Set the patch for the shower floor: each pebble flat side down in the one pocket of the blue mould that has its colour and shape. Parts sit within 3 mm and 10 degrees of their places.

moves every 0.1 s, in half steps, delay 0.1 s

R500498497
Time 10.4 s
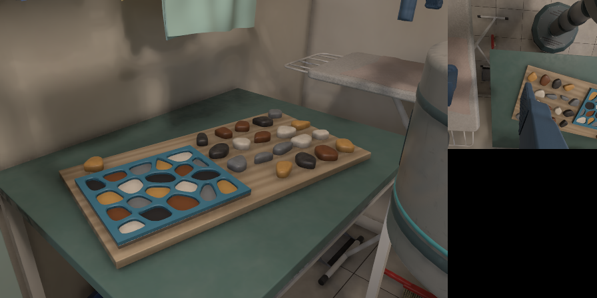C527 R602533471500600500418500443090e601396409

R500500497
R500508497e500512503
R498518496e499522501
R498528496e499534501
R500536497e499540501
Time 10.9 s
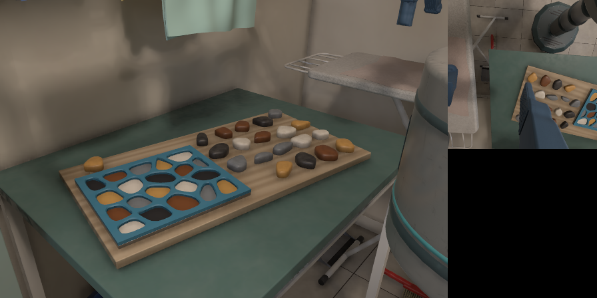C527 R602536471500600500418499443090e601399409

R500544497e500546506
R500548497e500548508
R500548497e499546507
R498542496e499544504
R498538496e499542501
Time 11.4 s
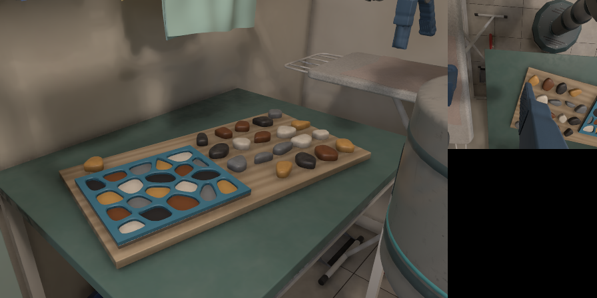C527 R602549471500600500418499443090e601411411

R500538497e499542501
R500536497e499542501
R499534499e500540500
R499536499e499542501
R500542497e499544504
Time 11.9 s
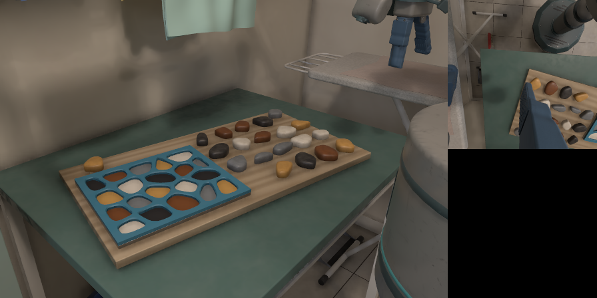C527 R601560471500600500418499443090e601421410

R500540497e500544503
R500538497e500542500
R500538497e500542500
R500538497e499544501
R500540497e500544503
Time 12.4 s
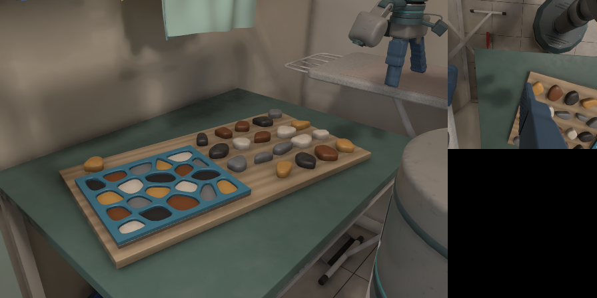C527 R602571471500600500418499443090e601433410

R500538497e499542501
R500538497e499542501
R500538497e499542501
R500538497e499542501
R499536499e499542501
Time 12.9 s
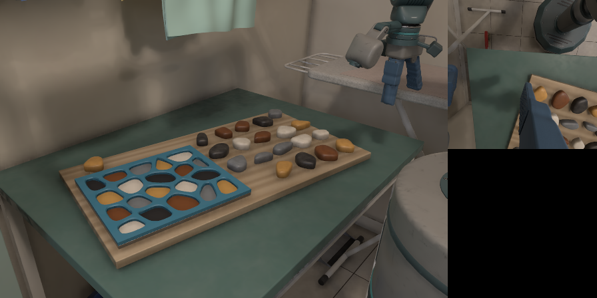C527 R602582471500600500418500443090e601444410

R499530499e500540497
R500522497e500532494
R500512497e500518497
R500502497
hold
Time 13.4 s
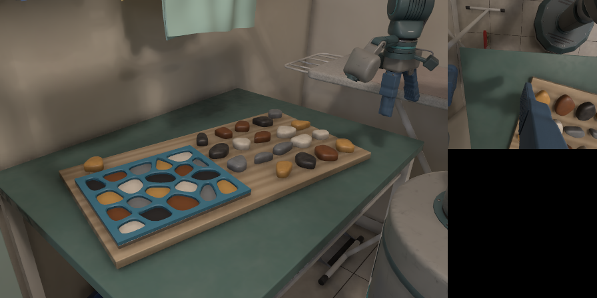C527 R602589471500600500418499443090e601453409

hold
hold
hold
B503502500
B513509500
B525517500
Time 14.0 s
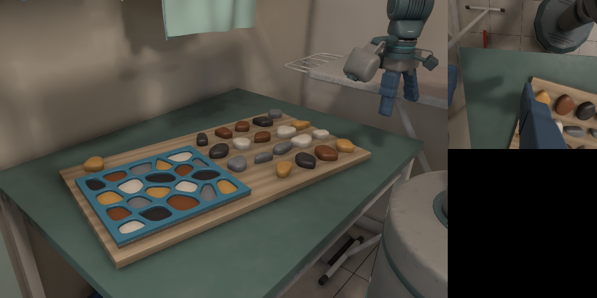C527 R601589471499600500418499443090e600453409

B533522500
B532521500
B523515500
hold
hold
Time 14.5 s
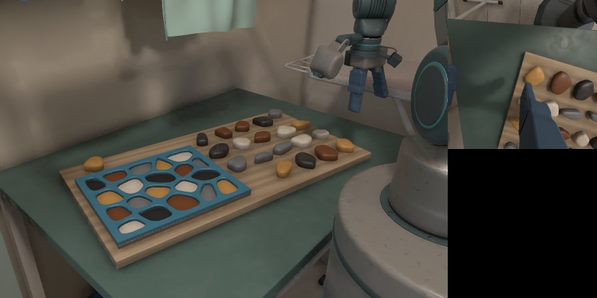C527 R584589478500600500418500443090e584453416

hold
hold
hold
hold
hold
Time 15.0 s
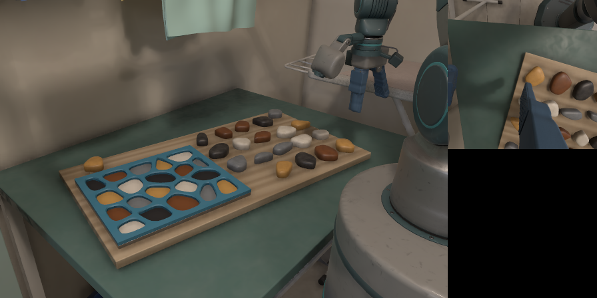C527 R585589478500600500418499443090e584453416

hold
R500496497
Re500506494
Re498512490
Re500516486
Re499518483
R499496499e498522482
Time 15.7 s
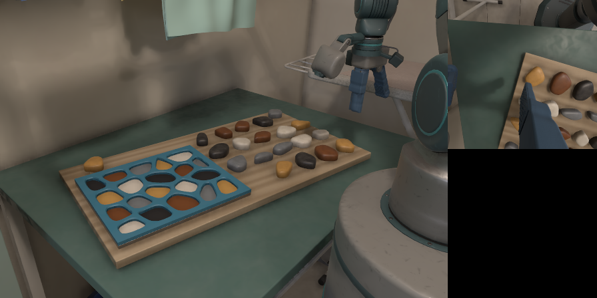C527 R585589478500600500418500443090e584455413

Re499524480
Re499526477
Re499530477
Re499532477
Re499532477
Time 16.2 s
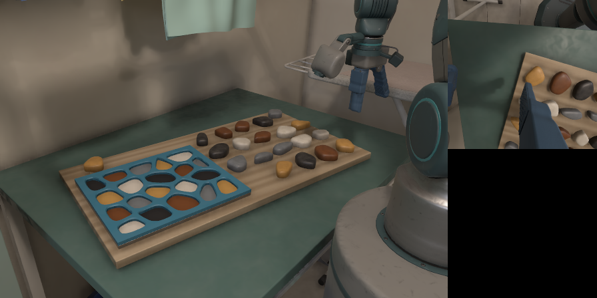C527 R585589478499600500418499443090e584461407

Re499532477
R501498499e499534480
Re499534480
Re499532483
Re500528486
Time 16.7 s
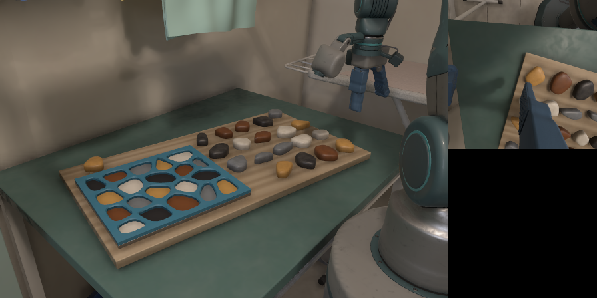C527 R585589478499600500418499443090e584470400

R499498499e500524489
Re498520493
R500500497e500516494
Re500512497
hold
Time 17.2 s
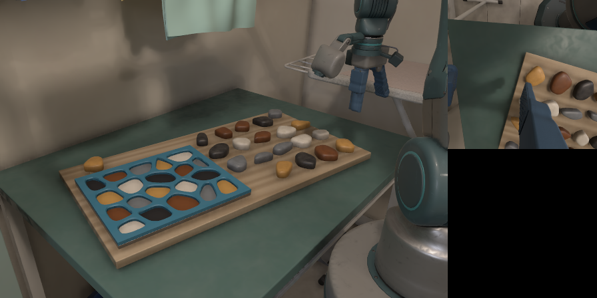C527 R585589478499600500418499443090e584475397

hold
R497500497500502500461
R484502499500508500500
R469504501500514500500
R446510504499522501500
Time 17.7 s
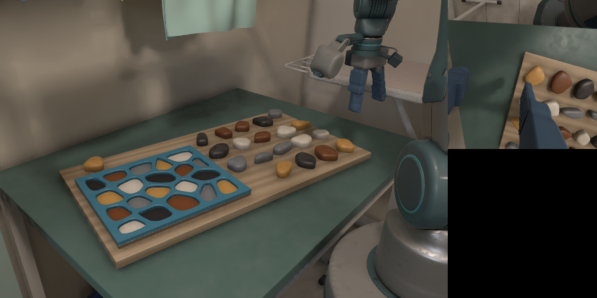C527 R584589478499600500416499445066e583476397

R429514505500526503500
R414516507500528503500
R404518509499528504500
R398520509499528504500
R398520509502526504500
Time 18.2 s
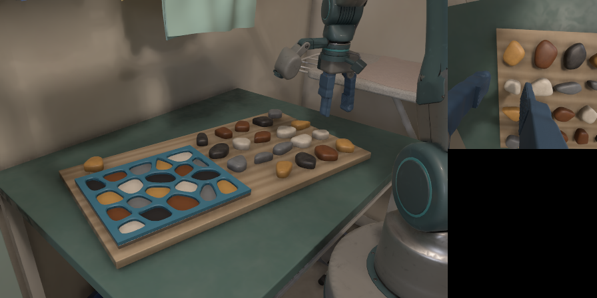C527 R564593480498600499406497467051e577478402

R398518509502526504500
R398520509500528506500
R403520510500528506500
R408518510502528504500
R420514507502528504500
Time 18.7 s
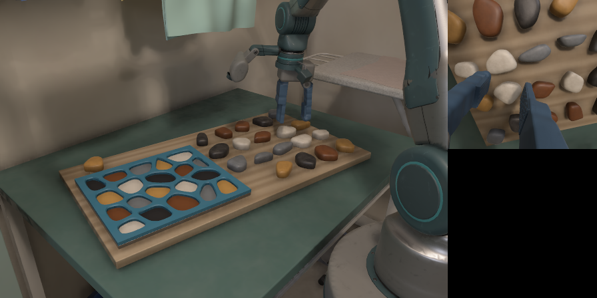C527 R537599483495600499400495492051e567483409

R435510505502526507500
R455508504503522506500
R470504502502518504500
R484500499
hold
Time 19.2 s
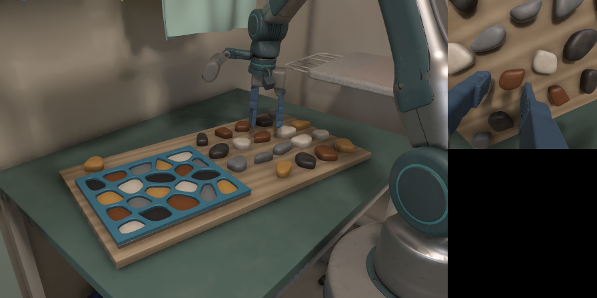C527 R522603484493600501401492514051e560486412

R501498499
hold
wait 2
R501496499
hold
R500496497
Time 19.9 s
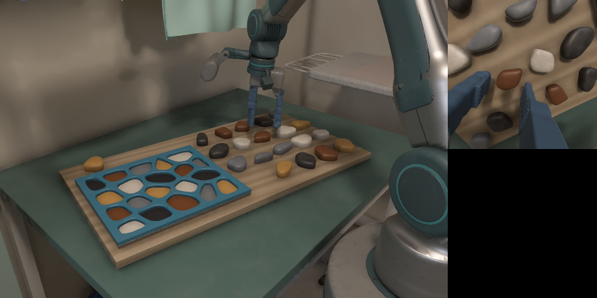C527 R521603485491600501402491516051e560486412

R500496497
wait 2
R503514497500506500500
R503528497499512499500
R503532497
R501528499500504500500
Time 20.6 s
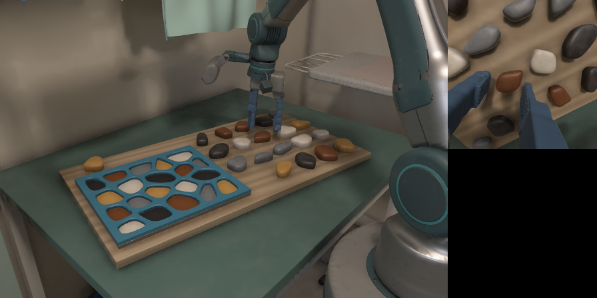C527 R521605484492600501402492519051e559487413

R501522499
R501514499
R501506496
R501502496
R501500499
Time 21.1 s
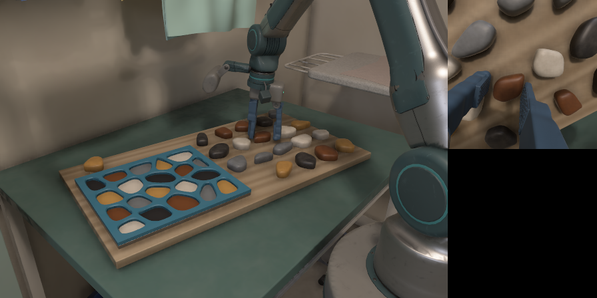C527 R521611484492600501403492522051e558489416

hold
hold
R500498497500500500460
R500498497500500500460
R500498497500500500460
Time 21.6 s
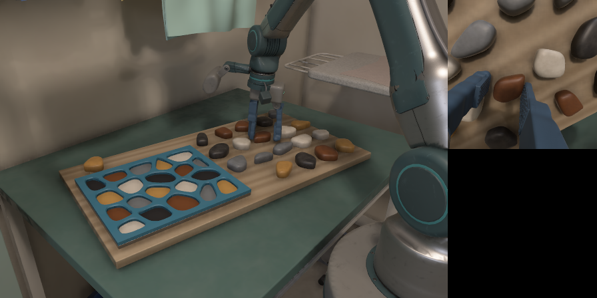C527 R521612484492600501403492522049e558489416

R500498497500500500460
R501498499500500500490
R501498499500500500490
R501498499500500500490
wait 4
R499484499
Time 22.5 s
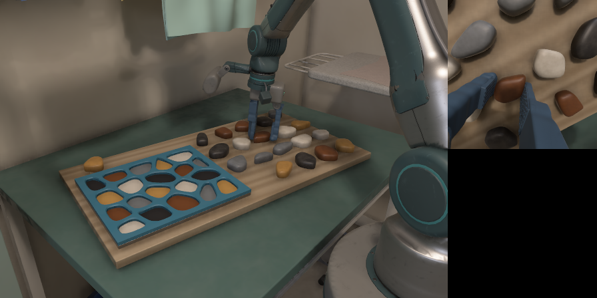C527 R521612484492600501403492522042e558489416

R499472499500498500500
R497462494501496501500
R491460489500492500500
R477462475500484500500
R465470461500476500500
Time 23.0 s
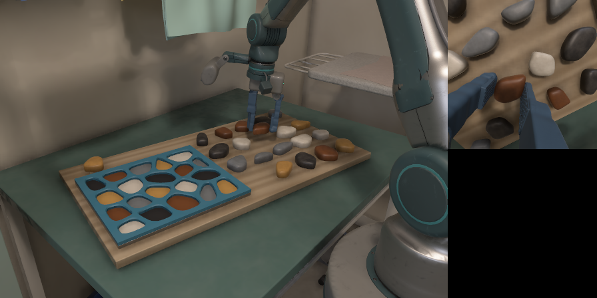C527 R520604483492600501402492517042e559486413

R452474446500472500500
R441480437500472500500
R434484430500472500500
R434490427499472501500
R433492426499472501500
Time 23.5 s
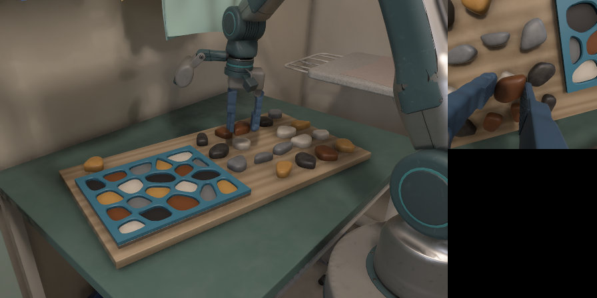C527 R505599467492600499401492491042e556483404

R430496426499472501500
R430498426499474501500
R433502426499474501500
R436504428499472501500
R439506434499472501500
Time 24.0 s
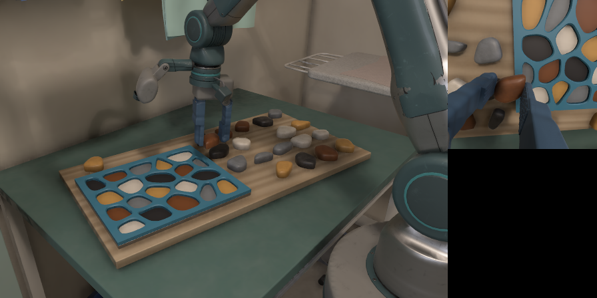C527 R487599447493600497406492466042e549482396

R447508442499472501500
R457508452499472501500
R471506467499476501500
R481502479499484501500
R491500489500492500500
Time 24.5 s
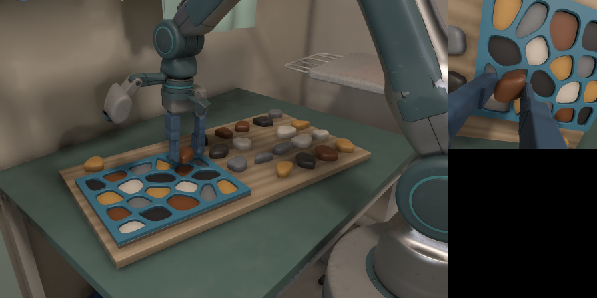C527 R475602434493600495417492445042e543483392

hold
hold
R503496500499500501500
hold
hold
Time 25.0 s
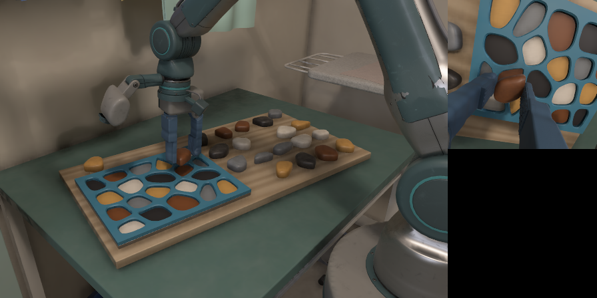C527 R474602433493600494418491443042e542484392

R503498500
hold
hold
R504498501
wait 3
R503506497
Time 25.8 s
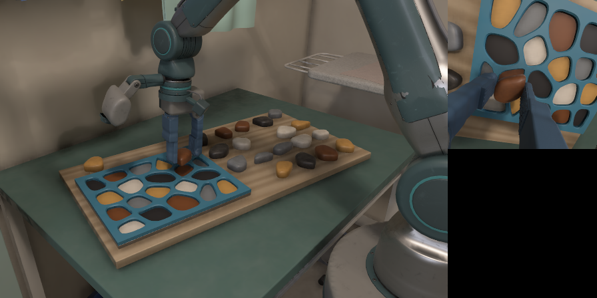C527 R474602434493600494418491443042e542484392

R504514496
R506518497
R504516498
R503514500
R501510499
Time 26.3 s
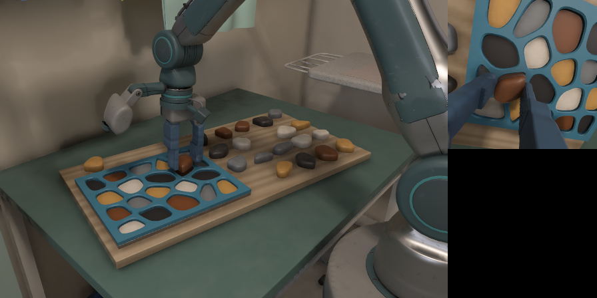C527 R474607433493600494418491443042e540485393

R501508499
R503504500
R503502500
hold
hold
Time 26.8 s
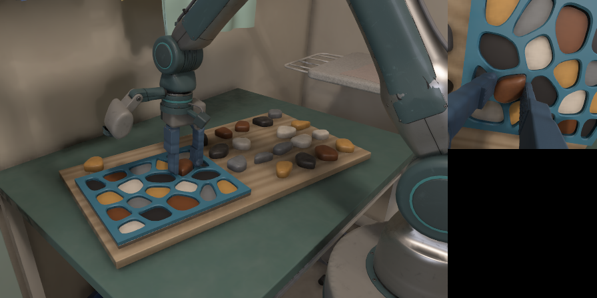C527 R474609433493600494418491443042e539486394

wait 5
R501496499500500500510
R501498499500500500505
hold
hold
hold
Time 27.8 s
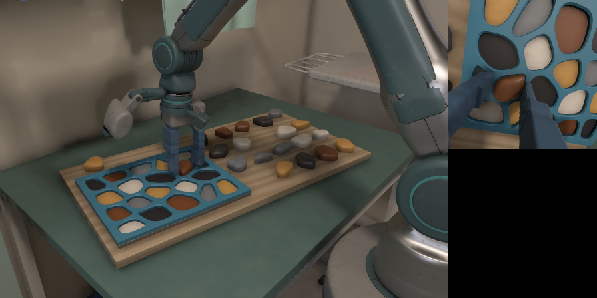C527 R474609433493600494418491443047e539486394

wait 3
R503484500
R503470500
R506462505500504500500
R512462511500508500500
R523466525500512500500
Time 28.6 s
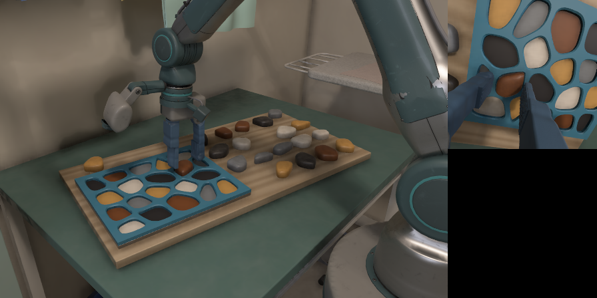C527 R475604434493600495418491444047e541484393

R537474540500516500507
R548484557500518500500
R560490567500518500500
R567494574501520499500
R570498577501520499500
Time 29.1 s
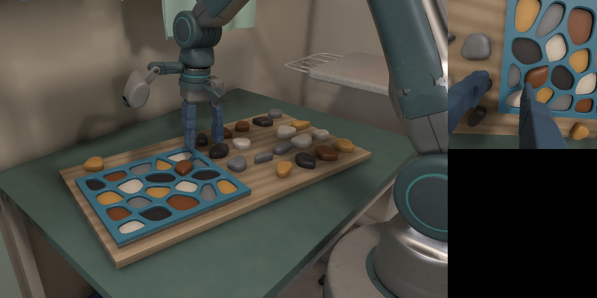C527 R485599446492600495411491456054e548482395

R569502576501520499500
R564506572501520499500
R554508562503520500500
R545508551503518500500
R532508536501516499500
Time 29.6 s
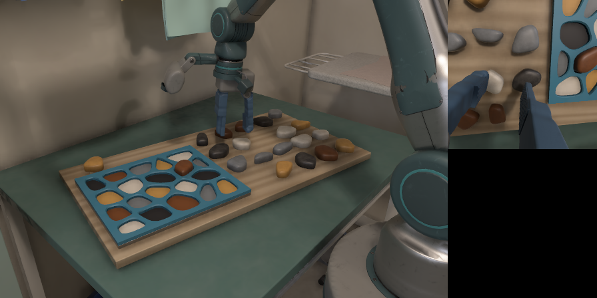C527 R502600466492600497404491474054e554484404

R522506523501512499500
R512502511
hold
R500498497500500500500
R500498497
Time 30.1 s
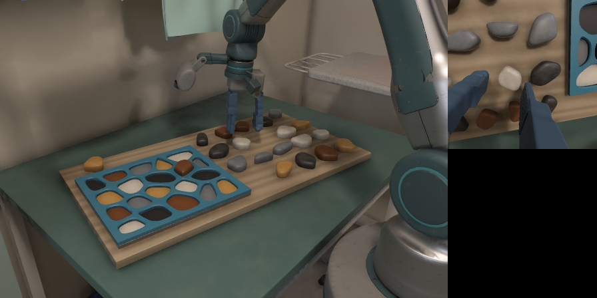C527 R507602472492600498402492482054e555485407

R501500499
R499514499500502500500
R497530497
R497536497
R499530499
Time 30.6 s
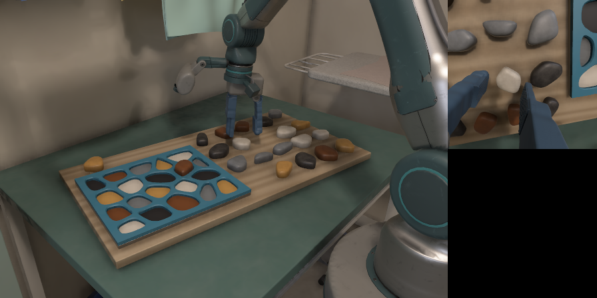C527 R506604472492600498402491483054e554486408

R501520499
R501514499
R501508499
hold
R501498499
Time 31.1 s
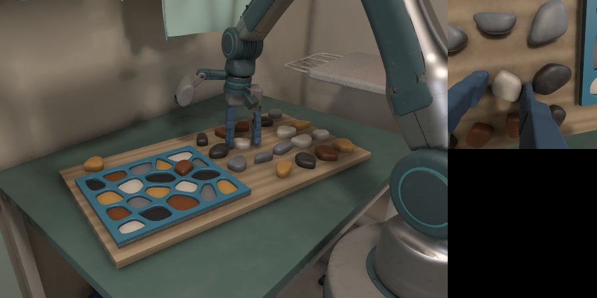C527 R506611472492600498402492483054e552488411

R501498499500500500460
R501498499500500500460
R501498499500500500460
R501498499500500500460
R501498499500500500490
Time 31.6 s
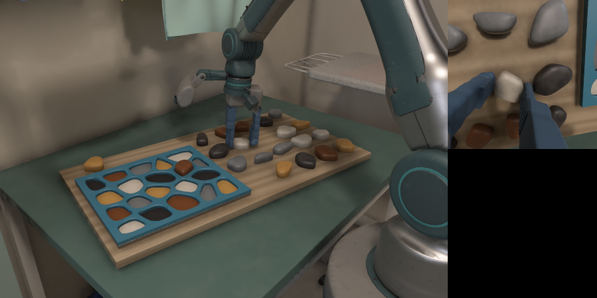C527 R506611472492600498402492483044e552488411

R501498499500500500490
R501498499500500500490
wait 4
R501484499
R501472499
R500462497501494501500
R500460494500488500500
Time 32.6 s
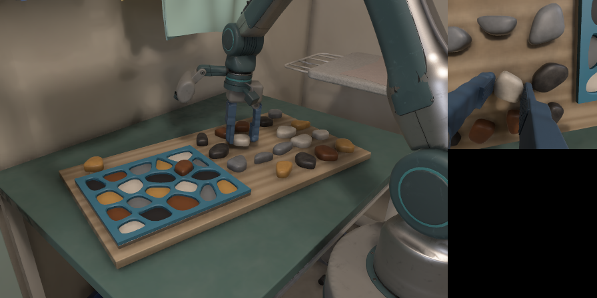C527 R506608472492600498402492483044e553487410

R497464489500478500500
R495470485500468500500
R492476479500462500500
R491480475499460499500
R492486471499462499500
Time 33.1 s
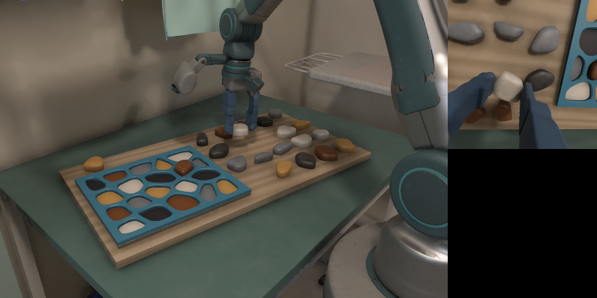C527 R505600468492600496410491457044e554484405

R492490471500462500500
R491492469500462500500
R491494469500462500500
R491496469499462499500
R491498469499462499500
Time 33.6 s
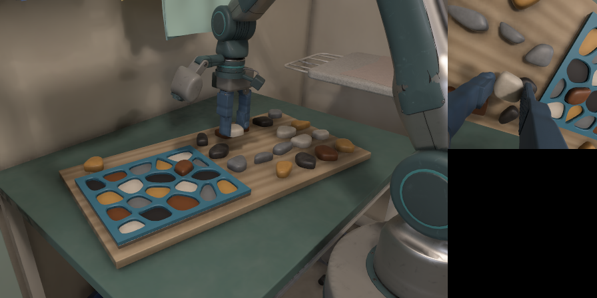C527 R503599461494600494429492430044e554482401

R491498472500462500500
R492498471499462501500
R491496469499462501500
R491496469500462500500
R492496471500460500500
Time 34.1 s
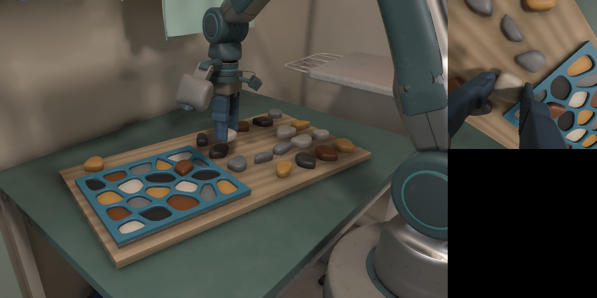C527 R500599453497600492458491409044e553482398

R492498471499460499500
R491498472499462499500
R491498472500462500500
R492496471500462500500
R491498469500462500500
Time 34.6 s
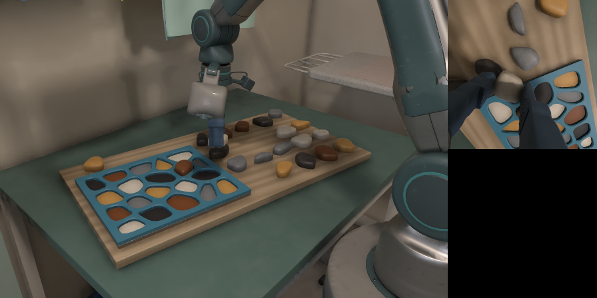C527 R497599445501600492498492400044e552481395

R491498472500462500500
R491498472500462500500
R492496471500462500500
R492498471500462500500
R491498472500462500500
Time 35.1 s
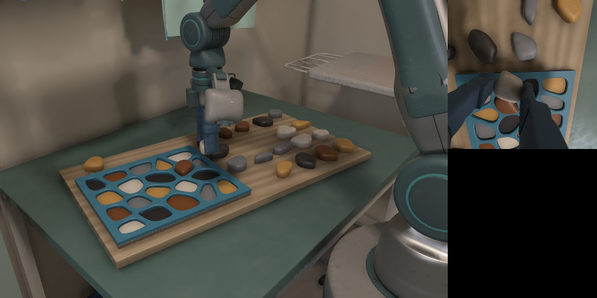C527 R494599437504600493534492406044e550480391

R491500472500460500500
R491500472500460500500
R492500471500462500500
R492500471500462500500
R492502471500462500500
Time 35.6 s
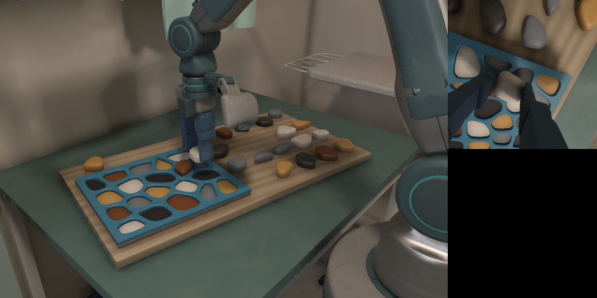C527 R491600429506600495565492425044e549479388

R491502472500462500500
R491502472500462500500
R492502473499462501500
R494504475499462501500
R494502478500462500500
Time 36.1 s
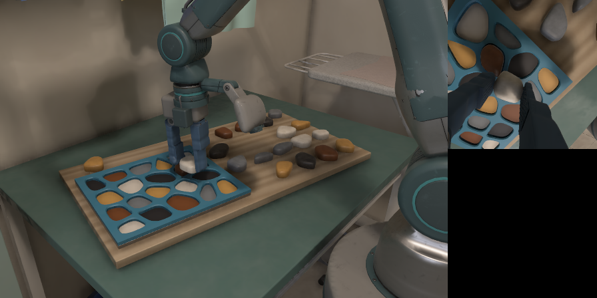C527 R489601422507600497588492453044e548479385

R495502482500462500500
R498500487500468500500
R500500492500476500500
R498498496500486500500
hold
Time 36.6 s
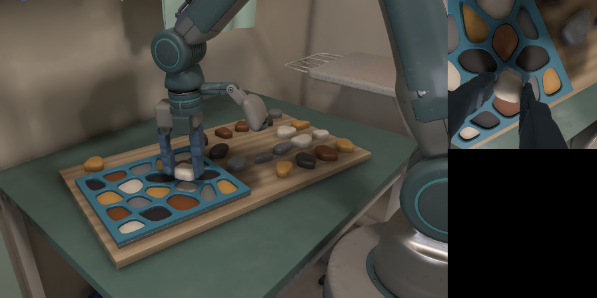C527 R487602418508600500598492481044e547479383

hold
hold
R506508500499500501500
R508518500
R507520501499500501500
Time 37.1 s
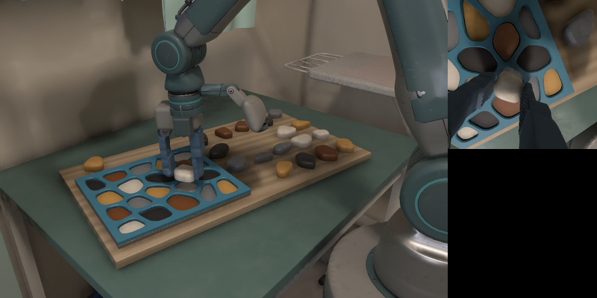C527 R487604418508600499598492482044e546479383

R504516498
R503512497
R501510499
R503508500
R503506500
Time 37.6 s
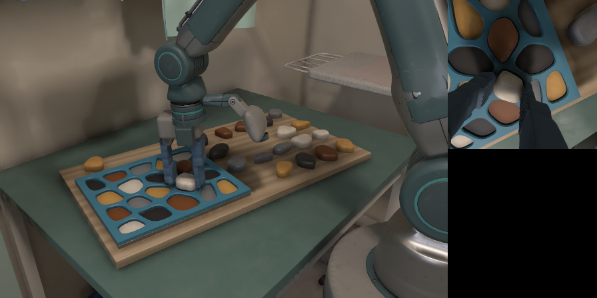C527 R488608418508600499598492482044e544480385

hold
R503500500
hold
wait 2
R501498499500500500510
R501498499500500500505
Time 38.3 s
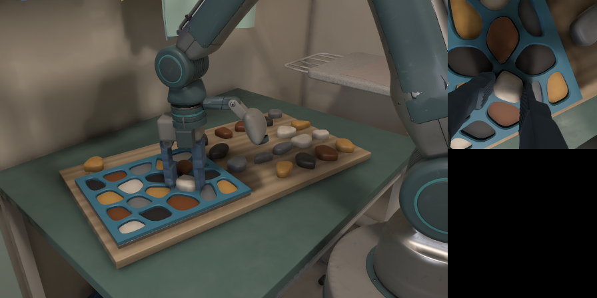C527 R488609418508600499598492482044e544481385

hold
hold
hold
hold
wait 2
R503484500
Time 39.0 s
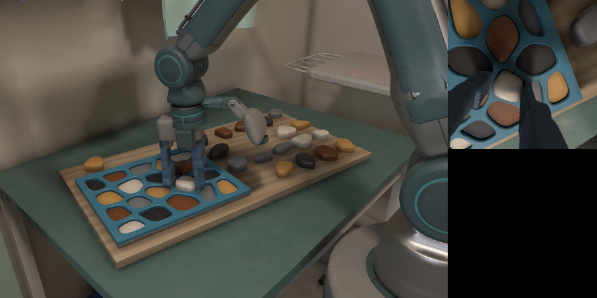C527 R488609418508600498598492482050e544481385

R504472501
R507462504500504500500
R514462508500508500500
R527468518500516500500
R543476530500522500492
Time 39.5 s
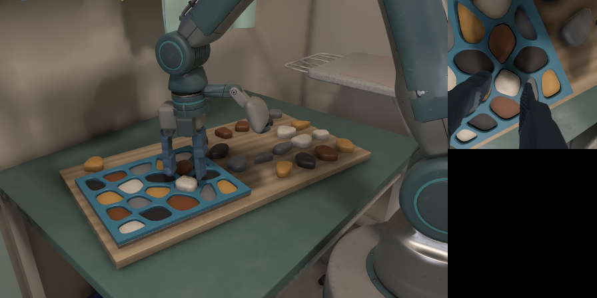C527 R489603419508600498597492479050e548479383

R558482543500524500500
R571488553500524500500
R580494558500526500500
R583498561500526497500
R583498564500524497500
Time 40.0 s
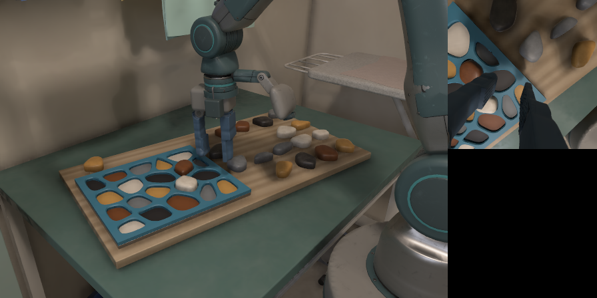C527 R505599431506600496590493458042e557476385

R584498562501524499500
R584498562501526499500
R584498562501526499500
R584500562500526497500
R583498561500524497500
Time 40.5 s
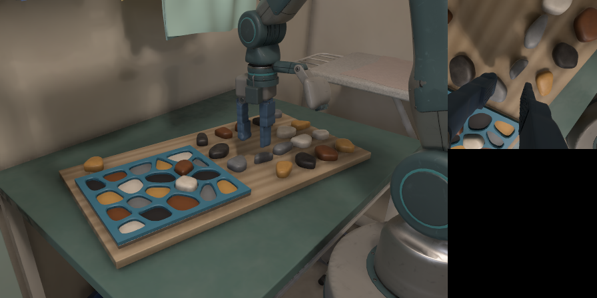C527 R526599449505600494578492438042e564476391

R581500563503524497500
R583500564503526497500
R583504564501526499500
R581504563501524499500
R578506560500524497500
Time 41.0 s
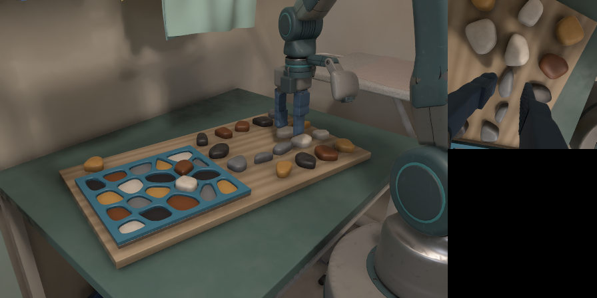C527 R548599466504600492561491421042e570478400

R574506556500526497500
R564508549501526499500
R552506538501524499500
R538504527501520499500
R525504518501516499500
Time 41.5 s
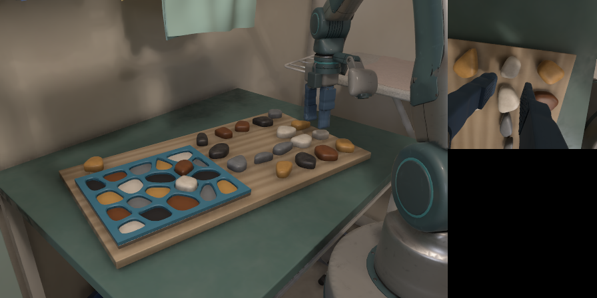C527 R566602480502600491541490409042e576482410

R510500507501510499500
R503498500
hold
hold
hold
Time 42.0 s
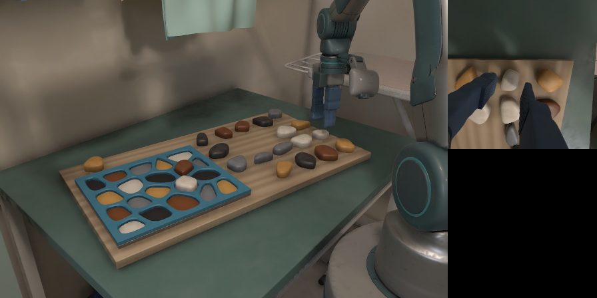C527 R570602483502600491533491406042e577483412

hold
R497498497
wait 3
R497512497500504497500
R496526499500508497500
R497532500
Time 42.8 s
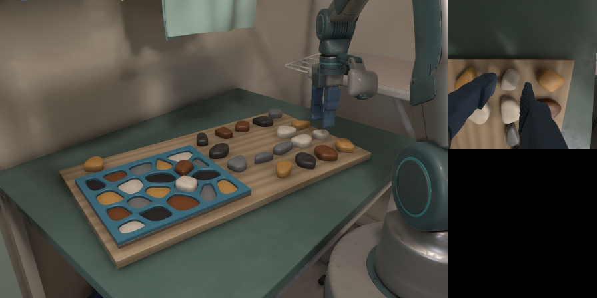C527 R569603483503600491532490406042e577484413

R500528497
R500522497
R499514499
R500506500
R500502497
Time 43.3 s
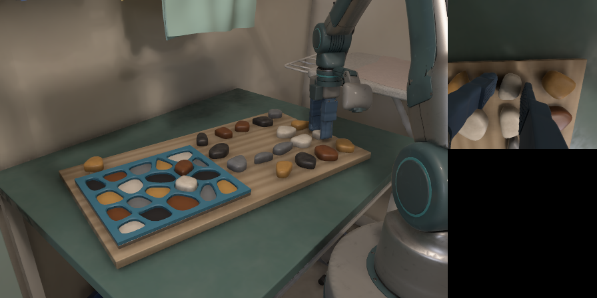C527 R569611483503599490530490405042e576486417

hold
R499498499
R500496500500502500460
R500496500500502500460
R500498497500500500460
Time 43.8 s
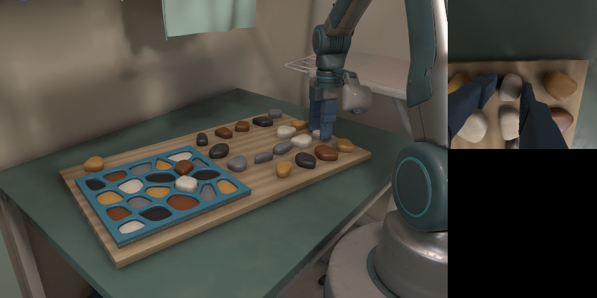C527 R569611483503599490530490405042e576486417

R500498497500500500460
hold
hold
hold
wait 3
R500486497
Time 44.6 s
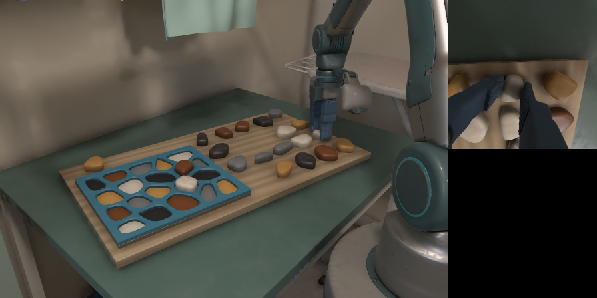C527 R569611483503599490529490405031e576487418

R498472496
R496462493500504500500
R490460490500512500500
R480464484500524500500
R469470474500534500500
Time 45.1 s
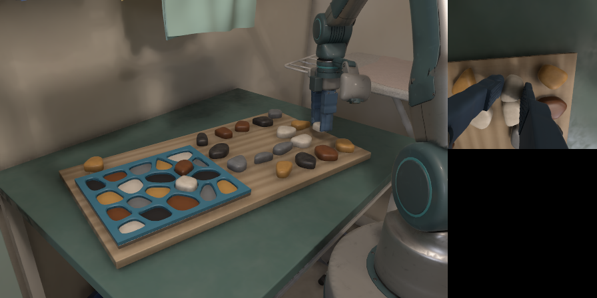C527 R567604482503599490523490403031e576484413

R458476463500538500500
R451480456501538501500
R443486449501538501500
R440490449500538500500
R440492449499538501500
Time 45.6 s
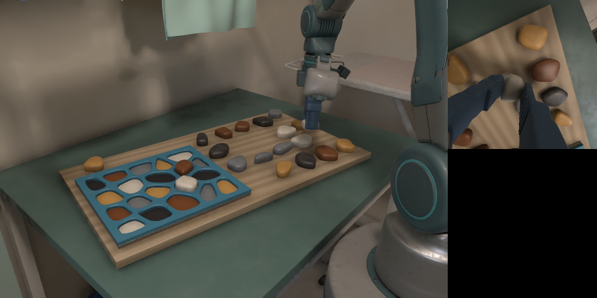C527 R555599471500600491487491401031e574480404

R439496448500540503500
R439496448500540503500
R439496448500538503500
R440498449500538503500
R440498449500538503500
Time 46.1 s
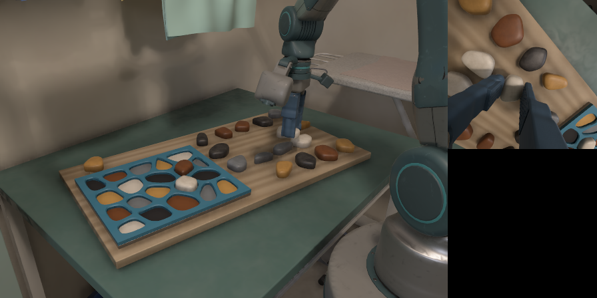C527 R539599458496600492452491413031e570476395

R440498449500540503500
R439498448499540501500
R440496449500538500500
R440496449501538501500
R440498449500538503500
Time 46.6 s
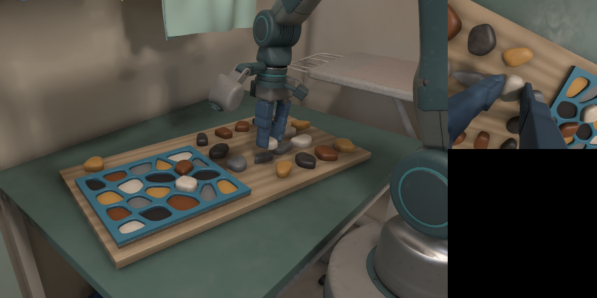C527 R522599444494600494424491436031e567475388

R440498449500538503500
R440498449500540503500
R440498449500540503500
R442498451500538503500
R442498451500538503500
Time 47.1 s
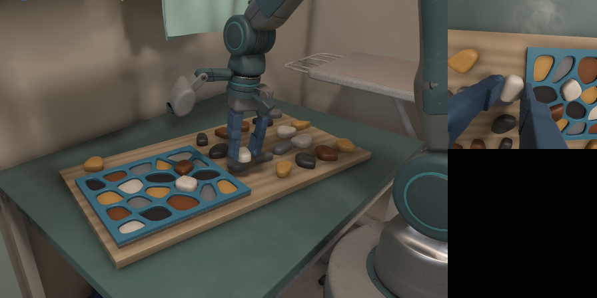C527 R506599431491600497406491468031e564474382

R440498449500538503500
R440498449499538501500
R440500449499538501500
R442500451500540503500
R442500451500540503500
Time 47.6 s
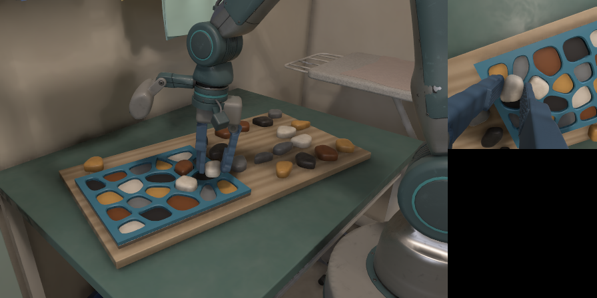C527 R490600417491600501401491504031e559474379

R442500451499538501500
R442502451499538501500
R442502451501538501500
R443502449501540501500
R443502449499540501500
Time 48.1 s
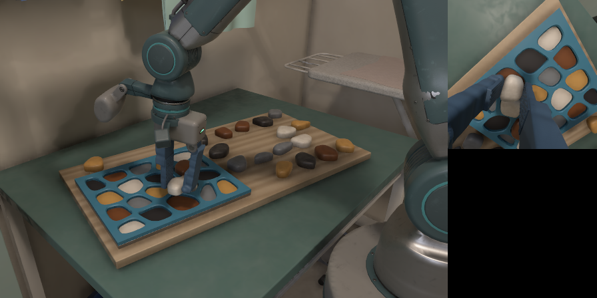C527 R474601404492600505409490540031e550477376

R445504454499538501500
R449504458500538503500
R456502462500540503500
R466502468499538501500
R477500478499532501500
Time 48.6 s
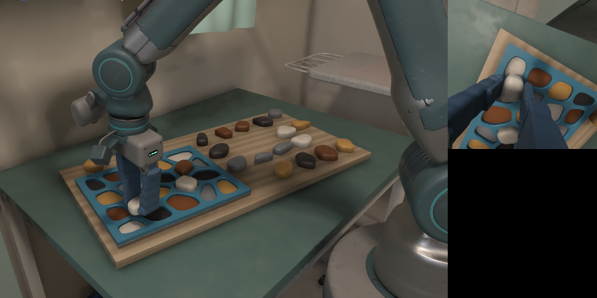C527 R460602392493600508430490570031e539480372

R484500485500524500500
R494498492501514501500
hold
hold
R503496500
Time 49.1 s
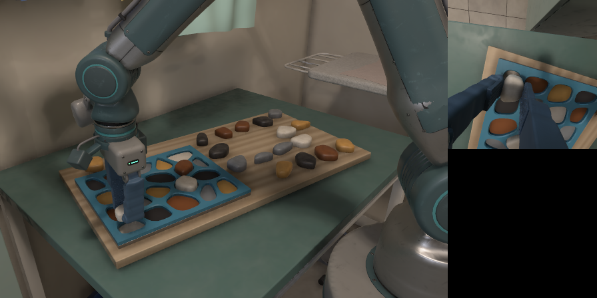C527 R457603389494599509441489580031e536482371

hold
hold
R504496501
hold
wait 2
R506506497497500500500
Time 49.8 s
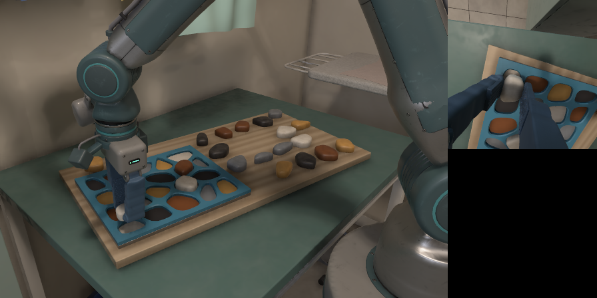C527 R457603390494599509441490580031e536482371

R507514496496502502500
R506518497
R504516498
R503514500
R503510500
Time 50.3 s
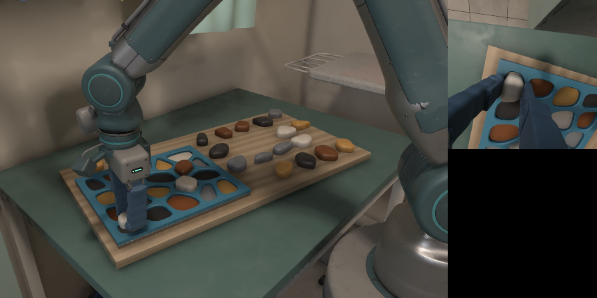C527 R458607389494600507442491581031e535483372

R503506500
R501504499
R501502499
hold
hold
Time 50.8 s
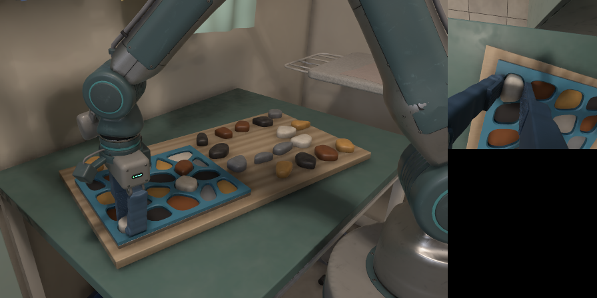C527 R458609389494600507442491581031e533484372

R503498500
hold
hold
R503498500500500500510
R503498500500500500505
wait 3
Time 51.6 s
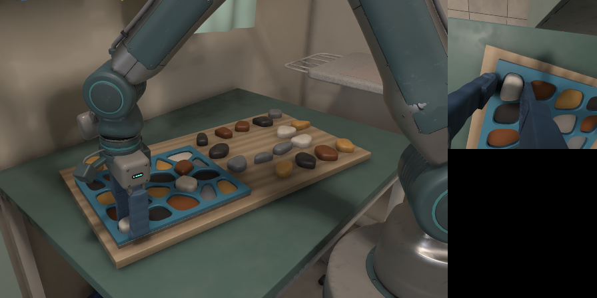C527 R458609389494600507442491581041e533484372

hold
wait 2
R503484500
R503472500
R504462504500498500500
R507460513500494500500
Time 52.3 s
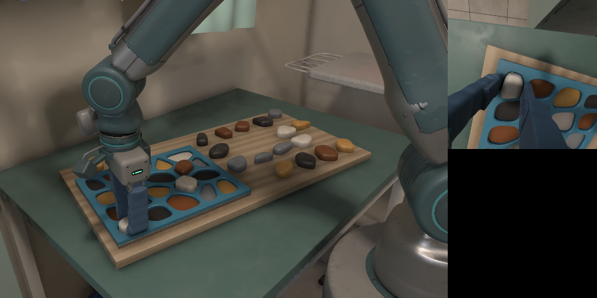C527 R458607389494600507442491581036e535483372

R516466529500490500500
R524474547500488500513
R535484565500488500500
R541490579500486500500
R544492588500486500500
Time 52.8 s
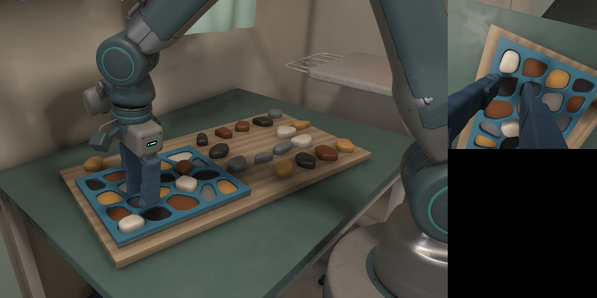C527 R463599399493600506435491575036e541480375

R547496591500486500500
R548498592501486499500
R548498595501486499500
R548498595501486499500
R548498595501486499500
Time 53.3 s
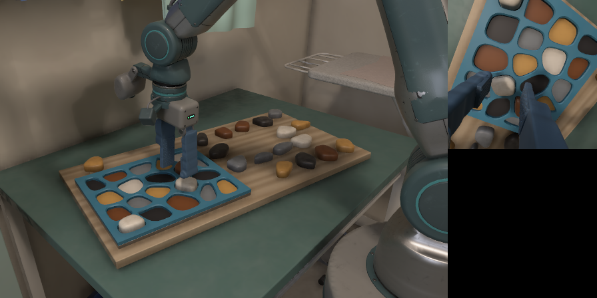C527 R474599424493600504425492566049e546479383

R547500593501486499500
R547502593501486499500
R545504589501486499500
R544506582501486499500
R538508571501486501500
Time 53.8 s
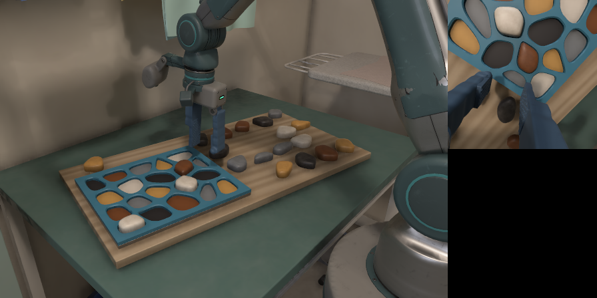C527 R486600449493600503417492555049e549482395

R530508558501488501500
R521504542501490499500
R514504526501490499500
R507500513
R503498503
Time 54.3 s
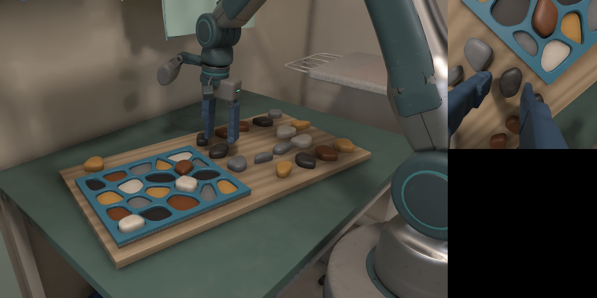C527 R493602464492600502411492545049e549485403

hold
R501498499
R501500499
R500512500500506500500
R499528501501510501500
R500534500
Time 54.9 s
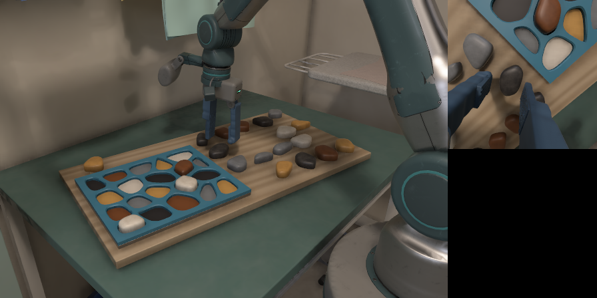C527 R494603464492600502411492545049e549485403

R501530499
R501520499
R501514499
R503508497
hold
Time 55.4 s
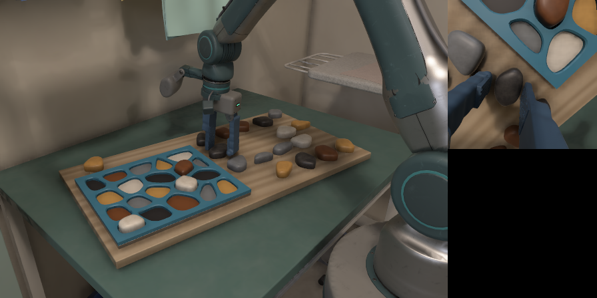C527 R493611465492600503413491548049e546487406

hold
R501498499500500500460
R501498499500500500460
R501498499500500500460
R501498499500500500460
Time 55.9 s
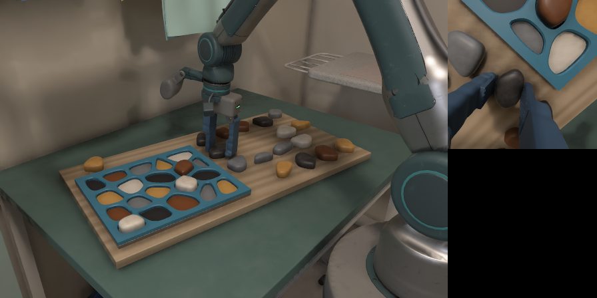C527 R493612464492600503413491548042e546488406

R501496499500500500490
R500496500500500500490
R500496500500500500490
hold
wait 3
R501486499
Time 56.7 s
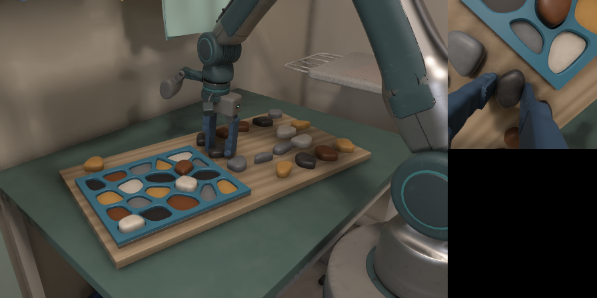C527 R493611464492600503413492548041e546488406

R501472499
R500462497500494500500
R500460494500488500500
R495464490500476500500
R491470483500468500500
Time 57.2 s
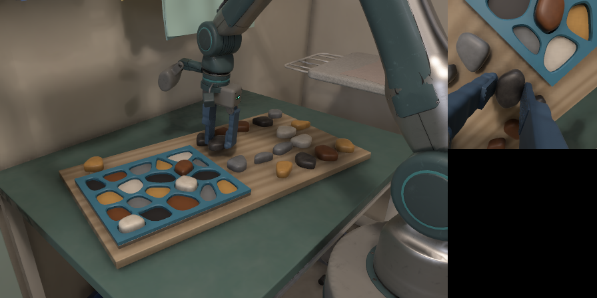C527 R493605464492600503411492544041e548485403

R487476476500462500500
R482478472500460500500
R482484469500462500500
R481490468499462499500
R481494468499462499500
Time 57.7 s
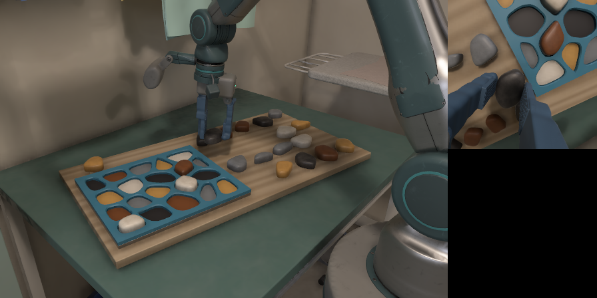C527 R489599458492600501401492511041e549483399

R481494468499460501500
R482496467499460501500
R483496468500462500500
R482498467500462500500
R482496467500462500500
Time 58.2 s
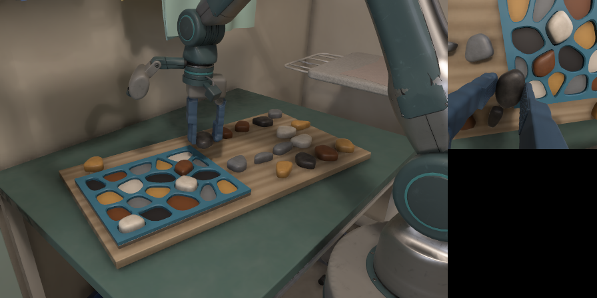C527 R484599450492600498403492478041e547483396

R481496468499462501500
R482496469497460500500
R482498469499460499500
R481498468500462500500
R482498467500462500500
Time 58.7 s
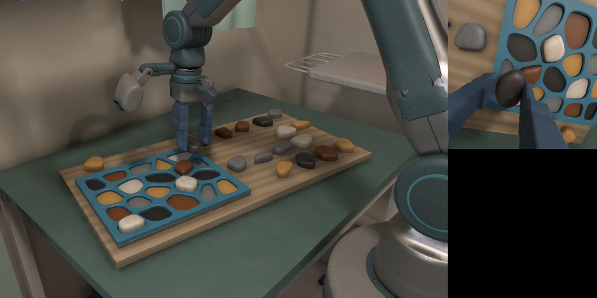C527 R478599441494600494420492441041e544483394

R483498468499462501500
R482500469499462501500
R482502469500462500500
R483502468500460500500
R483502468499460499500
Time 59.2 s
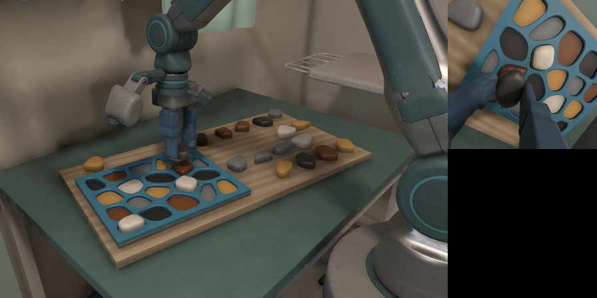C527 R473599432496600493446492416041e541484392

R483504468499462499500
R484506471500462500500
R487504476499462501500
R491502480499462501500
R494502486500468500500
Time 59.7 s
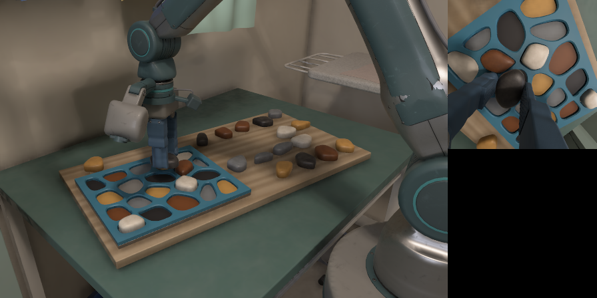C527 R468601424499600491480491402041e537485390

R495500490500476500500
R498498496500486500500
hold
hold
R507506498
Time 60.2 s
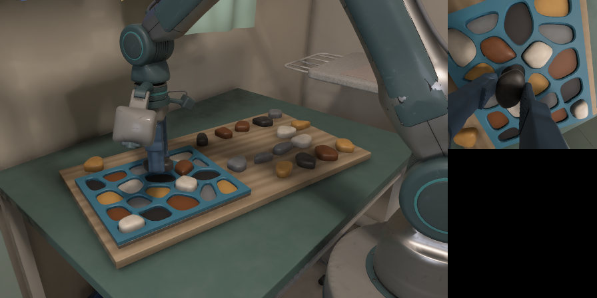C527 R467602422501600491499491400041e536486389

R508516497500500503500
R506518497
R503514500
R501514501
R503512500
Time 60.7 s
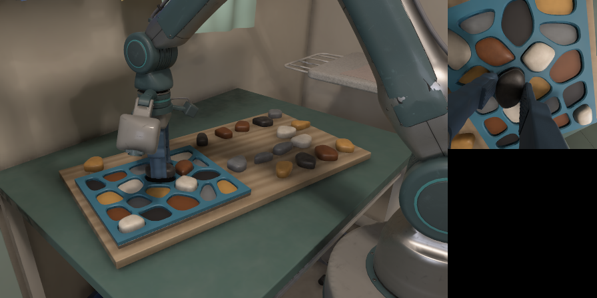C527 R467606422500600491499491400041e535487390

R504508498
R501504499
R501502499
hold
hold
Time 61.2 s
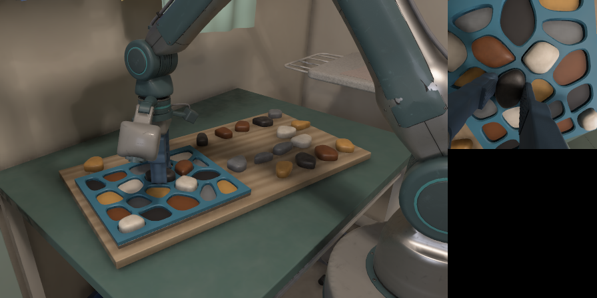C527 R467609422500600491499491400041e534487391

R503498500500500500510
R503498500500500500505
hold
hold
hold
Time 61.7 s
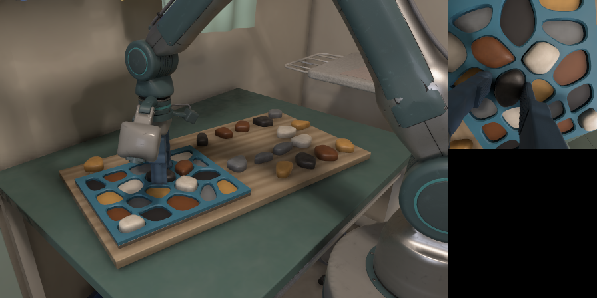C527 R467609422500600491499491400046e534487391

hold
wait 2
R501486499
R503472500
R507462504
R514460508
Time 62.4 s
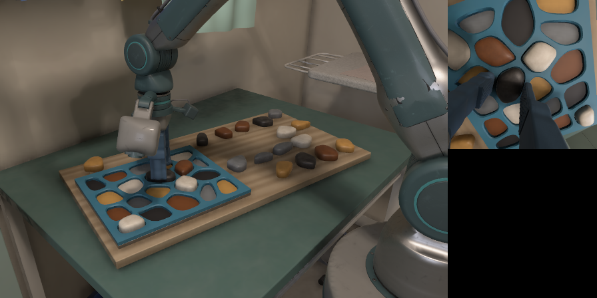C527 R468605422500600491499491400046e535487390

R528466520500502500500
R542476531
R558484546500502500500
R568490556
R578494563499502499500
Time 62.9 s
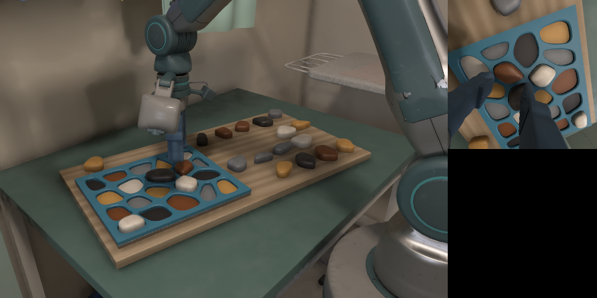C527 R478599431499600491498491400046e542483390

R581496565500504497500
R583498567
R583498564501502499500
R583498564
R583498567501502499500
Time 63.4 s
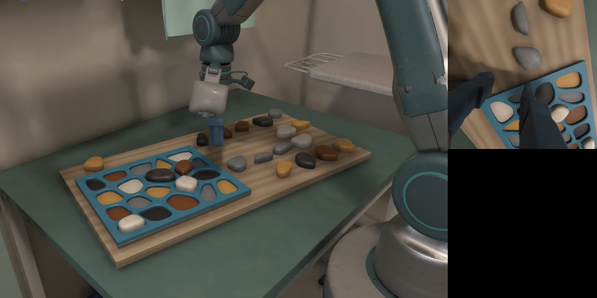C527 R499599448499600491496491401046e551481396

R583498567501504499500
R581498565
R581498565501502499500
R581498565
R581500565501502499500
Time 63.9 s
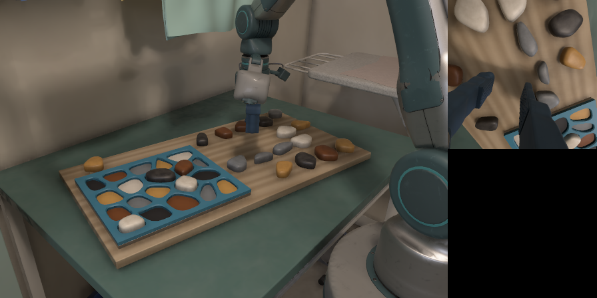C527 R521599467499600491494490401046e559482403

R580502567501504499500
R581504565
R581504565500502497500
R577506561500502497500
R571506559501502499500
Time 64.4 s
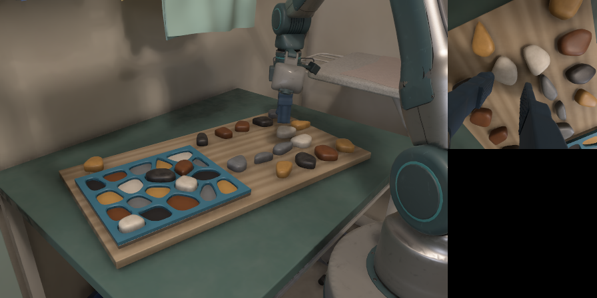C527 R542600485499599490491490401046e566485413

R562506550501502499500
R551506539501502499500
R535504527501502499500
R523502516501502499500
R512500508
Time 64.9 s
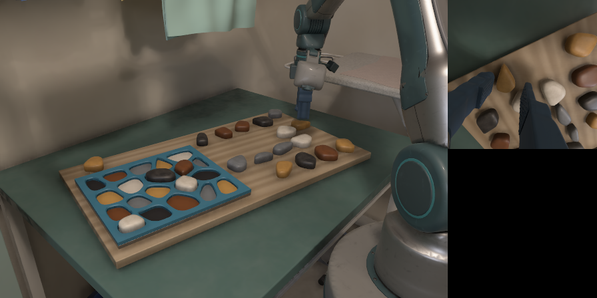C527 R556602497499599490489490401046e572490422

hold
hold
hold
R500496497
hold
R498496496
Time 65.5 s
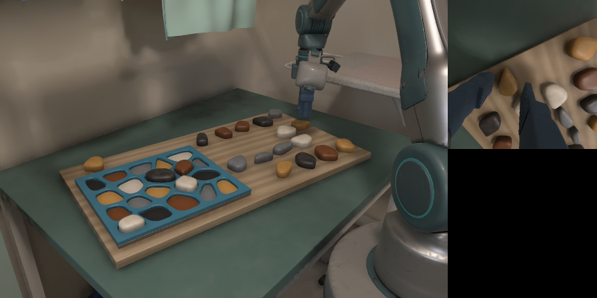C527 R557602497499600490489490401046e572491423

hold
hold
hold
R499514499501496501500
R499528501501494501500
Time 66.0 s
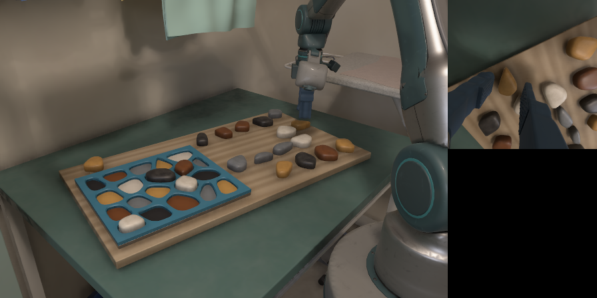C527 R557602497499600490489490401046e572491423

R500534503
R500528500
R500520497
R500514497
R500506497
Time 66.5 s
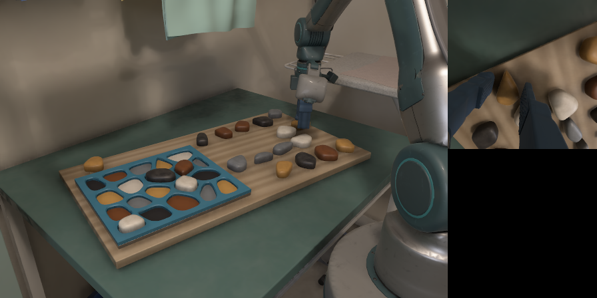C527 R557610498499600491492491401046e572493426

R499502499
hold
hold
R501496499500498500460
R501496499500498500460
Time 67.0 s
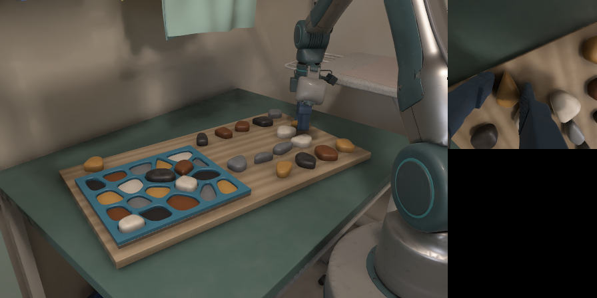C527 R557611498499600491492491401046e572494427

R500498497500500500460
hold
hold
hold
R499496499500500500462
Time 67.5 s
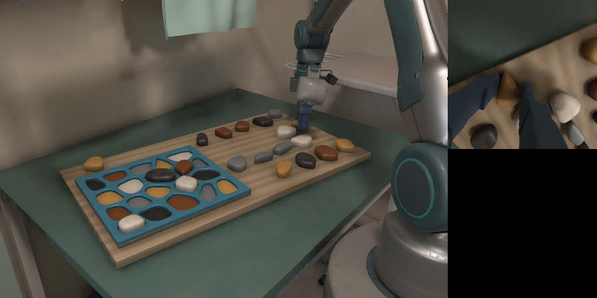C527 R557612498499600490492490401035e572494427

hold
hold
hold
R500484497
R500472497
R497462494501494499500
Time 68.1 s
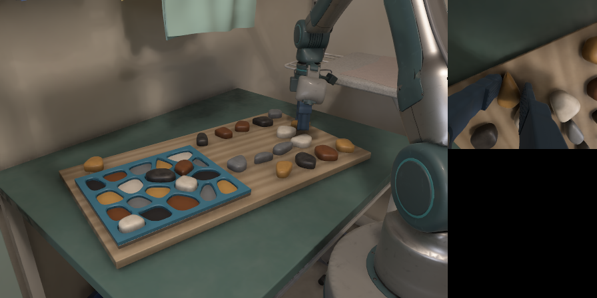C527 R556611498499600490492490401035e572494427

R491460492500488500500
R478464485500478500500
R467470477500468500500
R451476468501464499500
R439480462500462500500
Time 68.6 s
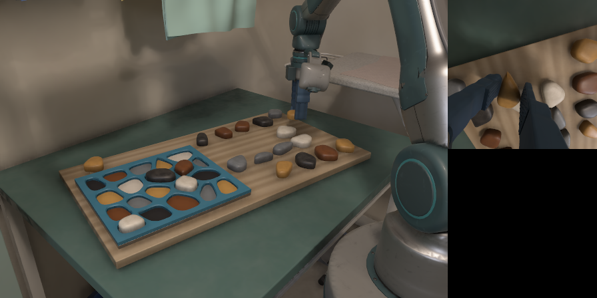C527 R552602495500600491508491401035e570490421

R432484458500462500500
R431490457500462500500
R429494455500462500500
R429496455499462501500
R429496455499464501500
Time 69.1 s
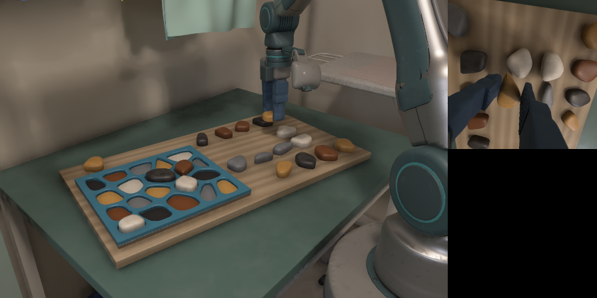C527 R535599484504600492543491410035e562486414

R431496457499464501500
R431498457500462500500
R432498455500462500500
R431498454499462501500
R429498455499462501500
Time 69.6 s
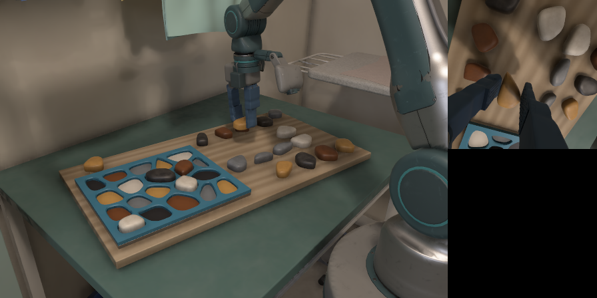C527 R516599473507600494571490431035e554486408

R431498457500462500500
R431498457501462501500
R431500457500464503500
R431500457499464501500
R431502457499462501500
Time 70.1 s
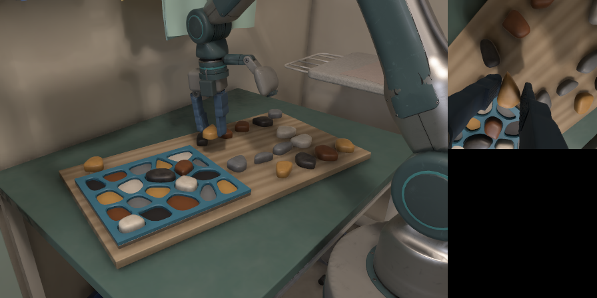C527 R497599461509600497591491460035e546486403

R431504457499462501500
R434506460500462500500
R438506464500462500500
R448506468500462503500
R457504473500464503500
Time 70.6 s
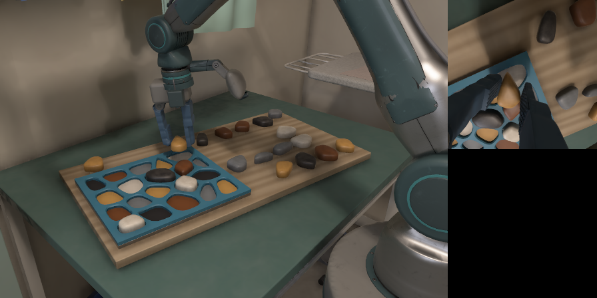C527 R478601450511599500599489495035e536489400

R470500480499470501500
R483500486499476501500
R493500493
R500498497501496501500
hold
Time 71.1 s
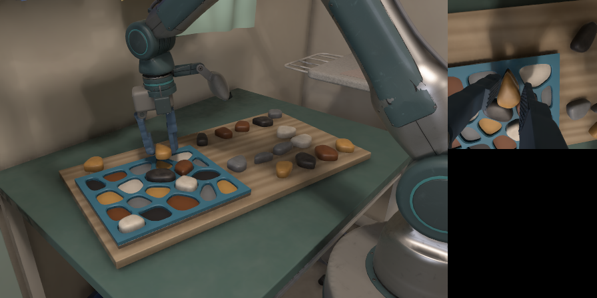C527 R471602445509600502598491520035e533491398

R503496500500500500500
hold
R503498500
R504506498499500501500
R506514497
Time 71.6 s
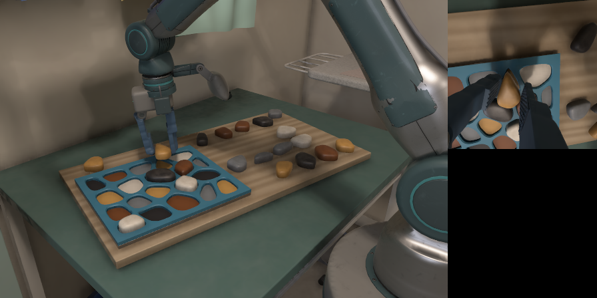C527 R471602445509600502597491520035e532491397

R504516498499500501500
R501516499
R503514500
R503510500
R503506500
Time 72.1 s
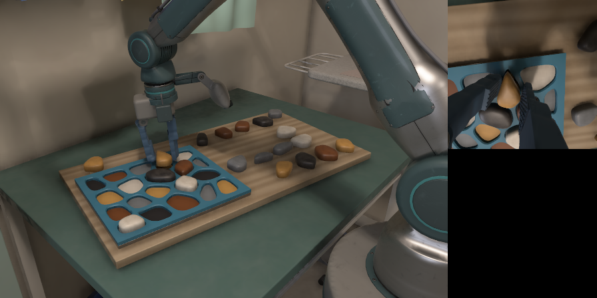C527 R471607445509600501598491520035e531492399

R501504499
R501502499
hold
R503498500
hold
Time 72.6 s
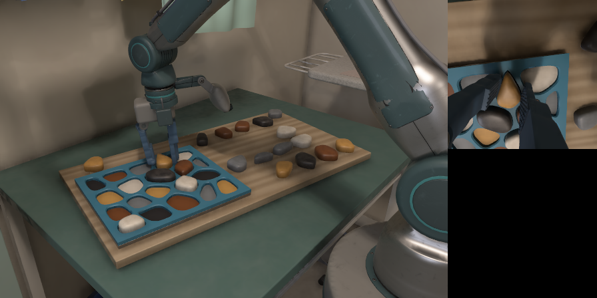C527 R471609445508600501598492520035e531493399

hold
hold
hold
R504498501
hold
hold
R503496500
hold
hold
hold
R503498500500500500510
R503498500500500500505
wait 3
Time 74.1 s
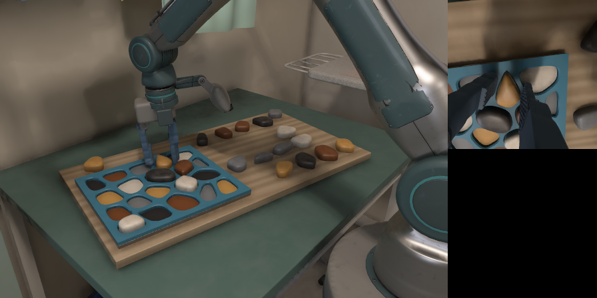C527 R471609445508600501598492520045e531493399

hold
hold
hold
R503486500
R506472500
R510462501500502500500
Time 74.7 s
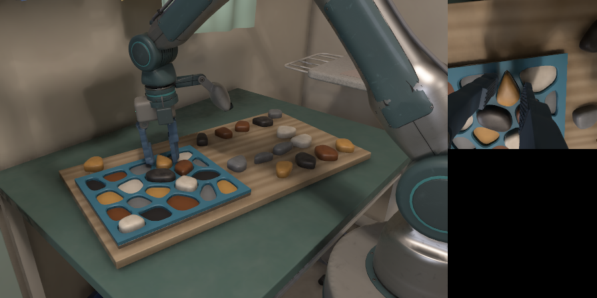C527 R471608445508600501598491520040e531492399

R518460501500504500500
R535466500500508500500
R555474503500510500516
R578484505500512500500
R594488506500512500500
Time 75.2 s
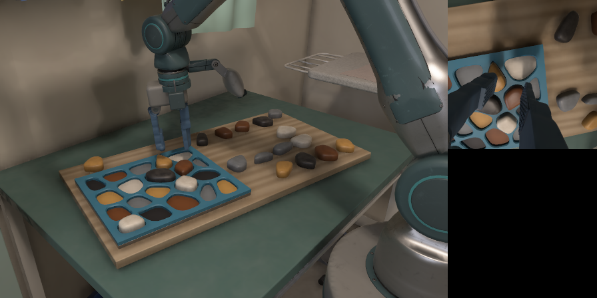C527 R478600446508600501598492515042e538487396

R605492505500512500500
R608496505500512500500
R611498505500510500500
R612496504501510499500
R611496505501512499500
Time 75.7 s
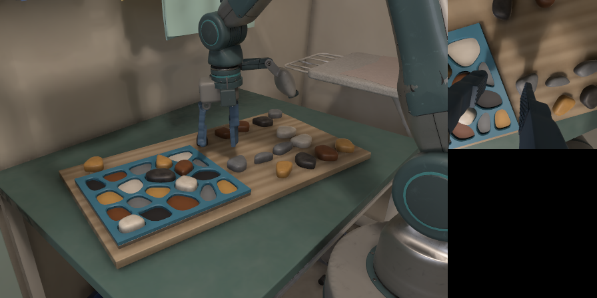C527 R508599448507600500600493504056e554479392

R611498505500512497500
R611500505500512497500
R611502505500512497500
R605504505501512499500
R599506505501512499500
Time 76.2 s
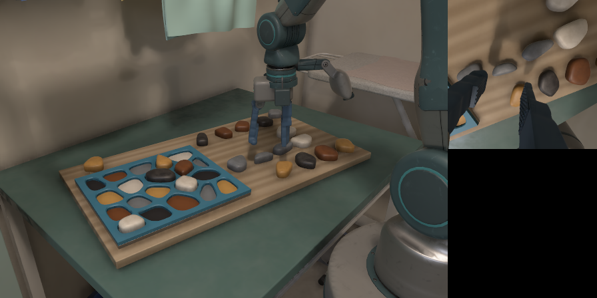C527 R538600449507600499599493492056e568474388

R585506503500512497500
R569508502500510497500
R551506501501508499500
R535504500501508499500
R517500499
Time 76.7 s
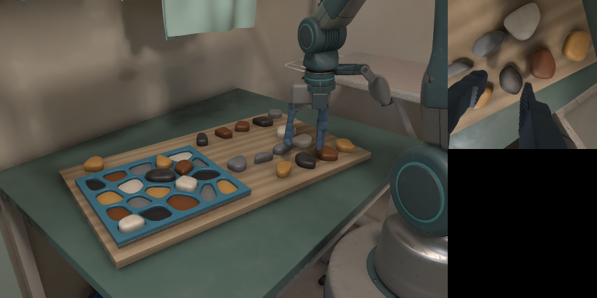C527 R557602451506600499598493483056e575473386

hold
hold
hold
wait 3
R499498499
hold
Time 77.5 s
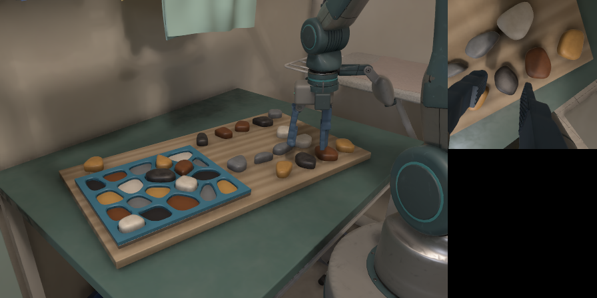C527 R558602451507600499598493481056e575473386

hold
hold
R499516499
R499532499500502500500
R499536499
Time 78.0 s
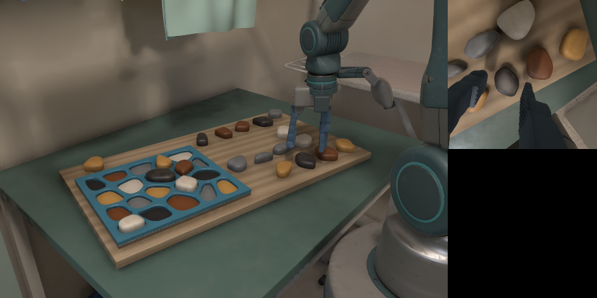C527 R557605451507600499598492481056e575474387

R500528497
R500520497
R500514497
R499508499
hold
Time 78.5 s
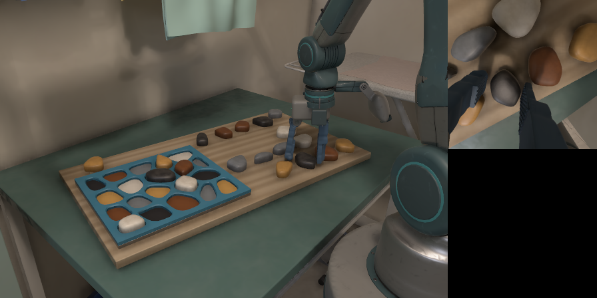C527 R557611451507600498598492480056e573475393

R500500500
R501498499500500500460
R501498499500500500460
R499498499500500500460
R499498499500500500460
R500498497500500500490
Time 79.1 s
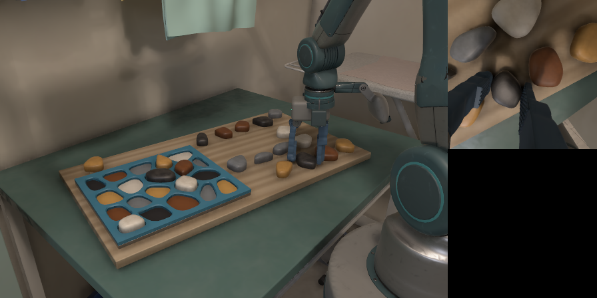C527 R557612451507600498598492480049e572476394

R501498499500500500490
R501498499500500500490
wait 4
R500486497
R500472497
R497462497500506500500
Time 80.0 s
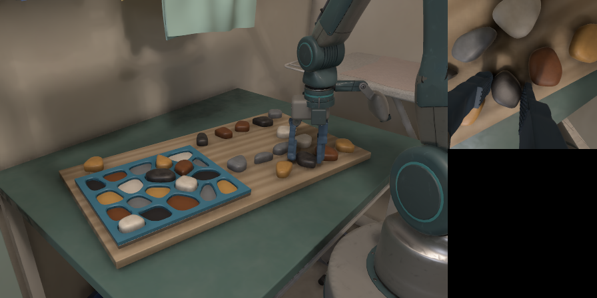C527 R557610451508600498598492480048e572475393

R493460496500512500500
R481464491500522500500
R470470488500532500500
R458478483500538500500
R450482480500538503500
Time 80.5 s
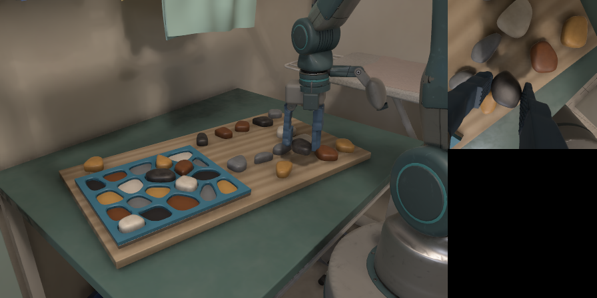C527 R552601449508600497592492461048e574474387

R444484478500538503500
R443488476500538503500
R441494475499538501500
R441496475499538501500
R440498476499538501500
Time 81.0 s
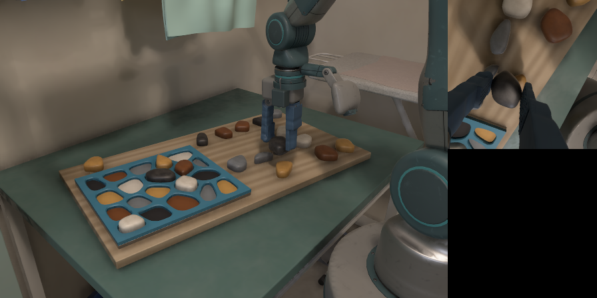C527 R537599443506600495572492431048e570473384

R440498476500538503500
R440498476500538503500
R441498475500538503500
R441498475500538503500
R443498476500538503500
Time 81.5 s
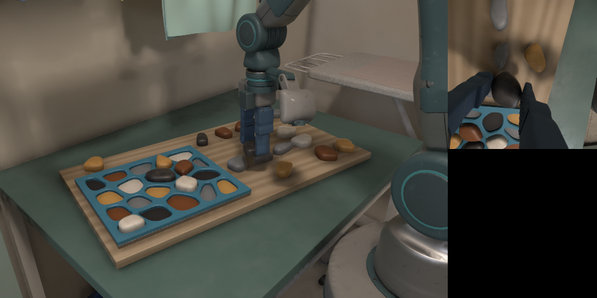C527 R520599437504600493543492410048e565474385

R443500476499538501500
R441500478499538501500
R440502476500538503500
R443502476500538503500
R444504478501538501500
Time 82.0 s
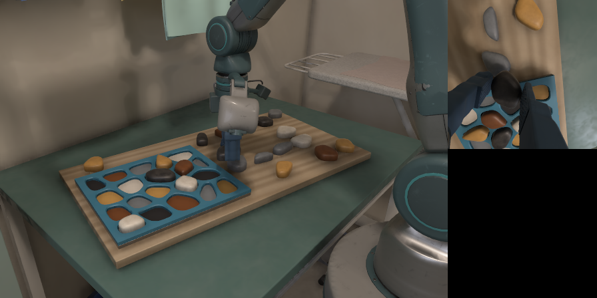C527 R504600430501600492508492401048e559476385

R447506480501538501500
R454506482500538503500
R464504486500536503500
R474502489499532501500
R484500493499524501500
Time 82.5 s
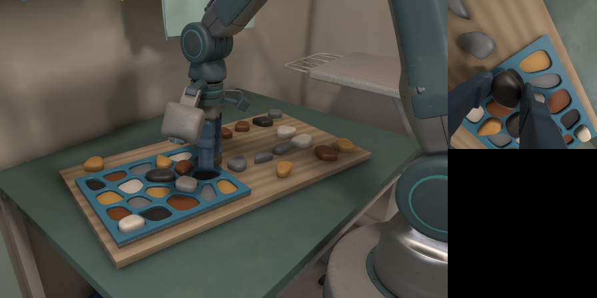C527 R492602426498600493473493404048e552478386

R493500496500514503500
hold
hold
hold
hold
hold
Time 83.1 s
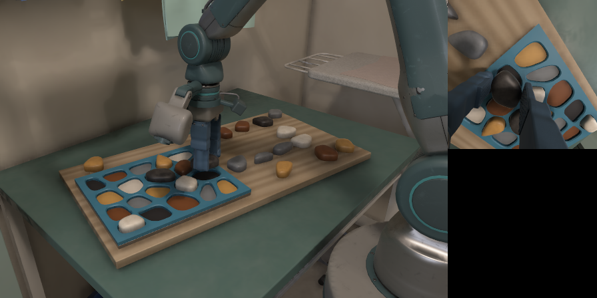C527 R490602425497600493465492407048e551478386

R503496500
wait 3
R504508498499500499500
R506516497
R504520498
R504516498
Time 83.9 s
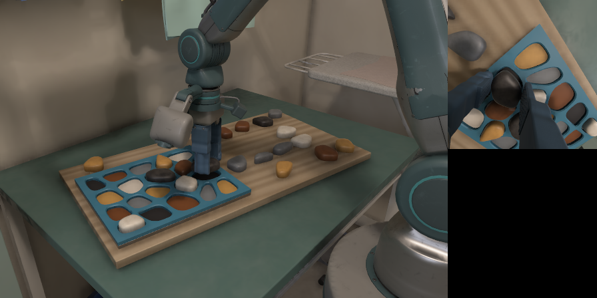C527 R491605425497600492464492407048e550479387

R501514499
R501510499
R501508499
R503504500
R503502500
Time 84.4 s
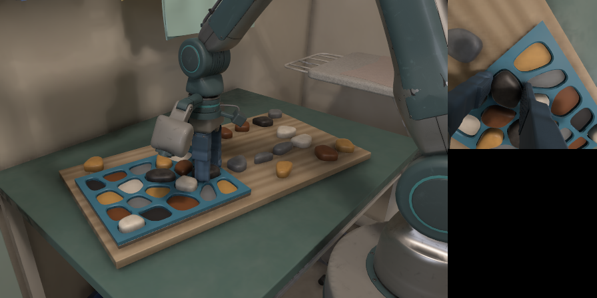C527 R491609425497600492464492407048e548480389

hold
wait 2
R501498499500498500510
R501498499500500500505
R501498499500500500500
hold
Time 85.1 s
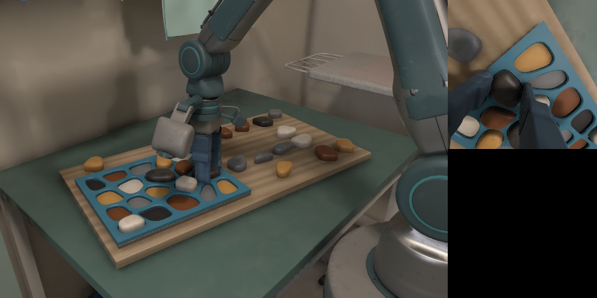C527 R491609425497600492465492407050e548480389

hold
hold
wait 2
R503484500
R503472500
R509462505500496500500
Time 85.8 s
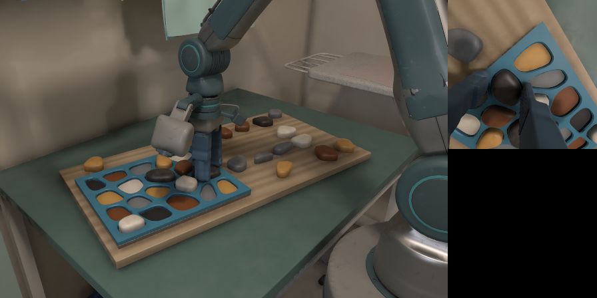C527 R491607425497600492465492407053e548480388

R517464511499492499500
R535472524497484500500
R552486538499478501513
R565496545499476501500
R565498545499476499500
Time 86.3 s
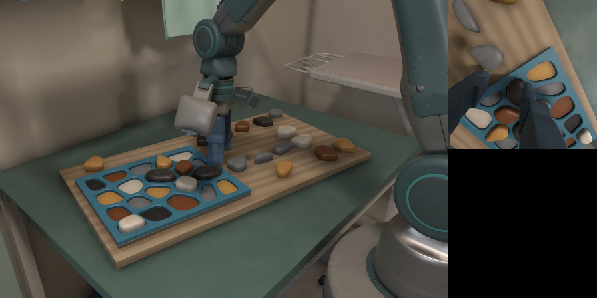C527 R499601431498600491478490403054e554478388

R552502535499478499500
R535504524500482500500
R517504511501490499500
R507500501
hold
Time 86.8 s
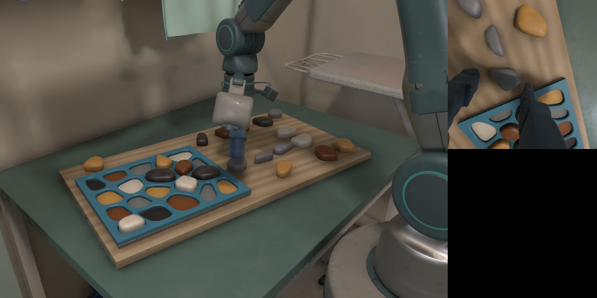C527 R509602439499599489493489401066e558478391

hold
R501512499500498500500
R500528497501494501500
R500534497
R501528496
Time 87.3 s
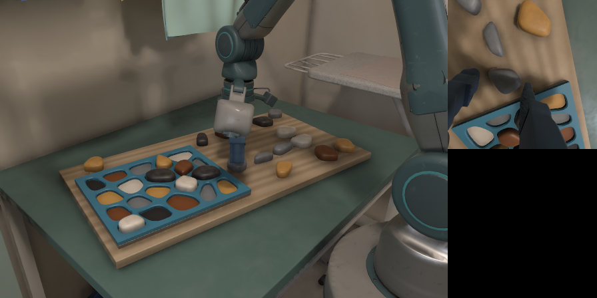C527 R509606438499600490496490401066e556478392

R501520499
R501514499
R501508501
hold
hold
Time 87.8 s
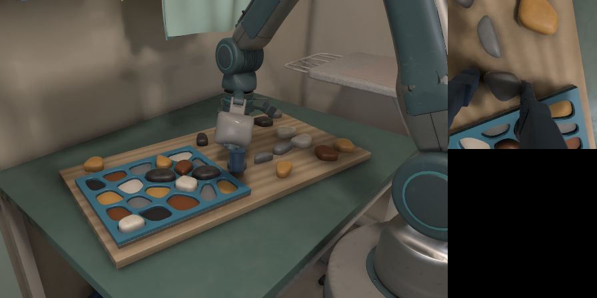C527 R509611438499600490496490401066e554480395

R501498499500500500460
R501498499500500500460
R501498499500500500460
R501498499500500500460
R501498499500500500490
R501498499500500500490
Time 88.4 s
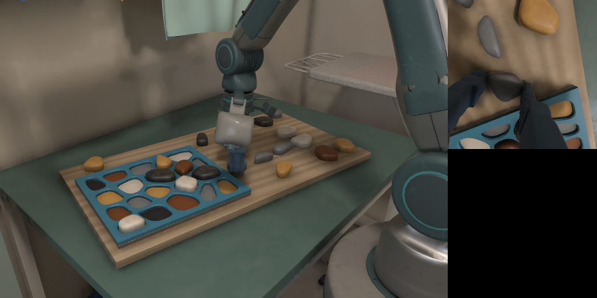C527 R509611438499600490496490401056e554480395

R501498499500500500490
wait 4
R501486499
R500472500
R496462499
R487460496500502500500
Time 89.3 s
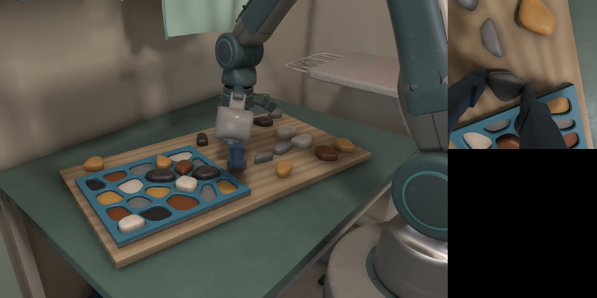C527 R509608438499600490496490401056e555479394

R470464494500504500500
R452470493500504500500
R433478492500504500500
R419482490500504500500
R410486487500504503500
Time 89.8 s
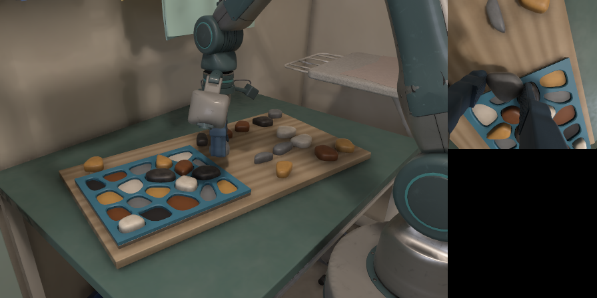C527 R496600437500600490492490401056e553479391

R406492486500504503500
R403496486500504503500
R403498486500504503500
R408502487500506503500
R413504487
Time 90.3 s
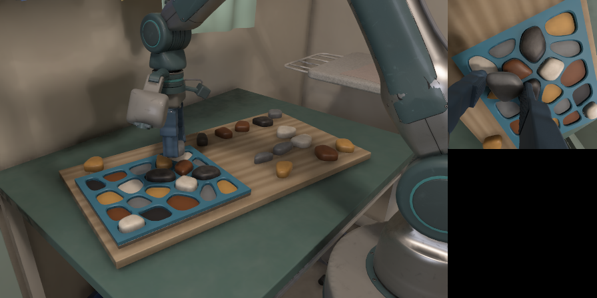C527 R470599433499600490488490401056e539485393

R426508488500504503500
R440508491500504503500
R459506494500504503500
R474504498500504500500
R489500498
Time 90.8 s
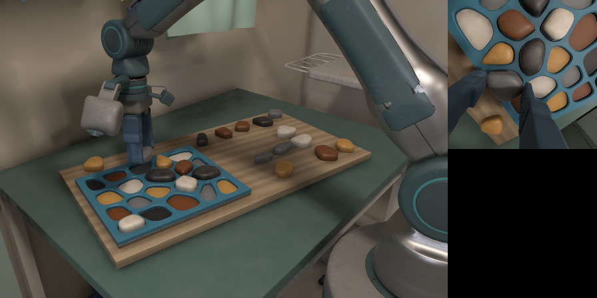C527 R454602431498599490485490402056e528493395

hold
hold
hold
R503506500501500501500
R506516500
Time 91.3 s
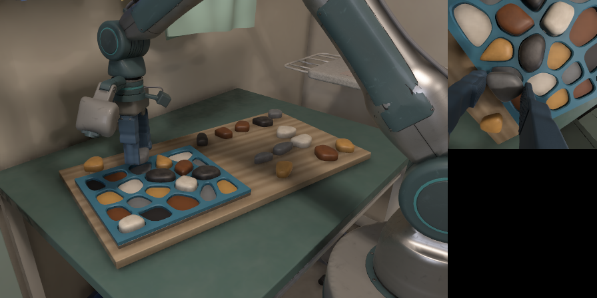C527 R452602430498599490484490402056e526494395

R504518498
R503516500
R503514500
R503512500
R503506500
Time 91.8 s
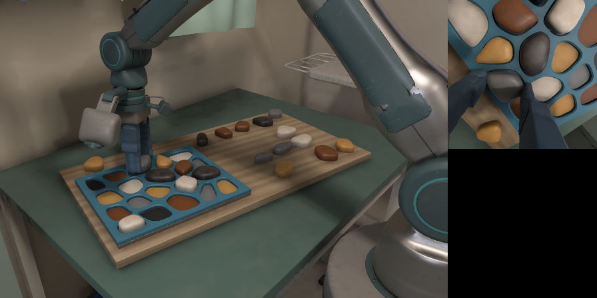C527 R453607430498600490484490402056e525495396

R503504500
hold
R501500499
hold
hold
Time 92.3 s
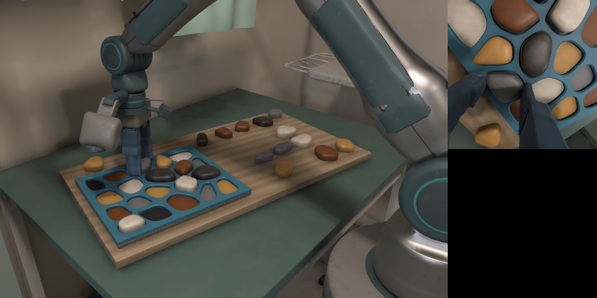C527 R453609430498600491484491402056e524496396

R503496500499498501510
R503498500499498501505
hold
hold
hold
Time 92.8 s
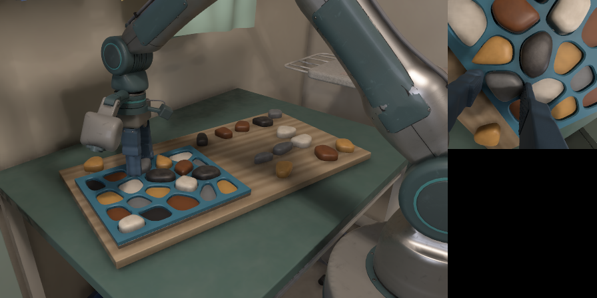C527 R453609430498599490485490402061e524496396

hold
R503484500
R500472500
R492462503
R479462505
R452472513501498499500
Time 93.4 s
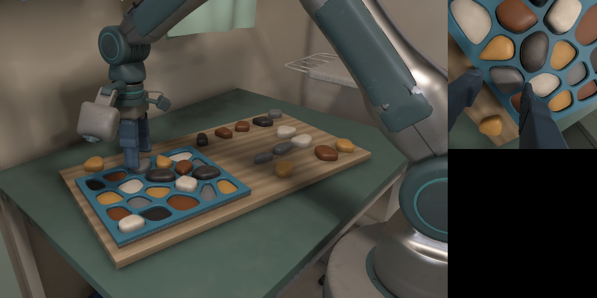C527 R451603431498599490485490402061e526495396

R426484518501498499495
R407496523501498499500
R409500524500496500500
R428504518
R454506511501498501500
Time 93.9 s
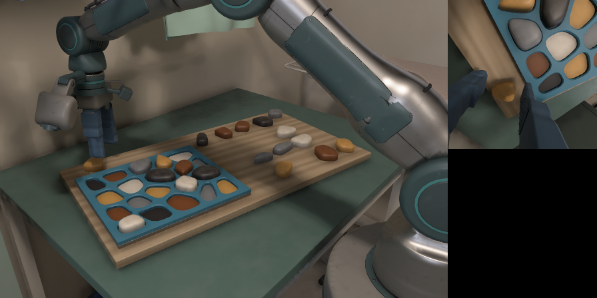C527 R430601436500600490487490401056e513508400

R479502505
hold
hold
hold
R499514501500504503500
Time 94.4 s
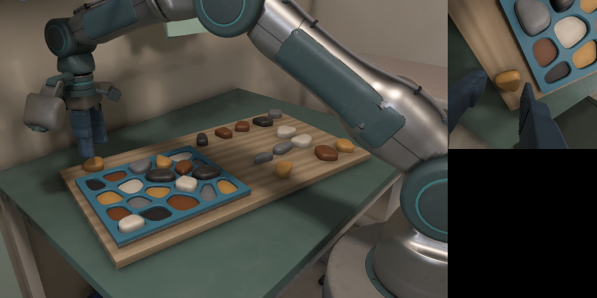C527 R425602437499600491488491401056e508515401

R494528500500506503500
R497532500
R501526499
R503520500
R503514500
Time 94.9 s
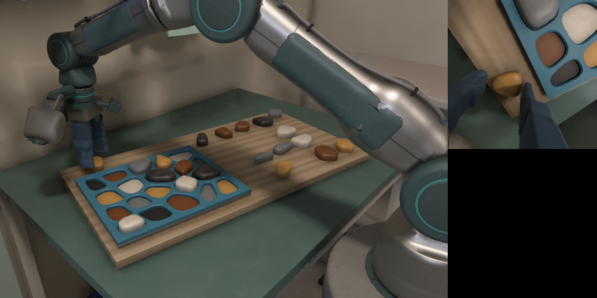C527 R424609437498600491485491402056e507517402

R503508500
R503502500
hold
R503496500500500500460
R503496500500500500460
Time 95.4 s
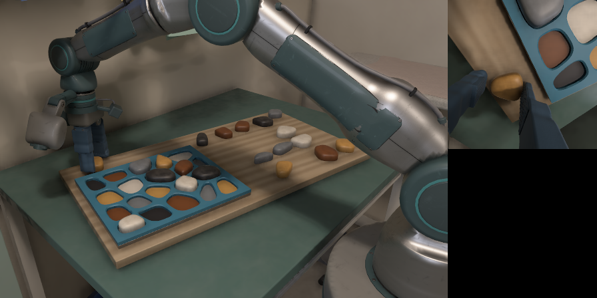C527 R424611437498600491485491402056e506518402

R503498500500500500460
R503498500500500500460
R503498500500500500490
R501498499500500500490
R501498499500500500490
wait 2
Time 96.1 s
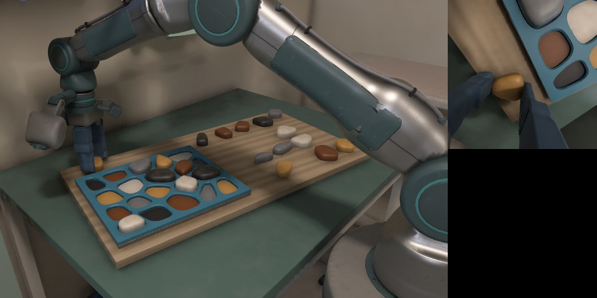C527 R424611437498600491485491402047e506518402

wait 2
R504484498
R504472498
R507460498501494501500
R513458495500486500500
R524462487500476500500
R536470479500468500500
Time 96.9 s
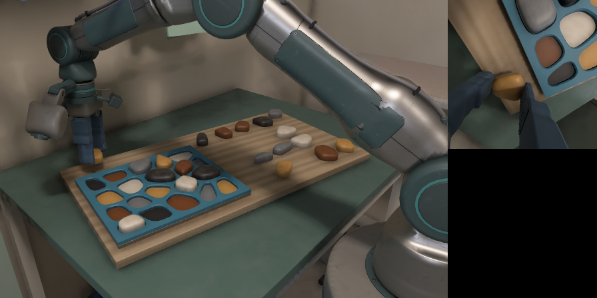C527 R425604437499600491490491401047e508515401

R551474472500464500500
R563478466500462497500
R570484461500460497500
R571488460499460499500
R571492460499460499500
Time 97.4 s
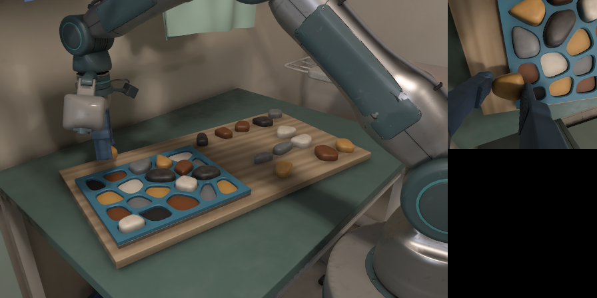C527 R439599429501600492524492403047e518501395

R571494460500462497500
R571498460501462499500
R572498461500460500500
R571502462499460499500
R564504464500462497500
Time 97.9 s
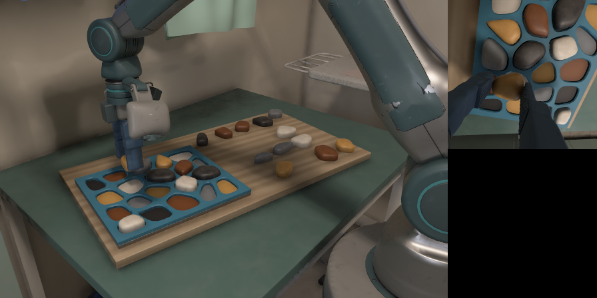C527 R458599418504600493558492419047e530489388

R554506469500462497500
R546506475499462499500
R535506483499468499500
R522502488500476500500
R511500494500486500500
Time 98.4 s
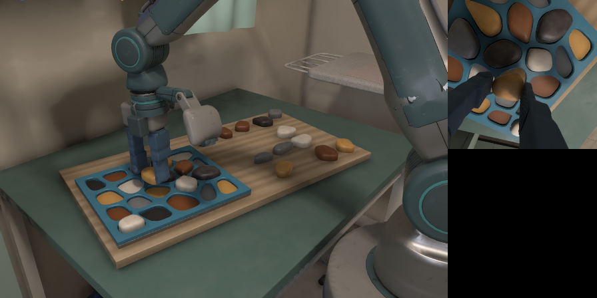C527 R471601411507600495582491443047e538483383

hold
hold
R503496500
hold
hold
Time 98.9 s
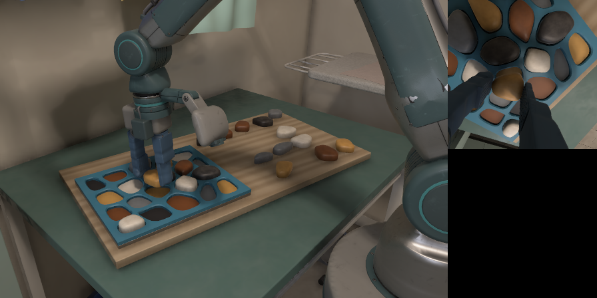C527 R472602410508600495585491449047e538483382

R503508500501500501500
R501518501
R501520501
R501516501
R501512499
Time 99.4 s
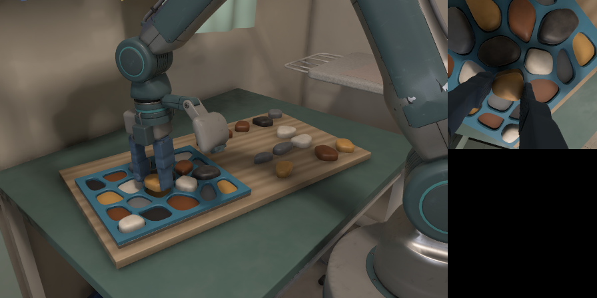C527 R472605411507600496585492449047e537484383

R501510499
R503508500
R503506500
hold
R501500499
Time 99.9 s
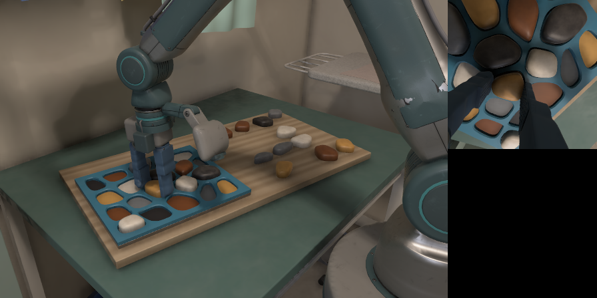C527 R472609411507600496585492449047e535485384

hold
hold
hold
R501498499499500501510
R501498499499500501505
hold
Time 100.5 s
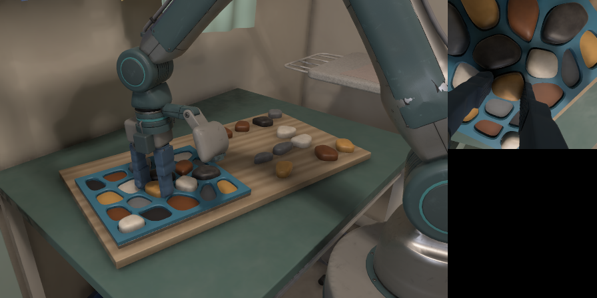C527 R472609411507600496585492448048e535485384

hold
hold
hold
hold
hold
R503484500
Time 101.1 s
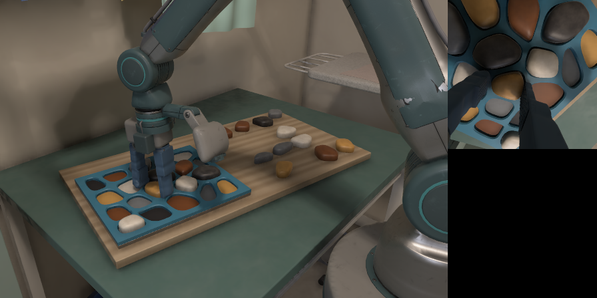C527 R472609411507600495585492448053e535485384

R503470500501502501500
R507462504501506501500
R514462511500512500500
R525468526500522500500
R538474538500530500508
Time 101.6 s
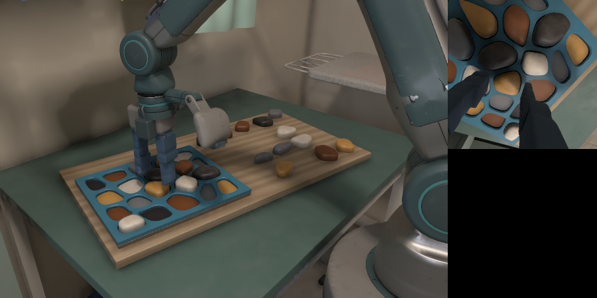C527 R474601412506600495582493443053e539482383

R554482556500534500500
R566488567500536500500
R572494576500538500500
R575496578500538500500
R577498581501536499500
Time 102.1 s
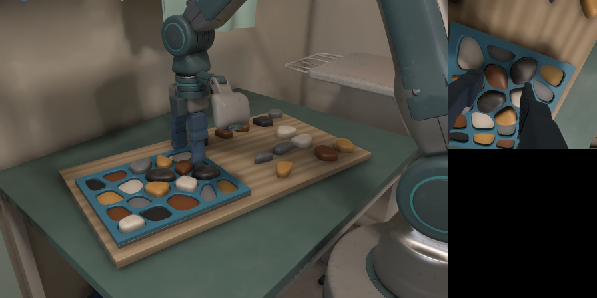C527 R489599430504600493558492419061e548480387

R577498581501536499500
R576498580501536499500
R576498583501536499500
R576500583501536499500
R576500583501536499500
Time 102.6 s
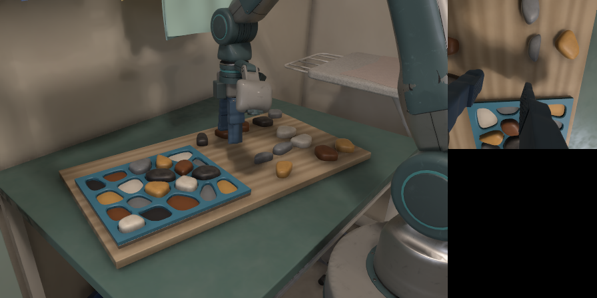C527 R509598452501600492528492404061e556480395

R576502580501536499500
R575504581501538499500
R573506577501536499500
R569506573501536499500
R557506562501536499500
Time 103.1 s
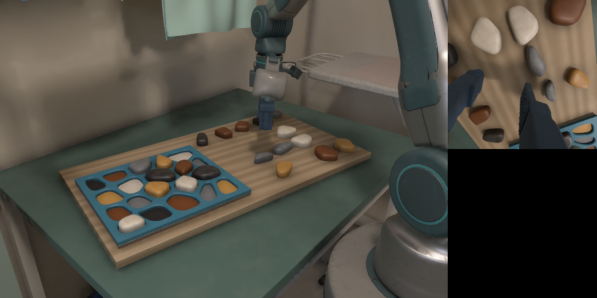C527 R529600474498600491494491401061e562482406

R547508552501536499500
R534506537503530500500
R522502523503524500500
R510500510
R501500501501504499500
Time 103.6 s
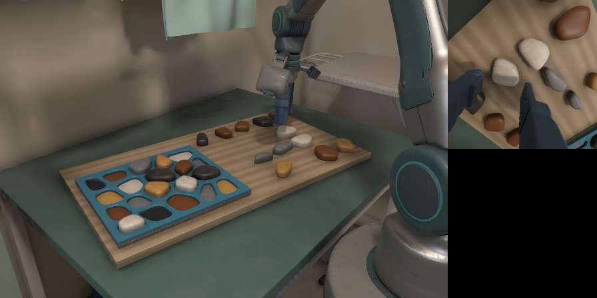C527 R539602485496600492466491406061e566486414

R499498499
hold
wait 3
R498496496
hold
hold
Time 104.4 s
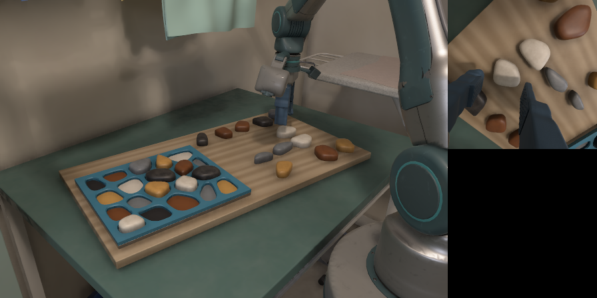C527 R539602485496600493466492406061e566486414

hold
R497516500
R497534503497500500500
R499538501
R500530500
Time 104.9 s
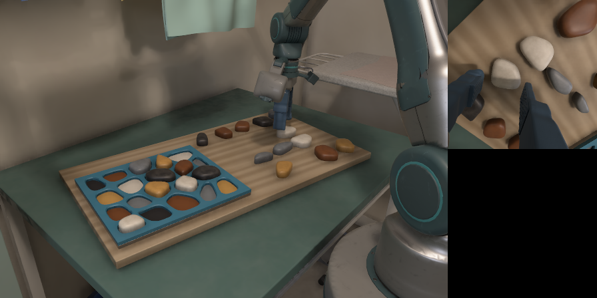C527 R538607485497600491466490406061e565488417

R500518497
R500514497
R500508497
R501502499
R501498499
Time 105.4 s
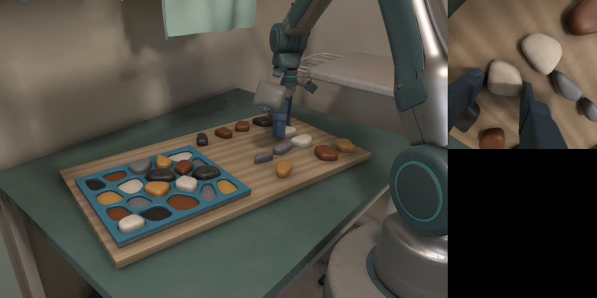C527 R538612485496600491466490406061e564490420

R500498500501500499460
R499498499500500500460
R500496497500500500460
R500498497500500500490
R500498497500500500490
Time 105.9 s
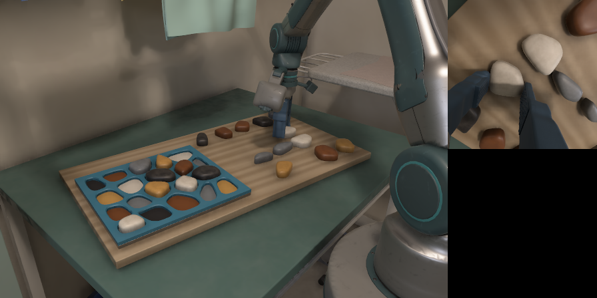C527 R538612486497600491466491406052e564490420

R500498497500500500490
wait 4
R500484497
R500472497
R496462496500496500500
R488460489500492500500
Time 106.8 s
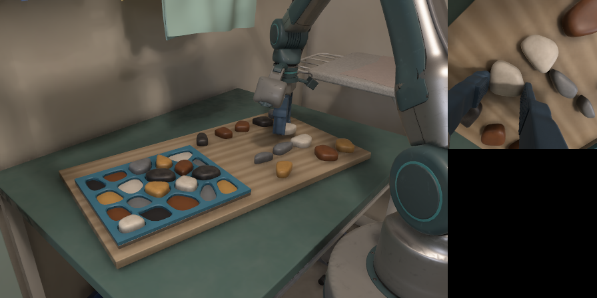C527 R538608485497600491466490406052e565489418

R472462477501484499500
R458468463501478499500
R442476448500474500500
R430480437499472501500
R423484430500472500500
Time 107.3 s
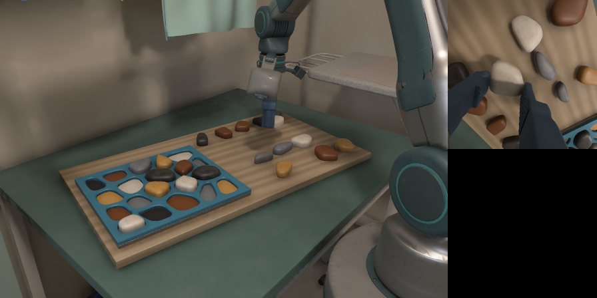C527 R528600476499600491484491402052e562485411

R420488427500474500500
R418492426499474501500
R417494428499472501500
R417498428499472501500
R417498428499474501500
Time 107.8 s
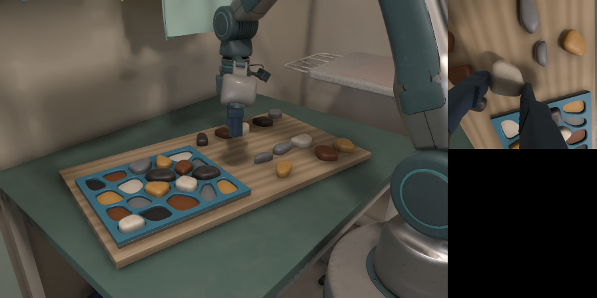C527 R506599457502600491510491401052e555482401

R418498426499474501500
R417498428499472501500
R417500428499472501500
R419500429499474501500
R420500427500474503500
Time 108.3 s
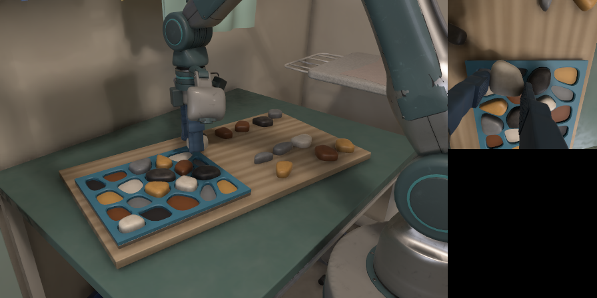C527 R486599439504600492532491406052e545483394

R420504427500472503500
R421506432499472501500
R426506436499474501500
R436506445499474501500
R449504455499474501500
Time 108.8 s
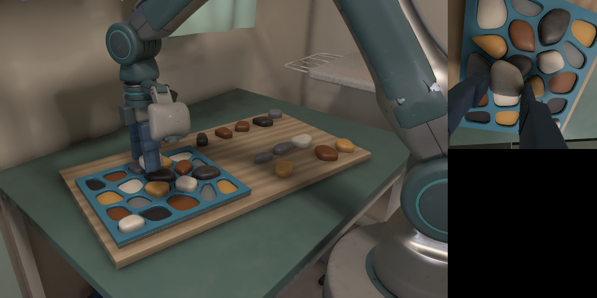C527 R463601419506600493557491418052e533487388

R465504467499478501500
R477502478499482501500
R490498490
hold
R503496500501500501500
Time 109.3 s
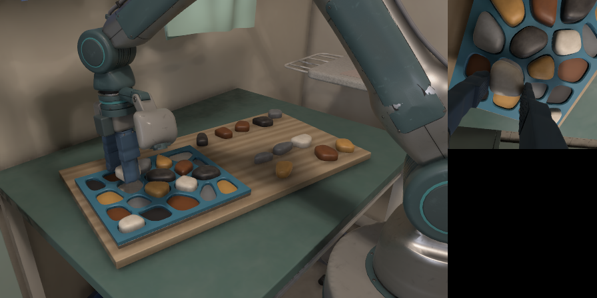C527 R455602412507600493569490428052e527490386

hold
hold
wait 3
R504496501
hold
hold
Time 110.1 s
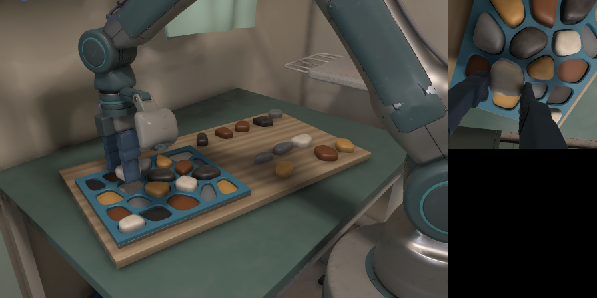C527 R455602412506600493569491428052e527490386

R503498500
hold
R504502498
R505510494
R504518493
R503518497
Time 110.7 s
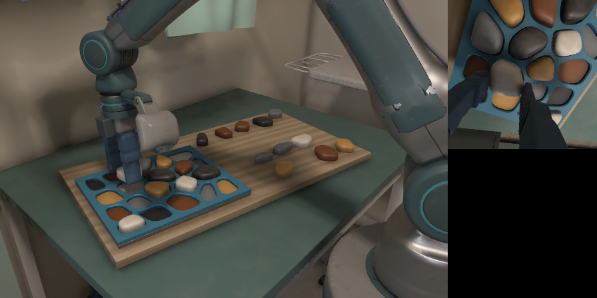C527 R456603412506600493569491428052e527490386

R503514500
R503512500
R504510498
R503506500
R503502500
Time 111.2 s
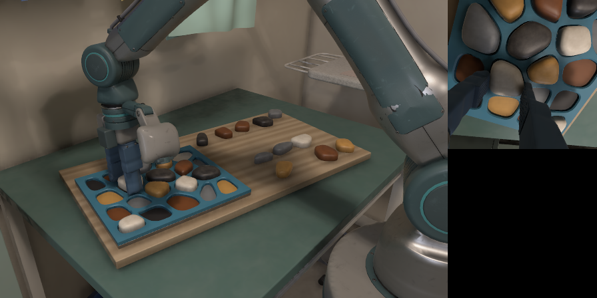C527 R456608412506600493569491428052e525491386

hold
R501498499
hold
R503498500
hold
hold
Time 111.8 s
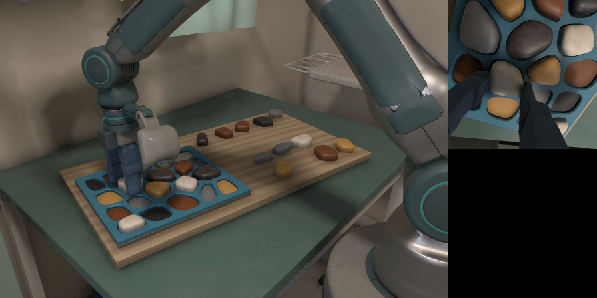C527 R456609412506600494569491428052e525492386

R503498500500498500510
R503498500500500500505
hold
R501498499500500500500
hold
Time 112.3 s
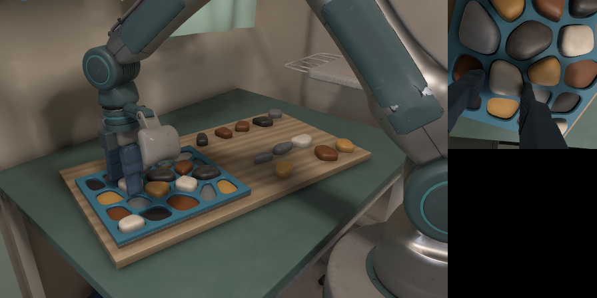C527 R456609412506600494569491429059e525492386

hold
hold
hold
R503484500
R503472500
R509462503499498501500
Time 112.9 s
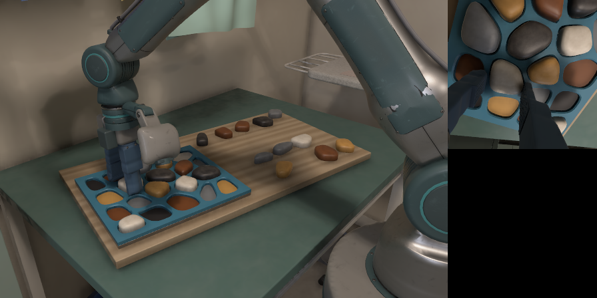C527 R456607412506600494570491429057e525491386

R519462504500496500500
R537466510500494500500
R554474515500492500489
R576482522500490500500
R593488527500488500500
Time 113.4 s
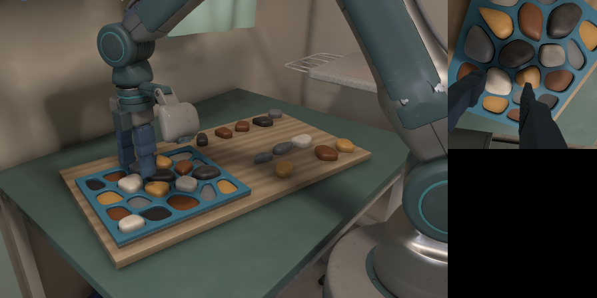C527 R465600415506600494573491433057e533486385

R603492531500488500500
R607494532499490499500
R608496531500490497500
R610498532501490499500
R610498532501490499500
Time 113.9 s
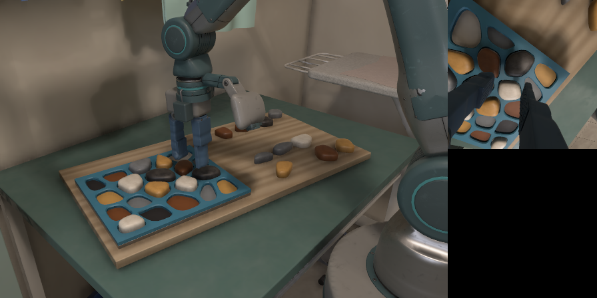C527 R492599423506600494580492441046e550478385

R609498533500488497500
R609500533500488497500
R608502531501490499500
R606504531501490499500
R599506530501490496500
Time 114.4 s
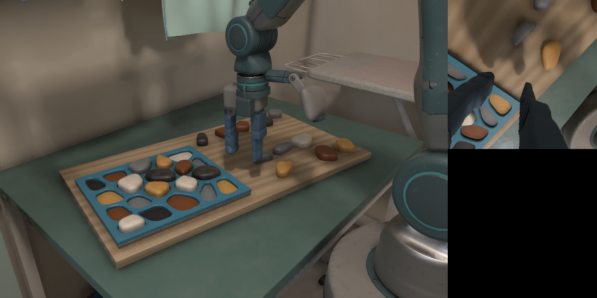C527 R521599432506600494586492449046e564474382

R584508527501490496500
R569508521501490499500
R551506513501490499500
R533502509501492499500
R516500504
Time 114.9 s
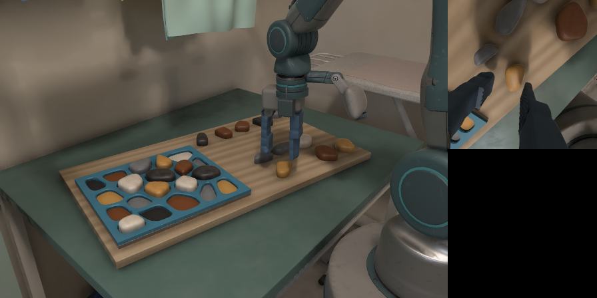C527 R540602438507600495590492457046e571473382

hold
hold
hold
hold
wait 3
R499516501501500499500
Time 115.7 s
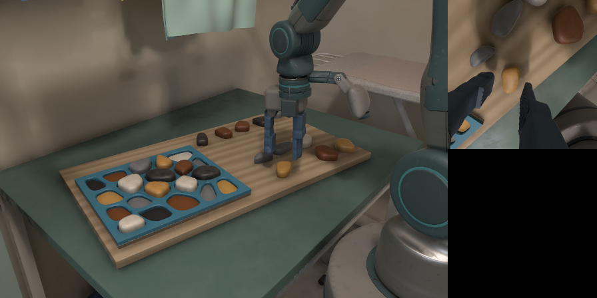C527 R541602438507600495590491458046e571473382

R499532501
R499536501
R501528499
R501522499
R501514499
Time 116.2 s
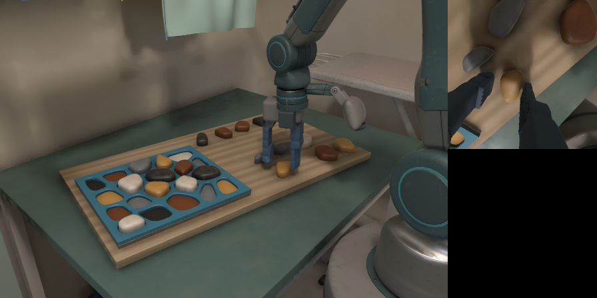C527 R540608439508600496590491458046e568474387

R500508497
hold
R500500500
R500498500500500500460
R500498500500500500460
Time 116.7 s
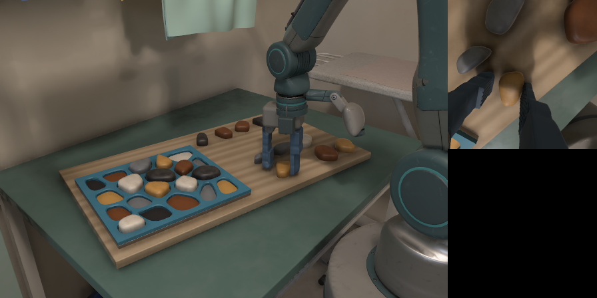C527 R540612439508600496590491458046e567475389

R501498499500500500460
R501498499500500500463
hold
hold
R500486497
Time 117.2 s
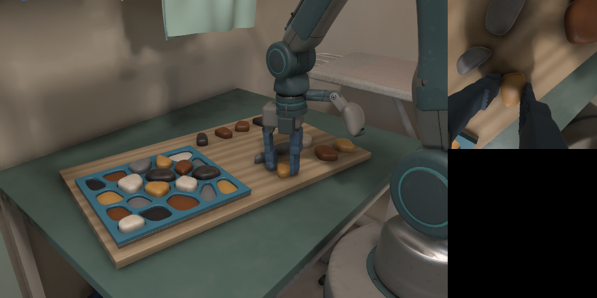C527 R540612439508600496590491458035e567475389

R500472497501502501500
R500462497501506501500
R497460497500512500500
R493466496500522500500
R487472493500532500500
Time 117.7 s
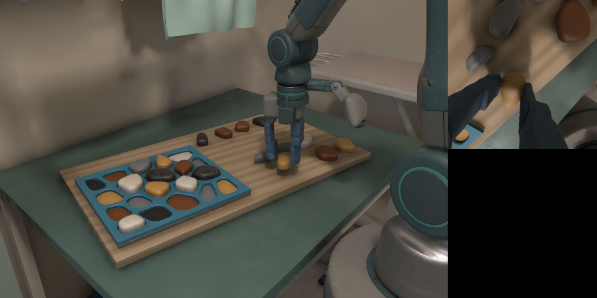C527 R540605438508600496588491454035e570473384

R483476489500538500500
R481480488500538500500
R478486488500538500500
R476492488499538501500
R474496487500538503500
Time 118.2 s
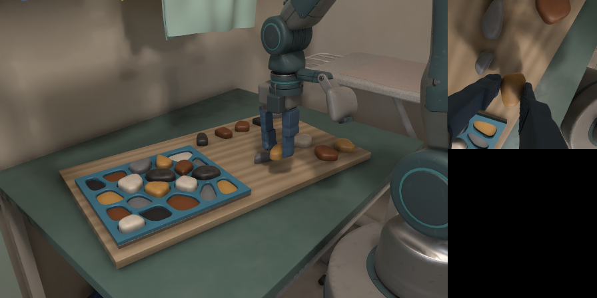C527 R535600436507600494568491427035e570473381

R475496485500538503500
R475496485501538501500
R476498488500538500500
R476498488499538501500
R476498488500538503500
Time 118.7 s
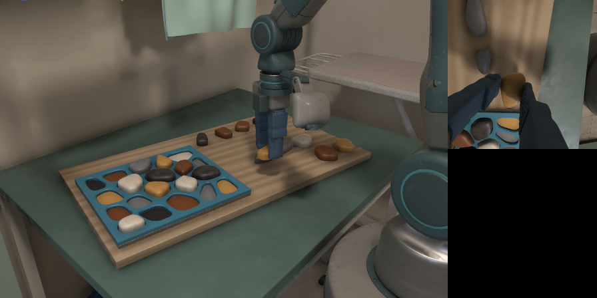C527 R528599433504600492537492408035e569473381

R477498487501538501500
R477498487501536501500
R474498487499536501500
R476496488499538501500
R477498487501538501500
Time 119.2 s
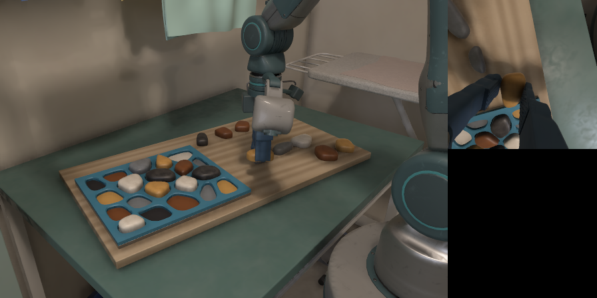C527 R521599430500600492503492400035e568473381

R477498487501538501500
R476498488500538503500
R476498488500538503500
R477498487500538500500
R477498487500538500500
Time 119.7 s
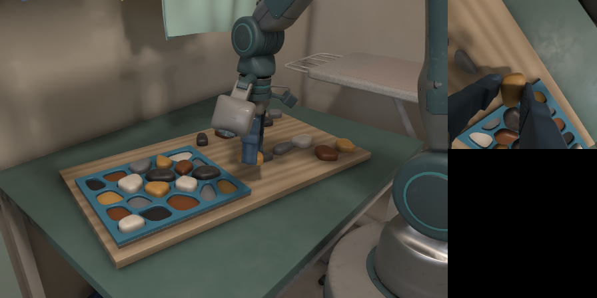C527 R515599426497600493467492406035e566473380

R476498488500538503500
R476500488500538503500
R476500488501536501500
R476502488500536500500
R476502488499538501500
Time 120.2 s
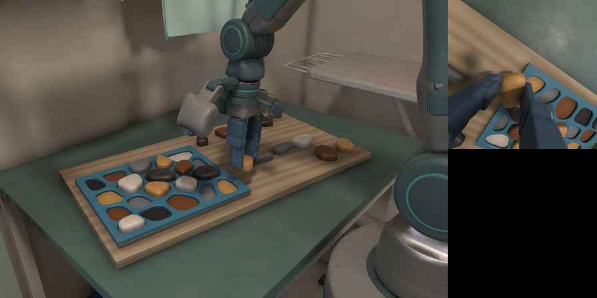C527 R508600423494600494436492424035e564473379

R477502489500538503500
R478502488501538501500
R481504488501538501500
R481504491501538501500
R486502492499536501500
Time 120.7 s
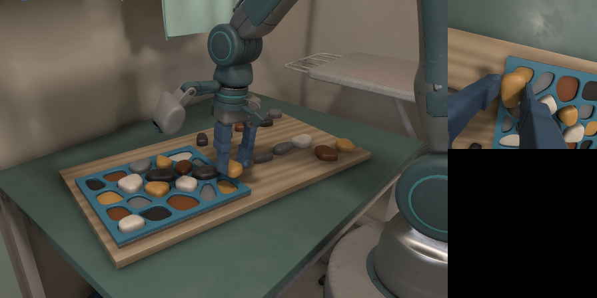C527 R501601420492600497413492452035e562474379

R490500493499530501500
R494500497501524501500
R499498499501514501500
hold
hold
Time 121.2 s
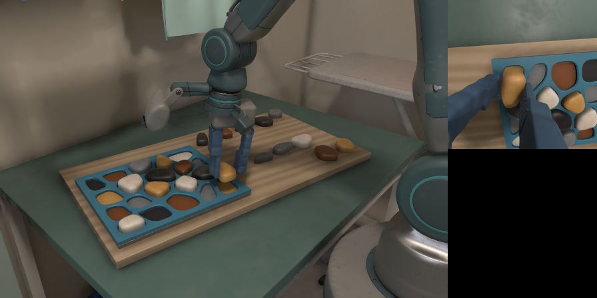C527 R498602419491600499404491475035e560474379

hold
hold
R503508497499500499500
R504518493496500499500
R503520494
R501516499
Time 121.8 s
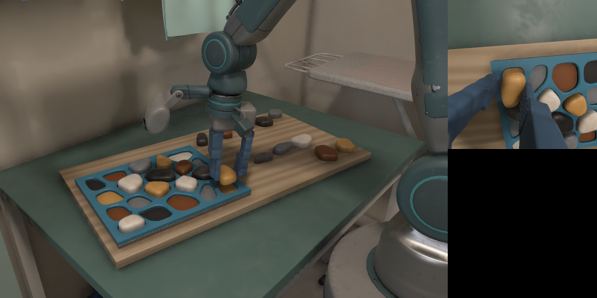C527 R499605419492600497403491476035e559475380

R503512500
R503510500
R503508500
R501506499
R501502499
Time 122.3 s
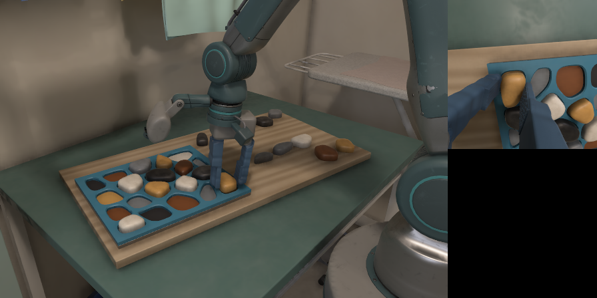C527 R499609419492600497403491476035e557476382

R501500499
hold
hold
R501498499500500500510
R501498499500500500505
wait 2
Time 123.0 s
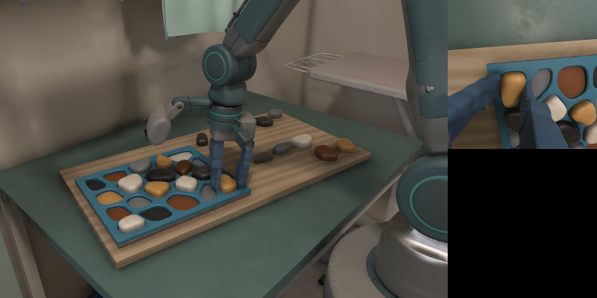C527 R499609418492600497403491476035e556476382

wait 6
R503498500
hold
hold
hold
R503486500
R503472500500498500500
R506462503500496500500
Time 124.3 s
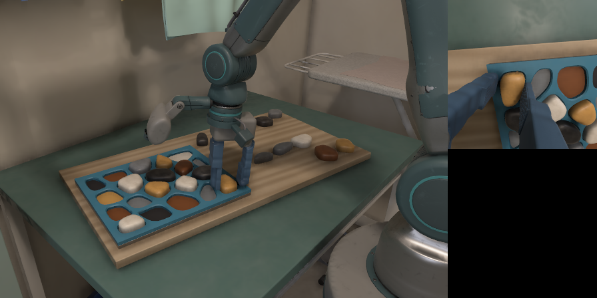C527 R499609419492600497403491476040e557476382

R510462510500494500500
R521470525500490500500
R531480540500486500518
R544490555500482500500
R552494565500482500500
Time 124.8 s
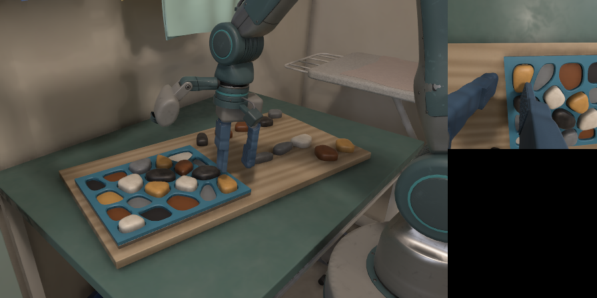C527 R503601424492600496406491468040e562474380

R557498568500482500500
R557502568500482500500
R549506559501482499500
R540506548501484499500
R528506535501486499500
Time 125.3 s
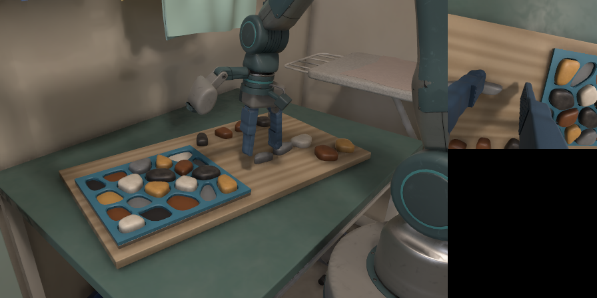C527 R517601441492599494413490452058e565475387

R520506522501488499500
R512504511
hold
hold
hold
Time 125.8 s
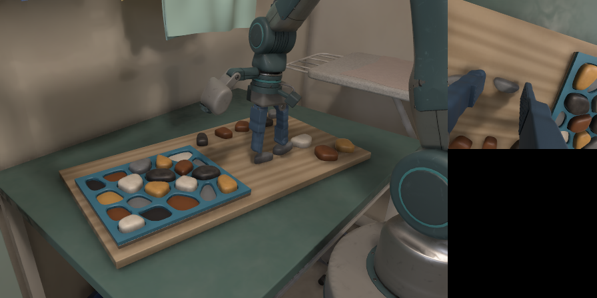C527 R521603447493600494417490445058e565476391

hold
hold
R499498499
hold
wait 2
R500510497500504500500
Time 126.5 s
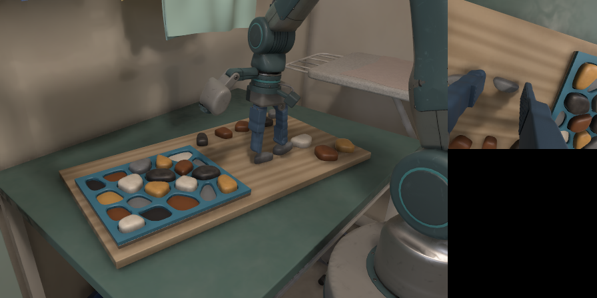C527 R521603447493600494417491445058e564476391

R499524499501506499500
R500532500
R501530499501502501500
R503522497
R503512497
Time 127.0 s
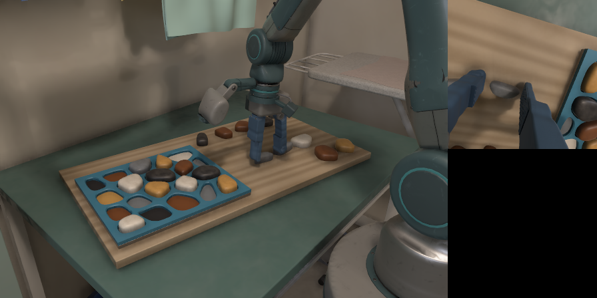C527 R521609447493600495415491448058e562478395

R503506500
R503504500
hold
hold
R499496499500500500460
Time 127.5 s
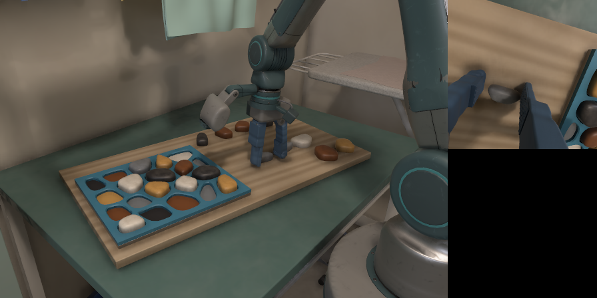C527 R521611447493600495415491448058e561478396

R499498499500500500460
R501498499500500500460
R501498499500500500490
R501498499500500500490
R501498499500500500490
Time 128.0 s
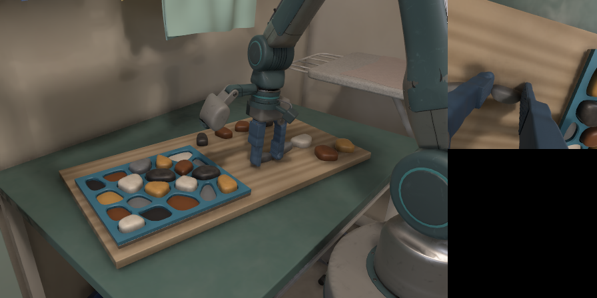C527 R521611447493600495415491448046e561478396

hold
hold
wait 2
R501486499
R501472499
R499462499500494500500
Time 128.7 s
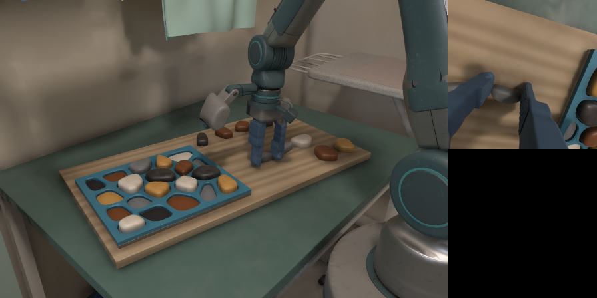C527 R521611447493600495415491448046e562478396

R496460499500488500500
R491466497500478500500
R490474496500468500500
R484482496500462500500
R480486495500462500500
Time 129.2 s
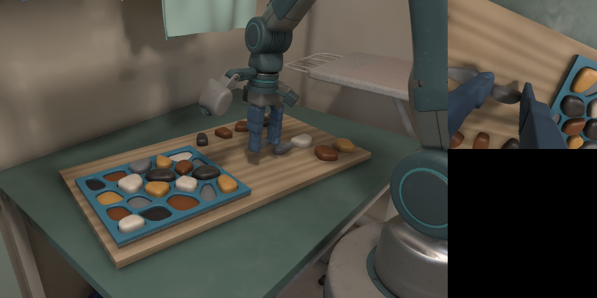C527 R519602447494600494425491435046e564476391

R479492494500462500500
R477494495500462500500
R477496495500462500500
R476498494500462500500
R477498492500464500500
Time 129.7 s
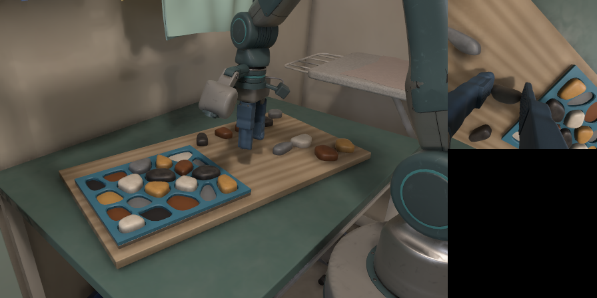C527 R513600446496600492453491412046e561477392

R477498495500464500500
R477498495499462501500
R477498495500462500500
R477498495500462500500
R479498494500462500500
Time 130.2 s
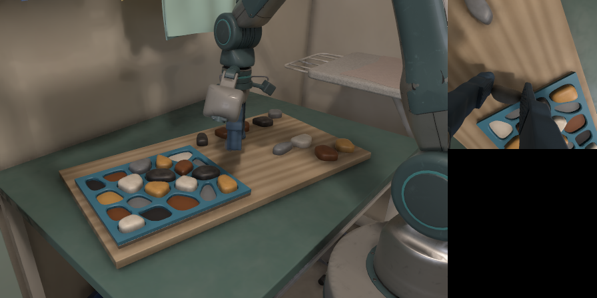C527 R507600445499600491483491402046e557479393

R477498495500462500500
R476498494500462500500
R477502495500462500500
R477502495500462500500
R477500495500462500500
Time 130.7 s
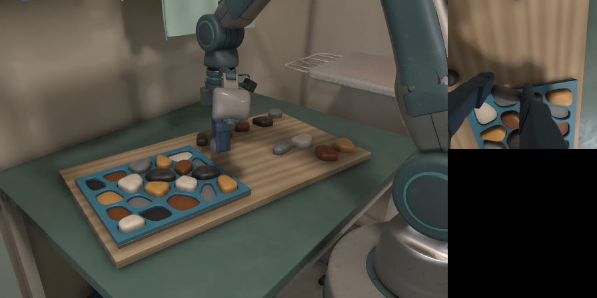C527 R500601443503600492523491403046e552480394

R480502495500464500500
R484502496500464500500
R487502496500464500500
R491500497500468500500
R494500497501476501500
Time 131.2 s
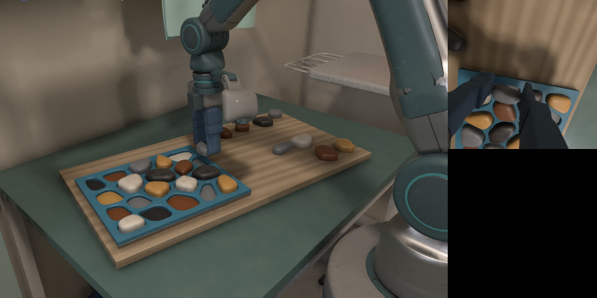C527 R495602442506600493555491417046e548482395

R499498499501486501500
hold
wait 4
R503498500
hold
hold
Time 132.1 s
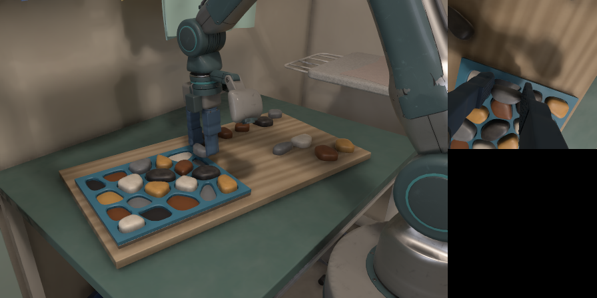C527 R494602442506600494564491424046e547482395

hold
R501508499499500501500
R500518497497498503500
R501520499
R501516499
R501514499
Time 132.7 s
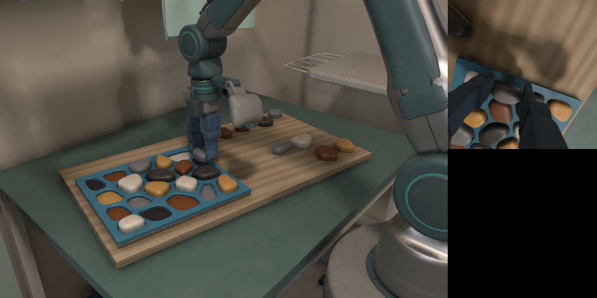C527 R494605442505600493565491425046e546483396

R501512499
R501508499
R501504499
R503504497
hold
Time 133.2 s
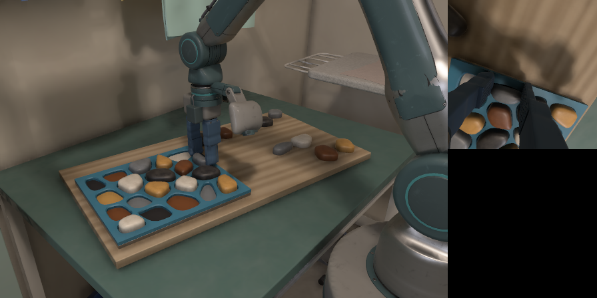C527 R494608442505600493565492425046e545484397

R503502497
hold
hold
R503498497500500500510
R503498497500500500506
hold
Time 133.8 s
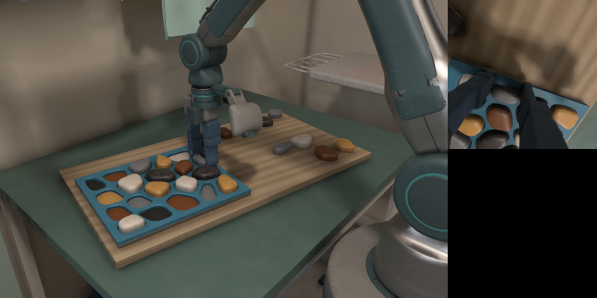C527 R494609442505600493565492424054e545484398

hold
hold
hold
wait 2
R503486500
R503472500
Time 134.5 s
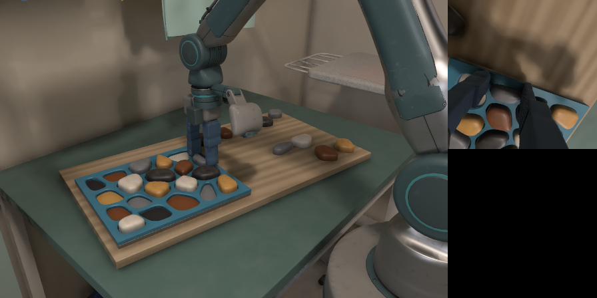C527 R494609442505600493565492424052e545484397

R506462503
R514462505499500499500
R533468512
R549476518499502499486
R567484525
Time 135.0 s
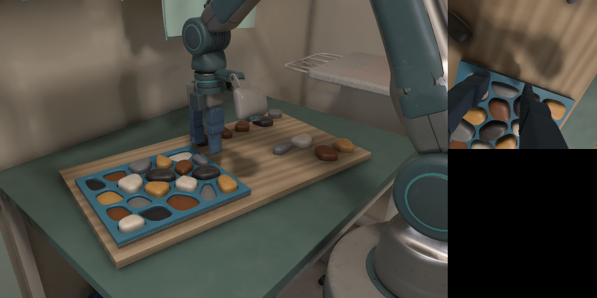C527 R497601443505600493565491425052e549482395

R580490531
R590496535499500499500
R595498537500502497500
R593502535500502497500
R586504534500502497500
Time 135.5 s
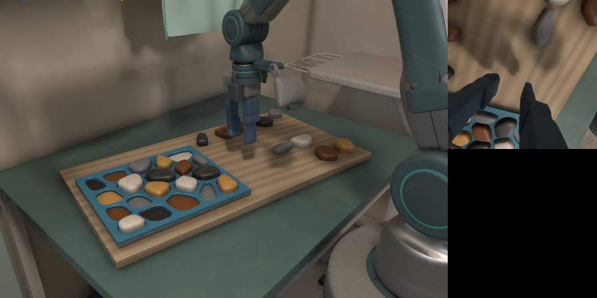C527 R518599452505599491564490424038e559479396

R574508529
R562510522500500497500
R544508517500500497500
R529504510
R516502504
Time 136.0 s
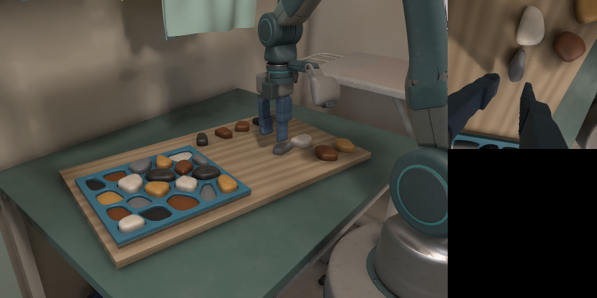C527 R537602460506599490563489423038e565479399

hold
hold
hold
hold
hold
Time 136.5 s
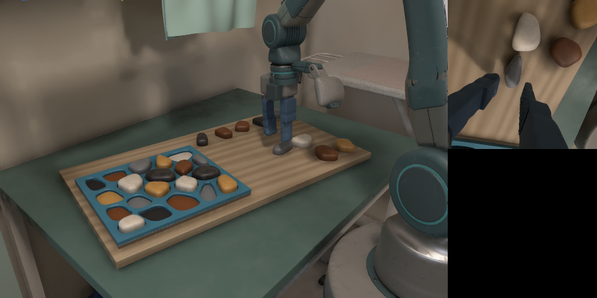C527 R538602461507599491563488423038e566479400

R499498499
hold
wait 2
R499512499500502500500
R499526499500504500500
R499532499
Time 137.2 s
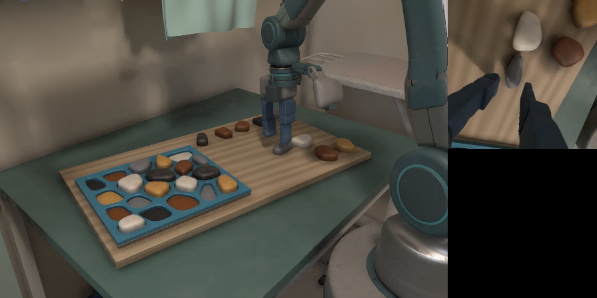C527 R538604461507599490562488423038e565479401

R500528497
R500522497
R501516499
R500508500
hold
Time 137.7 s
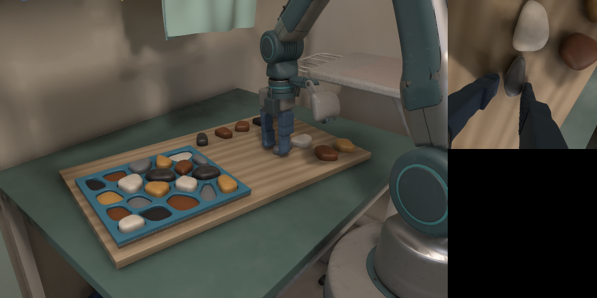C527 R538611461507599490562488422038e563482405

hold
R501498499500500500462
hold
hold
hold
hold
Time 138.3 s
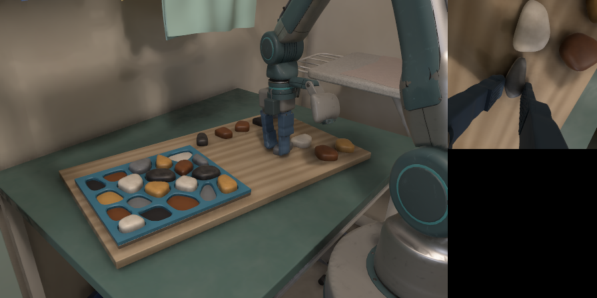C527 R538611461507599490562488422029e563482405

hold
R500486497
R500472497
R496462493501496499500
R490460488500488500500
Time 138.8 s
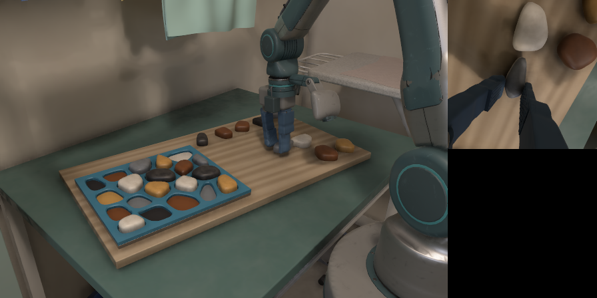C527 R538610461507599490562488422029e564481404

R478464471500478500500
R466470454500470500500
R451476438500464500500
R441482425500462500500
R435488417500462500500
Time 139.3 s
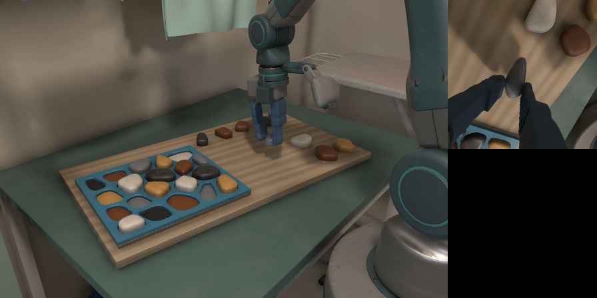C527 R530601451509599493577488438029e564477394

R431492413499464501500
R429496412499464501500
R431500410499462501500
R432502414499462501500
R438506420497462503500
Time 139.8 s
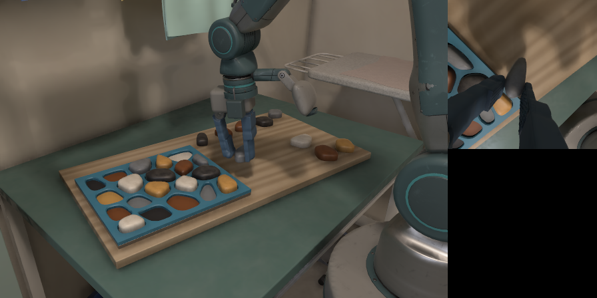C527 R512599428512599497594488469029e560475383

R447508431497464503500
R457510443499464501500
R469508460499468501500
R478506474499476501500
R491502486499488501500
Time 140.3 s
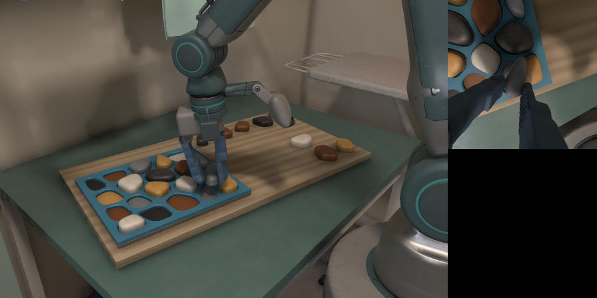C527 R499602412512599501599488502029e554476378

hold
hold
hold
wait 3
R504498501
hold
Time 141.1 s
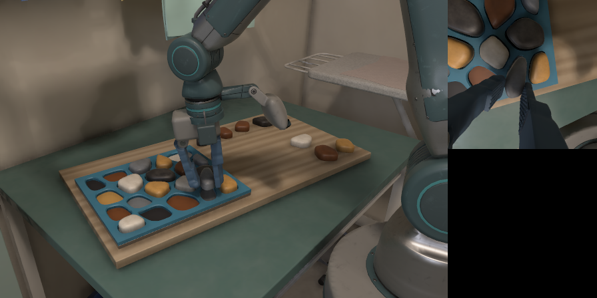C527 R498602410512599501599488507029e553476377

hold
hold
R503506497
R504514496499498501500
R503518497
R501516499
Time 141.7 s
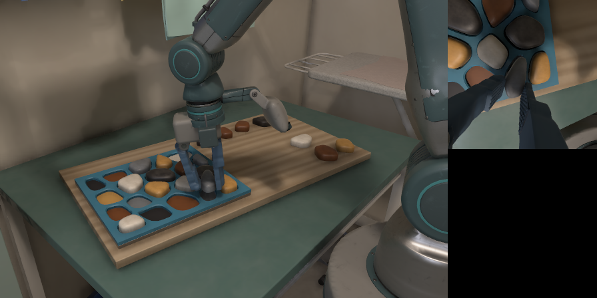C527 R498604410511599501599489508029e553476378

R503512500
R503510500
R503508500
R501506499
R501502499
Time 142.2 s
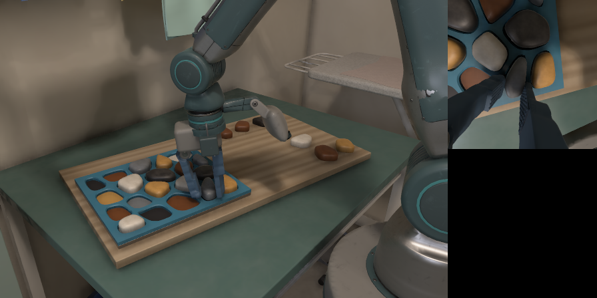C527 R498608410511599500599489508029e550477379

R503500500
hold
hold
hold
R501498499500500500510
R501498499500500500505
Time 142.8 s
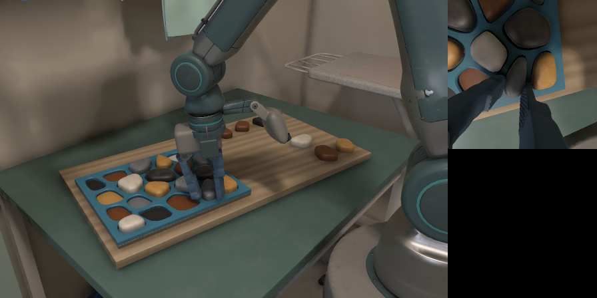C527 R498609410511599500599489508029e550477380

hold
hold
hold
hold
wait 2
R503484500
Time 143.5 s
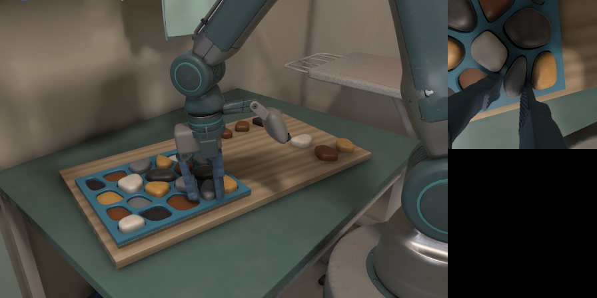C527 R498609410511599500599489508034e550477380

R503472500
R509464503501504501500
R514462508500508500500
R530466517500516500500
R546476527500520500538
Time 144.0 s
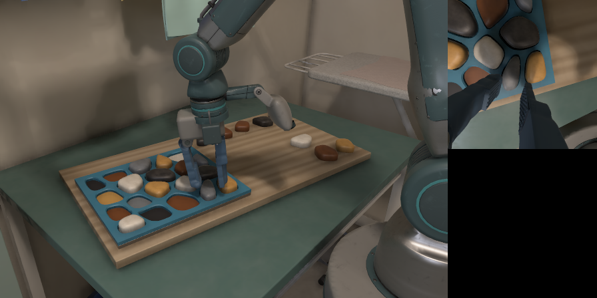C527 R500602411511599500599489504034e555475377

R566484535500524500500
R579490544500524500500
R588494550500524500500
R592496551501524499500
R594498552501524499500
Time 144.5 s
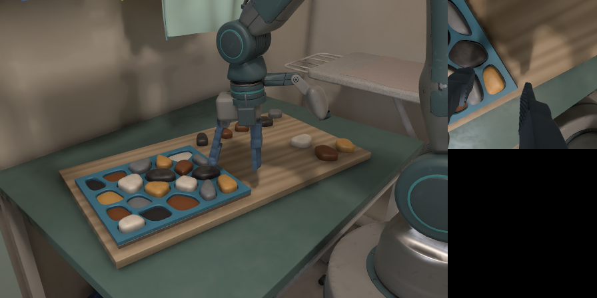C527 R519599422510599497598490482072e565473377

R592498554501524499500
R592498554501524499500
R592498554503524497500
R594500552503524497500
R592504554501524499500
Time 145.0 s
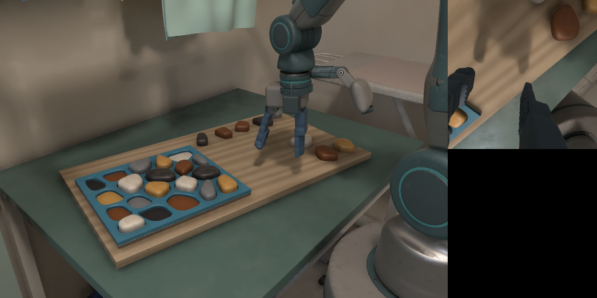C527 R544599437509600495591490460072e573472379

R588506552501524499500
R584506548503524497500
R572508540503524497500
R559508534503524497500
R543506524501520499500
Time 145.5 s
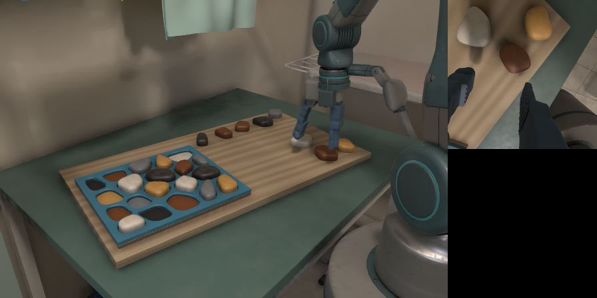C527 R565601450507600494580491440072e577473385

R527504515501516499500
R513502507
hold
hold
hold
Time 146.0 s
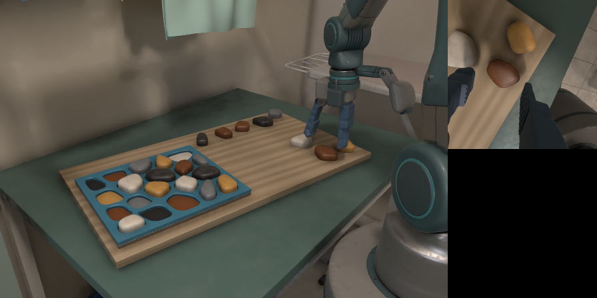C527 R570602453507600493574491433072e578474389

hold
hold
R497498497
hold
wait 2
R500512500499502499500
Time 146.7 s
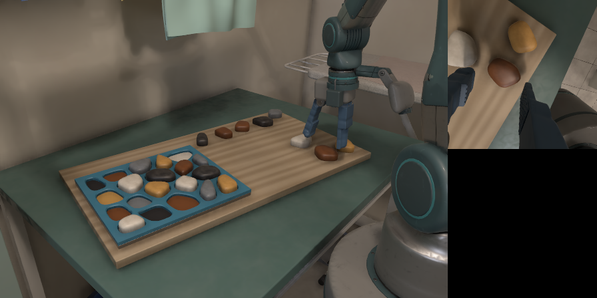C527 R570602453507600494574490433072e578474389

R500528500
R500534500
R501528499
R500520497
R499514499
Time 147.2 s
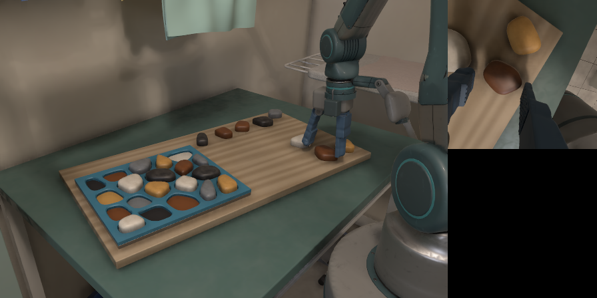C527 R570609453508599492573489433072e577476395

R499508499
hold
hold
R500498497500500500460
R500498497500500500460
R500498500500500500460
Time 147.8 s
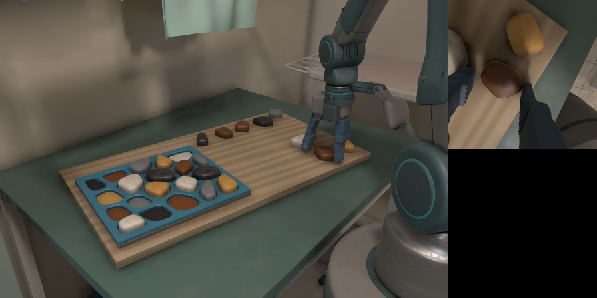C527 R570611453508599492573489433072e577476397

R500498500500500500460
R500498497500500500490
R500498497500500500490
R500498497500500500490
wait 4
R501486499
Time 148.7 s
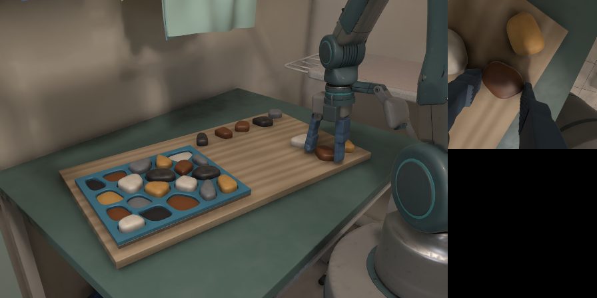C527 R570611453507599492573489433063e577476397

R500472497
R494462495500498500500
R487460490500494500500
R471464481500490500500
R455470472501486501500
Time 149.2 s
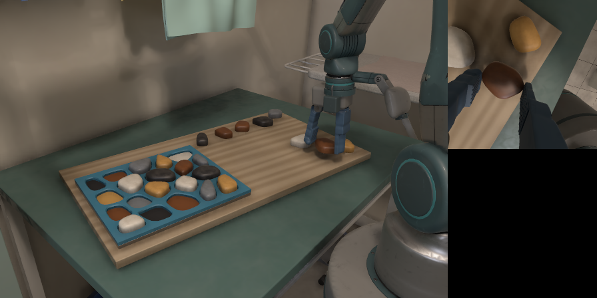C527 R569605453508599492574489434063e577475391

R439476459501482501500
R426482450500482500500
R416486446500484500500
R411490443499484501500
R409496442499482504500
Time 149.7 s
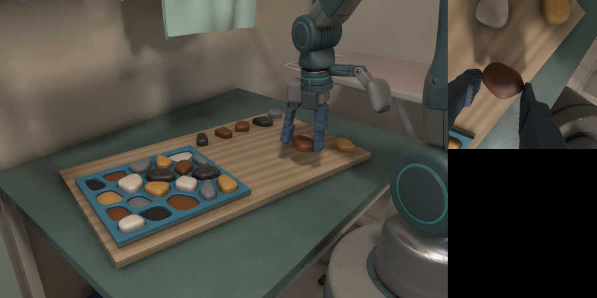C527 R552599442510599495583489446063e574472381

R409498442499482504500
R411498443500482503500
R411498443499482501500
R411498443497482503500
R411500443497484503500
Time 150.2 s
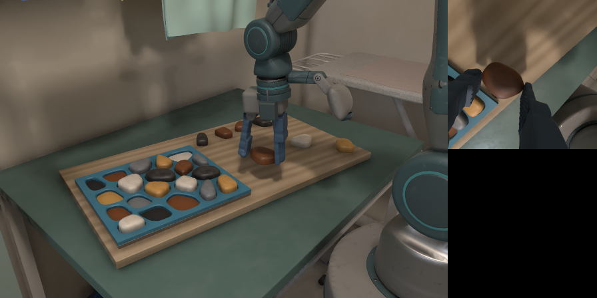C527 R527599426511599497591489461063e569472377

R412502442500484503500
R411504443500482503500
R415506445497482503500
R419506449497482503500
R429506455499482501500
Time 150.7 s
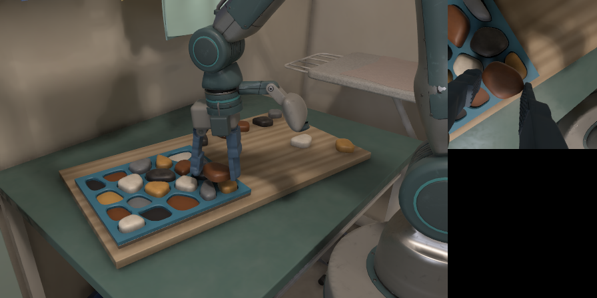C527 R504600411511599498597489476063e559474377

R444508464499484501500
R460506476500486503500
R474504484500488503500
R488500492
R497498497
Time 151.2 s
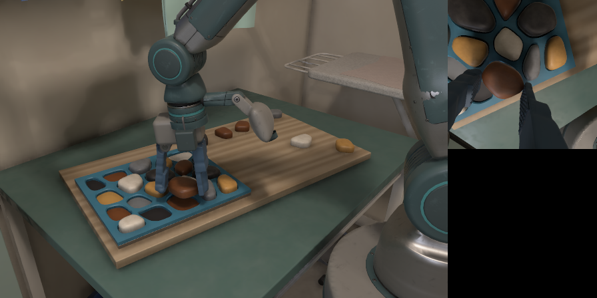C527 R490602402511599500599489491063e550477376

hold
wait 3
R504496501
R506496503
hold
hold
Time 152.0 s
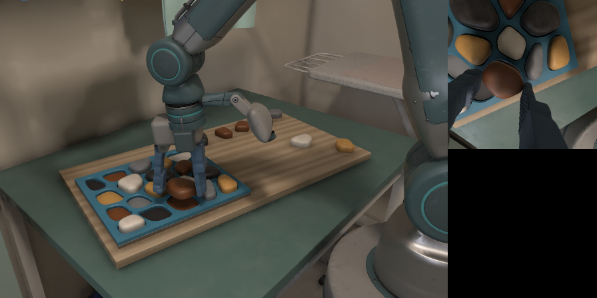C527 R490602402511599499599489491063e550477376

hold
R501506496499500501500
R501516493
R501518496
R501516499
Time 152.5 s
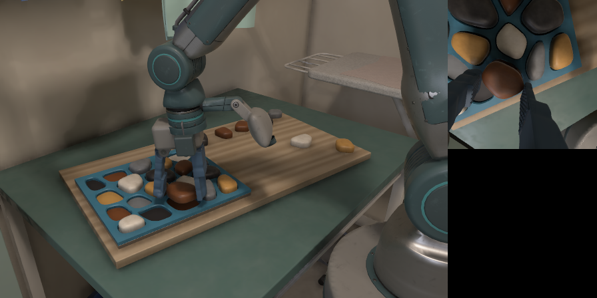C527 R490605402510599499599490491063e548477376

R503512500
R504510498
R503508500
R503506500
hold
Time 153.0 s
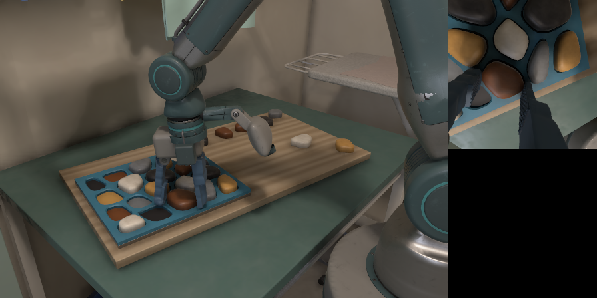C527 R490609402510599499599490491063e546478377

R501498499
R501498499
hold
hold
R503498500500500500510
R503498500500500500505
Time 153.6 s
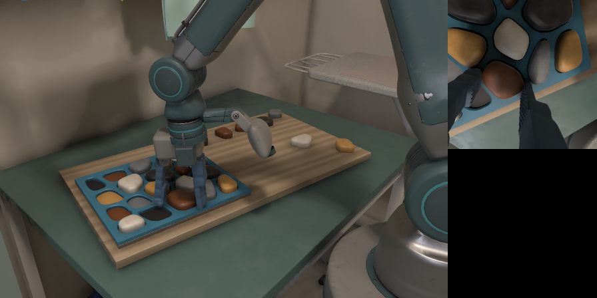C527 R490609402510599499599490491063e546478378

hold
hold
hold
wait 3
R503486500
R501472501
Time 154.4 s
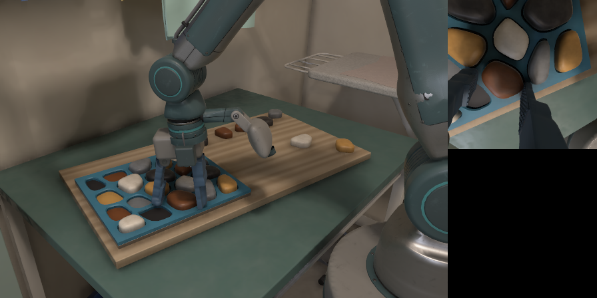C527 R490609402510599499599490491068e546478378

R504462504500504500500
R506462508500512500500
R511468521500522500500
R515476533500532500487
R520482549499536501500
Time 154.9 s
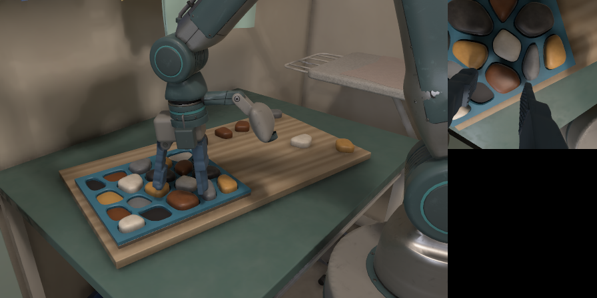C527 R491601404510599498598490482068e551476377

R526488560500536500500
R529494566501536501500
R529498568501538501500
R529498571500538500500
R529498571501536499500
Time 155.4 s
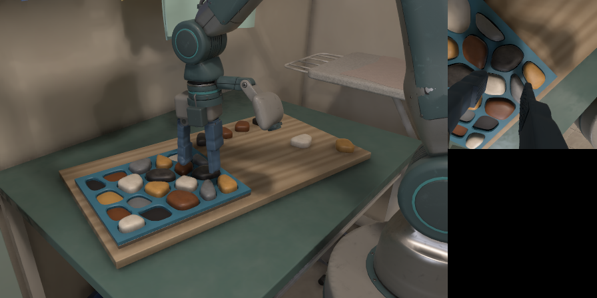C527 R497599420508600494586491450055e554476382

R530498570503536500500
R529498568503536500500
R529498568501538499500
R529498571501538499500
R529500571501536501500
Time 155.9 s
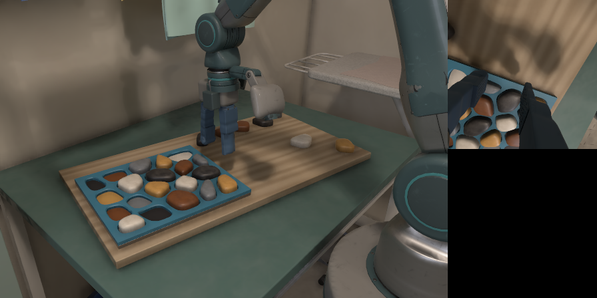C527 R503599437506600492566490426055e554479391

R528498570501536501500
R528498570503536500500
R528498570501536499500
R529500568501538499500
R529498571503538500500
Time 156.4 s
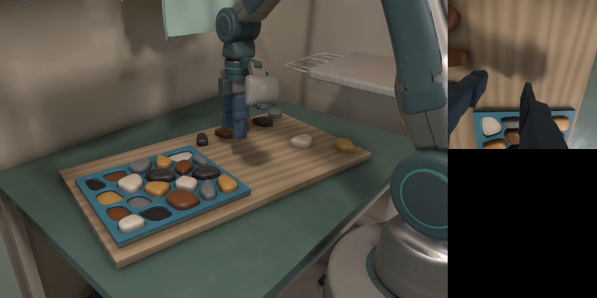C527 R511599459502600490533490406055e555482401

R528498570503536500500
R528498570503536500500
R528500570503536500500
R529500568501536499500
R528500570500538500500
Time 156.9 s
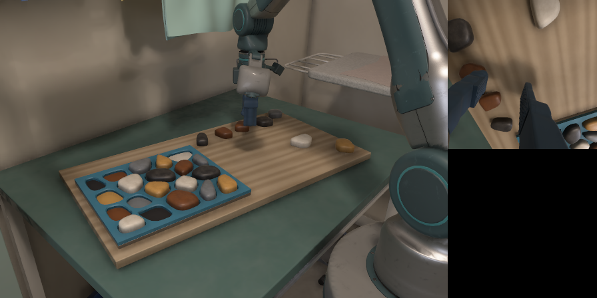C527 R518599479499600491499491400055e557487412

R528502570503538500500
R528502570503536500500
R528502570503536500500
R528504570503536500500
R526504569503538500500
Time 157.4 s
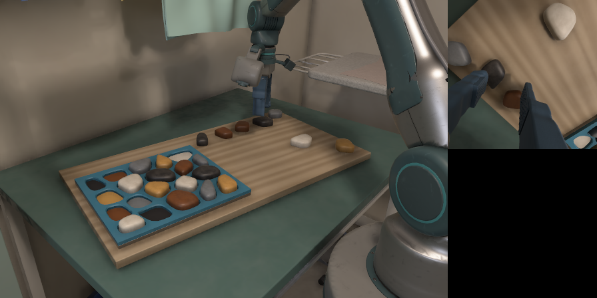C527 R526600498497600492465491407055e559494424

R525504567503538500500
R525504561501536499500
R521504553501536499500
R517504543503536500500
R512502531503530500500
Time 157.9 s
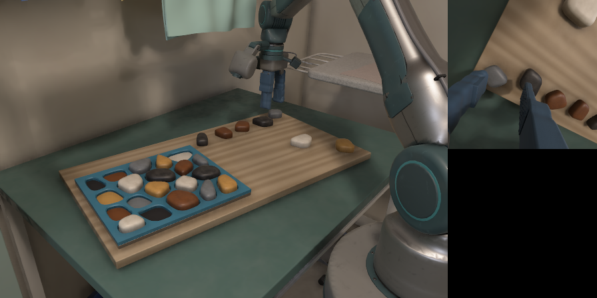C527 R532602516495600493434491425055e561504435

R508500518501524501500
R503498508
R501498501501504499500
R500498497501500499500
hold
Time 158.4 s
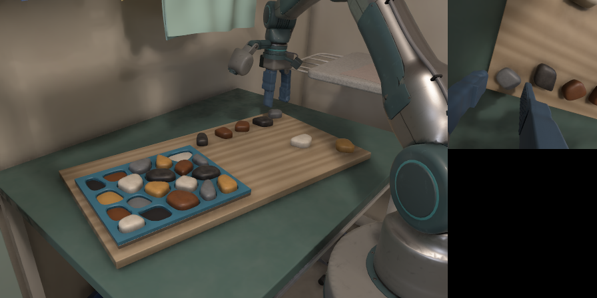C527 R534603521493600495422492438055e562507438

hold
R499508499
R497522497499500501500
R497530497
R500526497
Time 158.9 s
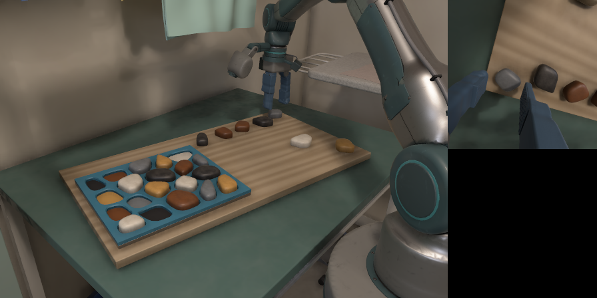C527 R534605521493600495422491438055e562508439

R500520497
R501514499
R501508499
hold
R500498497
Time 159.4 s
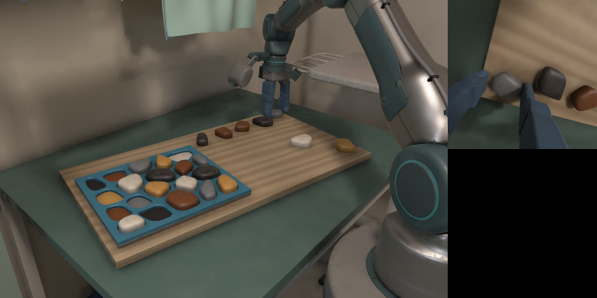C527 R534611521493600494422491438055e562510440

R500498497500500500460
R500498497500500500460
R500496497500500500460
R500496497500500500490
R499496499501500499490
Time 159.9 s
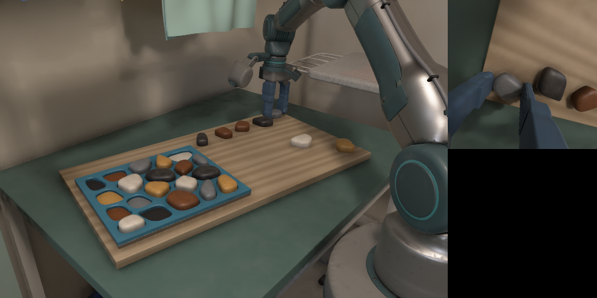C527 R534611521493600494422491438047e562510441

R499496499503500500490
hold
R501496496500500500500
hold
hold
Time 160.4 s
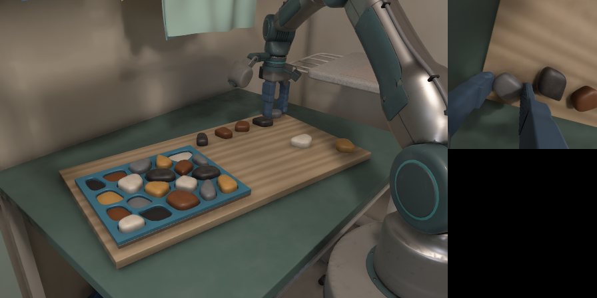C527 R534611521493600495422491438047e562510440

hold
hold
hold
R498496496
R497496494
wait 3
R499484499
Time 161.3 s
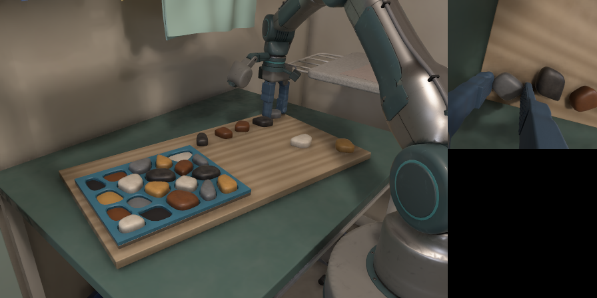C527 R534611521493600495422491438047e562509440

R500470497
R498460493500494500500
R495460487500488500500
R485464475500478500500
R478470460500468500500
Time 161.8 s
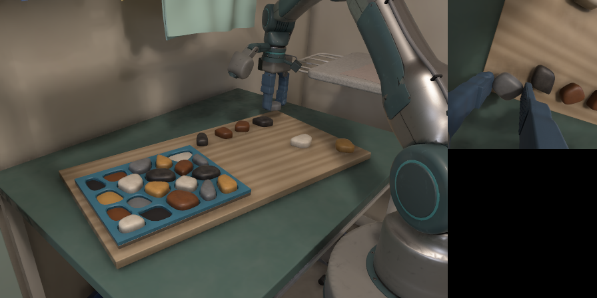C527 R533603519493600494426491433047e562507438

R470476444499464499500
R463480435499462499500
R457484426500462500500
R455488422499462501500
R457492421497462500500
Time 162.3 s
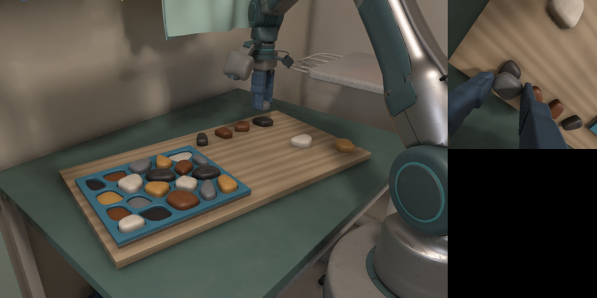C527 R523599503496600493454492412047e559498428

R457496424499462499500
R457496424500462500500
R455496422499462501500
R457496421497462500500
R457498424499462499500
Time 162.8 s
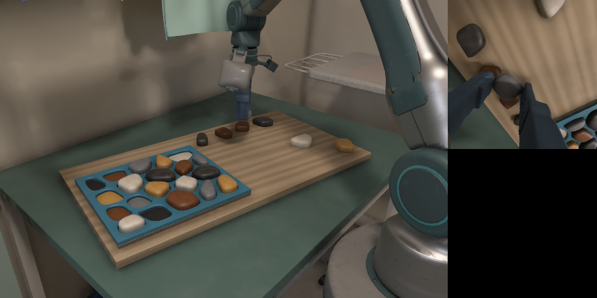C527 R512598482499600491488491401047e554490416

R457496424500462500500
R457496424499462501500
R457496424499464501500
R457498424497464500500
R457496424499462499500
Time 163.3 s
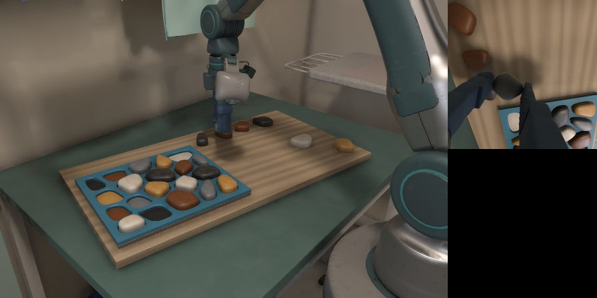C527 R500598462502600492523491403047e550486405

R457498424500462500500
R457498424499462501500
R458498425499462501500
R458498425499462501500
R457498424500462500500
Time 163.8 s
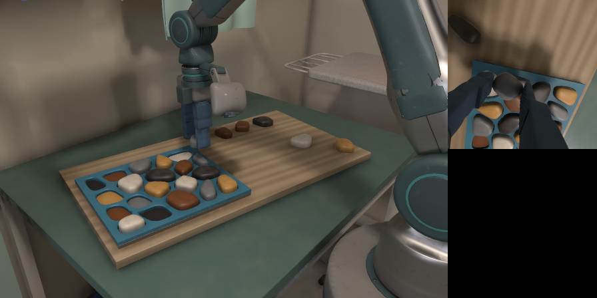C527 R488599441505600493556491418047e546483396

R458500425500464500500
R458502425497464500500
R458502425497462500500
R458504425499462501500
R460504426499462501500
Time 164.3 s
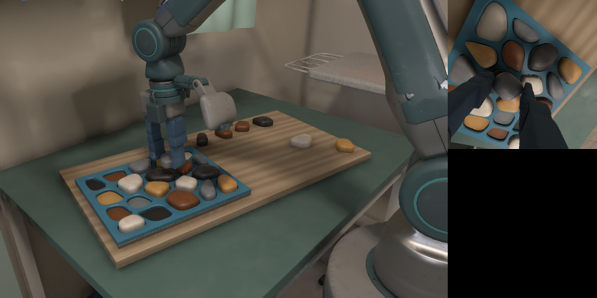C527 R476600421508600495582491443047e541483387

R463504432499462501500
R469502443499462501500
R475502454499464501500
R482502467500470500500
R488500478500476500500
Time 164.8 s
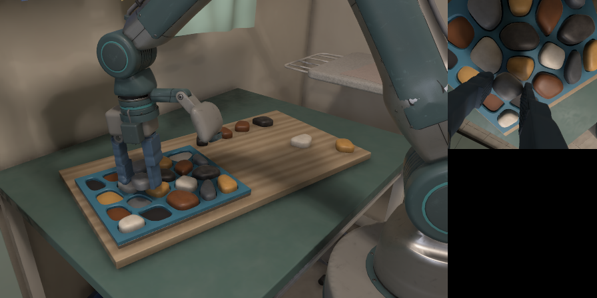C527 R467601405509600498596491474047e535484381

R495498487499486501500
hold
hold
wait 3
R504498501
R506498503
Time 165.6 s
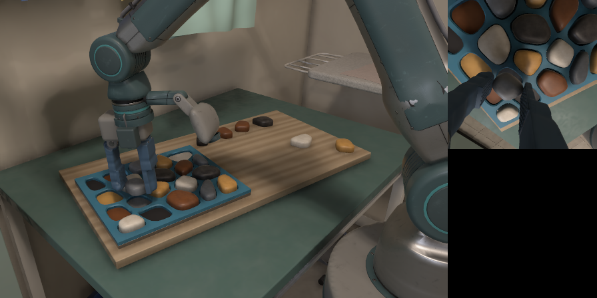C527 R466602403509600498598491483047e534484379

hold
hold
hold
R501508499501500501500
R500518497502500504500
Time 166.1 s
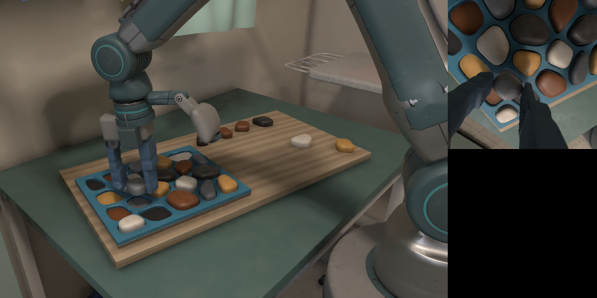C527 R466602403509600498598491483047e534484379

R501520496
R503516497
R503514500
R501512501
R503508500
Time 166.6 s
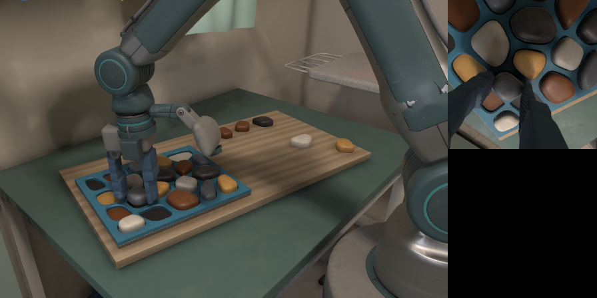C527 R466608403507600499598493483047e533485380

R503504500
R503502500
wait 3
R501498499500500500510
R501498499500500500505
hold
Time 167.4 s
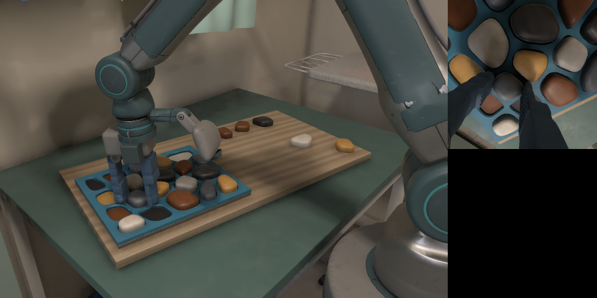C527 R466609403508600499598492483047e531486380

hold
hold
hold
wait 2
R503484500
R504470501500502500500
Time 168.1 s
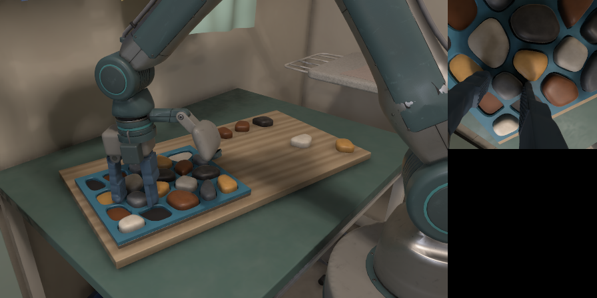C527 R466609403508600499598492483052e531486380

R509462503500506500500
R516462507500512500500
R533466517500524500500
R552474527500532500507
R572482537500536500500
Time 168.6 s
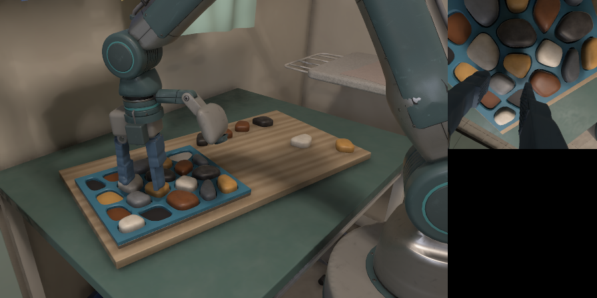C527 R471600406507600498595492470052e538482379

R585488544500538500500
R596494549500538500500
R602496552500538500500
R604498553500538500500
R604498553500538497500
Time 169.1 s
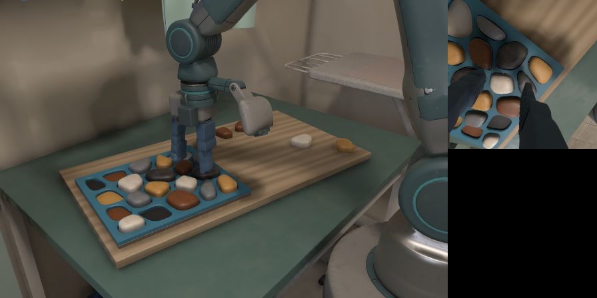C527 R495599419505600495579493438059e553477381

R601498553500538497500
R601498553501538499500
R604498553501538499500
R604498553501538499500
R602498555500538497500
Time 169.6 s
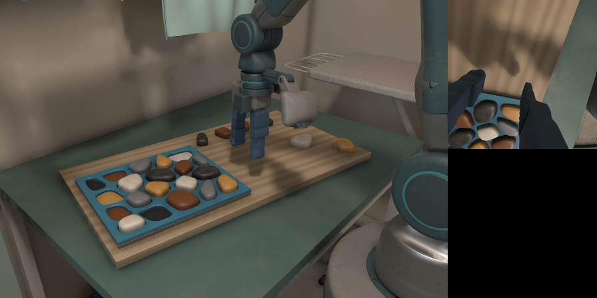C527 R522599433502600492552492415059e565474383

R601498553500538497500
R601500553503540497500
R601502553503540497500
R602504555500538497500
R602504555500538497500
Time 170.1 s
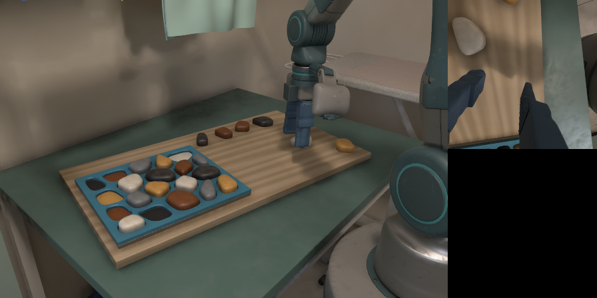C527 R548599448500600492517492402059e573473386

R596504552501538499500
R591506547503538497500
R579508541501538496500
R565506536500536497500
R546504524501532499500
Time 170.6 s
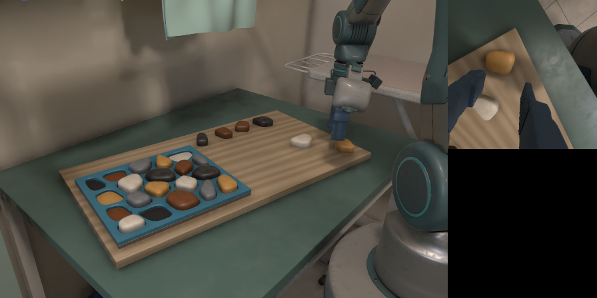C527 R572601461497600491482491402059e580475394

R530502515501524499500
R513500507501512499500
R503498503501504499500
hold
R500498497
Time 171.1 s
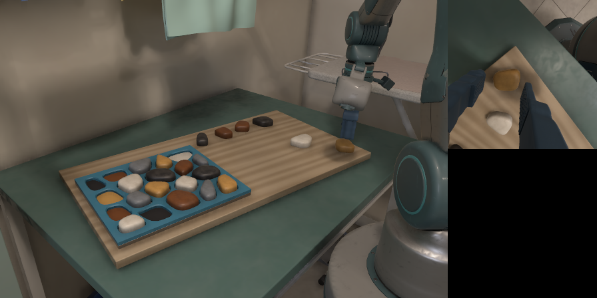C527 R577602465496600492467491406059e582476398

hold
hold
hold
R497498497
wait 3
R500514500499502499500
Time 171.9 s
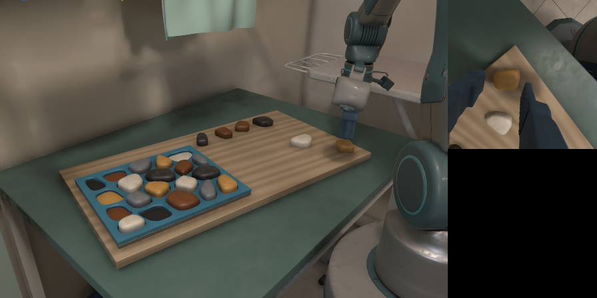C527 R577602465496600492467492406059e582476398

R501528501
R500534500
R500528497
R500522497
R499514499
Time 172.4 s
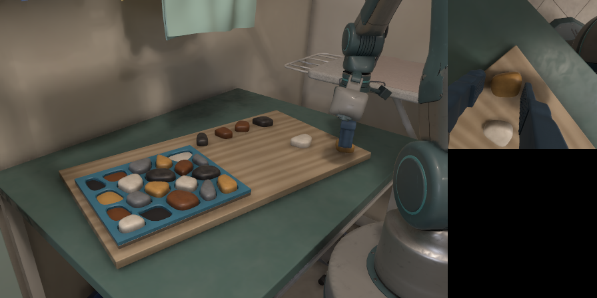C527 R577609465497600492466491406059e582479403

R499506499
R500502497
hold
hold
R500498500500502500460
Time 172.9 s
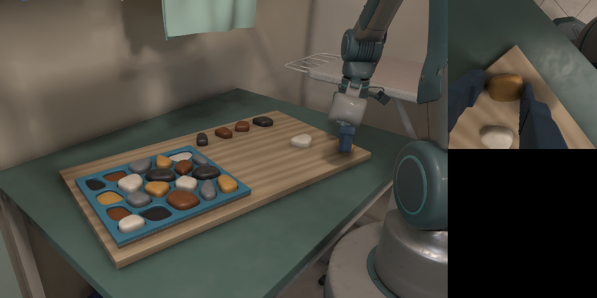C527 R577612465497600492466491406059e582479405

R500498500500502500460
R500498497500500500460
R498498496500500500490
R500498497500500500490
R500498497500500500490
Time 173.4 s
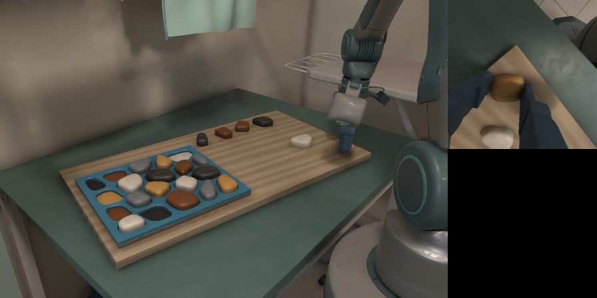C527 R577612465497600492466491407049e582479405

hold
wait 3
R500486497
R499472499
R493462496501498499500
R486460492501494499500
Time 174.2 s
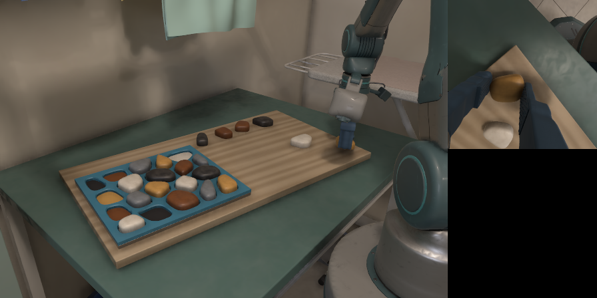C527 R577608465497600491466491406049e582479403

R470464483500490500500
R451470476500488500500
R432476467500488500500
R417480460500486500500
R408486455500486503500
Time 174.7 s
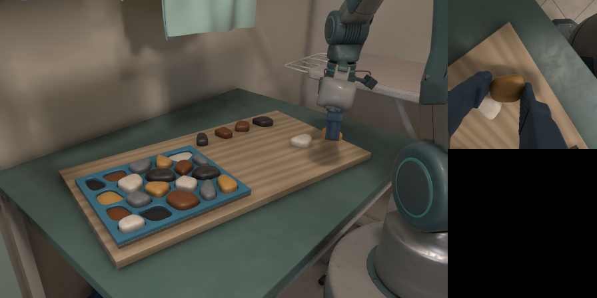C527 R565601459499600492475492404049e578475394

R402490452500486503500
R401494451499486501500
R401496451499486501500
R402498452500486503500
R402498452500486503500
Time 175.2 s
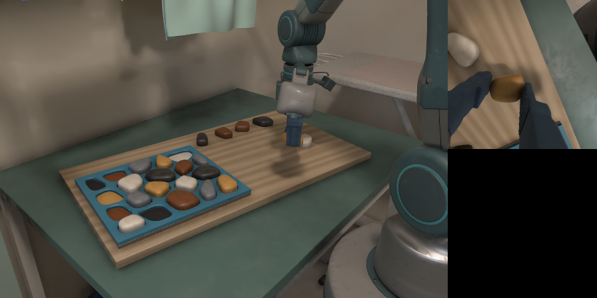C527 R539599447501600492488492401049e571474387

R401498451497486503500
R399498452497486503500
R401498454500486503500
R402498452500486503500
R402500452499486501500
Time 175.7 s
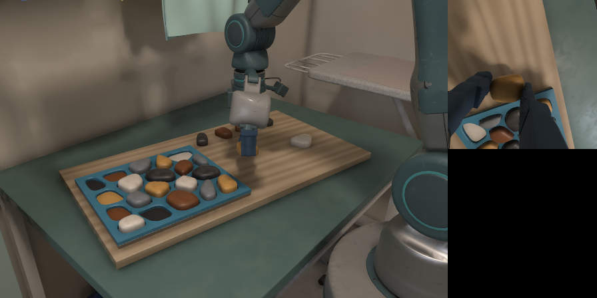C527 R512599434502600492502492400049e563475386

R401500454497486503500
R401500454499486504500
R401500454500486503500
R401502454499486501500
R401502454499486501500
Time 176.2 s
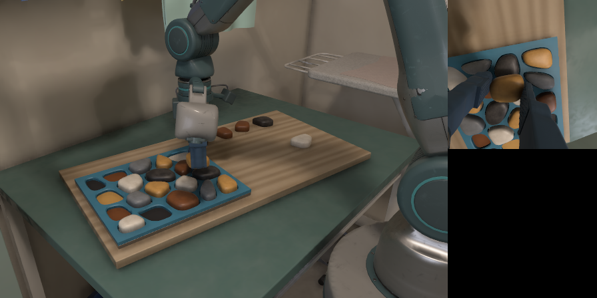C527 R486600421503600492515492401049e550478385

R402504455500486503500
R404504453500486503500
R405506455499486501500
R412506459499486501500
R424506467499486504500
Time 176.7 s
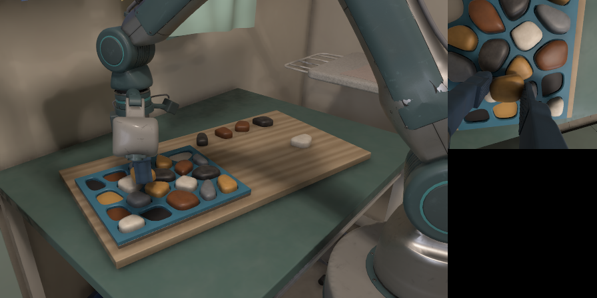C527 R460601408504600492528491404049e533486384

R438504472499486504500
R457502479500488503500
R473502485500492500500
R487500493
hold
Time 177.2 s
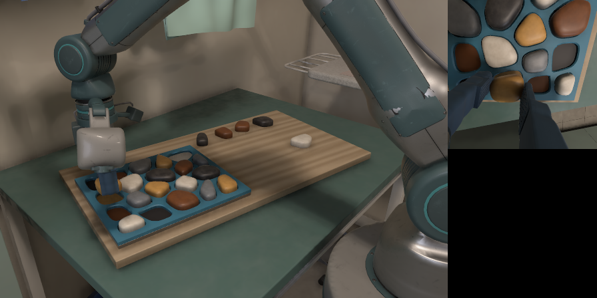C527 R447603402504600492538491408049e523492382

R503496500500500503500
R503496500
hold
hold
hold
R504496501
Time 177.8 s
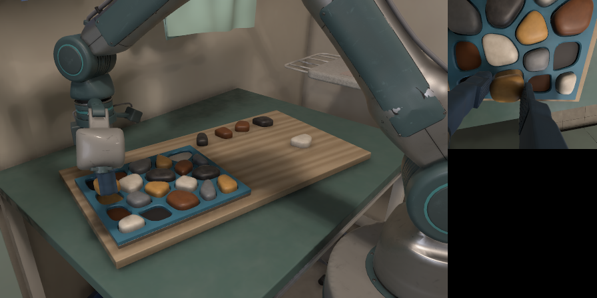C527 R447603402503600492538491408049e523492382

hold
R504496501
hold
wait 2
R501502499
R501508499500498500500
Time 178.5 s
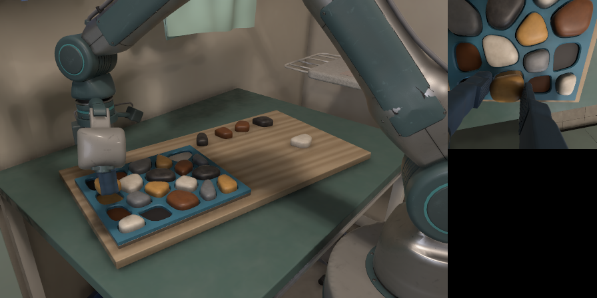C527 R447603403503600492538491408049e523492382

R503512497
R503514497
R503514500
R503512500
R503506500
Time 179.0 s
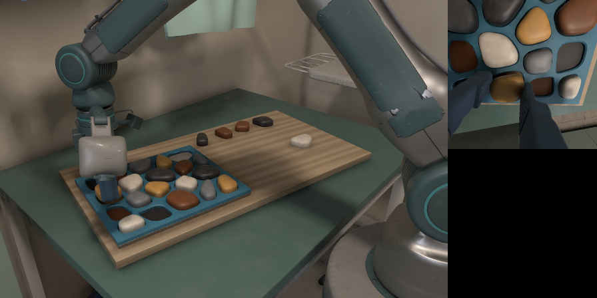C527 R447607402504600492539491408049e522493383

R503504500
hold
R501500499
hold
hold
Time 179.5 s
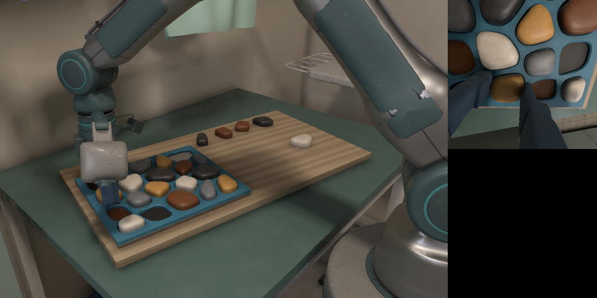C527 R447609402504600492538491408049e521494383

hold
R503496500499500501510
R503496500499500501505
hold
hold
hold
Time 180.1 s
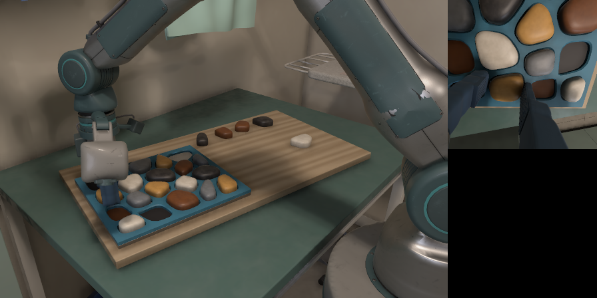C527 R447609402503600491538491408054e521494383

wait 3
R503484500
R503472500500502500500
R506462505500506500500
R510462512500512500500
R522468529500520500500
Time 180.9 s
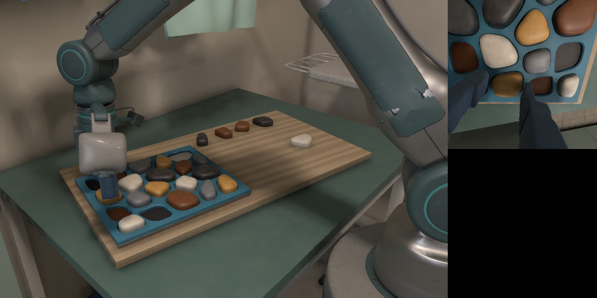C527 R447604403503600491537491407054e523492383

R537476543500530500491
R553484558500534500500
R563488570500536500500
R570492580500536500500
R573494585501536499500
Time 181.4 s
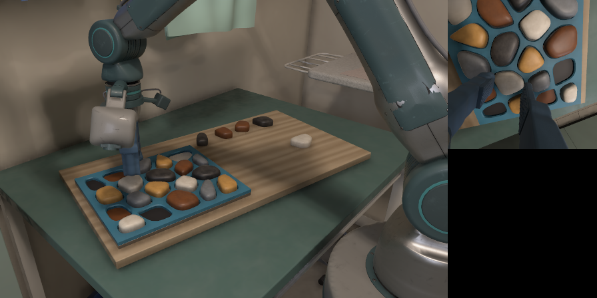C527 R458599416501600491511491401045e532487387

R575496587501534499500
R573498585501534499500
R572498587500536500500
R569498590501536501500
R567498593503536500500
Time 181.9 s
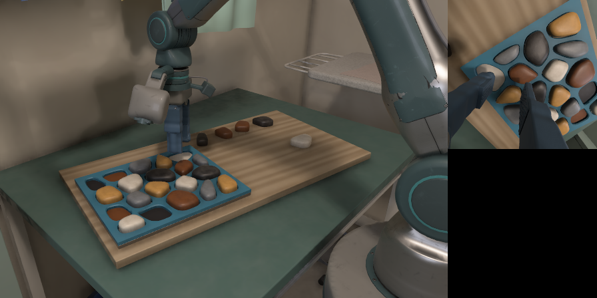C527 R476599439498600490477490403045e542485396

R562498594501536499500
R557502600501536499500
R551504600501534499500
R541504599501534499500
R530506597503536500500
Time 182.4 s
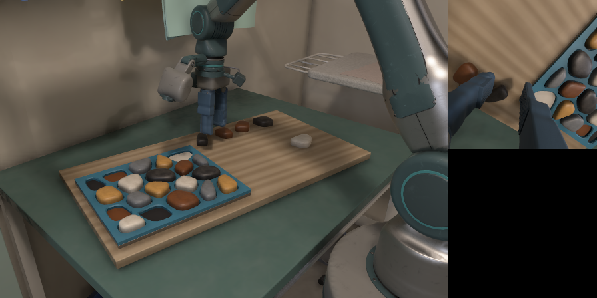C527 R492599466495599491446490416045e547488407

R514508584503536500500
R501508569503534500500
R493504551503528500500
R492502531503522500500
R495500514501512499500
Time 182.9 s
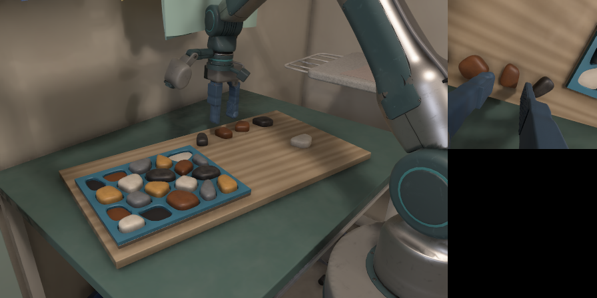C527 R495601487492600494423490437045e547496419

hold
hold
R500498497501500501500
hold
hold
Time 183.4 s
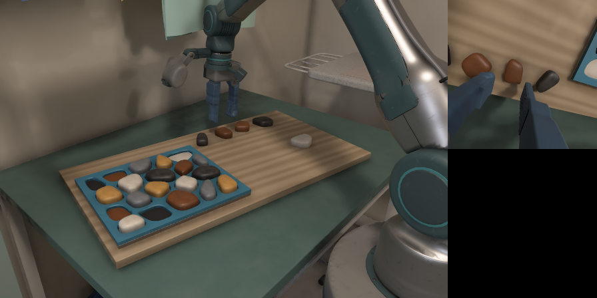C527 R494602489493600495419491441045e546497420

hold
hold
hold
R500498497
hold
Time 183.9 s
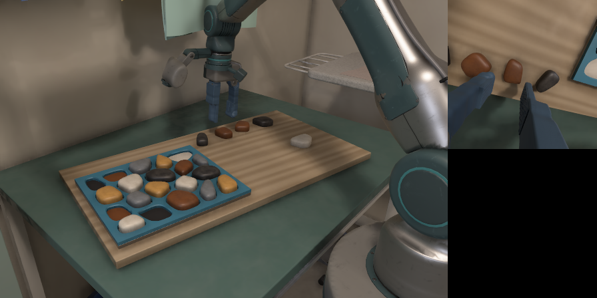C527 R494602489492600495419491441045e546497420

hold
hold
R500514497500498500500
R500530497497494500500
R500534497
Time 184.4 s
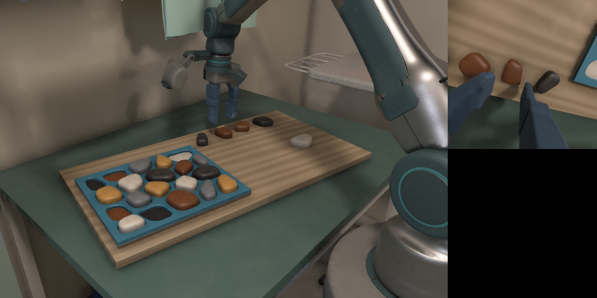C527 R494604489492600494420491440045e546497421

R501528499
R503520497
R503514500
R503506500
R501502499
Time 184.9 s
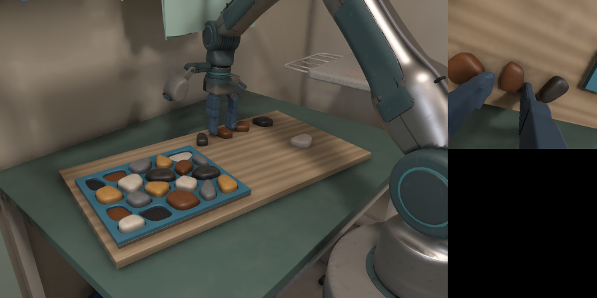C527 R494611489493599493421490439045e544500423

hold
R501498499500500500460
R501498499500500500460
R501498499500500500460
R500498500500500500460
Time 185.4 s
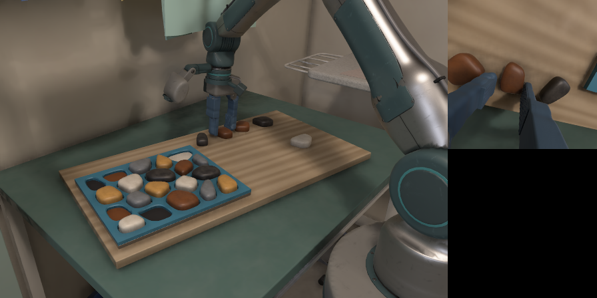C527 R494611489493599493421490439036e544500424

R501496499500500500490
R501496499501500501490
R501496499503500500490
hold
R500498497500500500500
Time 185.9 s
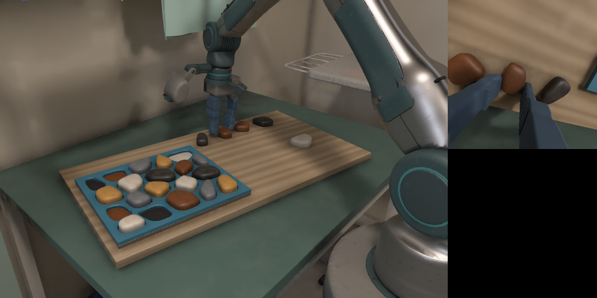C527 R494611489493600494421491439034e544500423

hold
hold
hold
hold
R500484500
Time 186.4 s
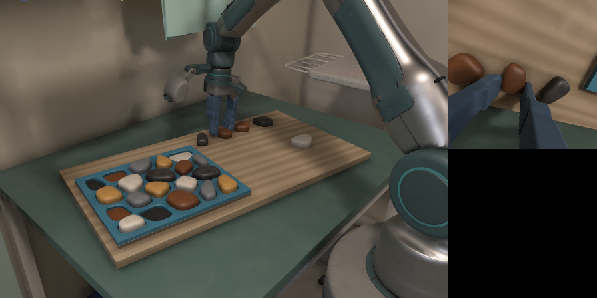C527 R494611489492600494421490439034e544500423

R501472499
R501462496500494500500
R504460493500488500500
R505464486500478500500
R509470476499468499500
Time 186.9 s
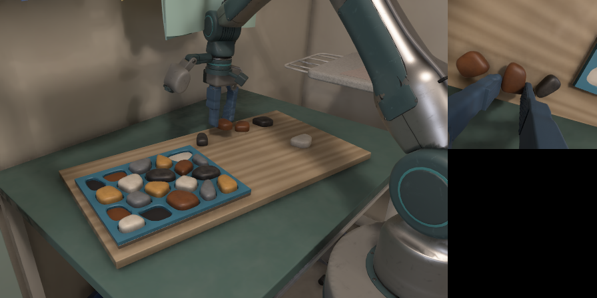C527 R495604488493600494425490434034e545498421

R509476467499462499500
R509480459499462499500
R506484453500462500500
R501488452500462500500
R500494450499462499500
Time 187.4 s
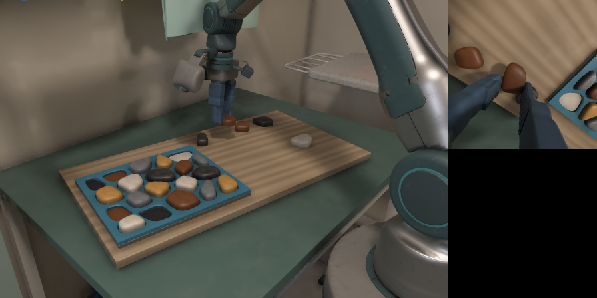C527 R496599478495600492453491412034e548492415

R497496451499462499500
R493496452499464499500
R493496452500464500500
R490498452500462500500
R489496454500462500500
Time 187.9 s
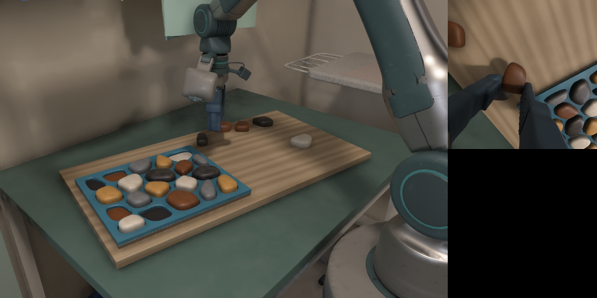C527 R495599465499600491486491401034e547488408

R486496454499462499500
R486498454497462500500
R486498454497462500500
R484496455500462500500
R483496457500462500500
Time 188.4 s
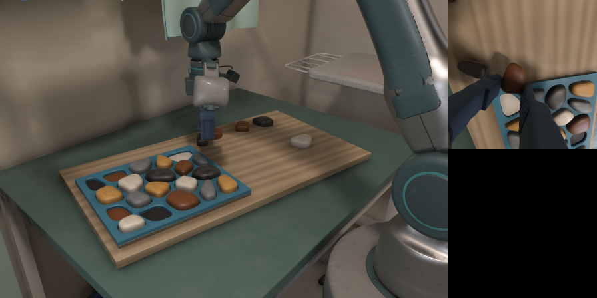C527 R491598453503600490522490403034e546486402

R483498457500464500500
R482498458500464500500
R482496458500462500500
R480496457499462499500
R480496457499462499500
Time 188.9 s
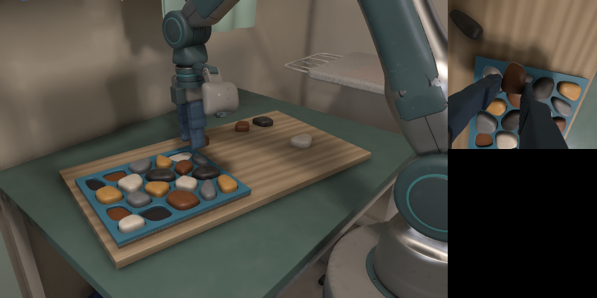C527 R486598442506600492555490417034e544484396

R479498458499462501500
R480498460499462501500
R480498460500464500500
R479498458500464500500
R479496458500462500500
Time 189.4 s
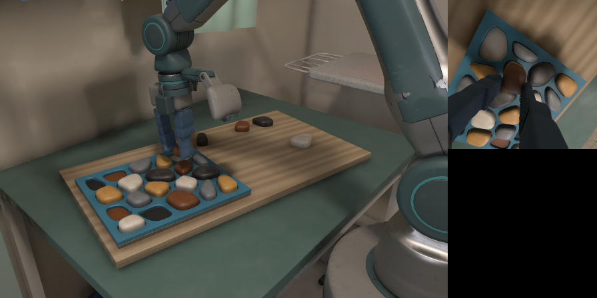C527 R480599431509599495580490441034e541483391

R478496460499462501500
R478498460499462501500
R476500461500462500500
R476500461500462500500
R478500460499462501500
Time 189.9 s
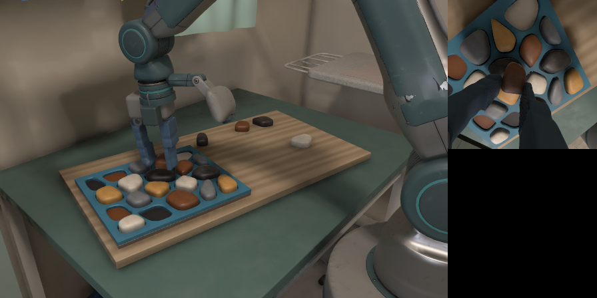C527 R473599420510599498596490474034e538483386

R479500461499464501500
R479500461500464500500
R476500461500462500500
R475500460501462501500
R476502461500462503500
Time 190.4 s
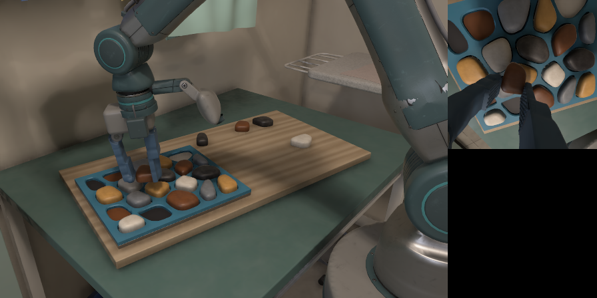C527 R466600409510599501599490509034e535484381

R476502461499462501500
R478502462500462500500
R479502464500462500500
R485502469499462501500
R489500473499464501500
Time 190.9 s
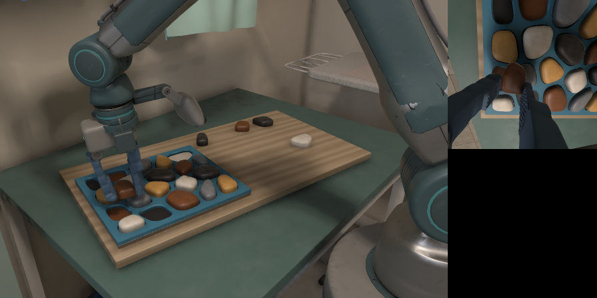C527 R460601399509599505589490544034e531485376

R494500480500470500500
R495498487500476500500
R497498494
R501498499500496503500
hold
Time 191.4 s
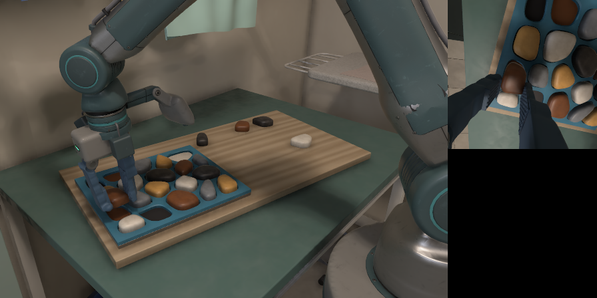C527 R458602395508600506578490562034e530486374

R503496500500500500500
hold
hold
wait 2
R504496498
R506496500
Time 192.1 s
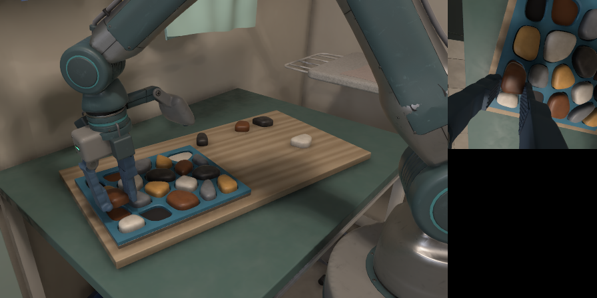C527 R458602395507600506578490562034e530486374

hold
hold
hold
R501508499499500501500
R501518499
R501522499499500501500
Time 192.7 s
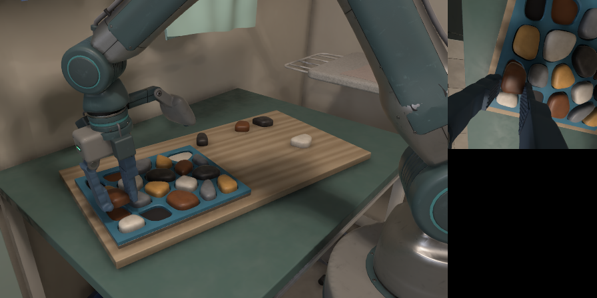C527 R458602395507600506578491562034e530486374

R501516499
R503512497
R503510500
R503508500
R503506500
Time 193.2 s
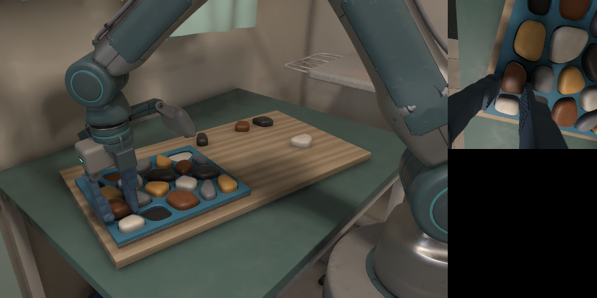C527 R458608395507600505578491562034e528487375

hold
R501500499
hold
hold
hold
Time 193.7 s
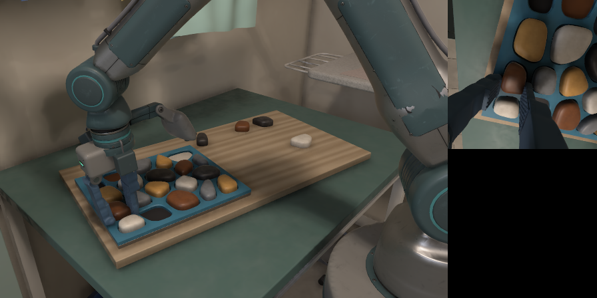C527 R458609395507600505578491562034e527488375

R503496500500500500510
R503496500500500500505
hold
hold
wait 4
R501486499
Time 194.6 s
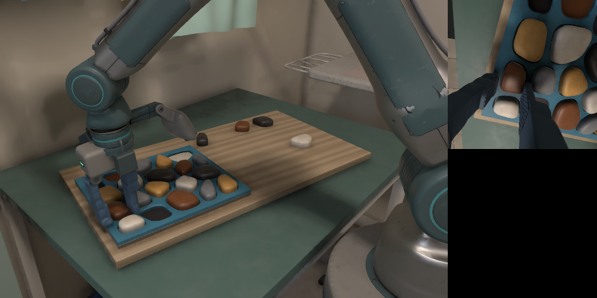C527 R458609395507600505578491562039e527488375

R503472500
R506462505499504501500
R510460512499512501500
R518466528500522500500
R528476543500532500515
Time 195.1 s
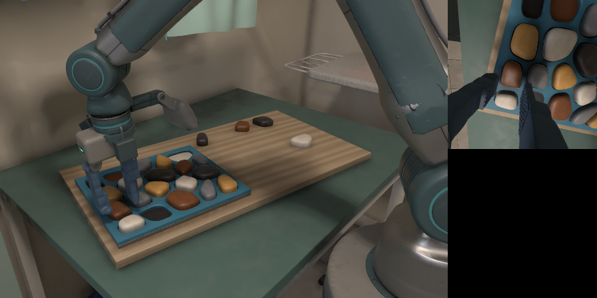C527 R459602396507600504580492559039e531485375

R539484561500536500500
R549490573500536500500
R554494583500536500500
R554496586500538500500
R555498587501538499500
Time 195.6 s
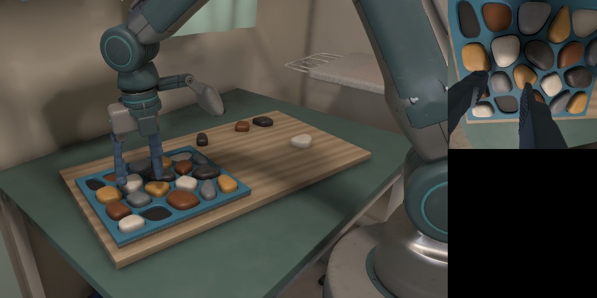C527 R469599413507600502595493531054e538483382

R556498586501536499500
R557498589503536500500
R557498589503536500500
R555498587501536499500
R555498587500538500500
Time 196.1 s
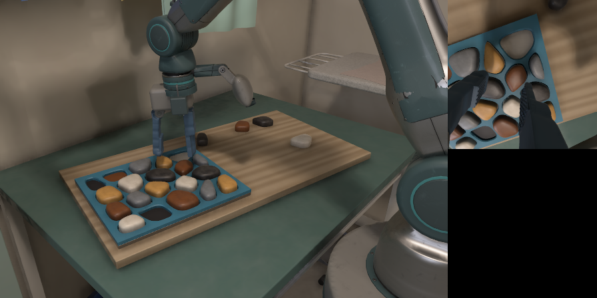C527 R483599437507600499600493496054e543483392

R554498589501538501500
R555500587501536499500
R555500587501536499500
R555502587503536500500
R555502587503536500500
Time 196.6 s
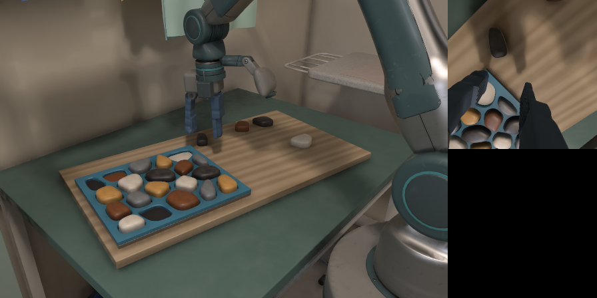C527 R497599462507600496592492462054e547486404

R554504586501538499500
R551506583501538499500
R548506578503536500500
R542506567503536500500
R534506554500536500500
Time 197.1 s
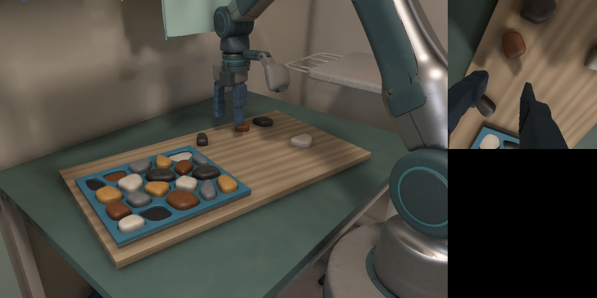C527 R511601485505600494573492433054e551492417

R524504539500530500500
R515502525503522500500
R507500510503512500500
hold
R501496499
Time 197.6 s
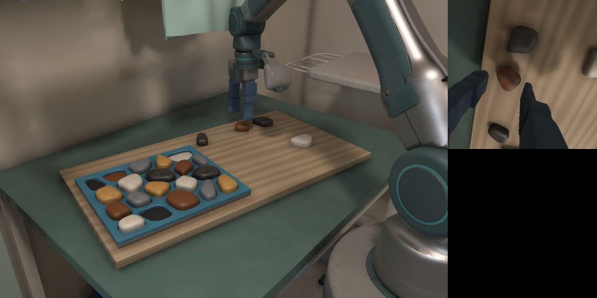C527 R517603495503600493555493417054e553496423

hold
hold
hold
R497498497
hold
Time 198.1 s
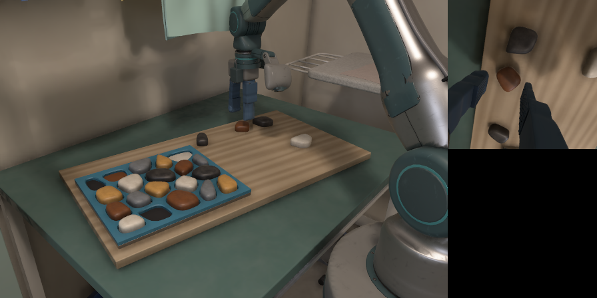C527 R517602495503600494555493417054e553496423

R498498496
hold
hold
hold
R501512501
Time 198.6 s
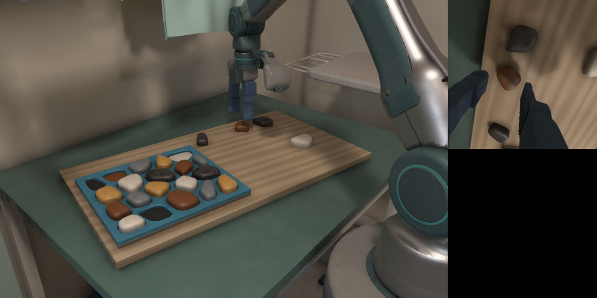C527 R517603494503600494555493417054e553496423

R503526503499498499500
R503532500
R501528499
R500520497
R500512497
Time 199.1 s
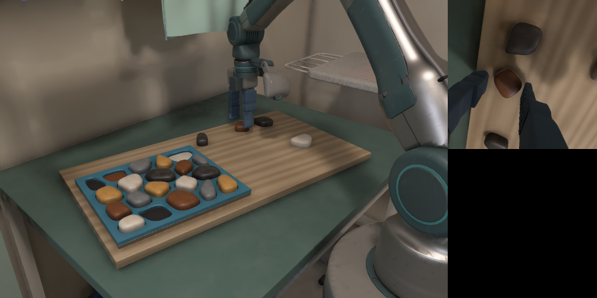C527 R517609495504600493556492417054e552498426

R500506500
R500504500
hold
hold
R500496497500500500460
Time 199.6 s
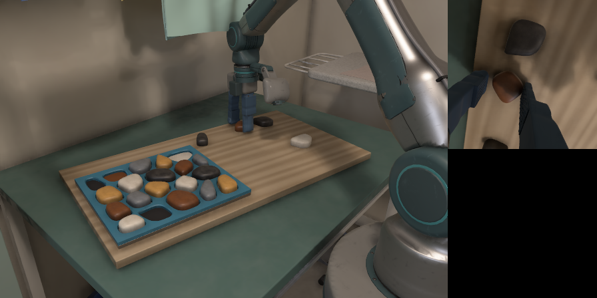C527 R517612495504600493556492417054e551499427

R501496499500500500460
R500498500500500500460
R500498500500500500490
R500498497500500500490
R500498497501500501490
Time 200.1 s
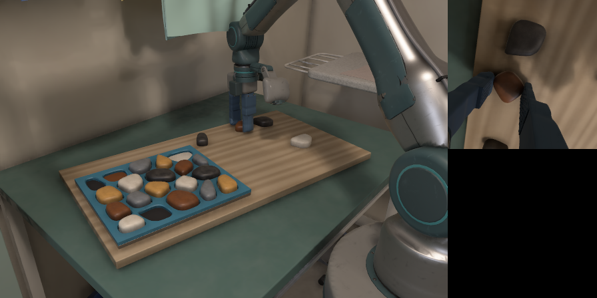C527 R517611495504600493556491417046e551500427

hold
hold
hold
hold
R500484497
R500472497
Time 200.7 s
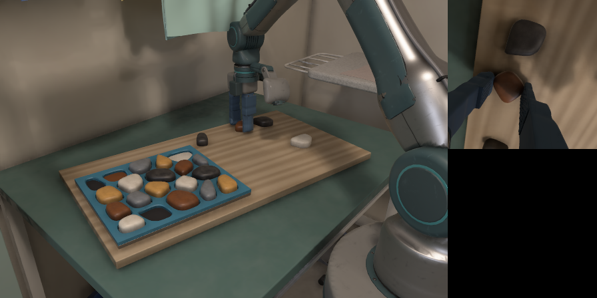C527 R517612495504600493556492417046e551499426

R501462493501502499500
R499460483500506500500
R493462466500510500500
R484468450500514500500
R468474432500514500500
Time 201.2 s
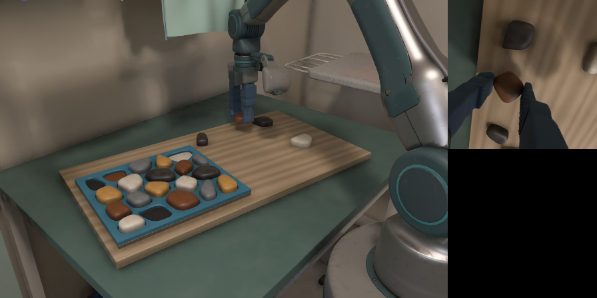C527 R516603492504600493552492415046e553495421

R452480422500516500500
R442486418499516499500
R435490417497516500500
R428494419499516501500
R424494423500516503500
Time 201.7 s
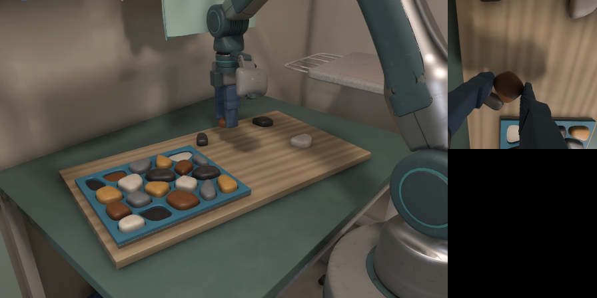C527 R504599472504600493539492408046e549488409

R424496426499516501500
R423498427499516501500
R420500430499516501500
R419498432499516501500
R419498432499514501500
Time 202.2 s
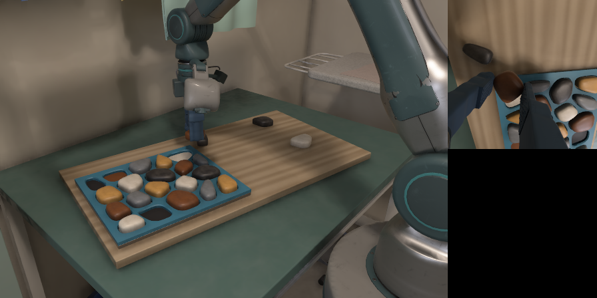C527 R483599452502600492524492403046e542487401

R417500433500514503500
R416502438500516503500
R416504440500516503500
R416506443499516501500
R421506447499516501500
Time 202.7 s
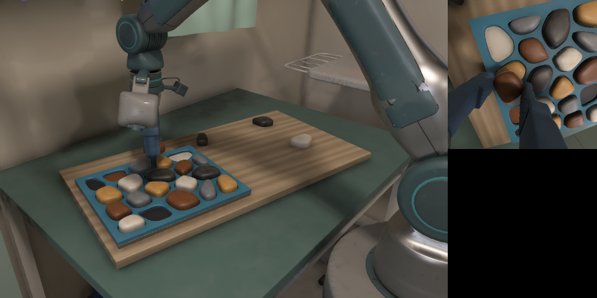C527 R460600434501600492509492401046e530491395

R431506460500516503500
R442504471500516503500
R458504480500514503500
R473502488500510503500
R489498495
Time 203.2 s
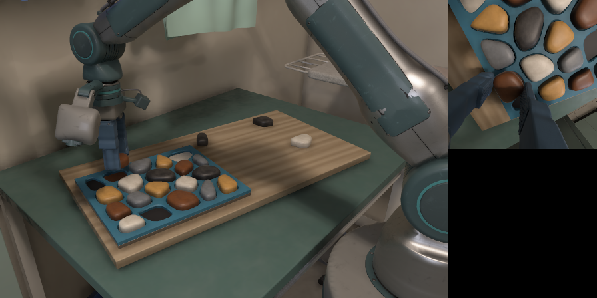C527 R442602424500600492495492400046e520498392

hold
R503496500500500500500
hold
R503498500
R506506500
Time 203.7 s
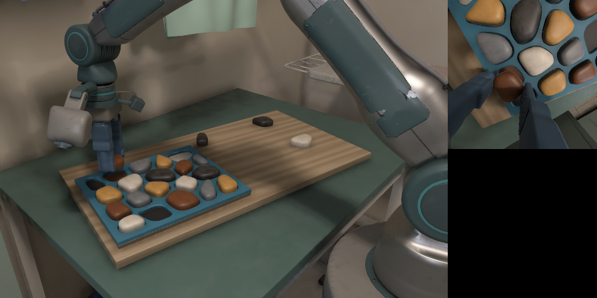C527 R440602423499600492492492401046e519498392

R507512498
R507516498499500499500
R504514498
R503514500
R503510500
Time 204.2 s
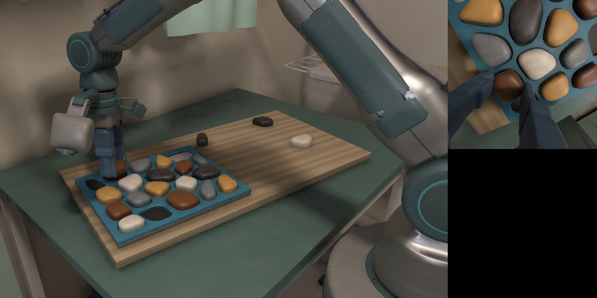C527 R441606423500600491493491401046e518499393

R503508500
R501504499
R501502499
hold
hold
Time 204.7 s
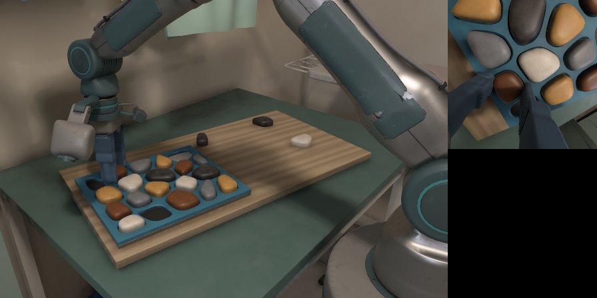C527 R441609423500600491492491401046e517500393

hold
hold
R504498501
hold
hold
R504498501500500500510
R504498501500500500505
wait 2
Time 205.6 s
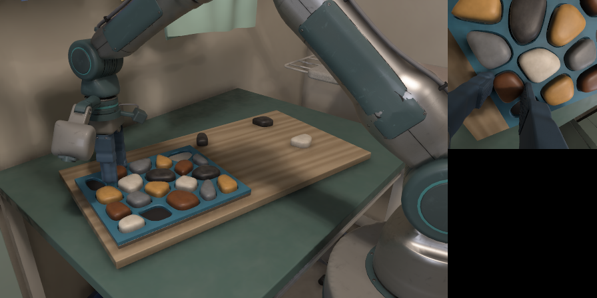C527 R441609423500600491493491401047e517500393

hold
hold
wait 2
R504484501
R504472501
R507462504
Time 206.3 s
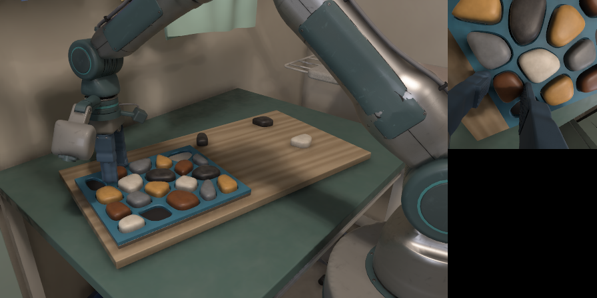C527 R441608423500600491493491401051e518500393

R513460507500502500500
R527466518500504500500
R542474528500504500507
R561484538500504500500
R575488546500506500500
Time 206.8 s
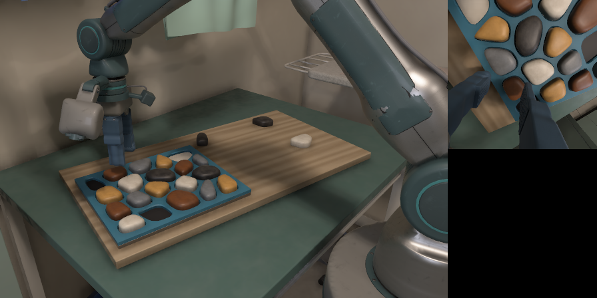C527 R447600427500600491490491401051e523495393

R584492551500506500500
R584494554500504500500
R582498558500504500500
R581498563500506500500
R577500567501506499500
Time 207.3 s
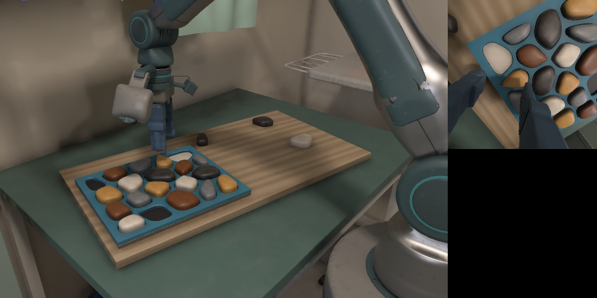C527 R467599441498600491486491401058e536489398

R571502570501506499500
R558504576501506499500
R542506578500506500500
R521508572500504500500
R506508561501504499500
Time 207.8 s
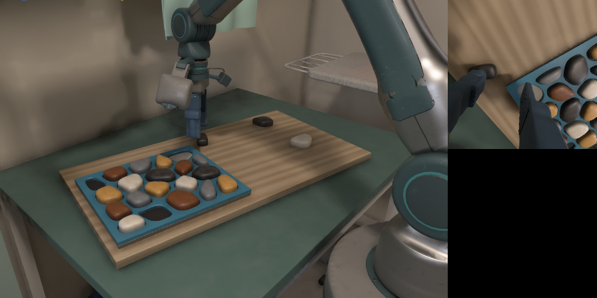C527 R484600461497600491481490402058e542490407

R496506543501504499500
R494504527501504499500
R495500511
R497498503
hold
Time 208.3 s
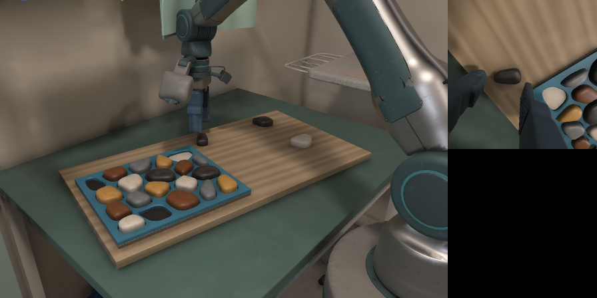C527 R483602472498600491477490403058e540495413

R501498499
hold
hold
R499514499
R499528499501498501500
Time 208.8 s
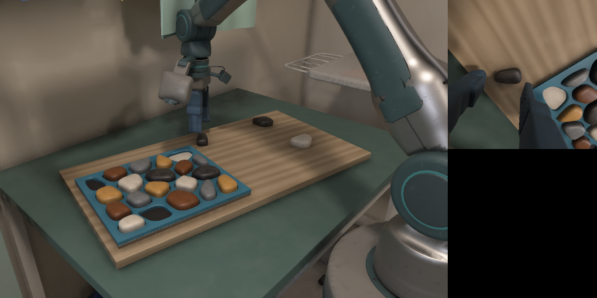C527 R483602472498600491477491403058e540495413

R499534499
R501528499
R501522499
R501514499
R503506500
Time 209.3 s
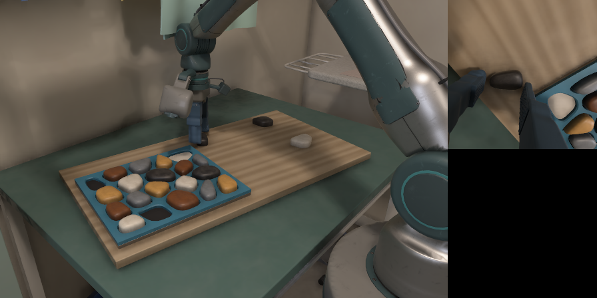C527 R483610472498600492478491403058e538498415

R503502500
hold
hold
R501496499500500500460
R501496499500500500460
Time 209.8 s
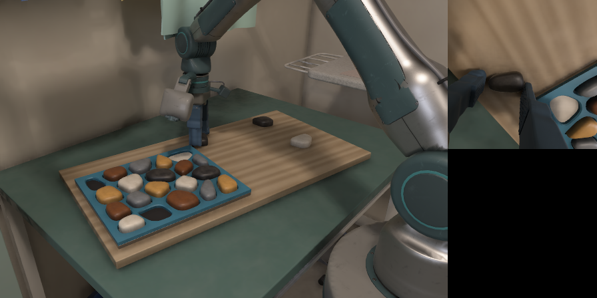C527 R483611472498600492478491403058e537498416

R500498500500500500460
hold
R501498499500500500490
R501498499500500500490
R501498499500500500490
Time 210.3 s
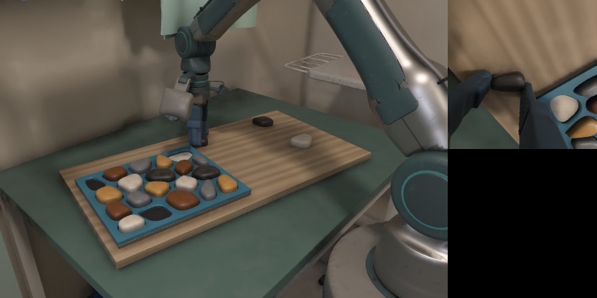C527 R483611472498600491478491403050e537498416

hold
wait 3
R501486499
R503472497
R504462493501496501500
R505460486500492500500
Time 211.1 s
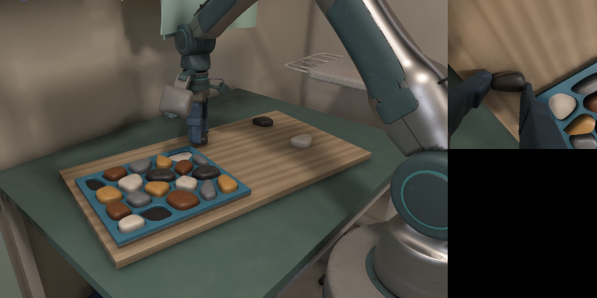C527 R483609472498600491478491403050e538497415

R508464469500488500500
R507468449500484500500
R498474429500482500500
R483480416499480499500
R465486409499480499500
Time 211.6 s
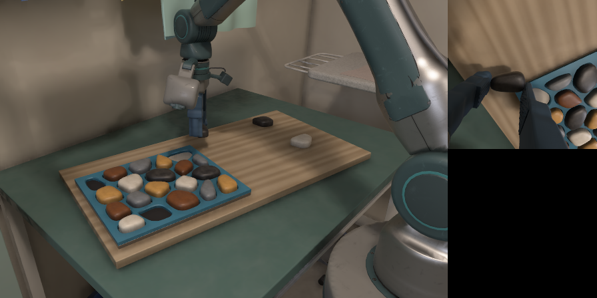C527 R484601464498600492489492401050e542490407

R451490410499482499500
R439492416499482501500
R435496420499480501500
R428498424499480501500
R426498427499480501500
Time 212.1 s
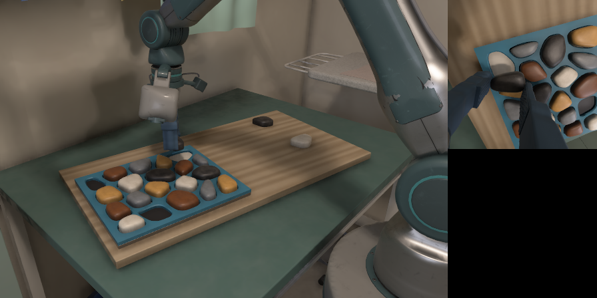C527 R470598438501600492509492401050e537487396

R421500432499480501500
R420502436499480501500
R422504443499482501500
R423504450499482501500
R432506461499480501500
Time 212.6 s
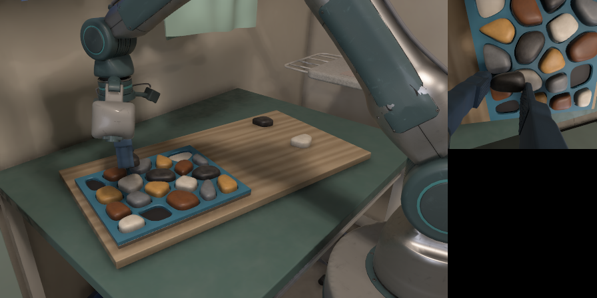C527 R449599420503600492527491404050e524493390

R444506469500480503500
R460504481500484503500
R474502489501488501500
R489500495500494500500
hold
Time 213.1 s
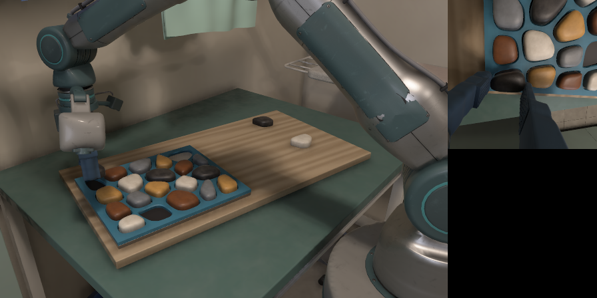C527 R435602413503600492542491410050e515501388

R501496501
hold
R503500500
R503508500
R501518501
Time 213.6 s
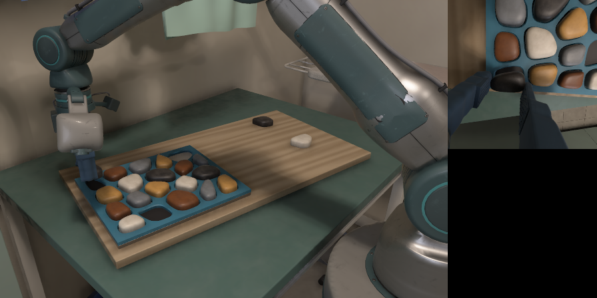C527 R434602413504600492542491410050e514501388

R501520501
R503516500
R503510500500500503500
R503510500
R503508500
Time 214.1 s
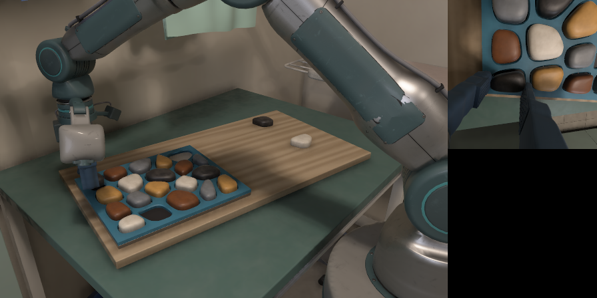C527 R434607413503600492542491410050e513503389

R503506500
hold
R501500499
hold
hold
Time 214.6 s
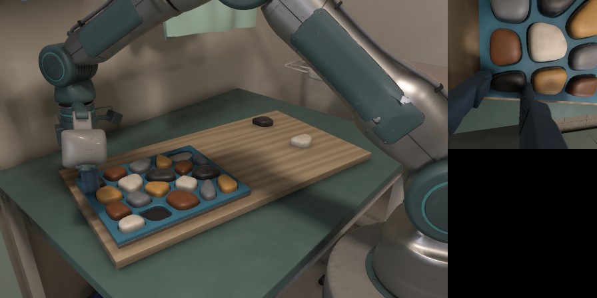C527 R434609413503600492542491410050e512503389

R501498499500500500510
R501498499500500500505
hold
R503496500
hold
hold
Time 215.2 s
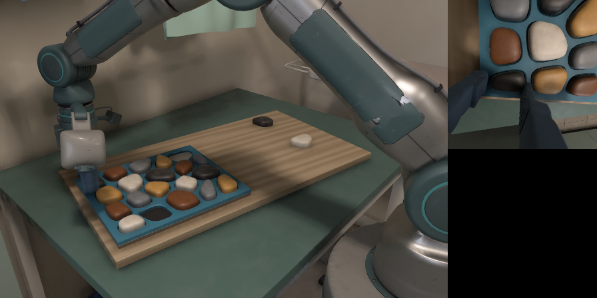C527 R434609413503600492542491410055e512504389

hold
hold
R503484500
R503472500
R507462504500504500500
R514460508500512500500
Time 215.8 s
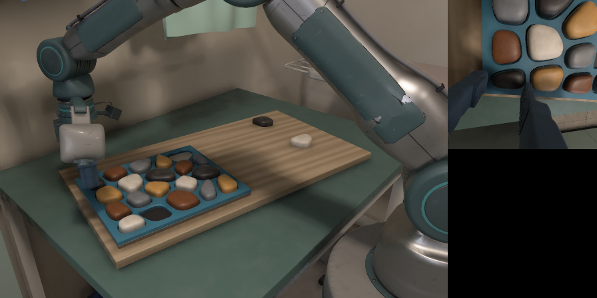C527 R434605413503600492542491410055e513503389

R530466515500522500500
R546474524500530500513
R565482536500536500500
R579488544500536500500
R586492548500536500500
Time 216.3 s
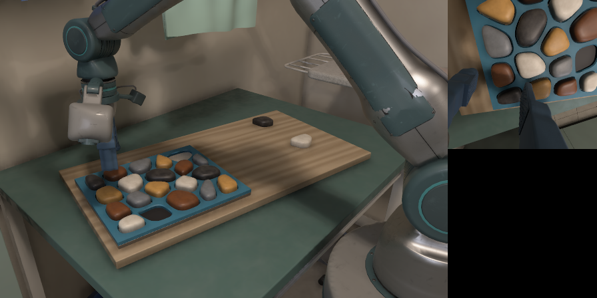C527 R445599420501600491518491402068e522495390

R591494550500536500500
R592498551500538500500
R592498551500538500500
R592498551499536499500
R592496551499536499500
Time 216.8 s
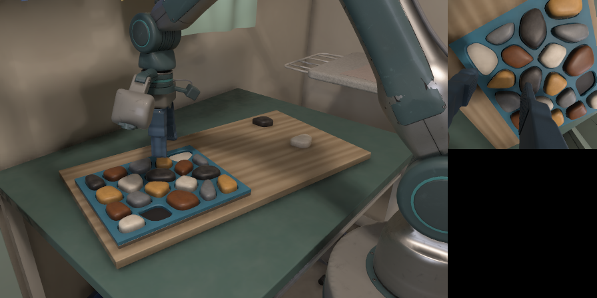C527 R469599434497600491483490402068e537487393

R591496552501536499500
R592496551501536499500
R592498551501536499500
R591498552500536500500
R591498552500536500500
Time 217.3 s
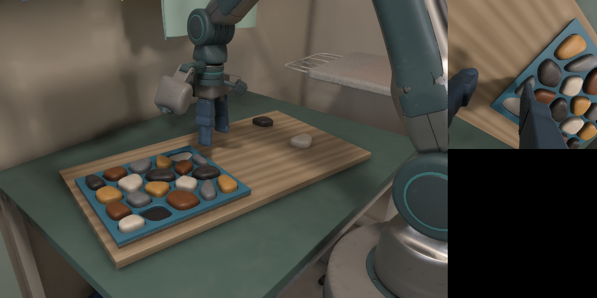C527 R491599447495599491454490412068e550482396

R591498552501536499500
R592500551500536497500
R592502551500536497500
R592504551501538499500
R591504550501538499500
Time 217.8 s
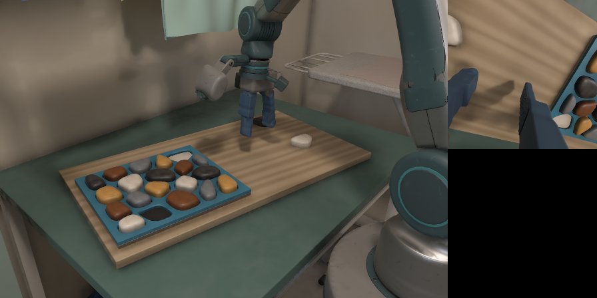C527 R518599463492599493424489436068e560480400

R586504548501536499500
R579506547501536499500
R569506540501536499500
R558506532501536499500
R542504523501530499500
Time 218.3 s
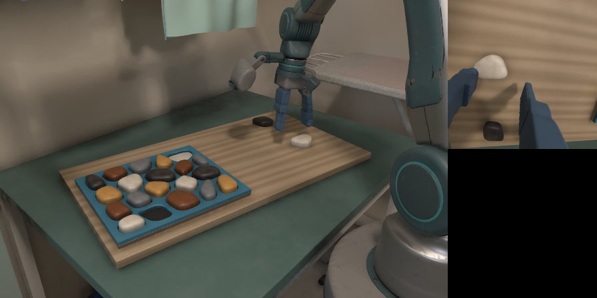C527 R539601475489599496407489466068e569481405

R526502516501522499500
R513500507501512499500
hold
hold
hold
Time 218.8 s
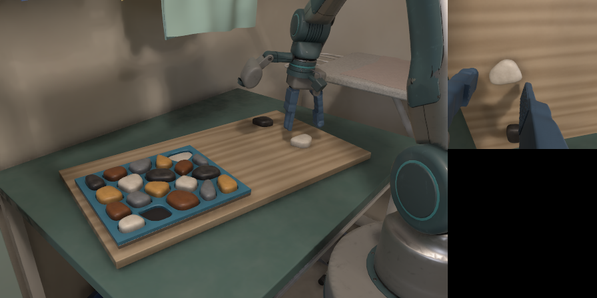C527 R544602478489599498403489479068e571481407

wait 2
R497496497
hold
R497498497
hold
R500498497
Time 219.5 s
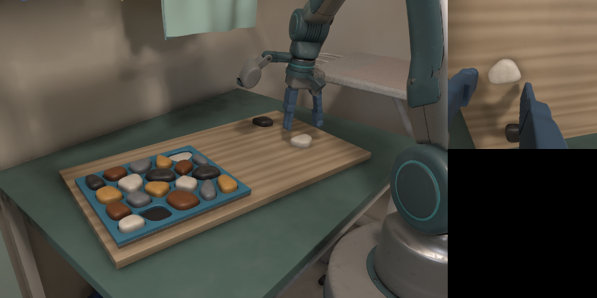C527 R543602478490599498403489479068e571481407

R501500499500502500500
R503512497499506499500
R503526497499508499500
R501532496500506500500
R500530497
R501522499
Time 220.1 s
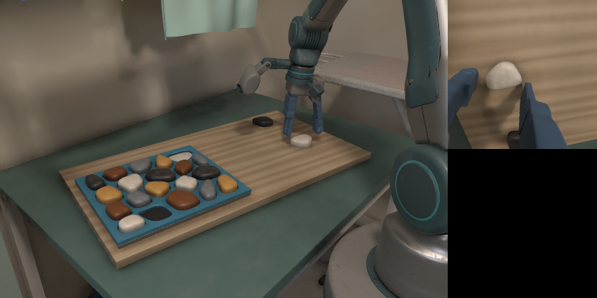C527 R544607478490599497402490483068e570483409

R501514499500500500500
R501506496
R500502497
hold
hold
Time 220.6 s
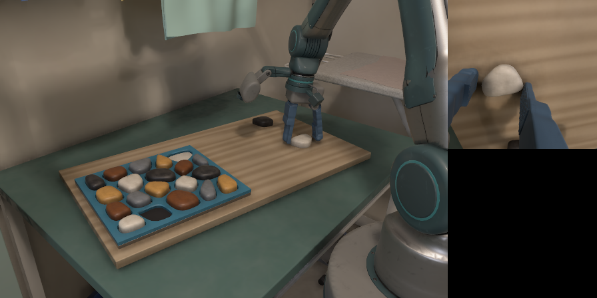C527 R544611478490599497402490484068e569484412

R501498499500500500460
R501498499500500500460
R500498497500500500460
R500498497500500500460
R500498497500500500490
R500498497500500500490
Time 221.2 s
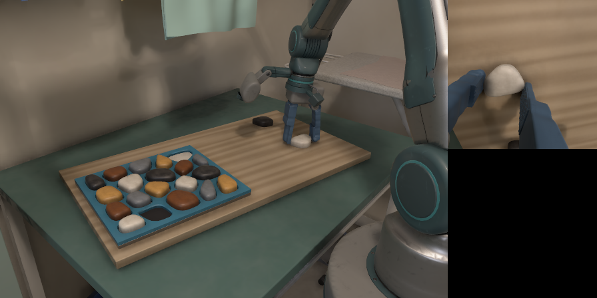C527 R544612478490599497402490484059e569484412

R499498499500500500490
hold
hold
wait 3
R500484497
R500472497
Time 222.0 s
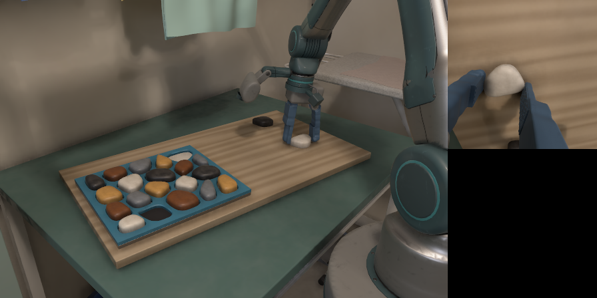C527 R544611478490599497402490484058e569484412

R496462496
R486460495
R469462490
R453470483
R433476478
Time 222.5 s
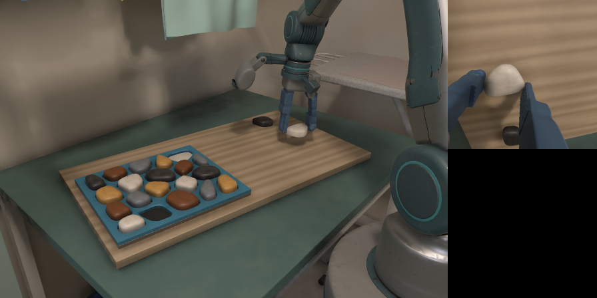C527 R539602477490599497402490484058e569481407

R419480473
R407484470
R403488469501500501500
R403494466
R403496466
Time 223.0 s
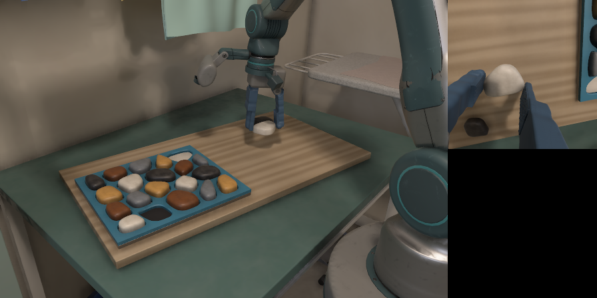C527 R519599470491600498402490484058e562481403

R403496469
R403498469
R403502469
R403502469
R407504470
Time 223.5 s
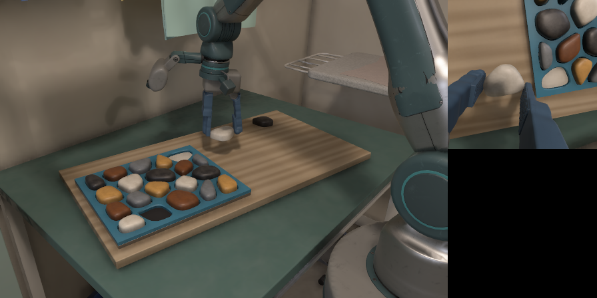C527 R490599461491600498402491484058e550484402

R414506472
R427508475500500503500
R440506479
R459504486
R473504491
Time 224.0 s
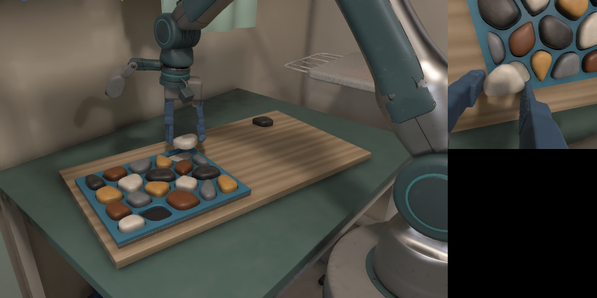C527 R469601454490600498402490484058e538489402

R487500496
hold
hold
hold
hold
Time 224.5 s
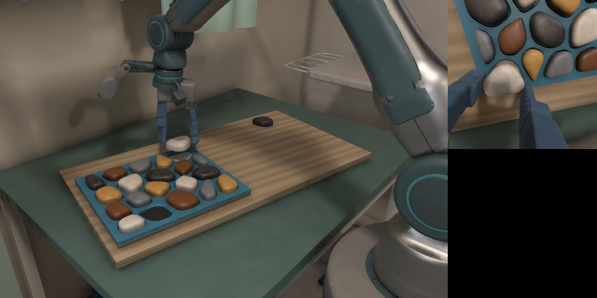C527 R466602453490599498402489484058e536491402

hold
R504496501
hold
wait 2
R503508497
R504518496
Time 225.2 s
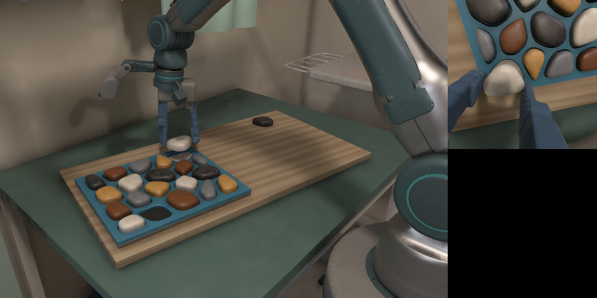C527 R467602454490599498402489484058e536491402

R503520497
R501516499
R501514499
R501510499
R503506500
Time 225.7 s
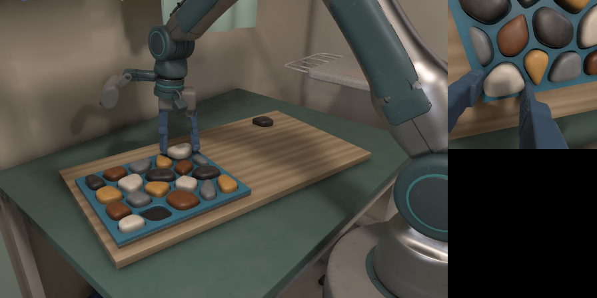C527 R467607453490599498402490484058e535492403

R503504500
R503502500
R501500499
hold
hold
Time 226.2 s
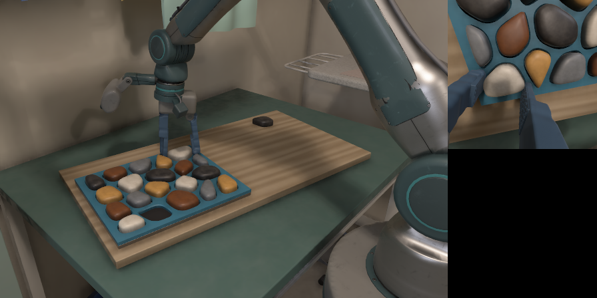C527 R467609453490599498402490484058e534493404

R503500500500500500510
R503500500500500500505
hold
R501498499
hold
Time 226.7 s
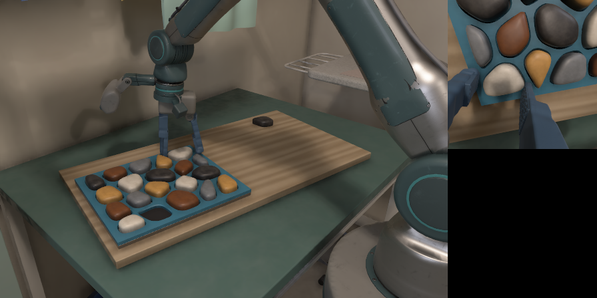C527 R467609453491600498402490484063e534493404

hold
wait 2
R503486500
R503472500
R507462501499504501500
R514460502500512500500
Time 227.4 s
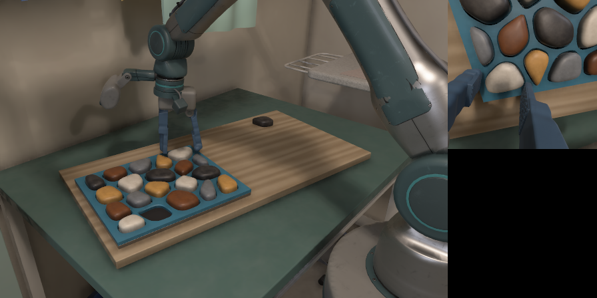C527 R467606453490599498402490484064e535492403

R527466512500522500500
R539476520500530500488
R552484535500534500500
R562490545500536500500
R565494553500536500500
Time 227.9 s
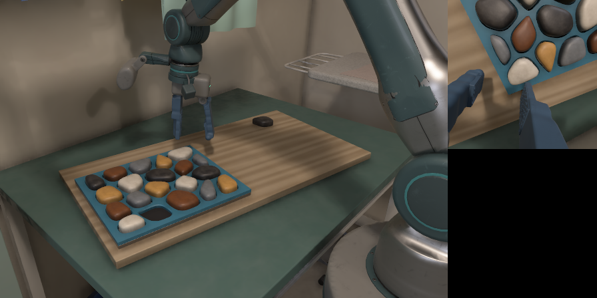C527 R476599459490599500401490509053e541488402

R567496557500536500500
R566498562500536497500
R566498562500536497500
R563498562501534499500
R563498562501534499500
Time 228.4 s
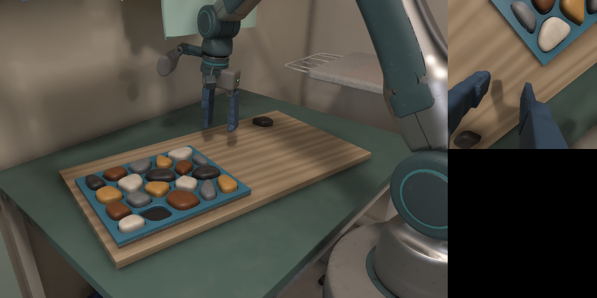C527 R494599476491600502410491542052e548488408

R563498565501536499500
R561498566500536500500
R560500565500536500500
R560502565501536499500
R560502565501536499500
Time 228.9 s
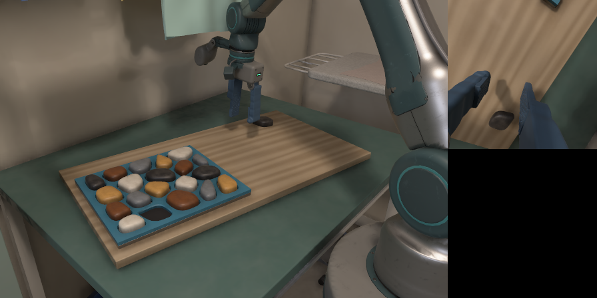C527 R508599492492600504426491567052e554490416

R559504563501536499500
R557506562501536499500
R554506556501536499500
R547506549501534499500
R538506538501534499500
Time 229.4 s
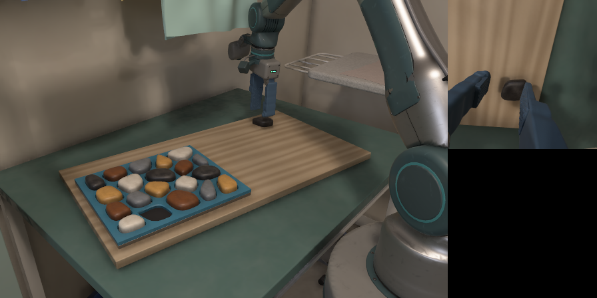C527 R525601511494600506456492589052e559496426

R526504527501530499500
R519502518503522500500
R509500508503512500500
hold
hold
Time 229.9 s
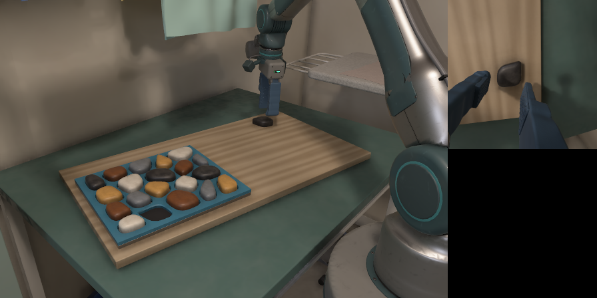C527 R531603517496600508475491596052e561499430

hold
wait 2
R498496496
R497496494
hold
hold
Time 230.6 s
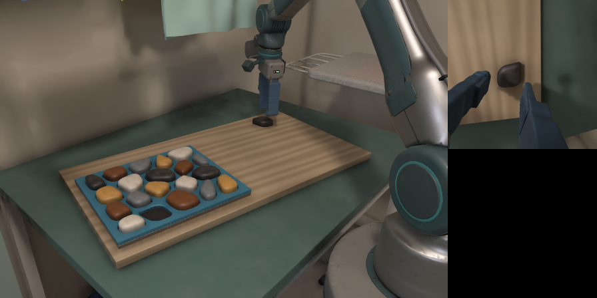C527 R530603516496600508475491596052e561499430

hold
R500510497499506499500
R503524497499510499500
R501532499
R500528497500502500500
R500520497
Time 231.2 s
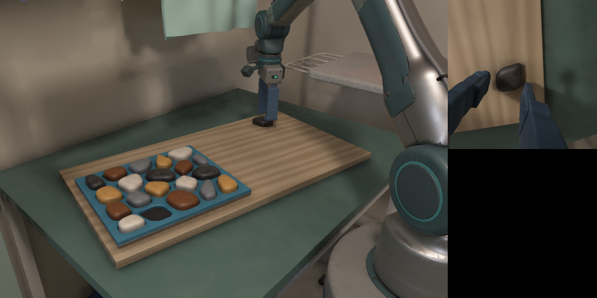C527 R530607517497600507479492597052e560501431

R501514496
R501508496
hold
hold
R500498497500500500460
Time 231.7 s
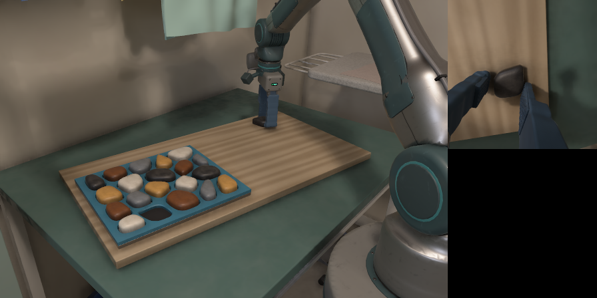C527 R531612516497600507479493598052e559502433

R500498497500500500460
R500498497500500500460
R499496499500500500490
R499496499500500500490
R499496499500500500490
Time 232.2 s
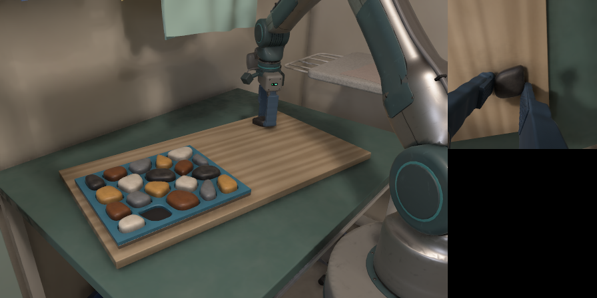C527 R531612516497600507479493598044e559502433

R500496497
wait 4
R500484497
R500470497
R497462492
R492460485500498500500
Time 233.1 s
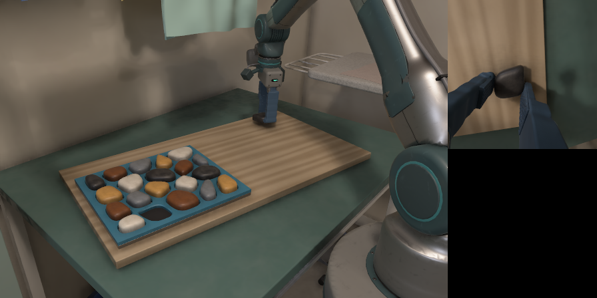C527 R531608516497600507479493598044e560501432

R483464468
R474470451500496500500
R464476433500496500500
R457478421500496500500
R453484409500496500500
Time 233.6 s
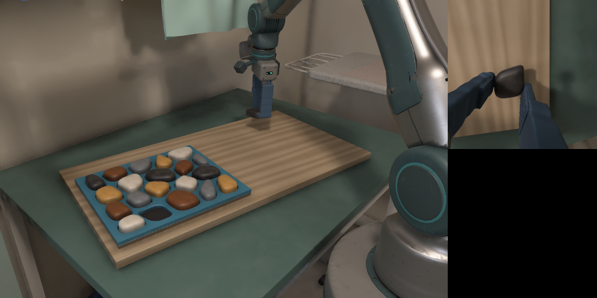C527 R524601504497600507477492597044e559494423

R452488405499496499500
R450492404497496500500
R449494405499494501500
R450496407
R450498407499496501500
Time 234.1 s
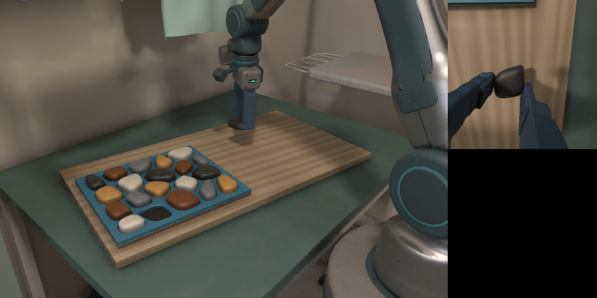C527 R511599479497600508472492596044e556485408

R449498405497496500500
R449498405497496500500
R452498405499494501500
R452498405
R450498407499496501500
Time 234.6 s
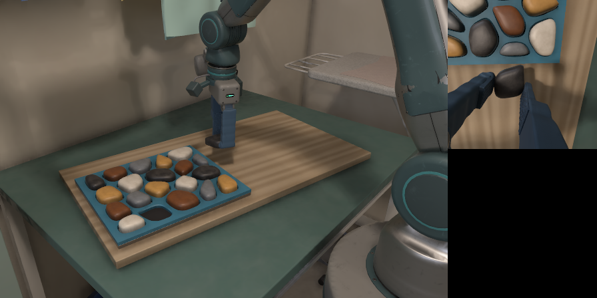C527 R497599454497600508469492595044e553480395

R450498407497496500500
R450500407497494500500
R449500405
R449502405499496501500
R450504407499496501500
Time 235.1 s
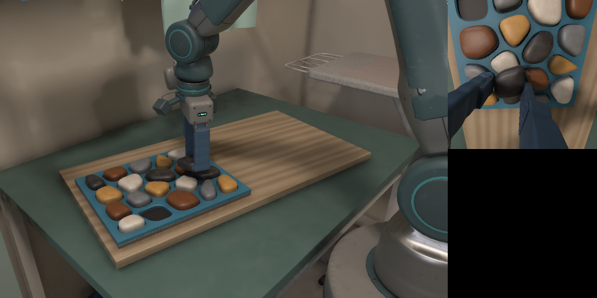C527 R484600428497600507465492593044e550478384

R453506409499494501500
R456506415
R461506428499496501500
R469504443499496501500
R479502458499496501500
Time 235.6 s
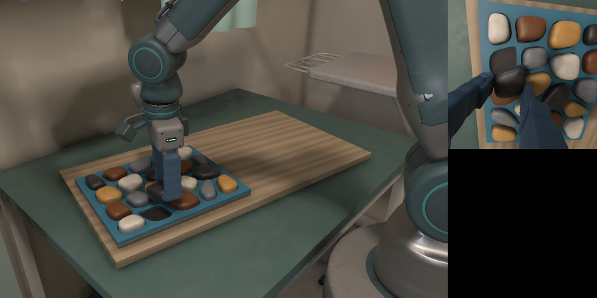C527 R472602406496600508461491592044e545479377

R486500471
R494500486
R498498496
hold
hold
R503498500500498500500
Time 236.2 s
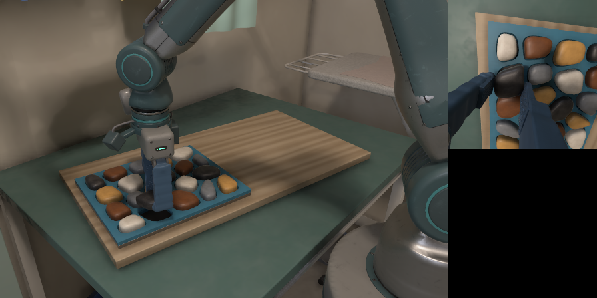C527 R469603401496600507460492591044e543479375

hold
R503502500
R506508500499500499500
R506514500
R504516498
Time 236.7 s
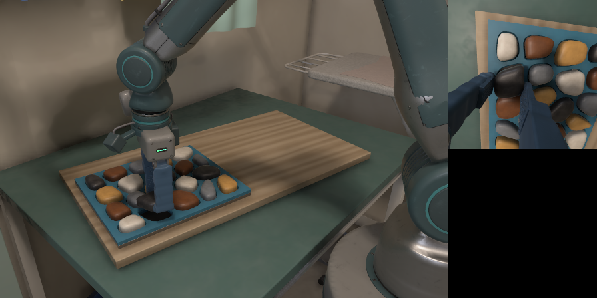C527 R470604401496600507459492591044e542480375

R503514500
R503512500
R503510500
R503506500
R501504499
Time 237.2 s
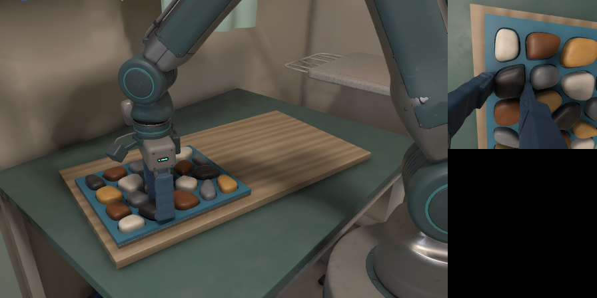C527 R470608401497600507459493591044e540481376

hold
hold
hold
R501500499500500500510
R501500499500500500505
hold
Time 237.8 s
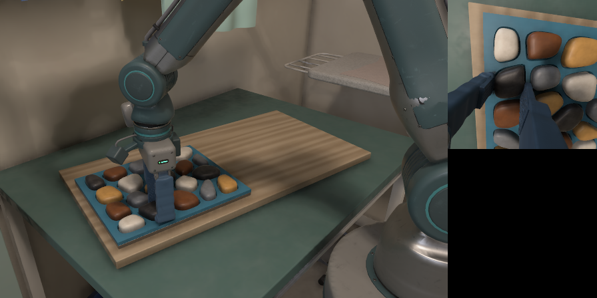C527 R470609401497600507459493591045e539481376

R503498500
hold
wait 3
R503486500
R503472500
R506464497
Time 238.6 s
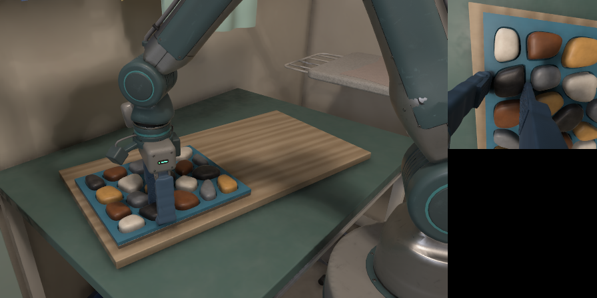C527 R470609401497600507459493591049e539481376

R510466495
R520460494
R532456489500500500540
R548454484
R556456481
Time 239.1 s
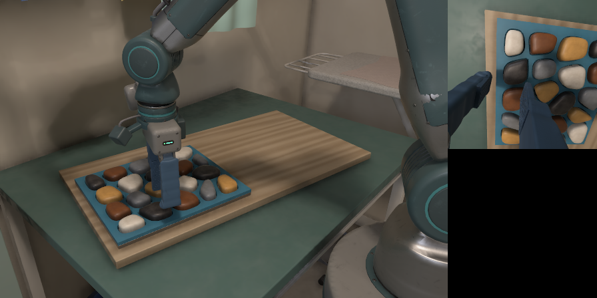C527 R474599400496600507459493591049e548477373

R560464480
R559472478
R550480481
R541484486
R529490492
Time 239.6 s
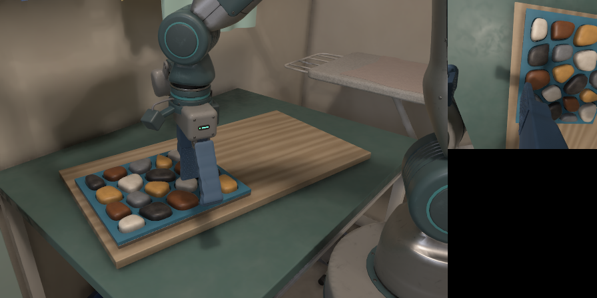C527 R488590395496600507459492591089e565472368

R520494494
hold
R504498498
hold
hold
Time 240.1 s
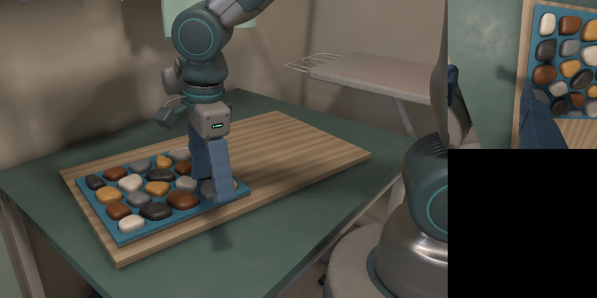C527 R492589393496600507459493591089e569471367

hold
hold
R506498500
hold
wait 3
R503498500
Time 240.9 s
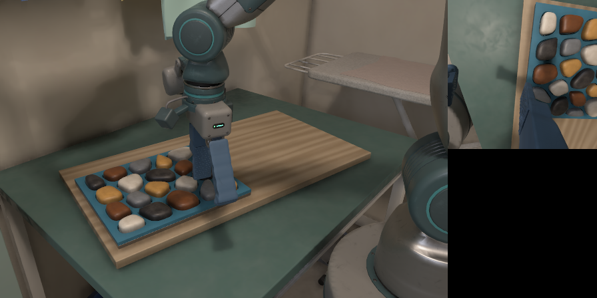C527 R493589394497600506459493591089e569471367

hold
hold
hold
hold
hold
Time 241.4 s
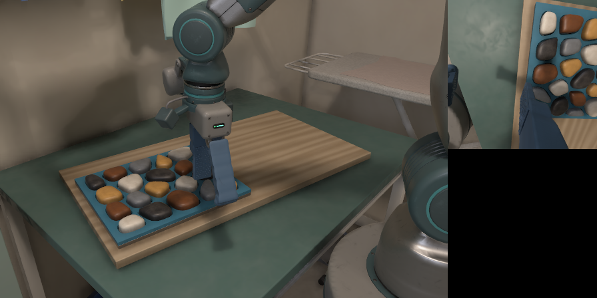C527 R493589394497600506459493591089e569471367

done
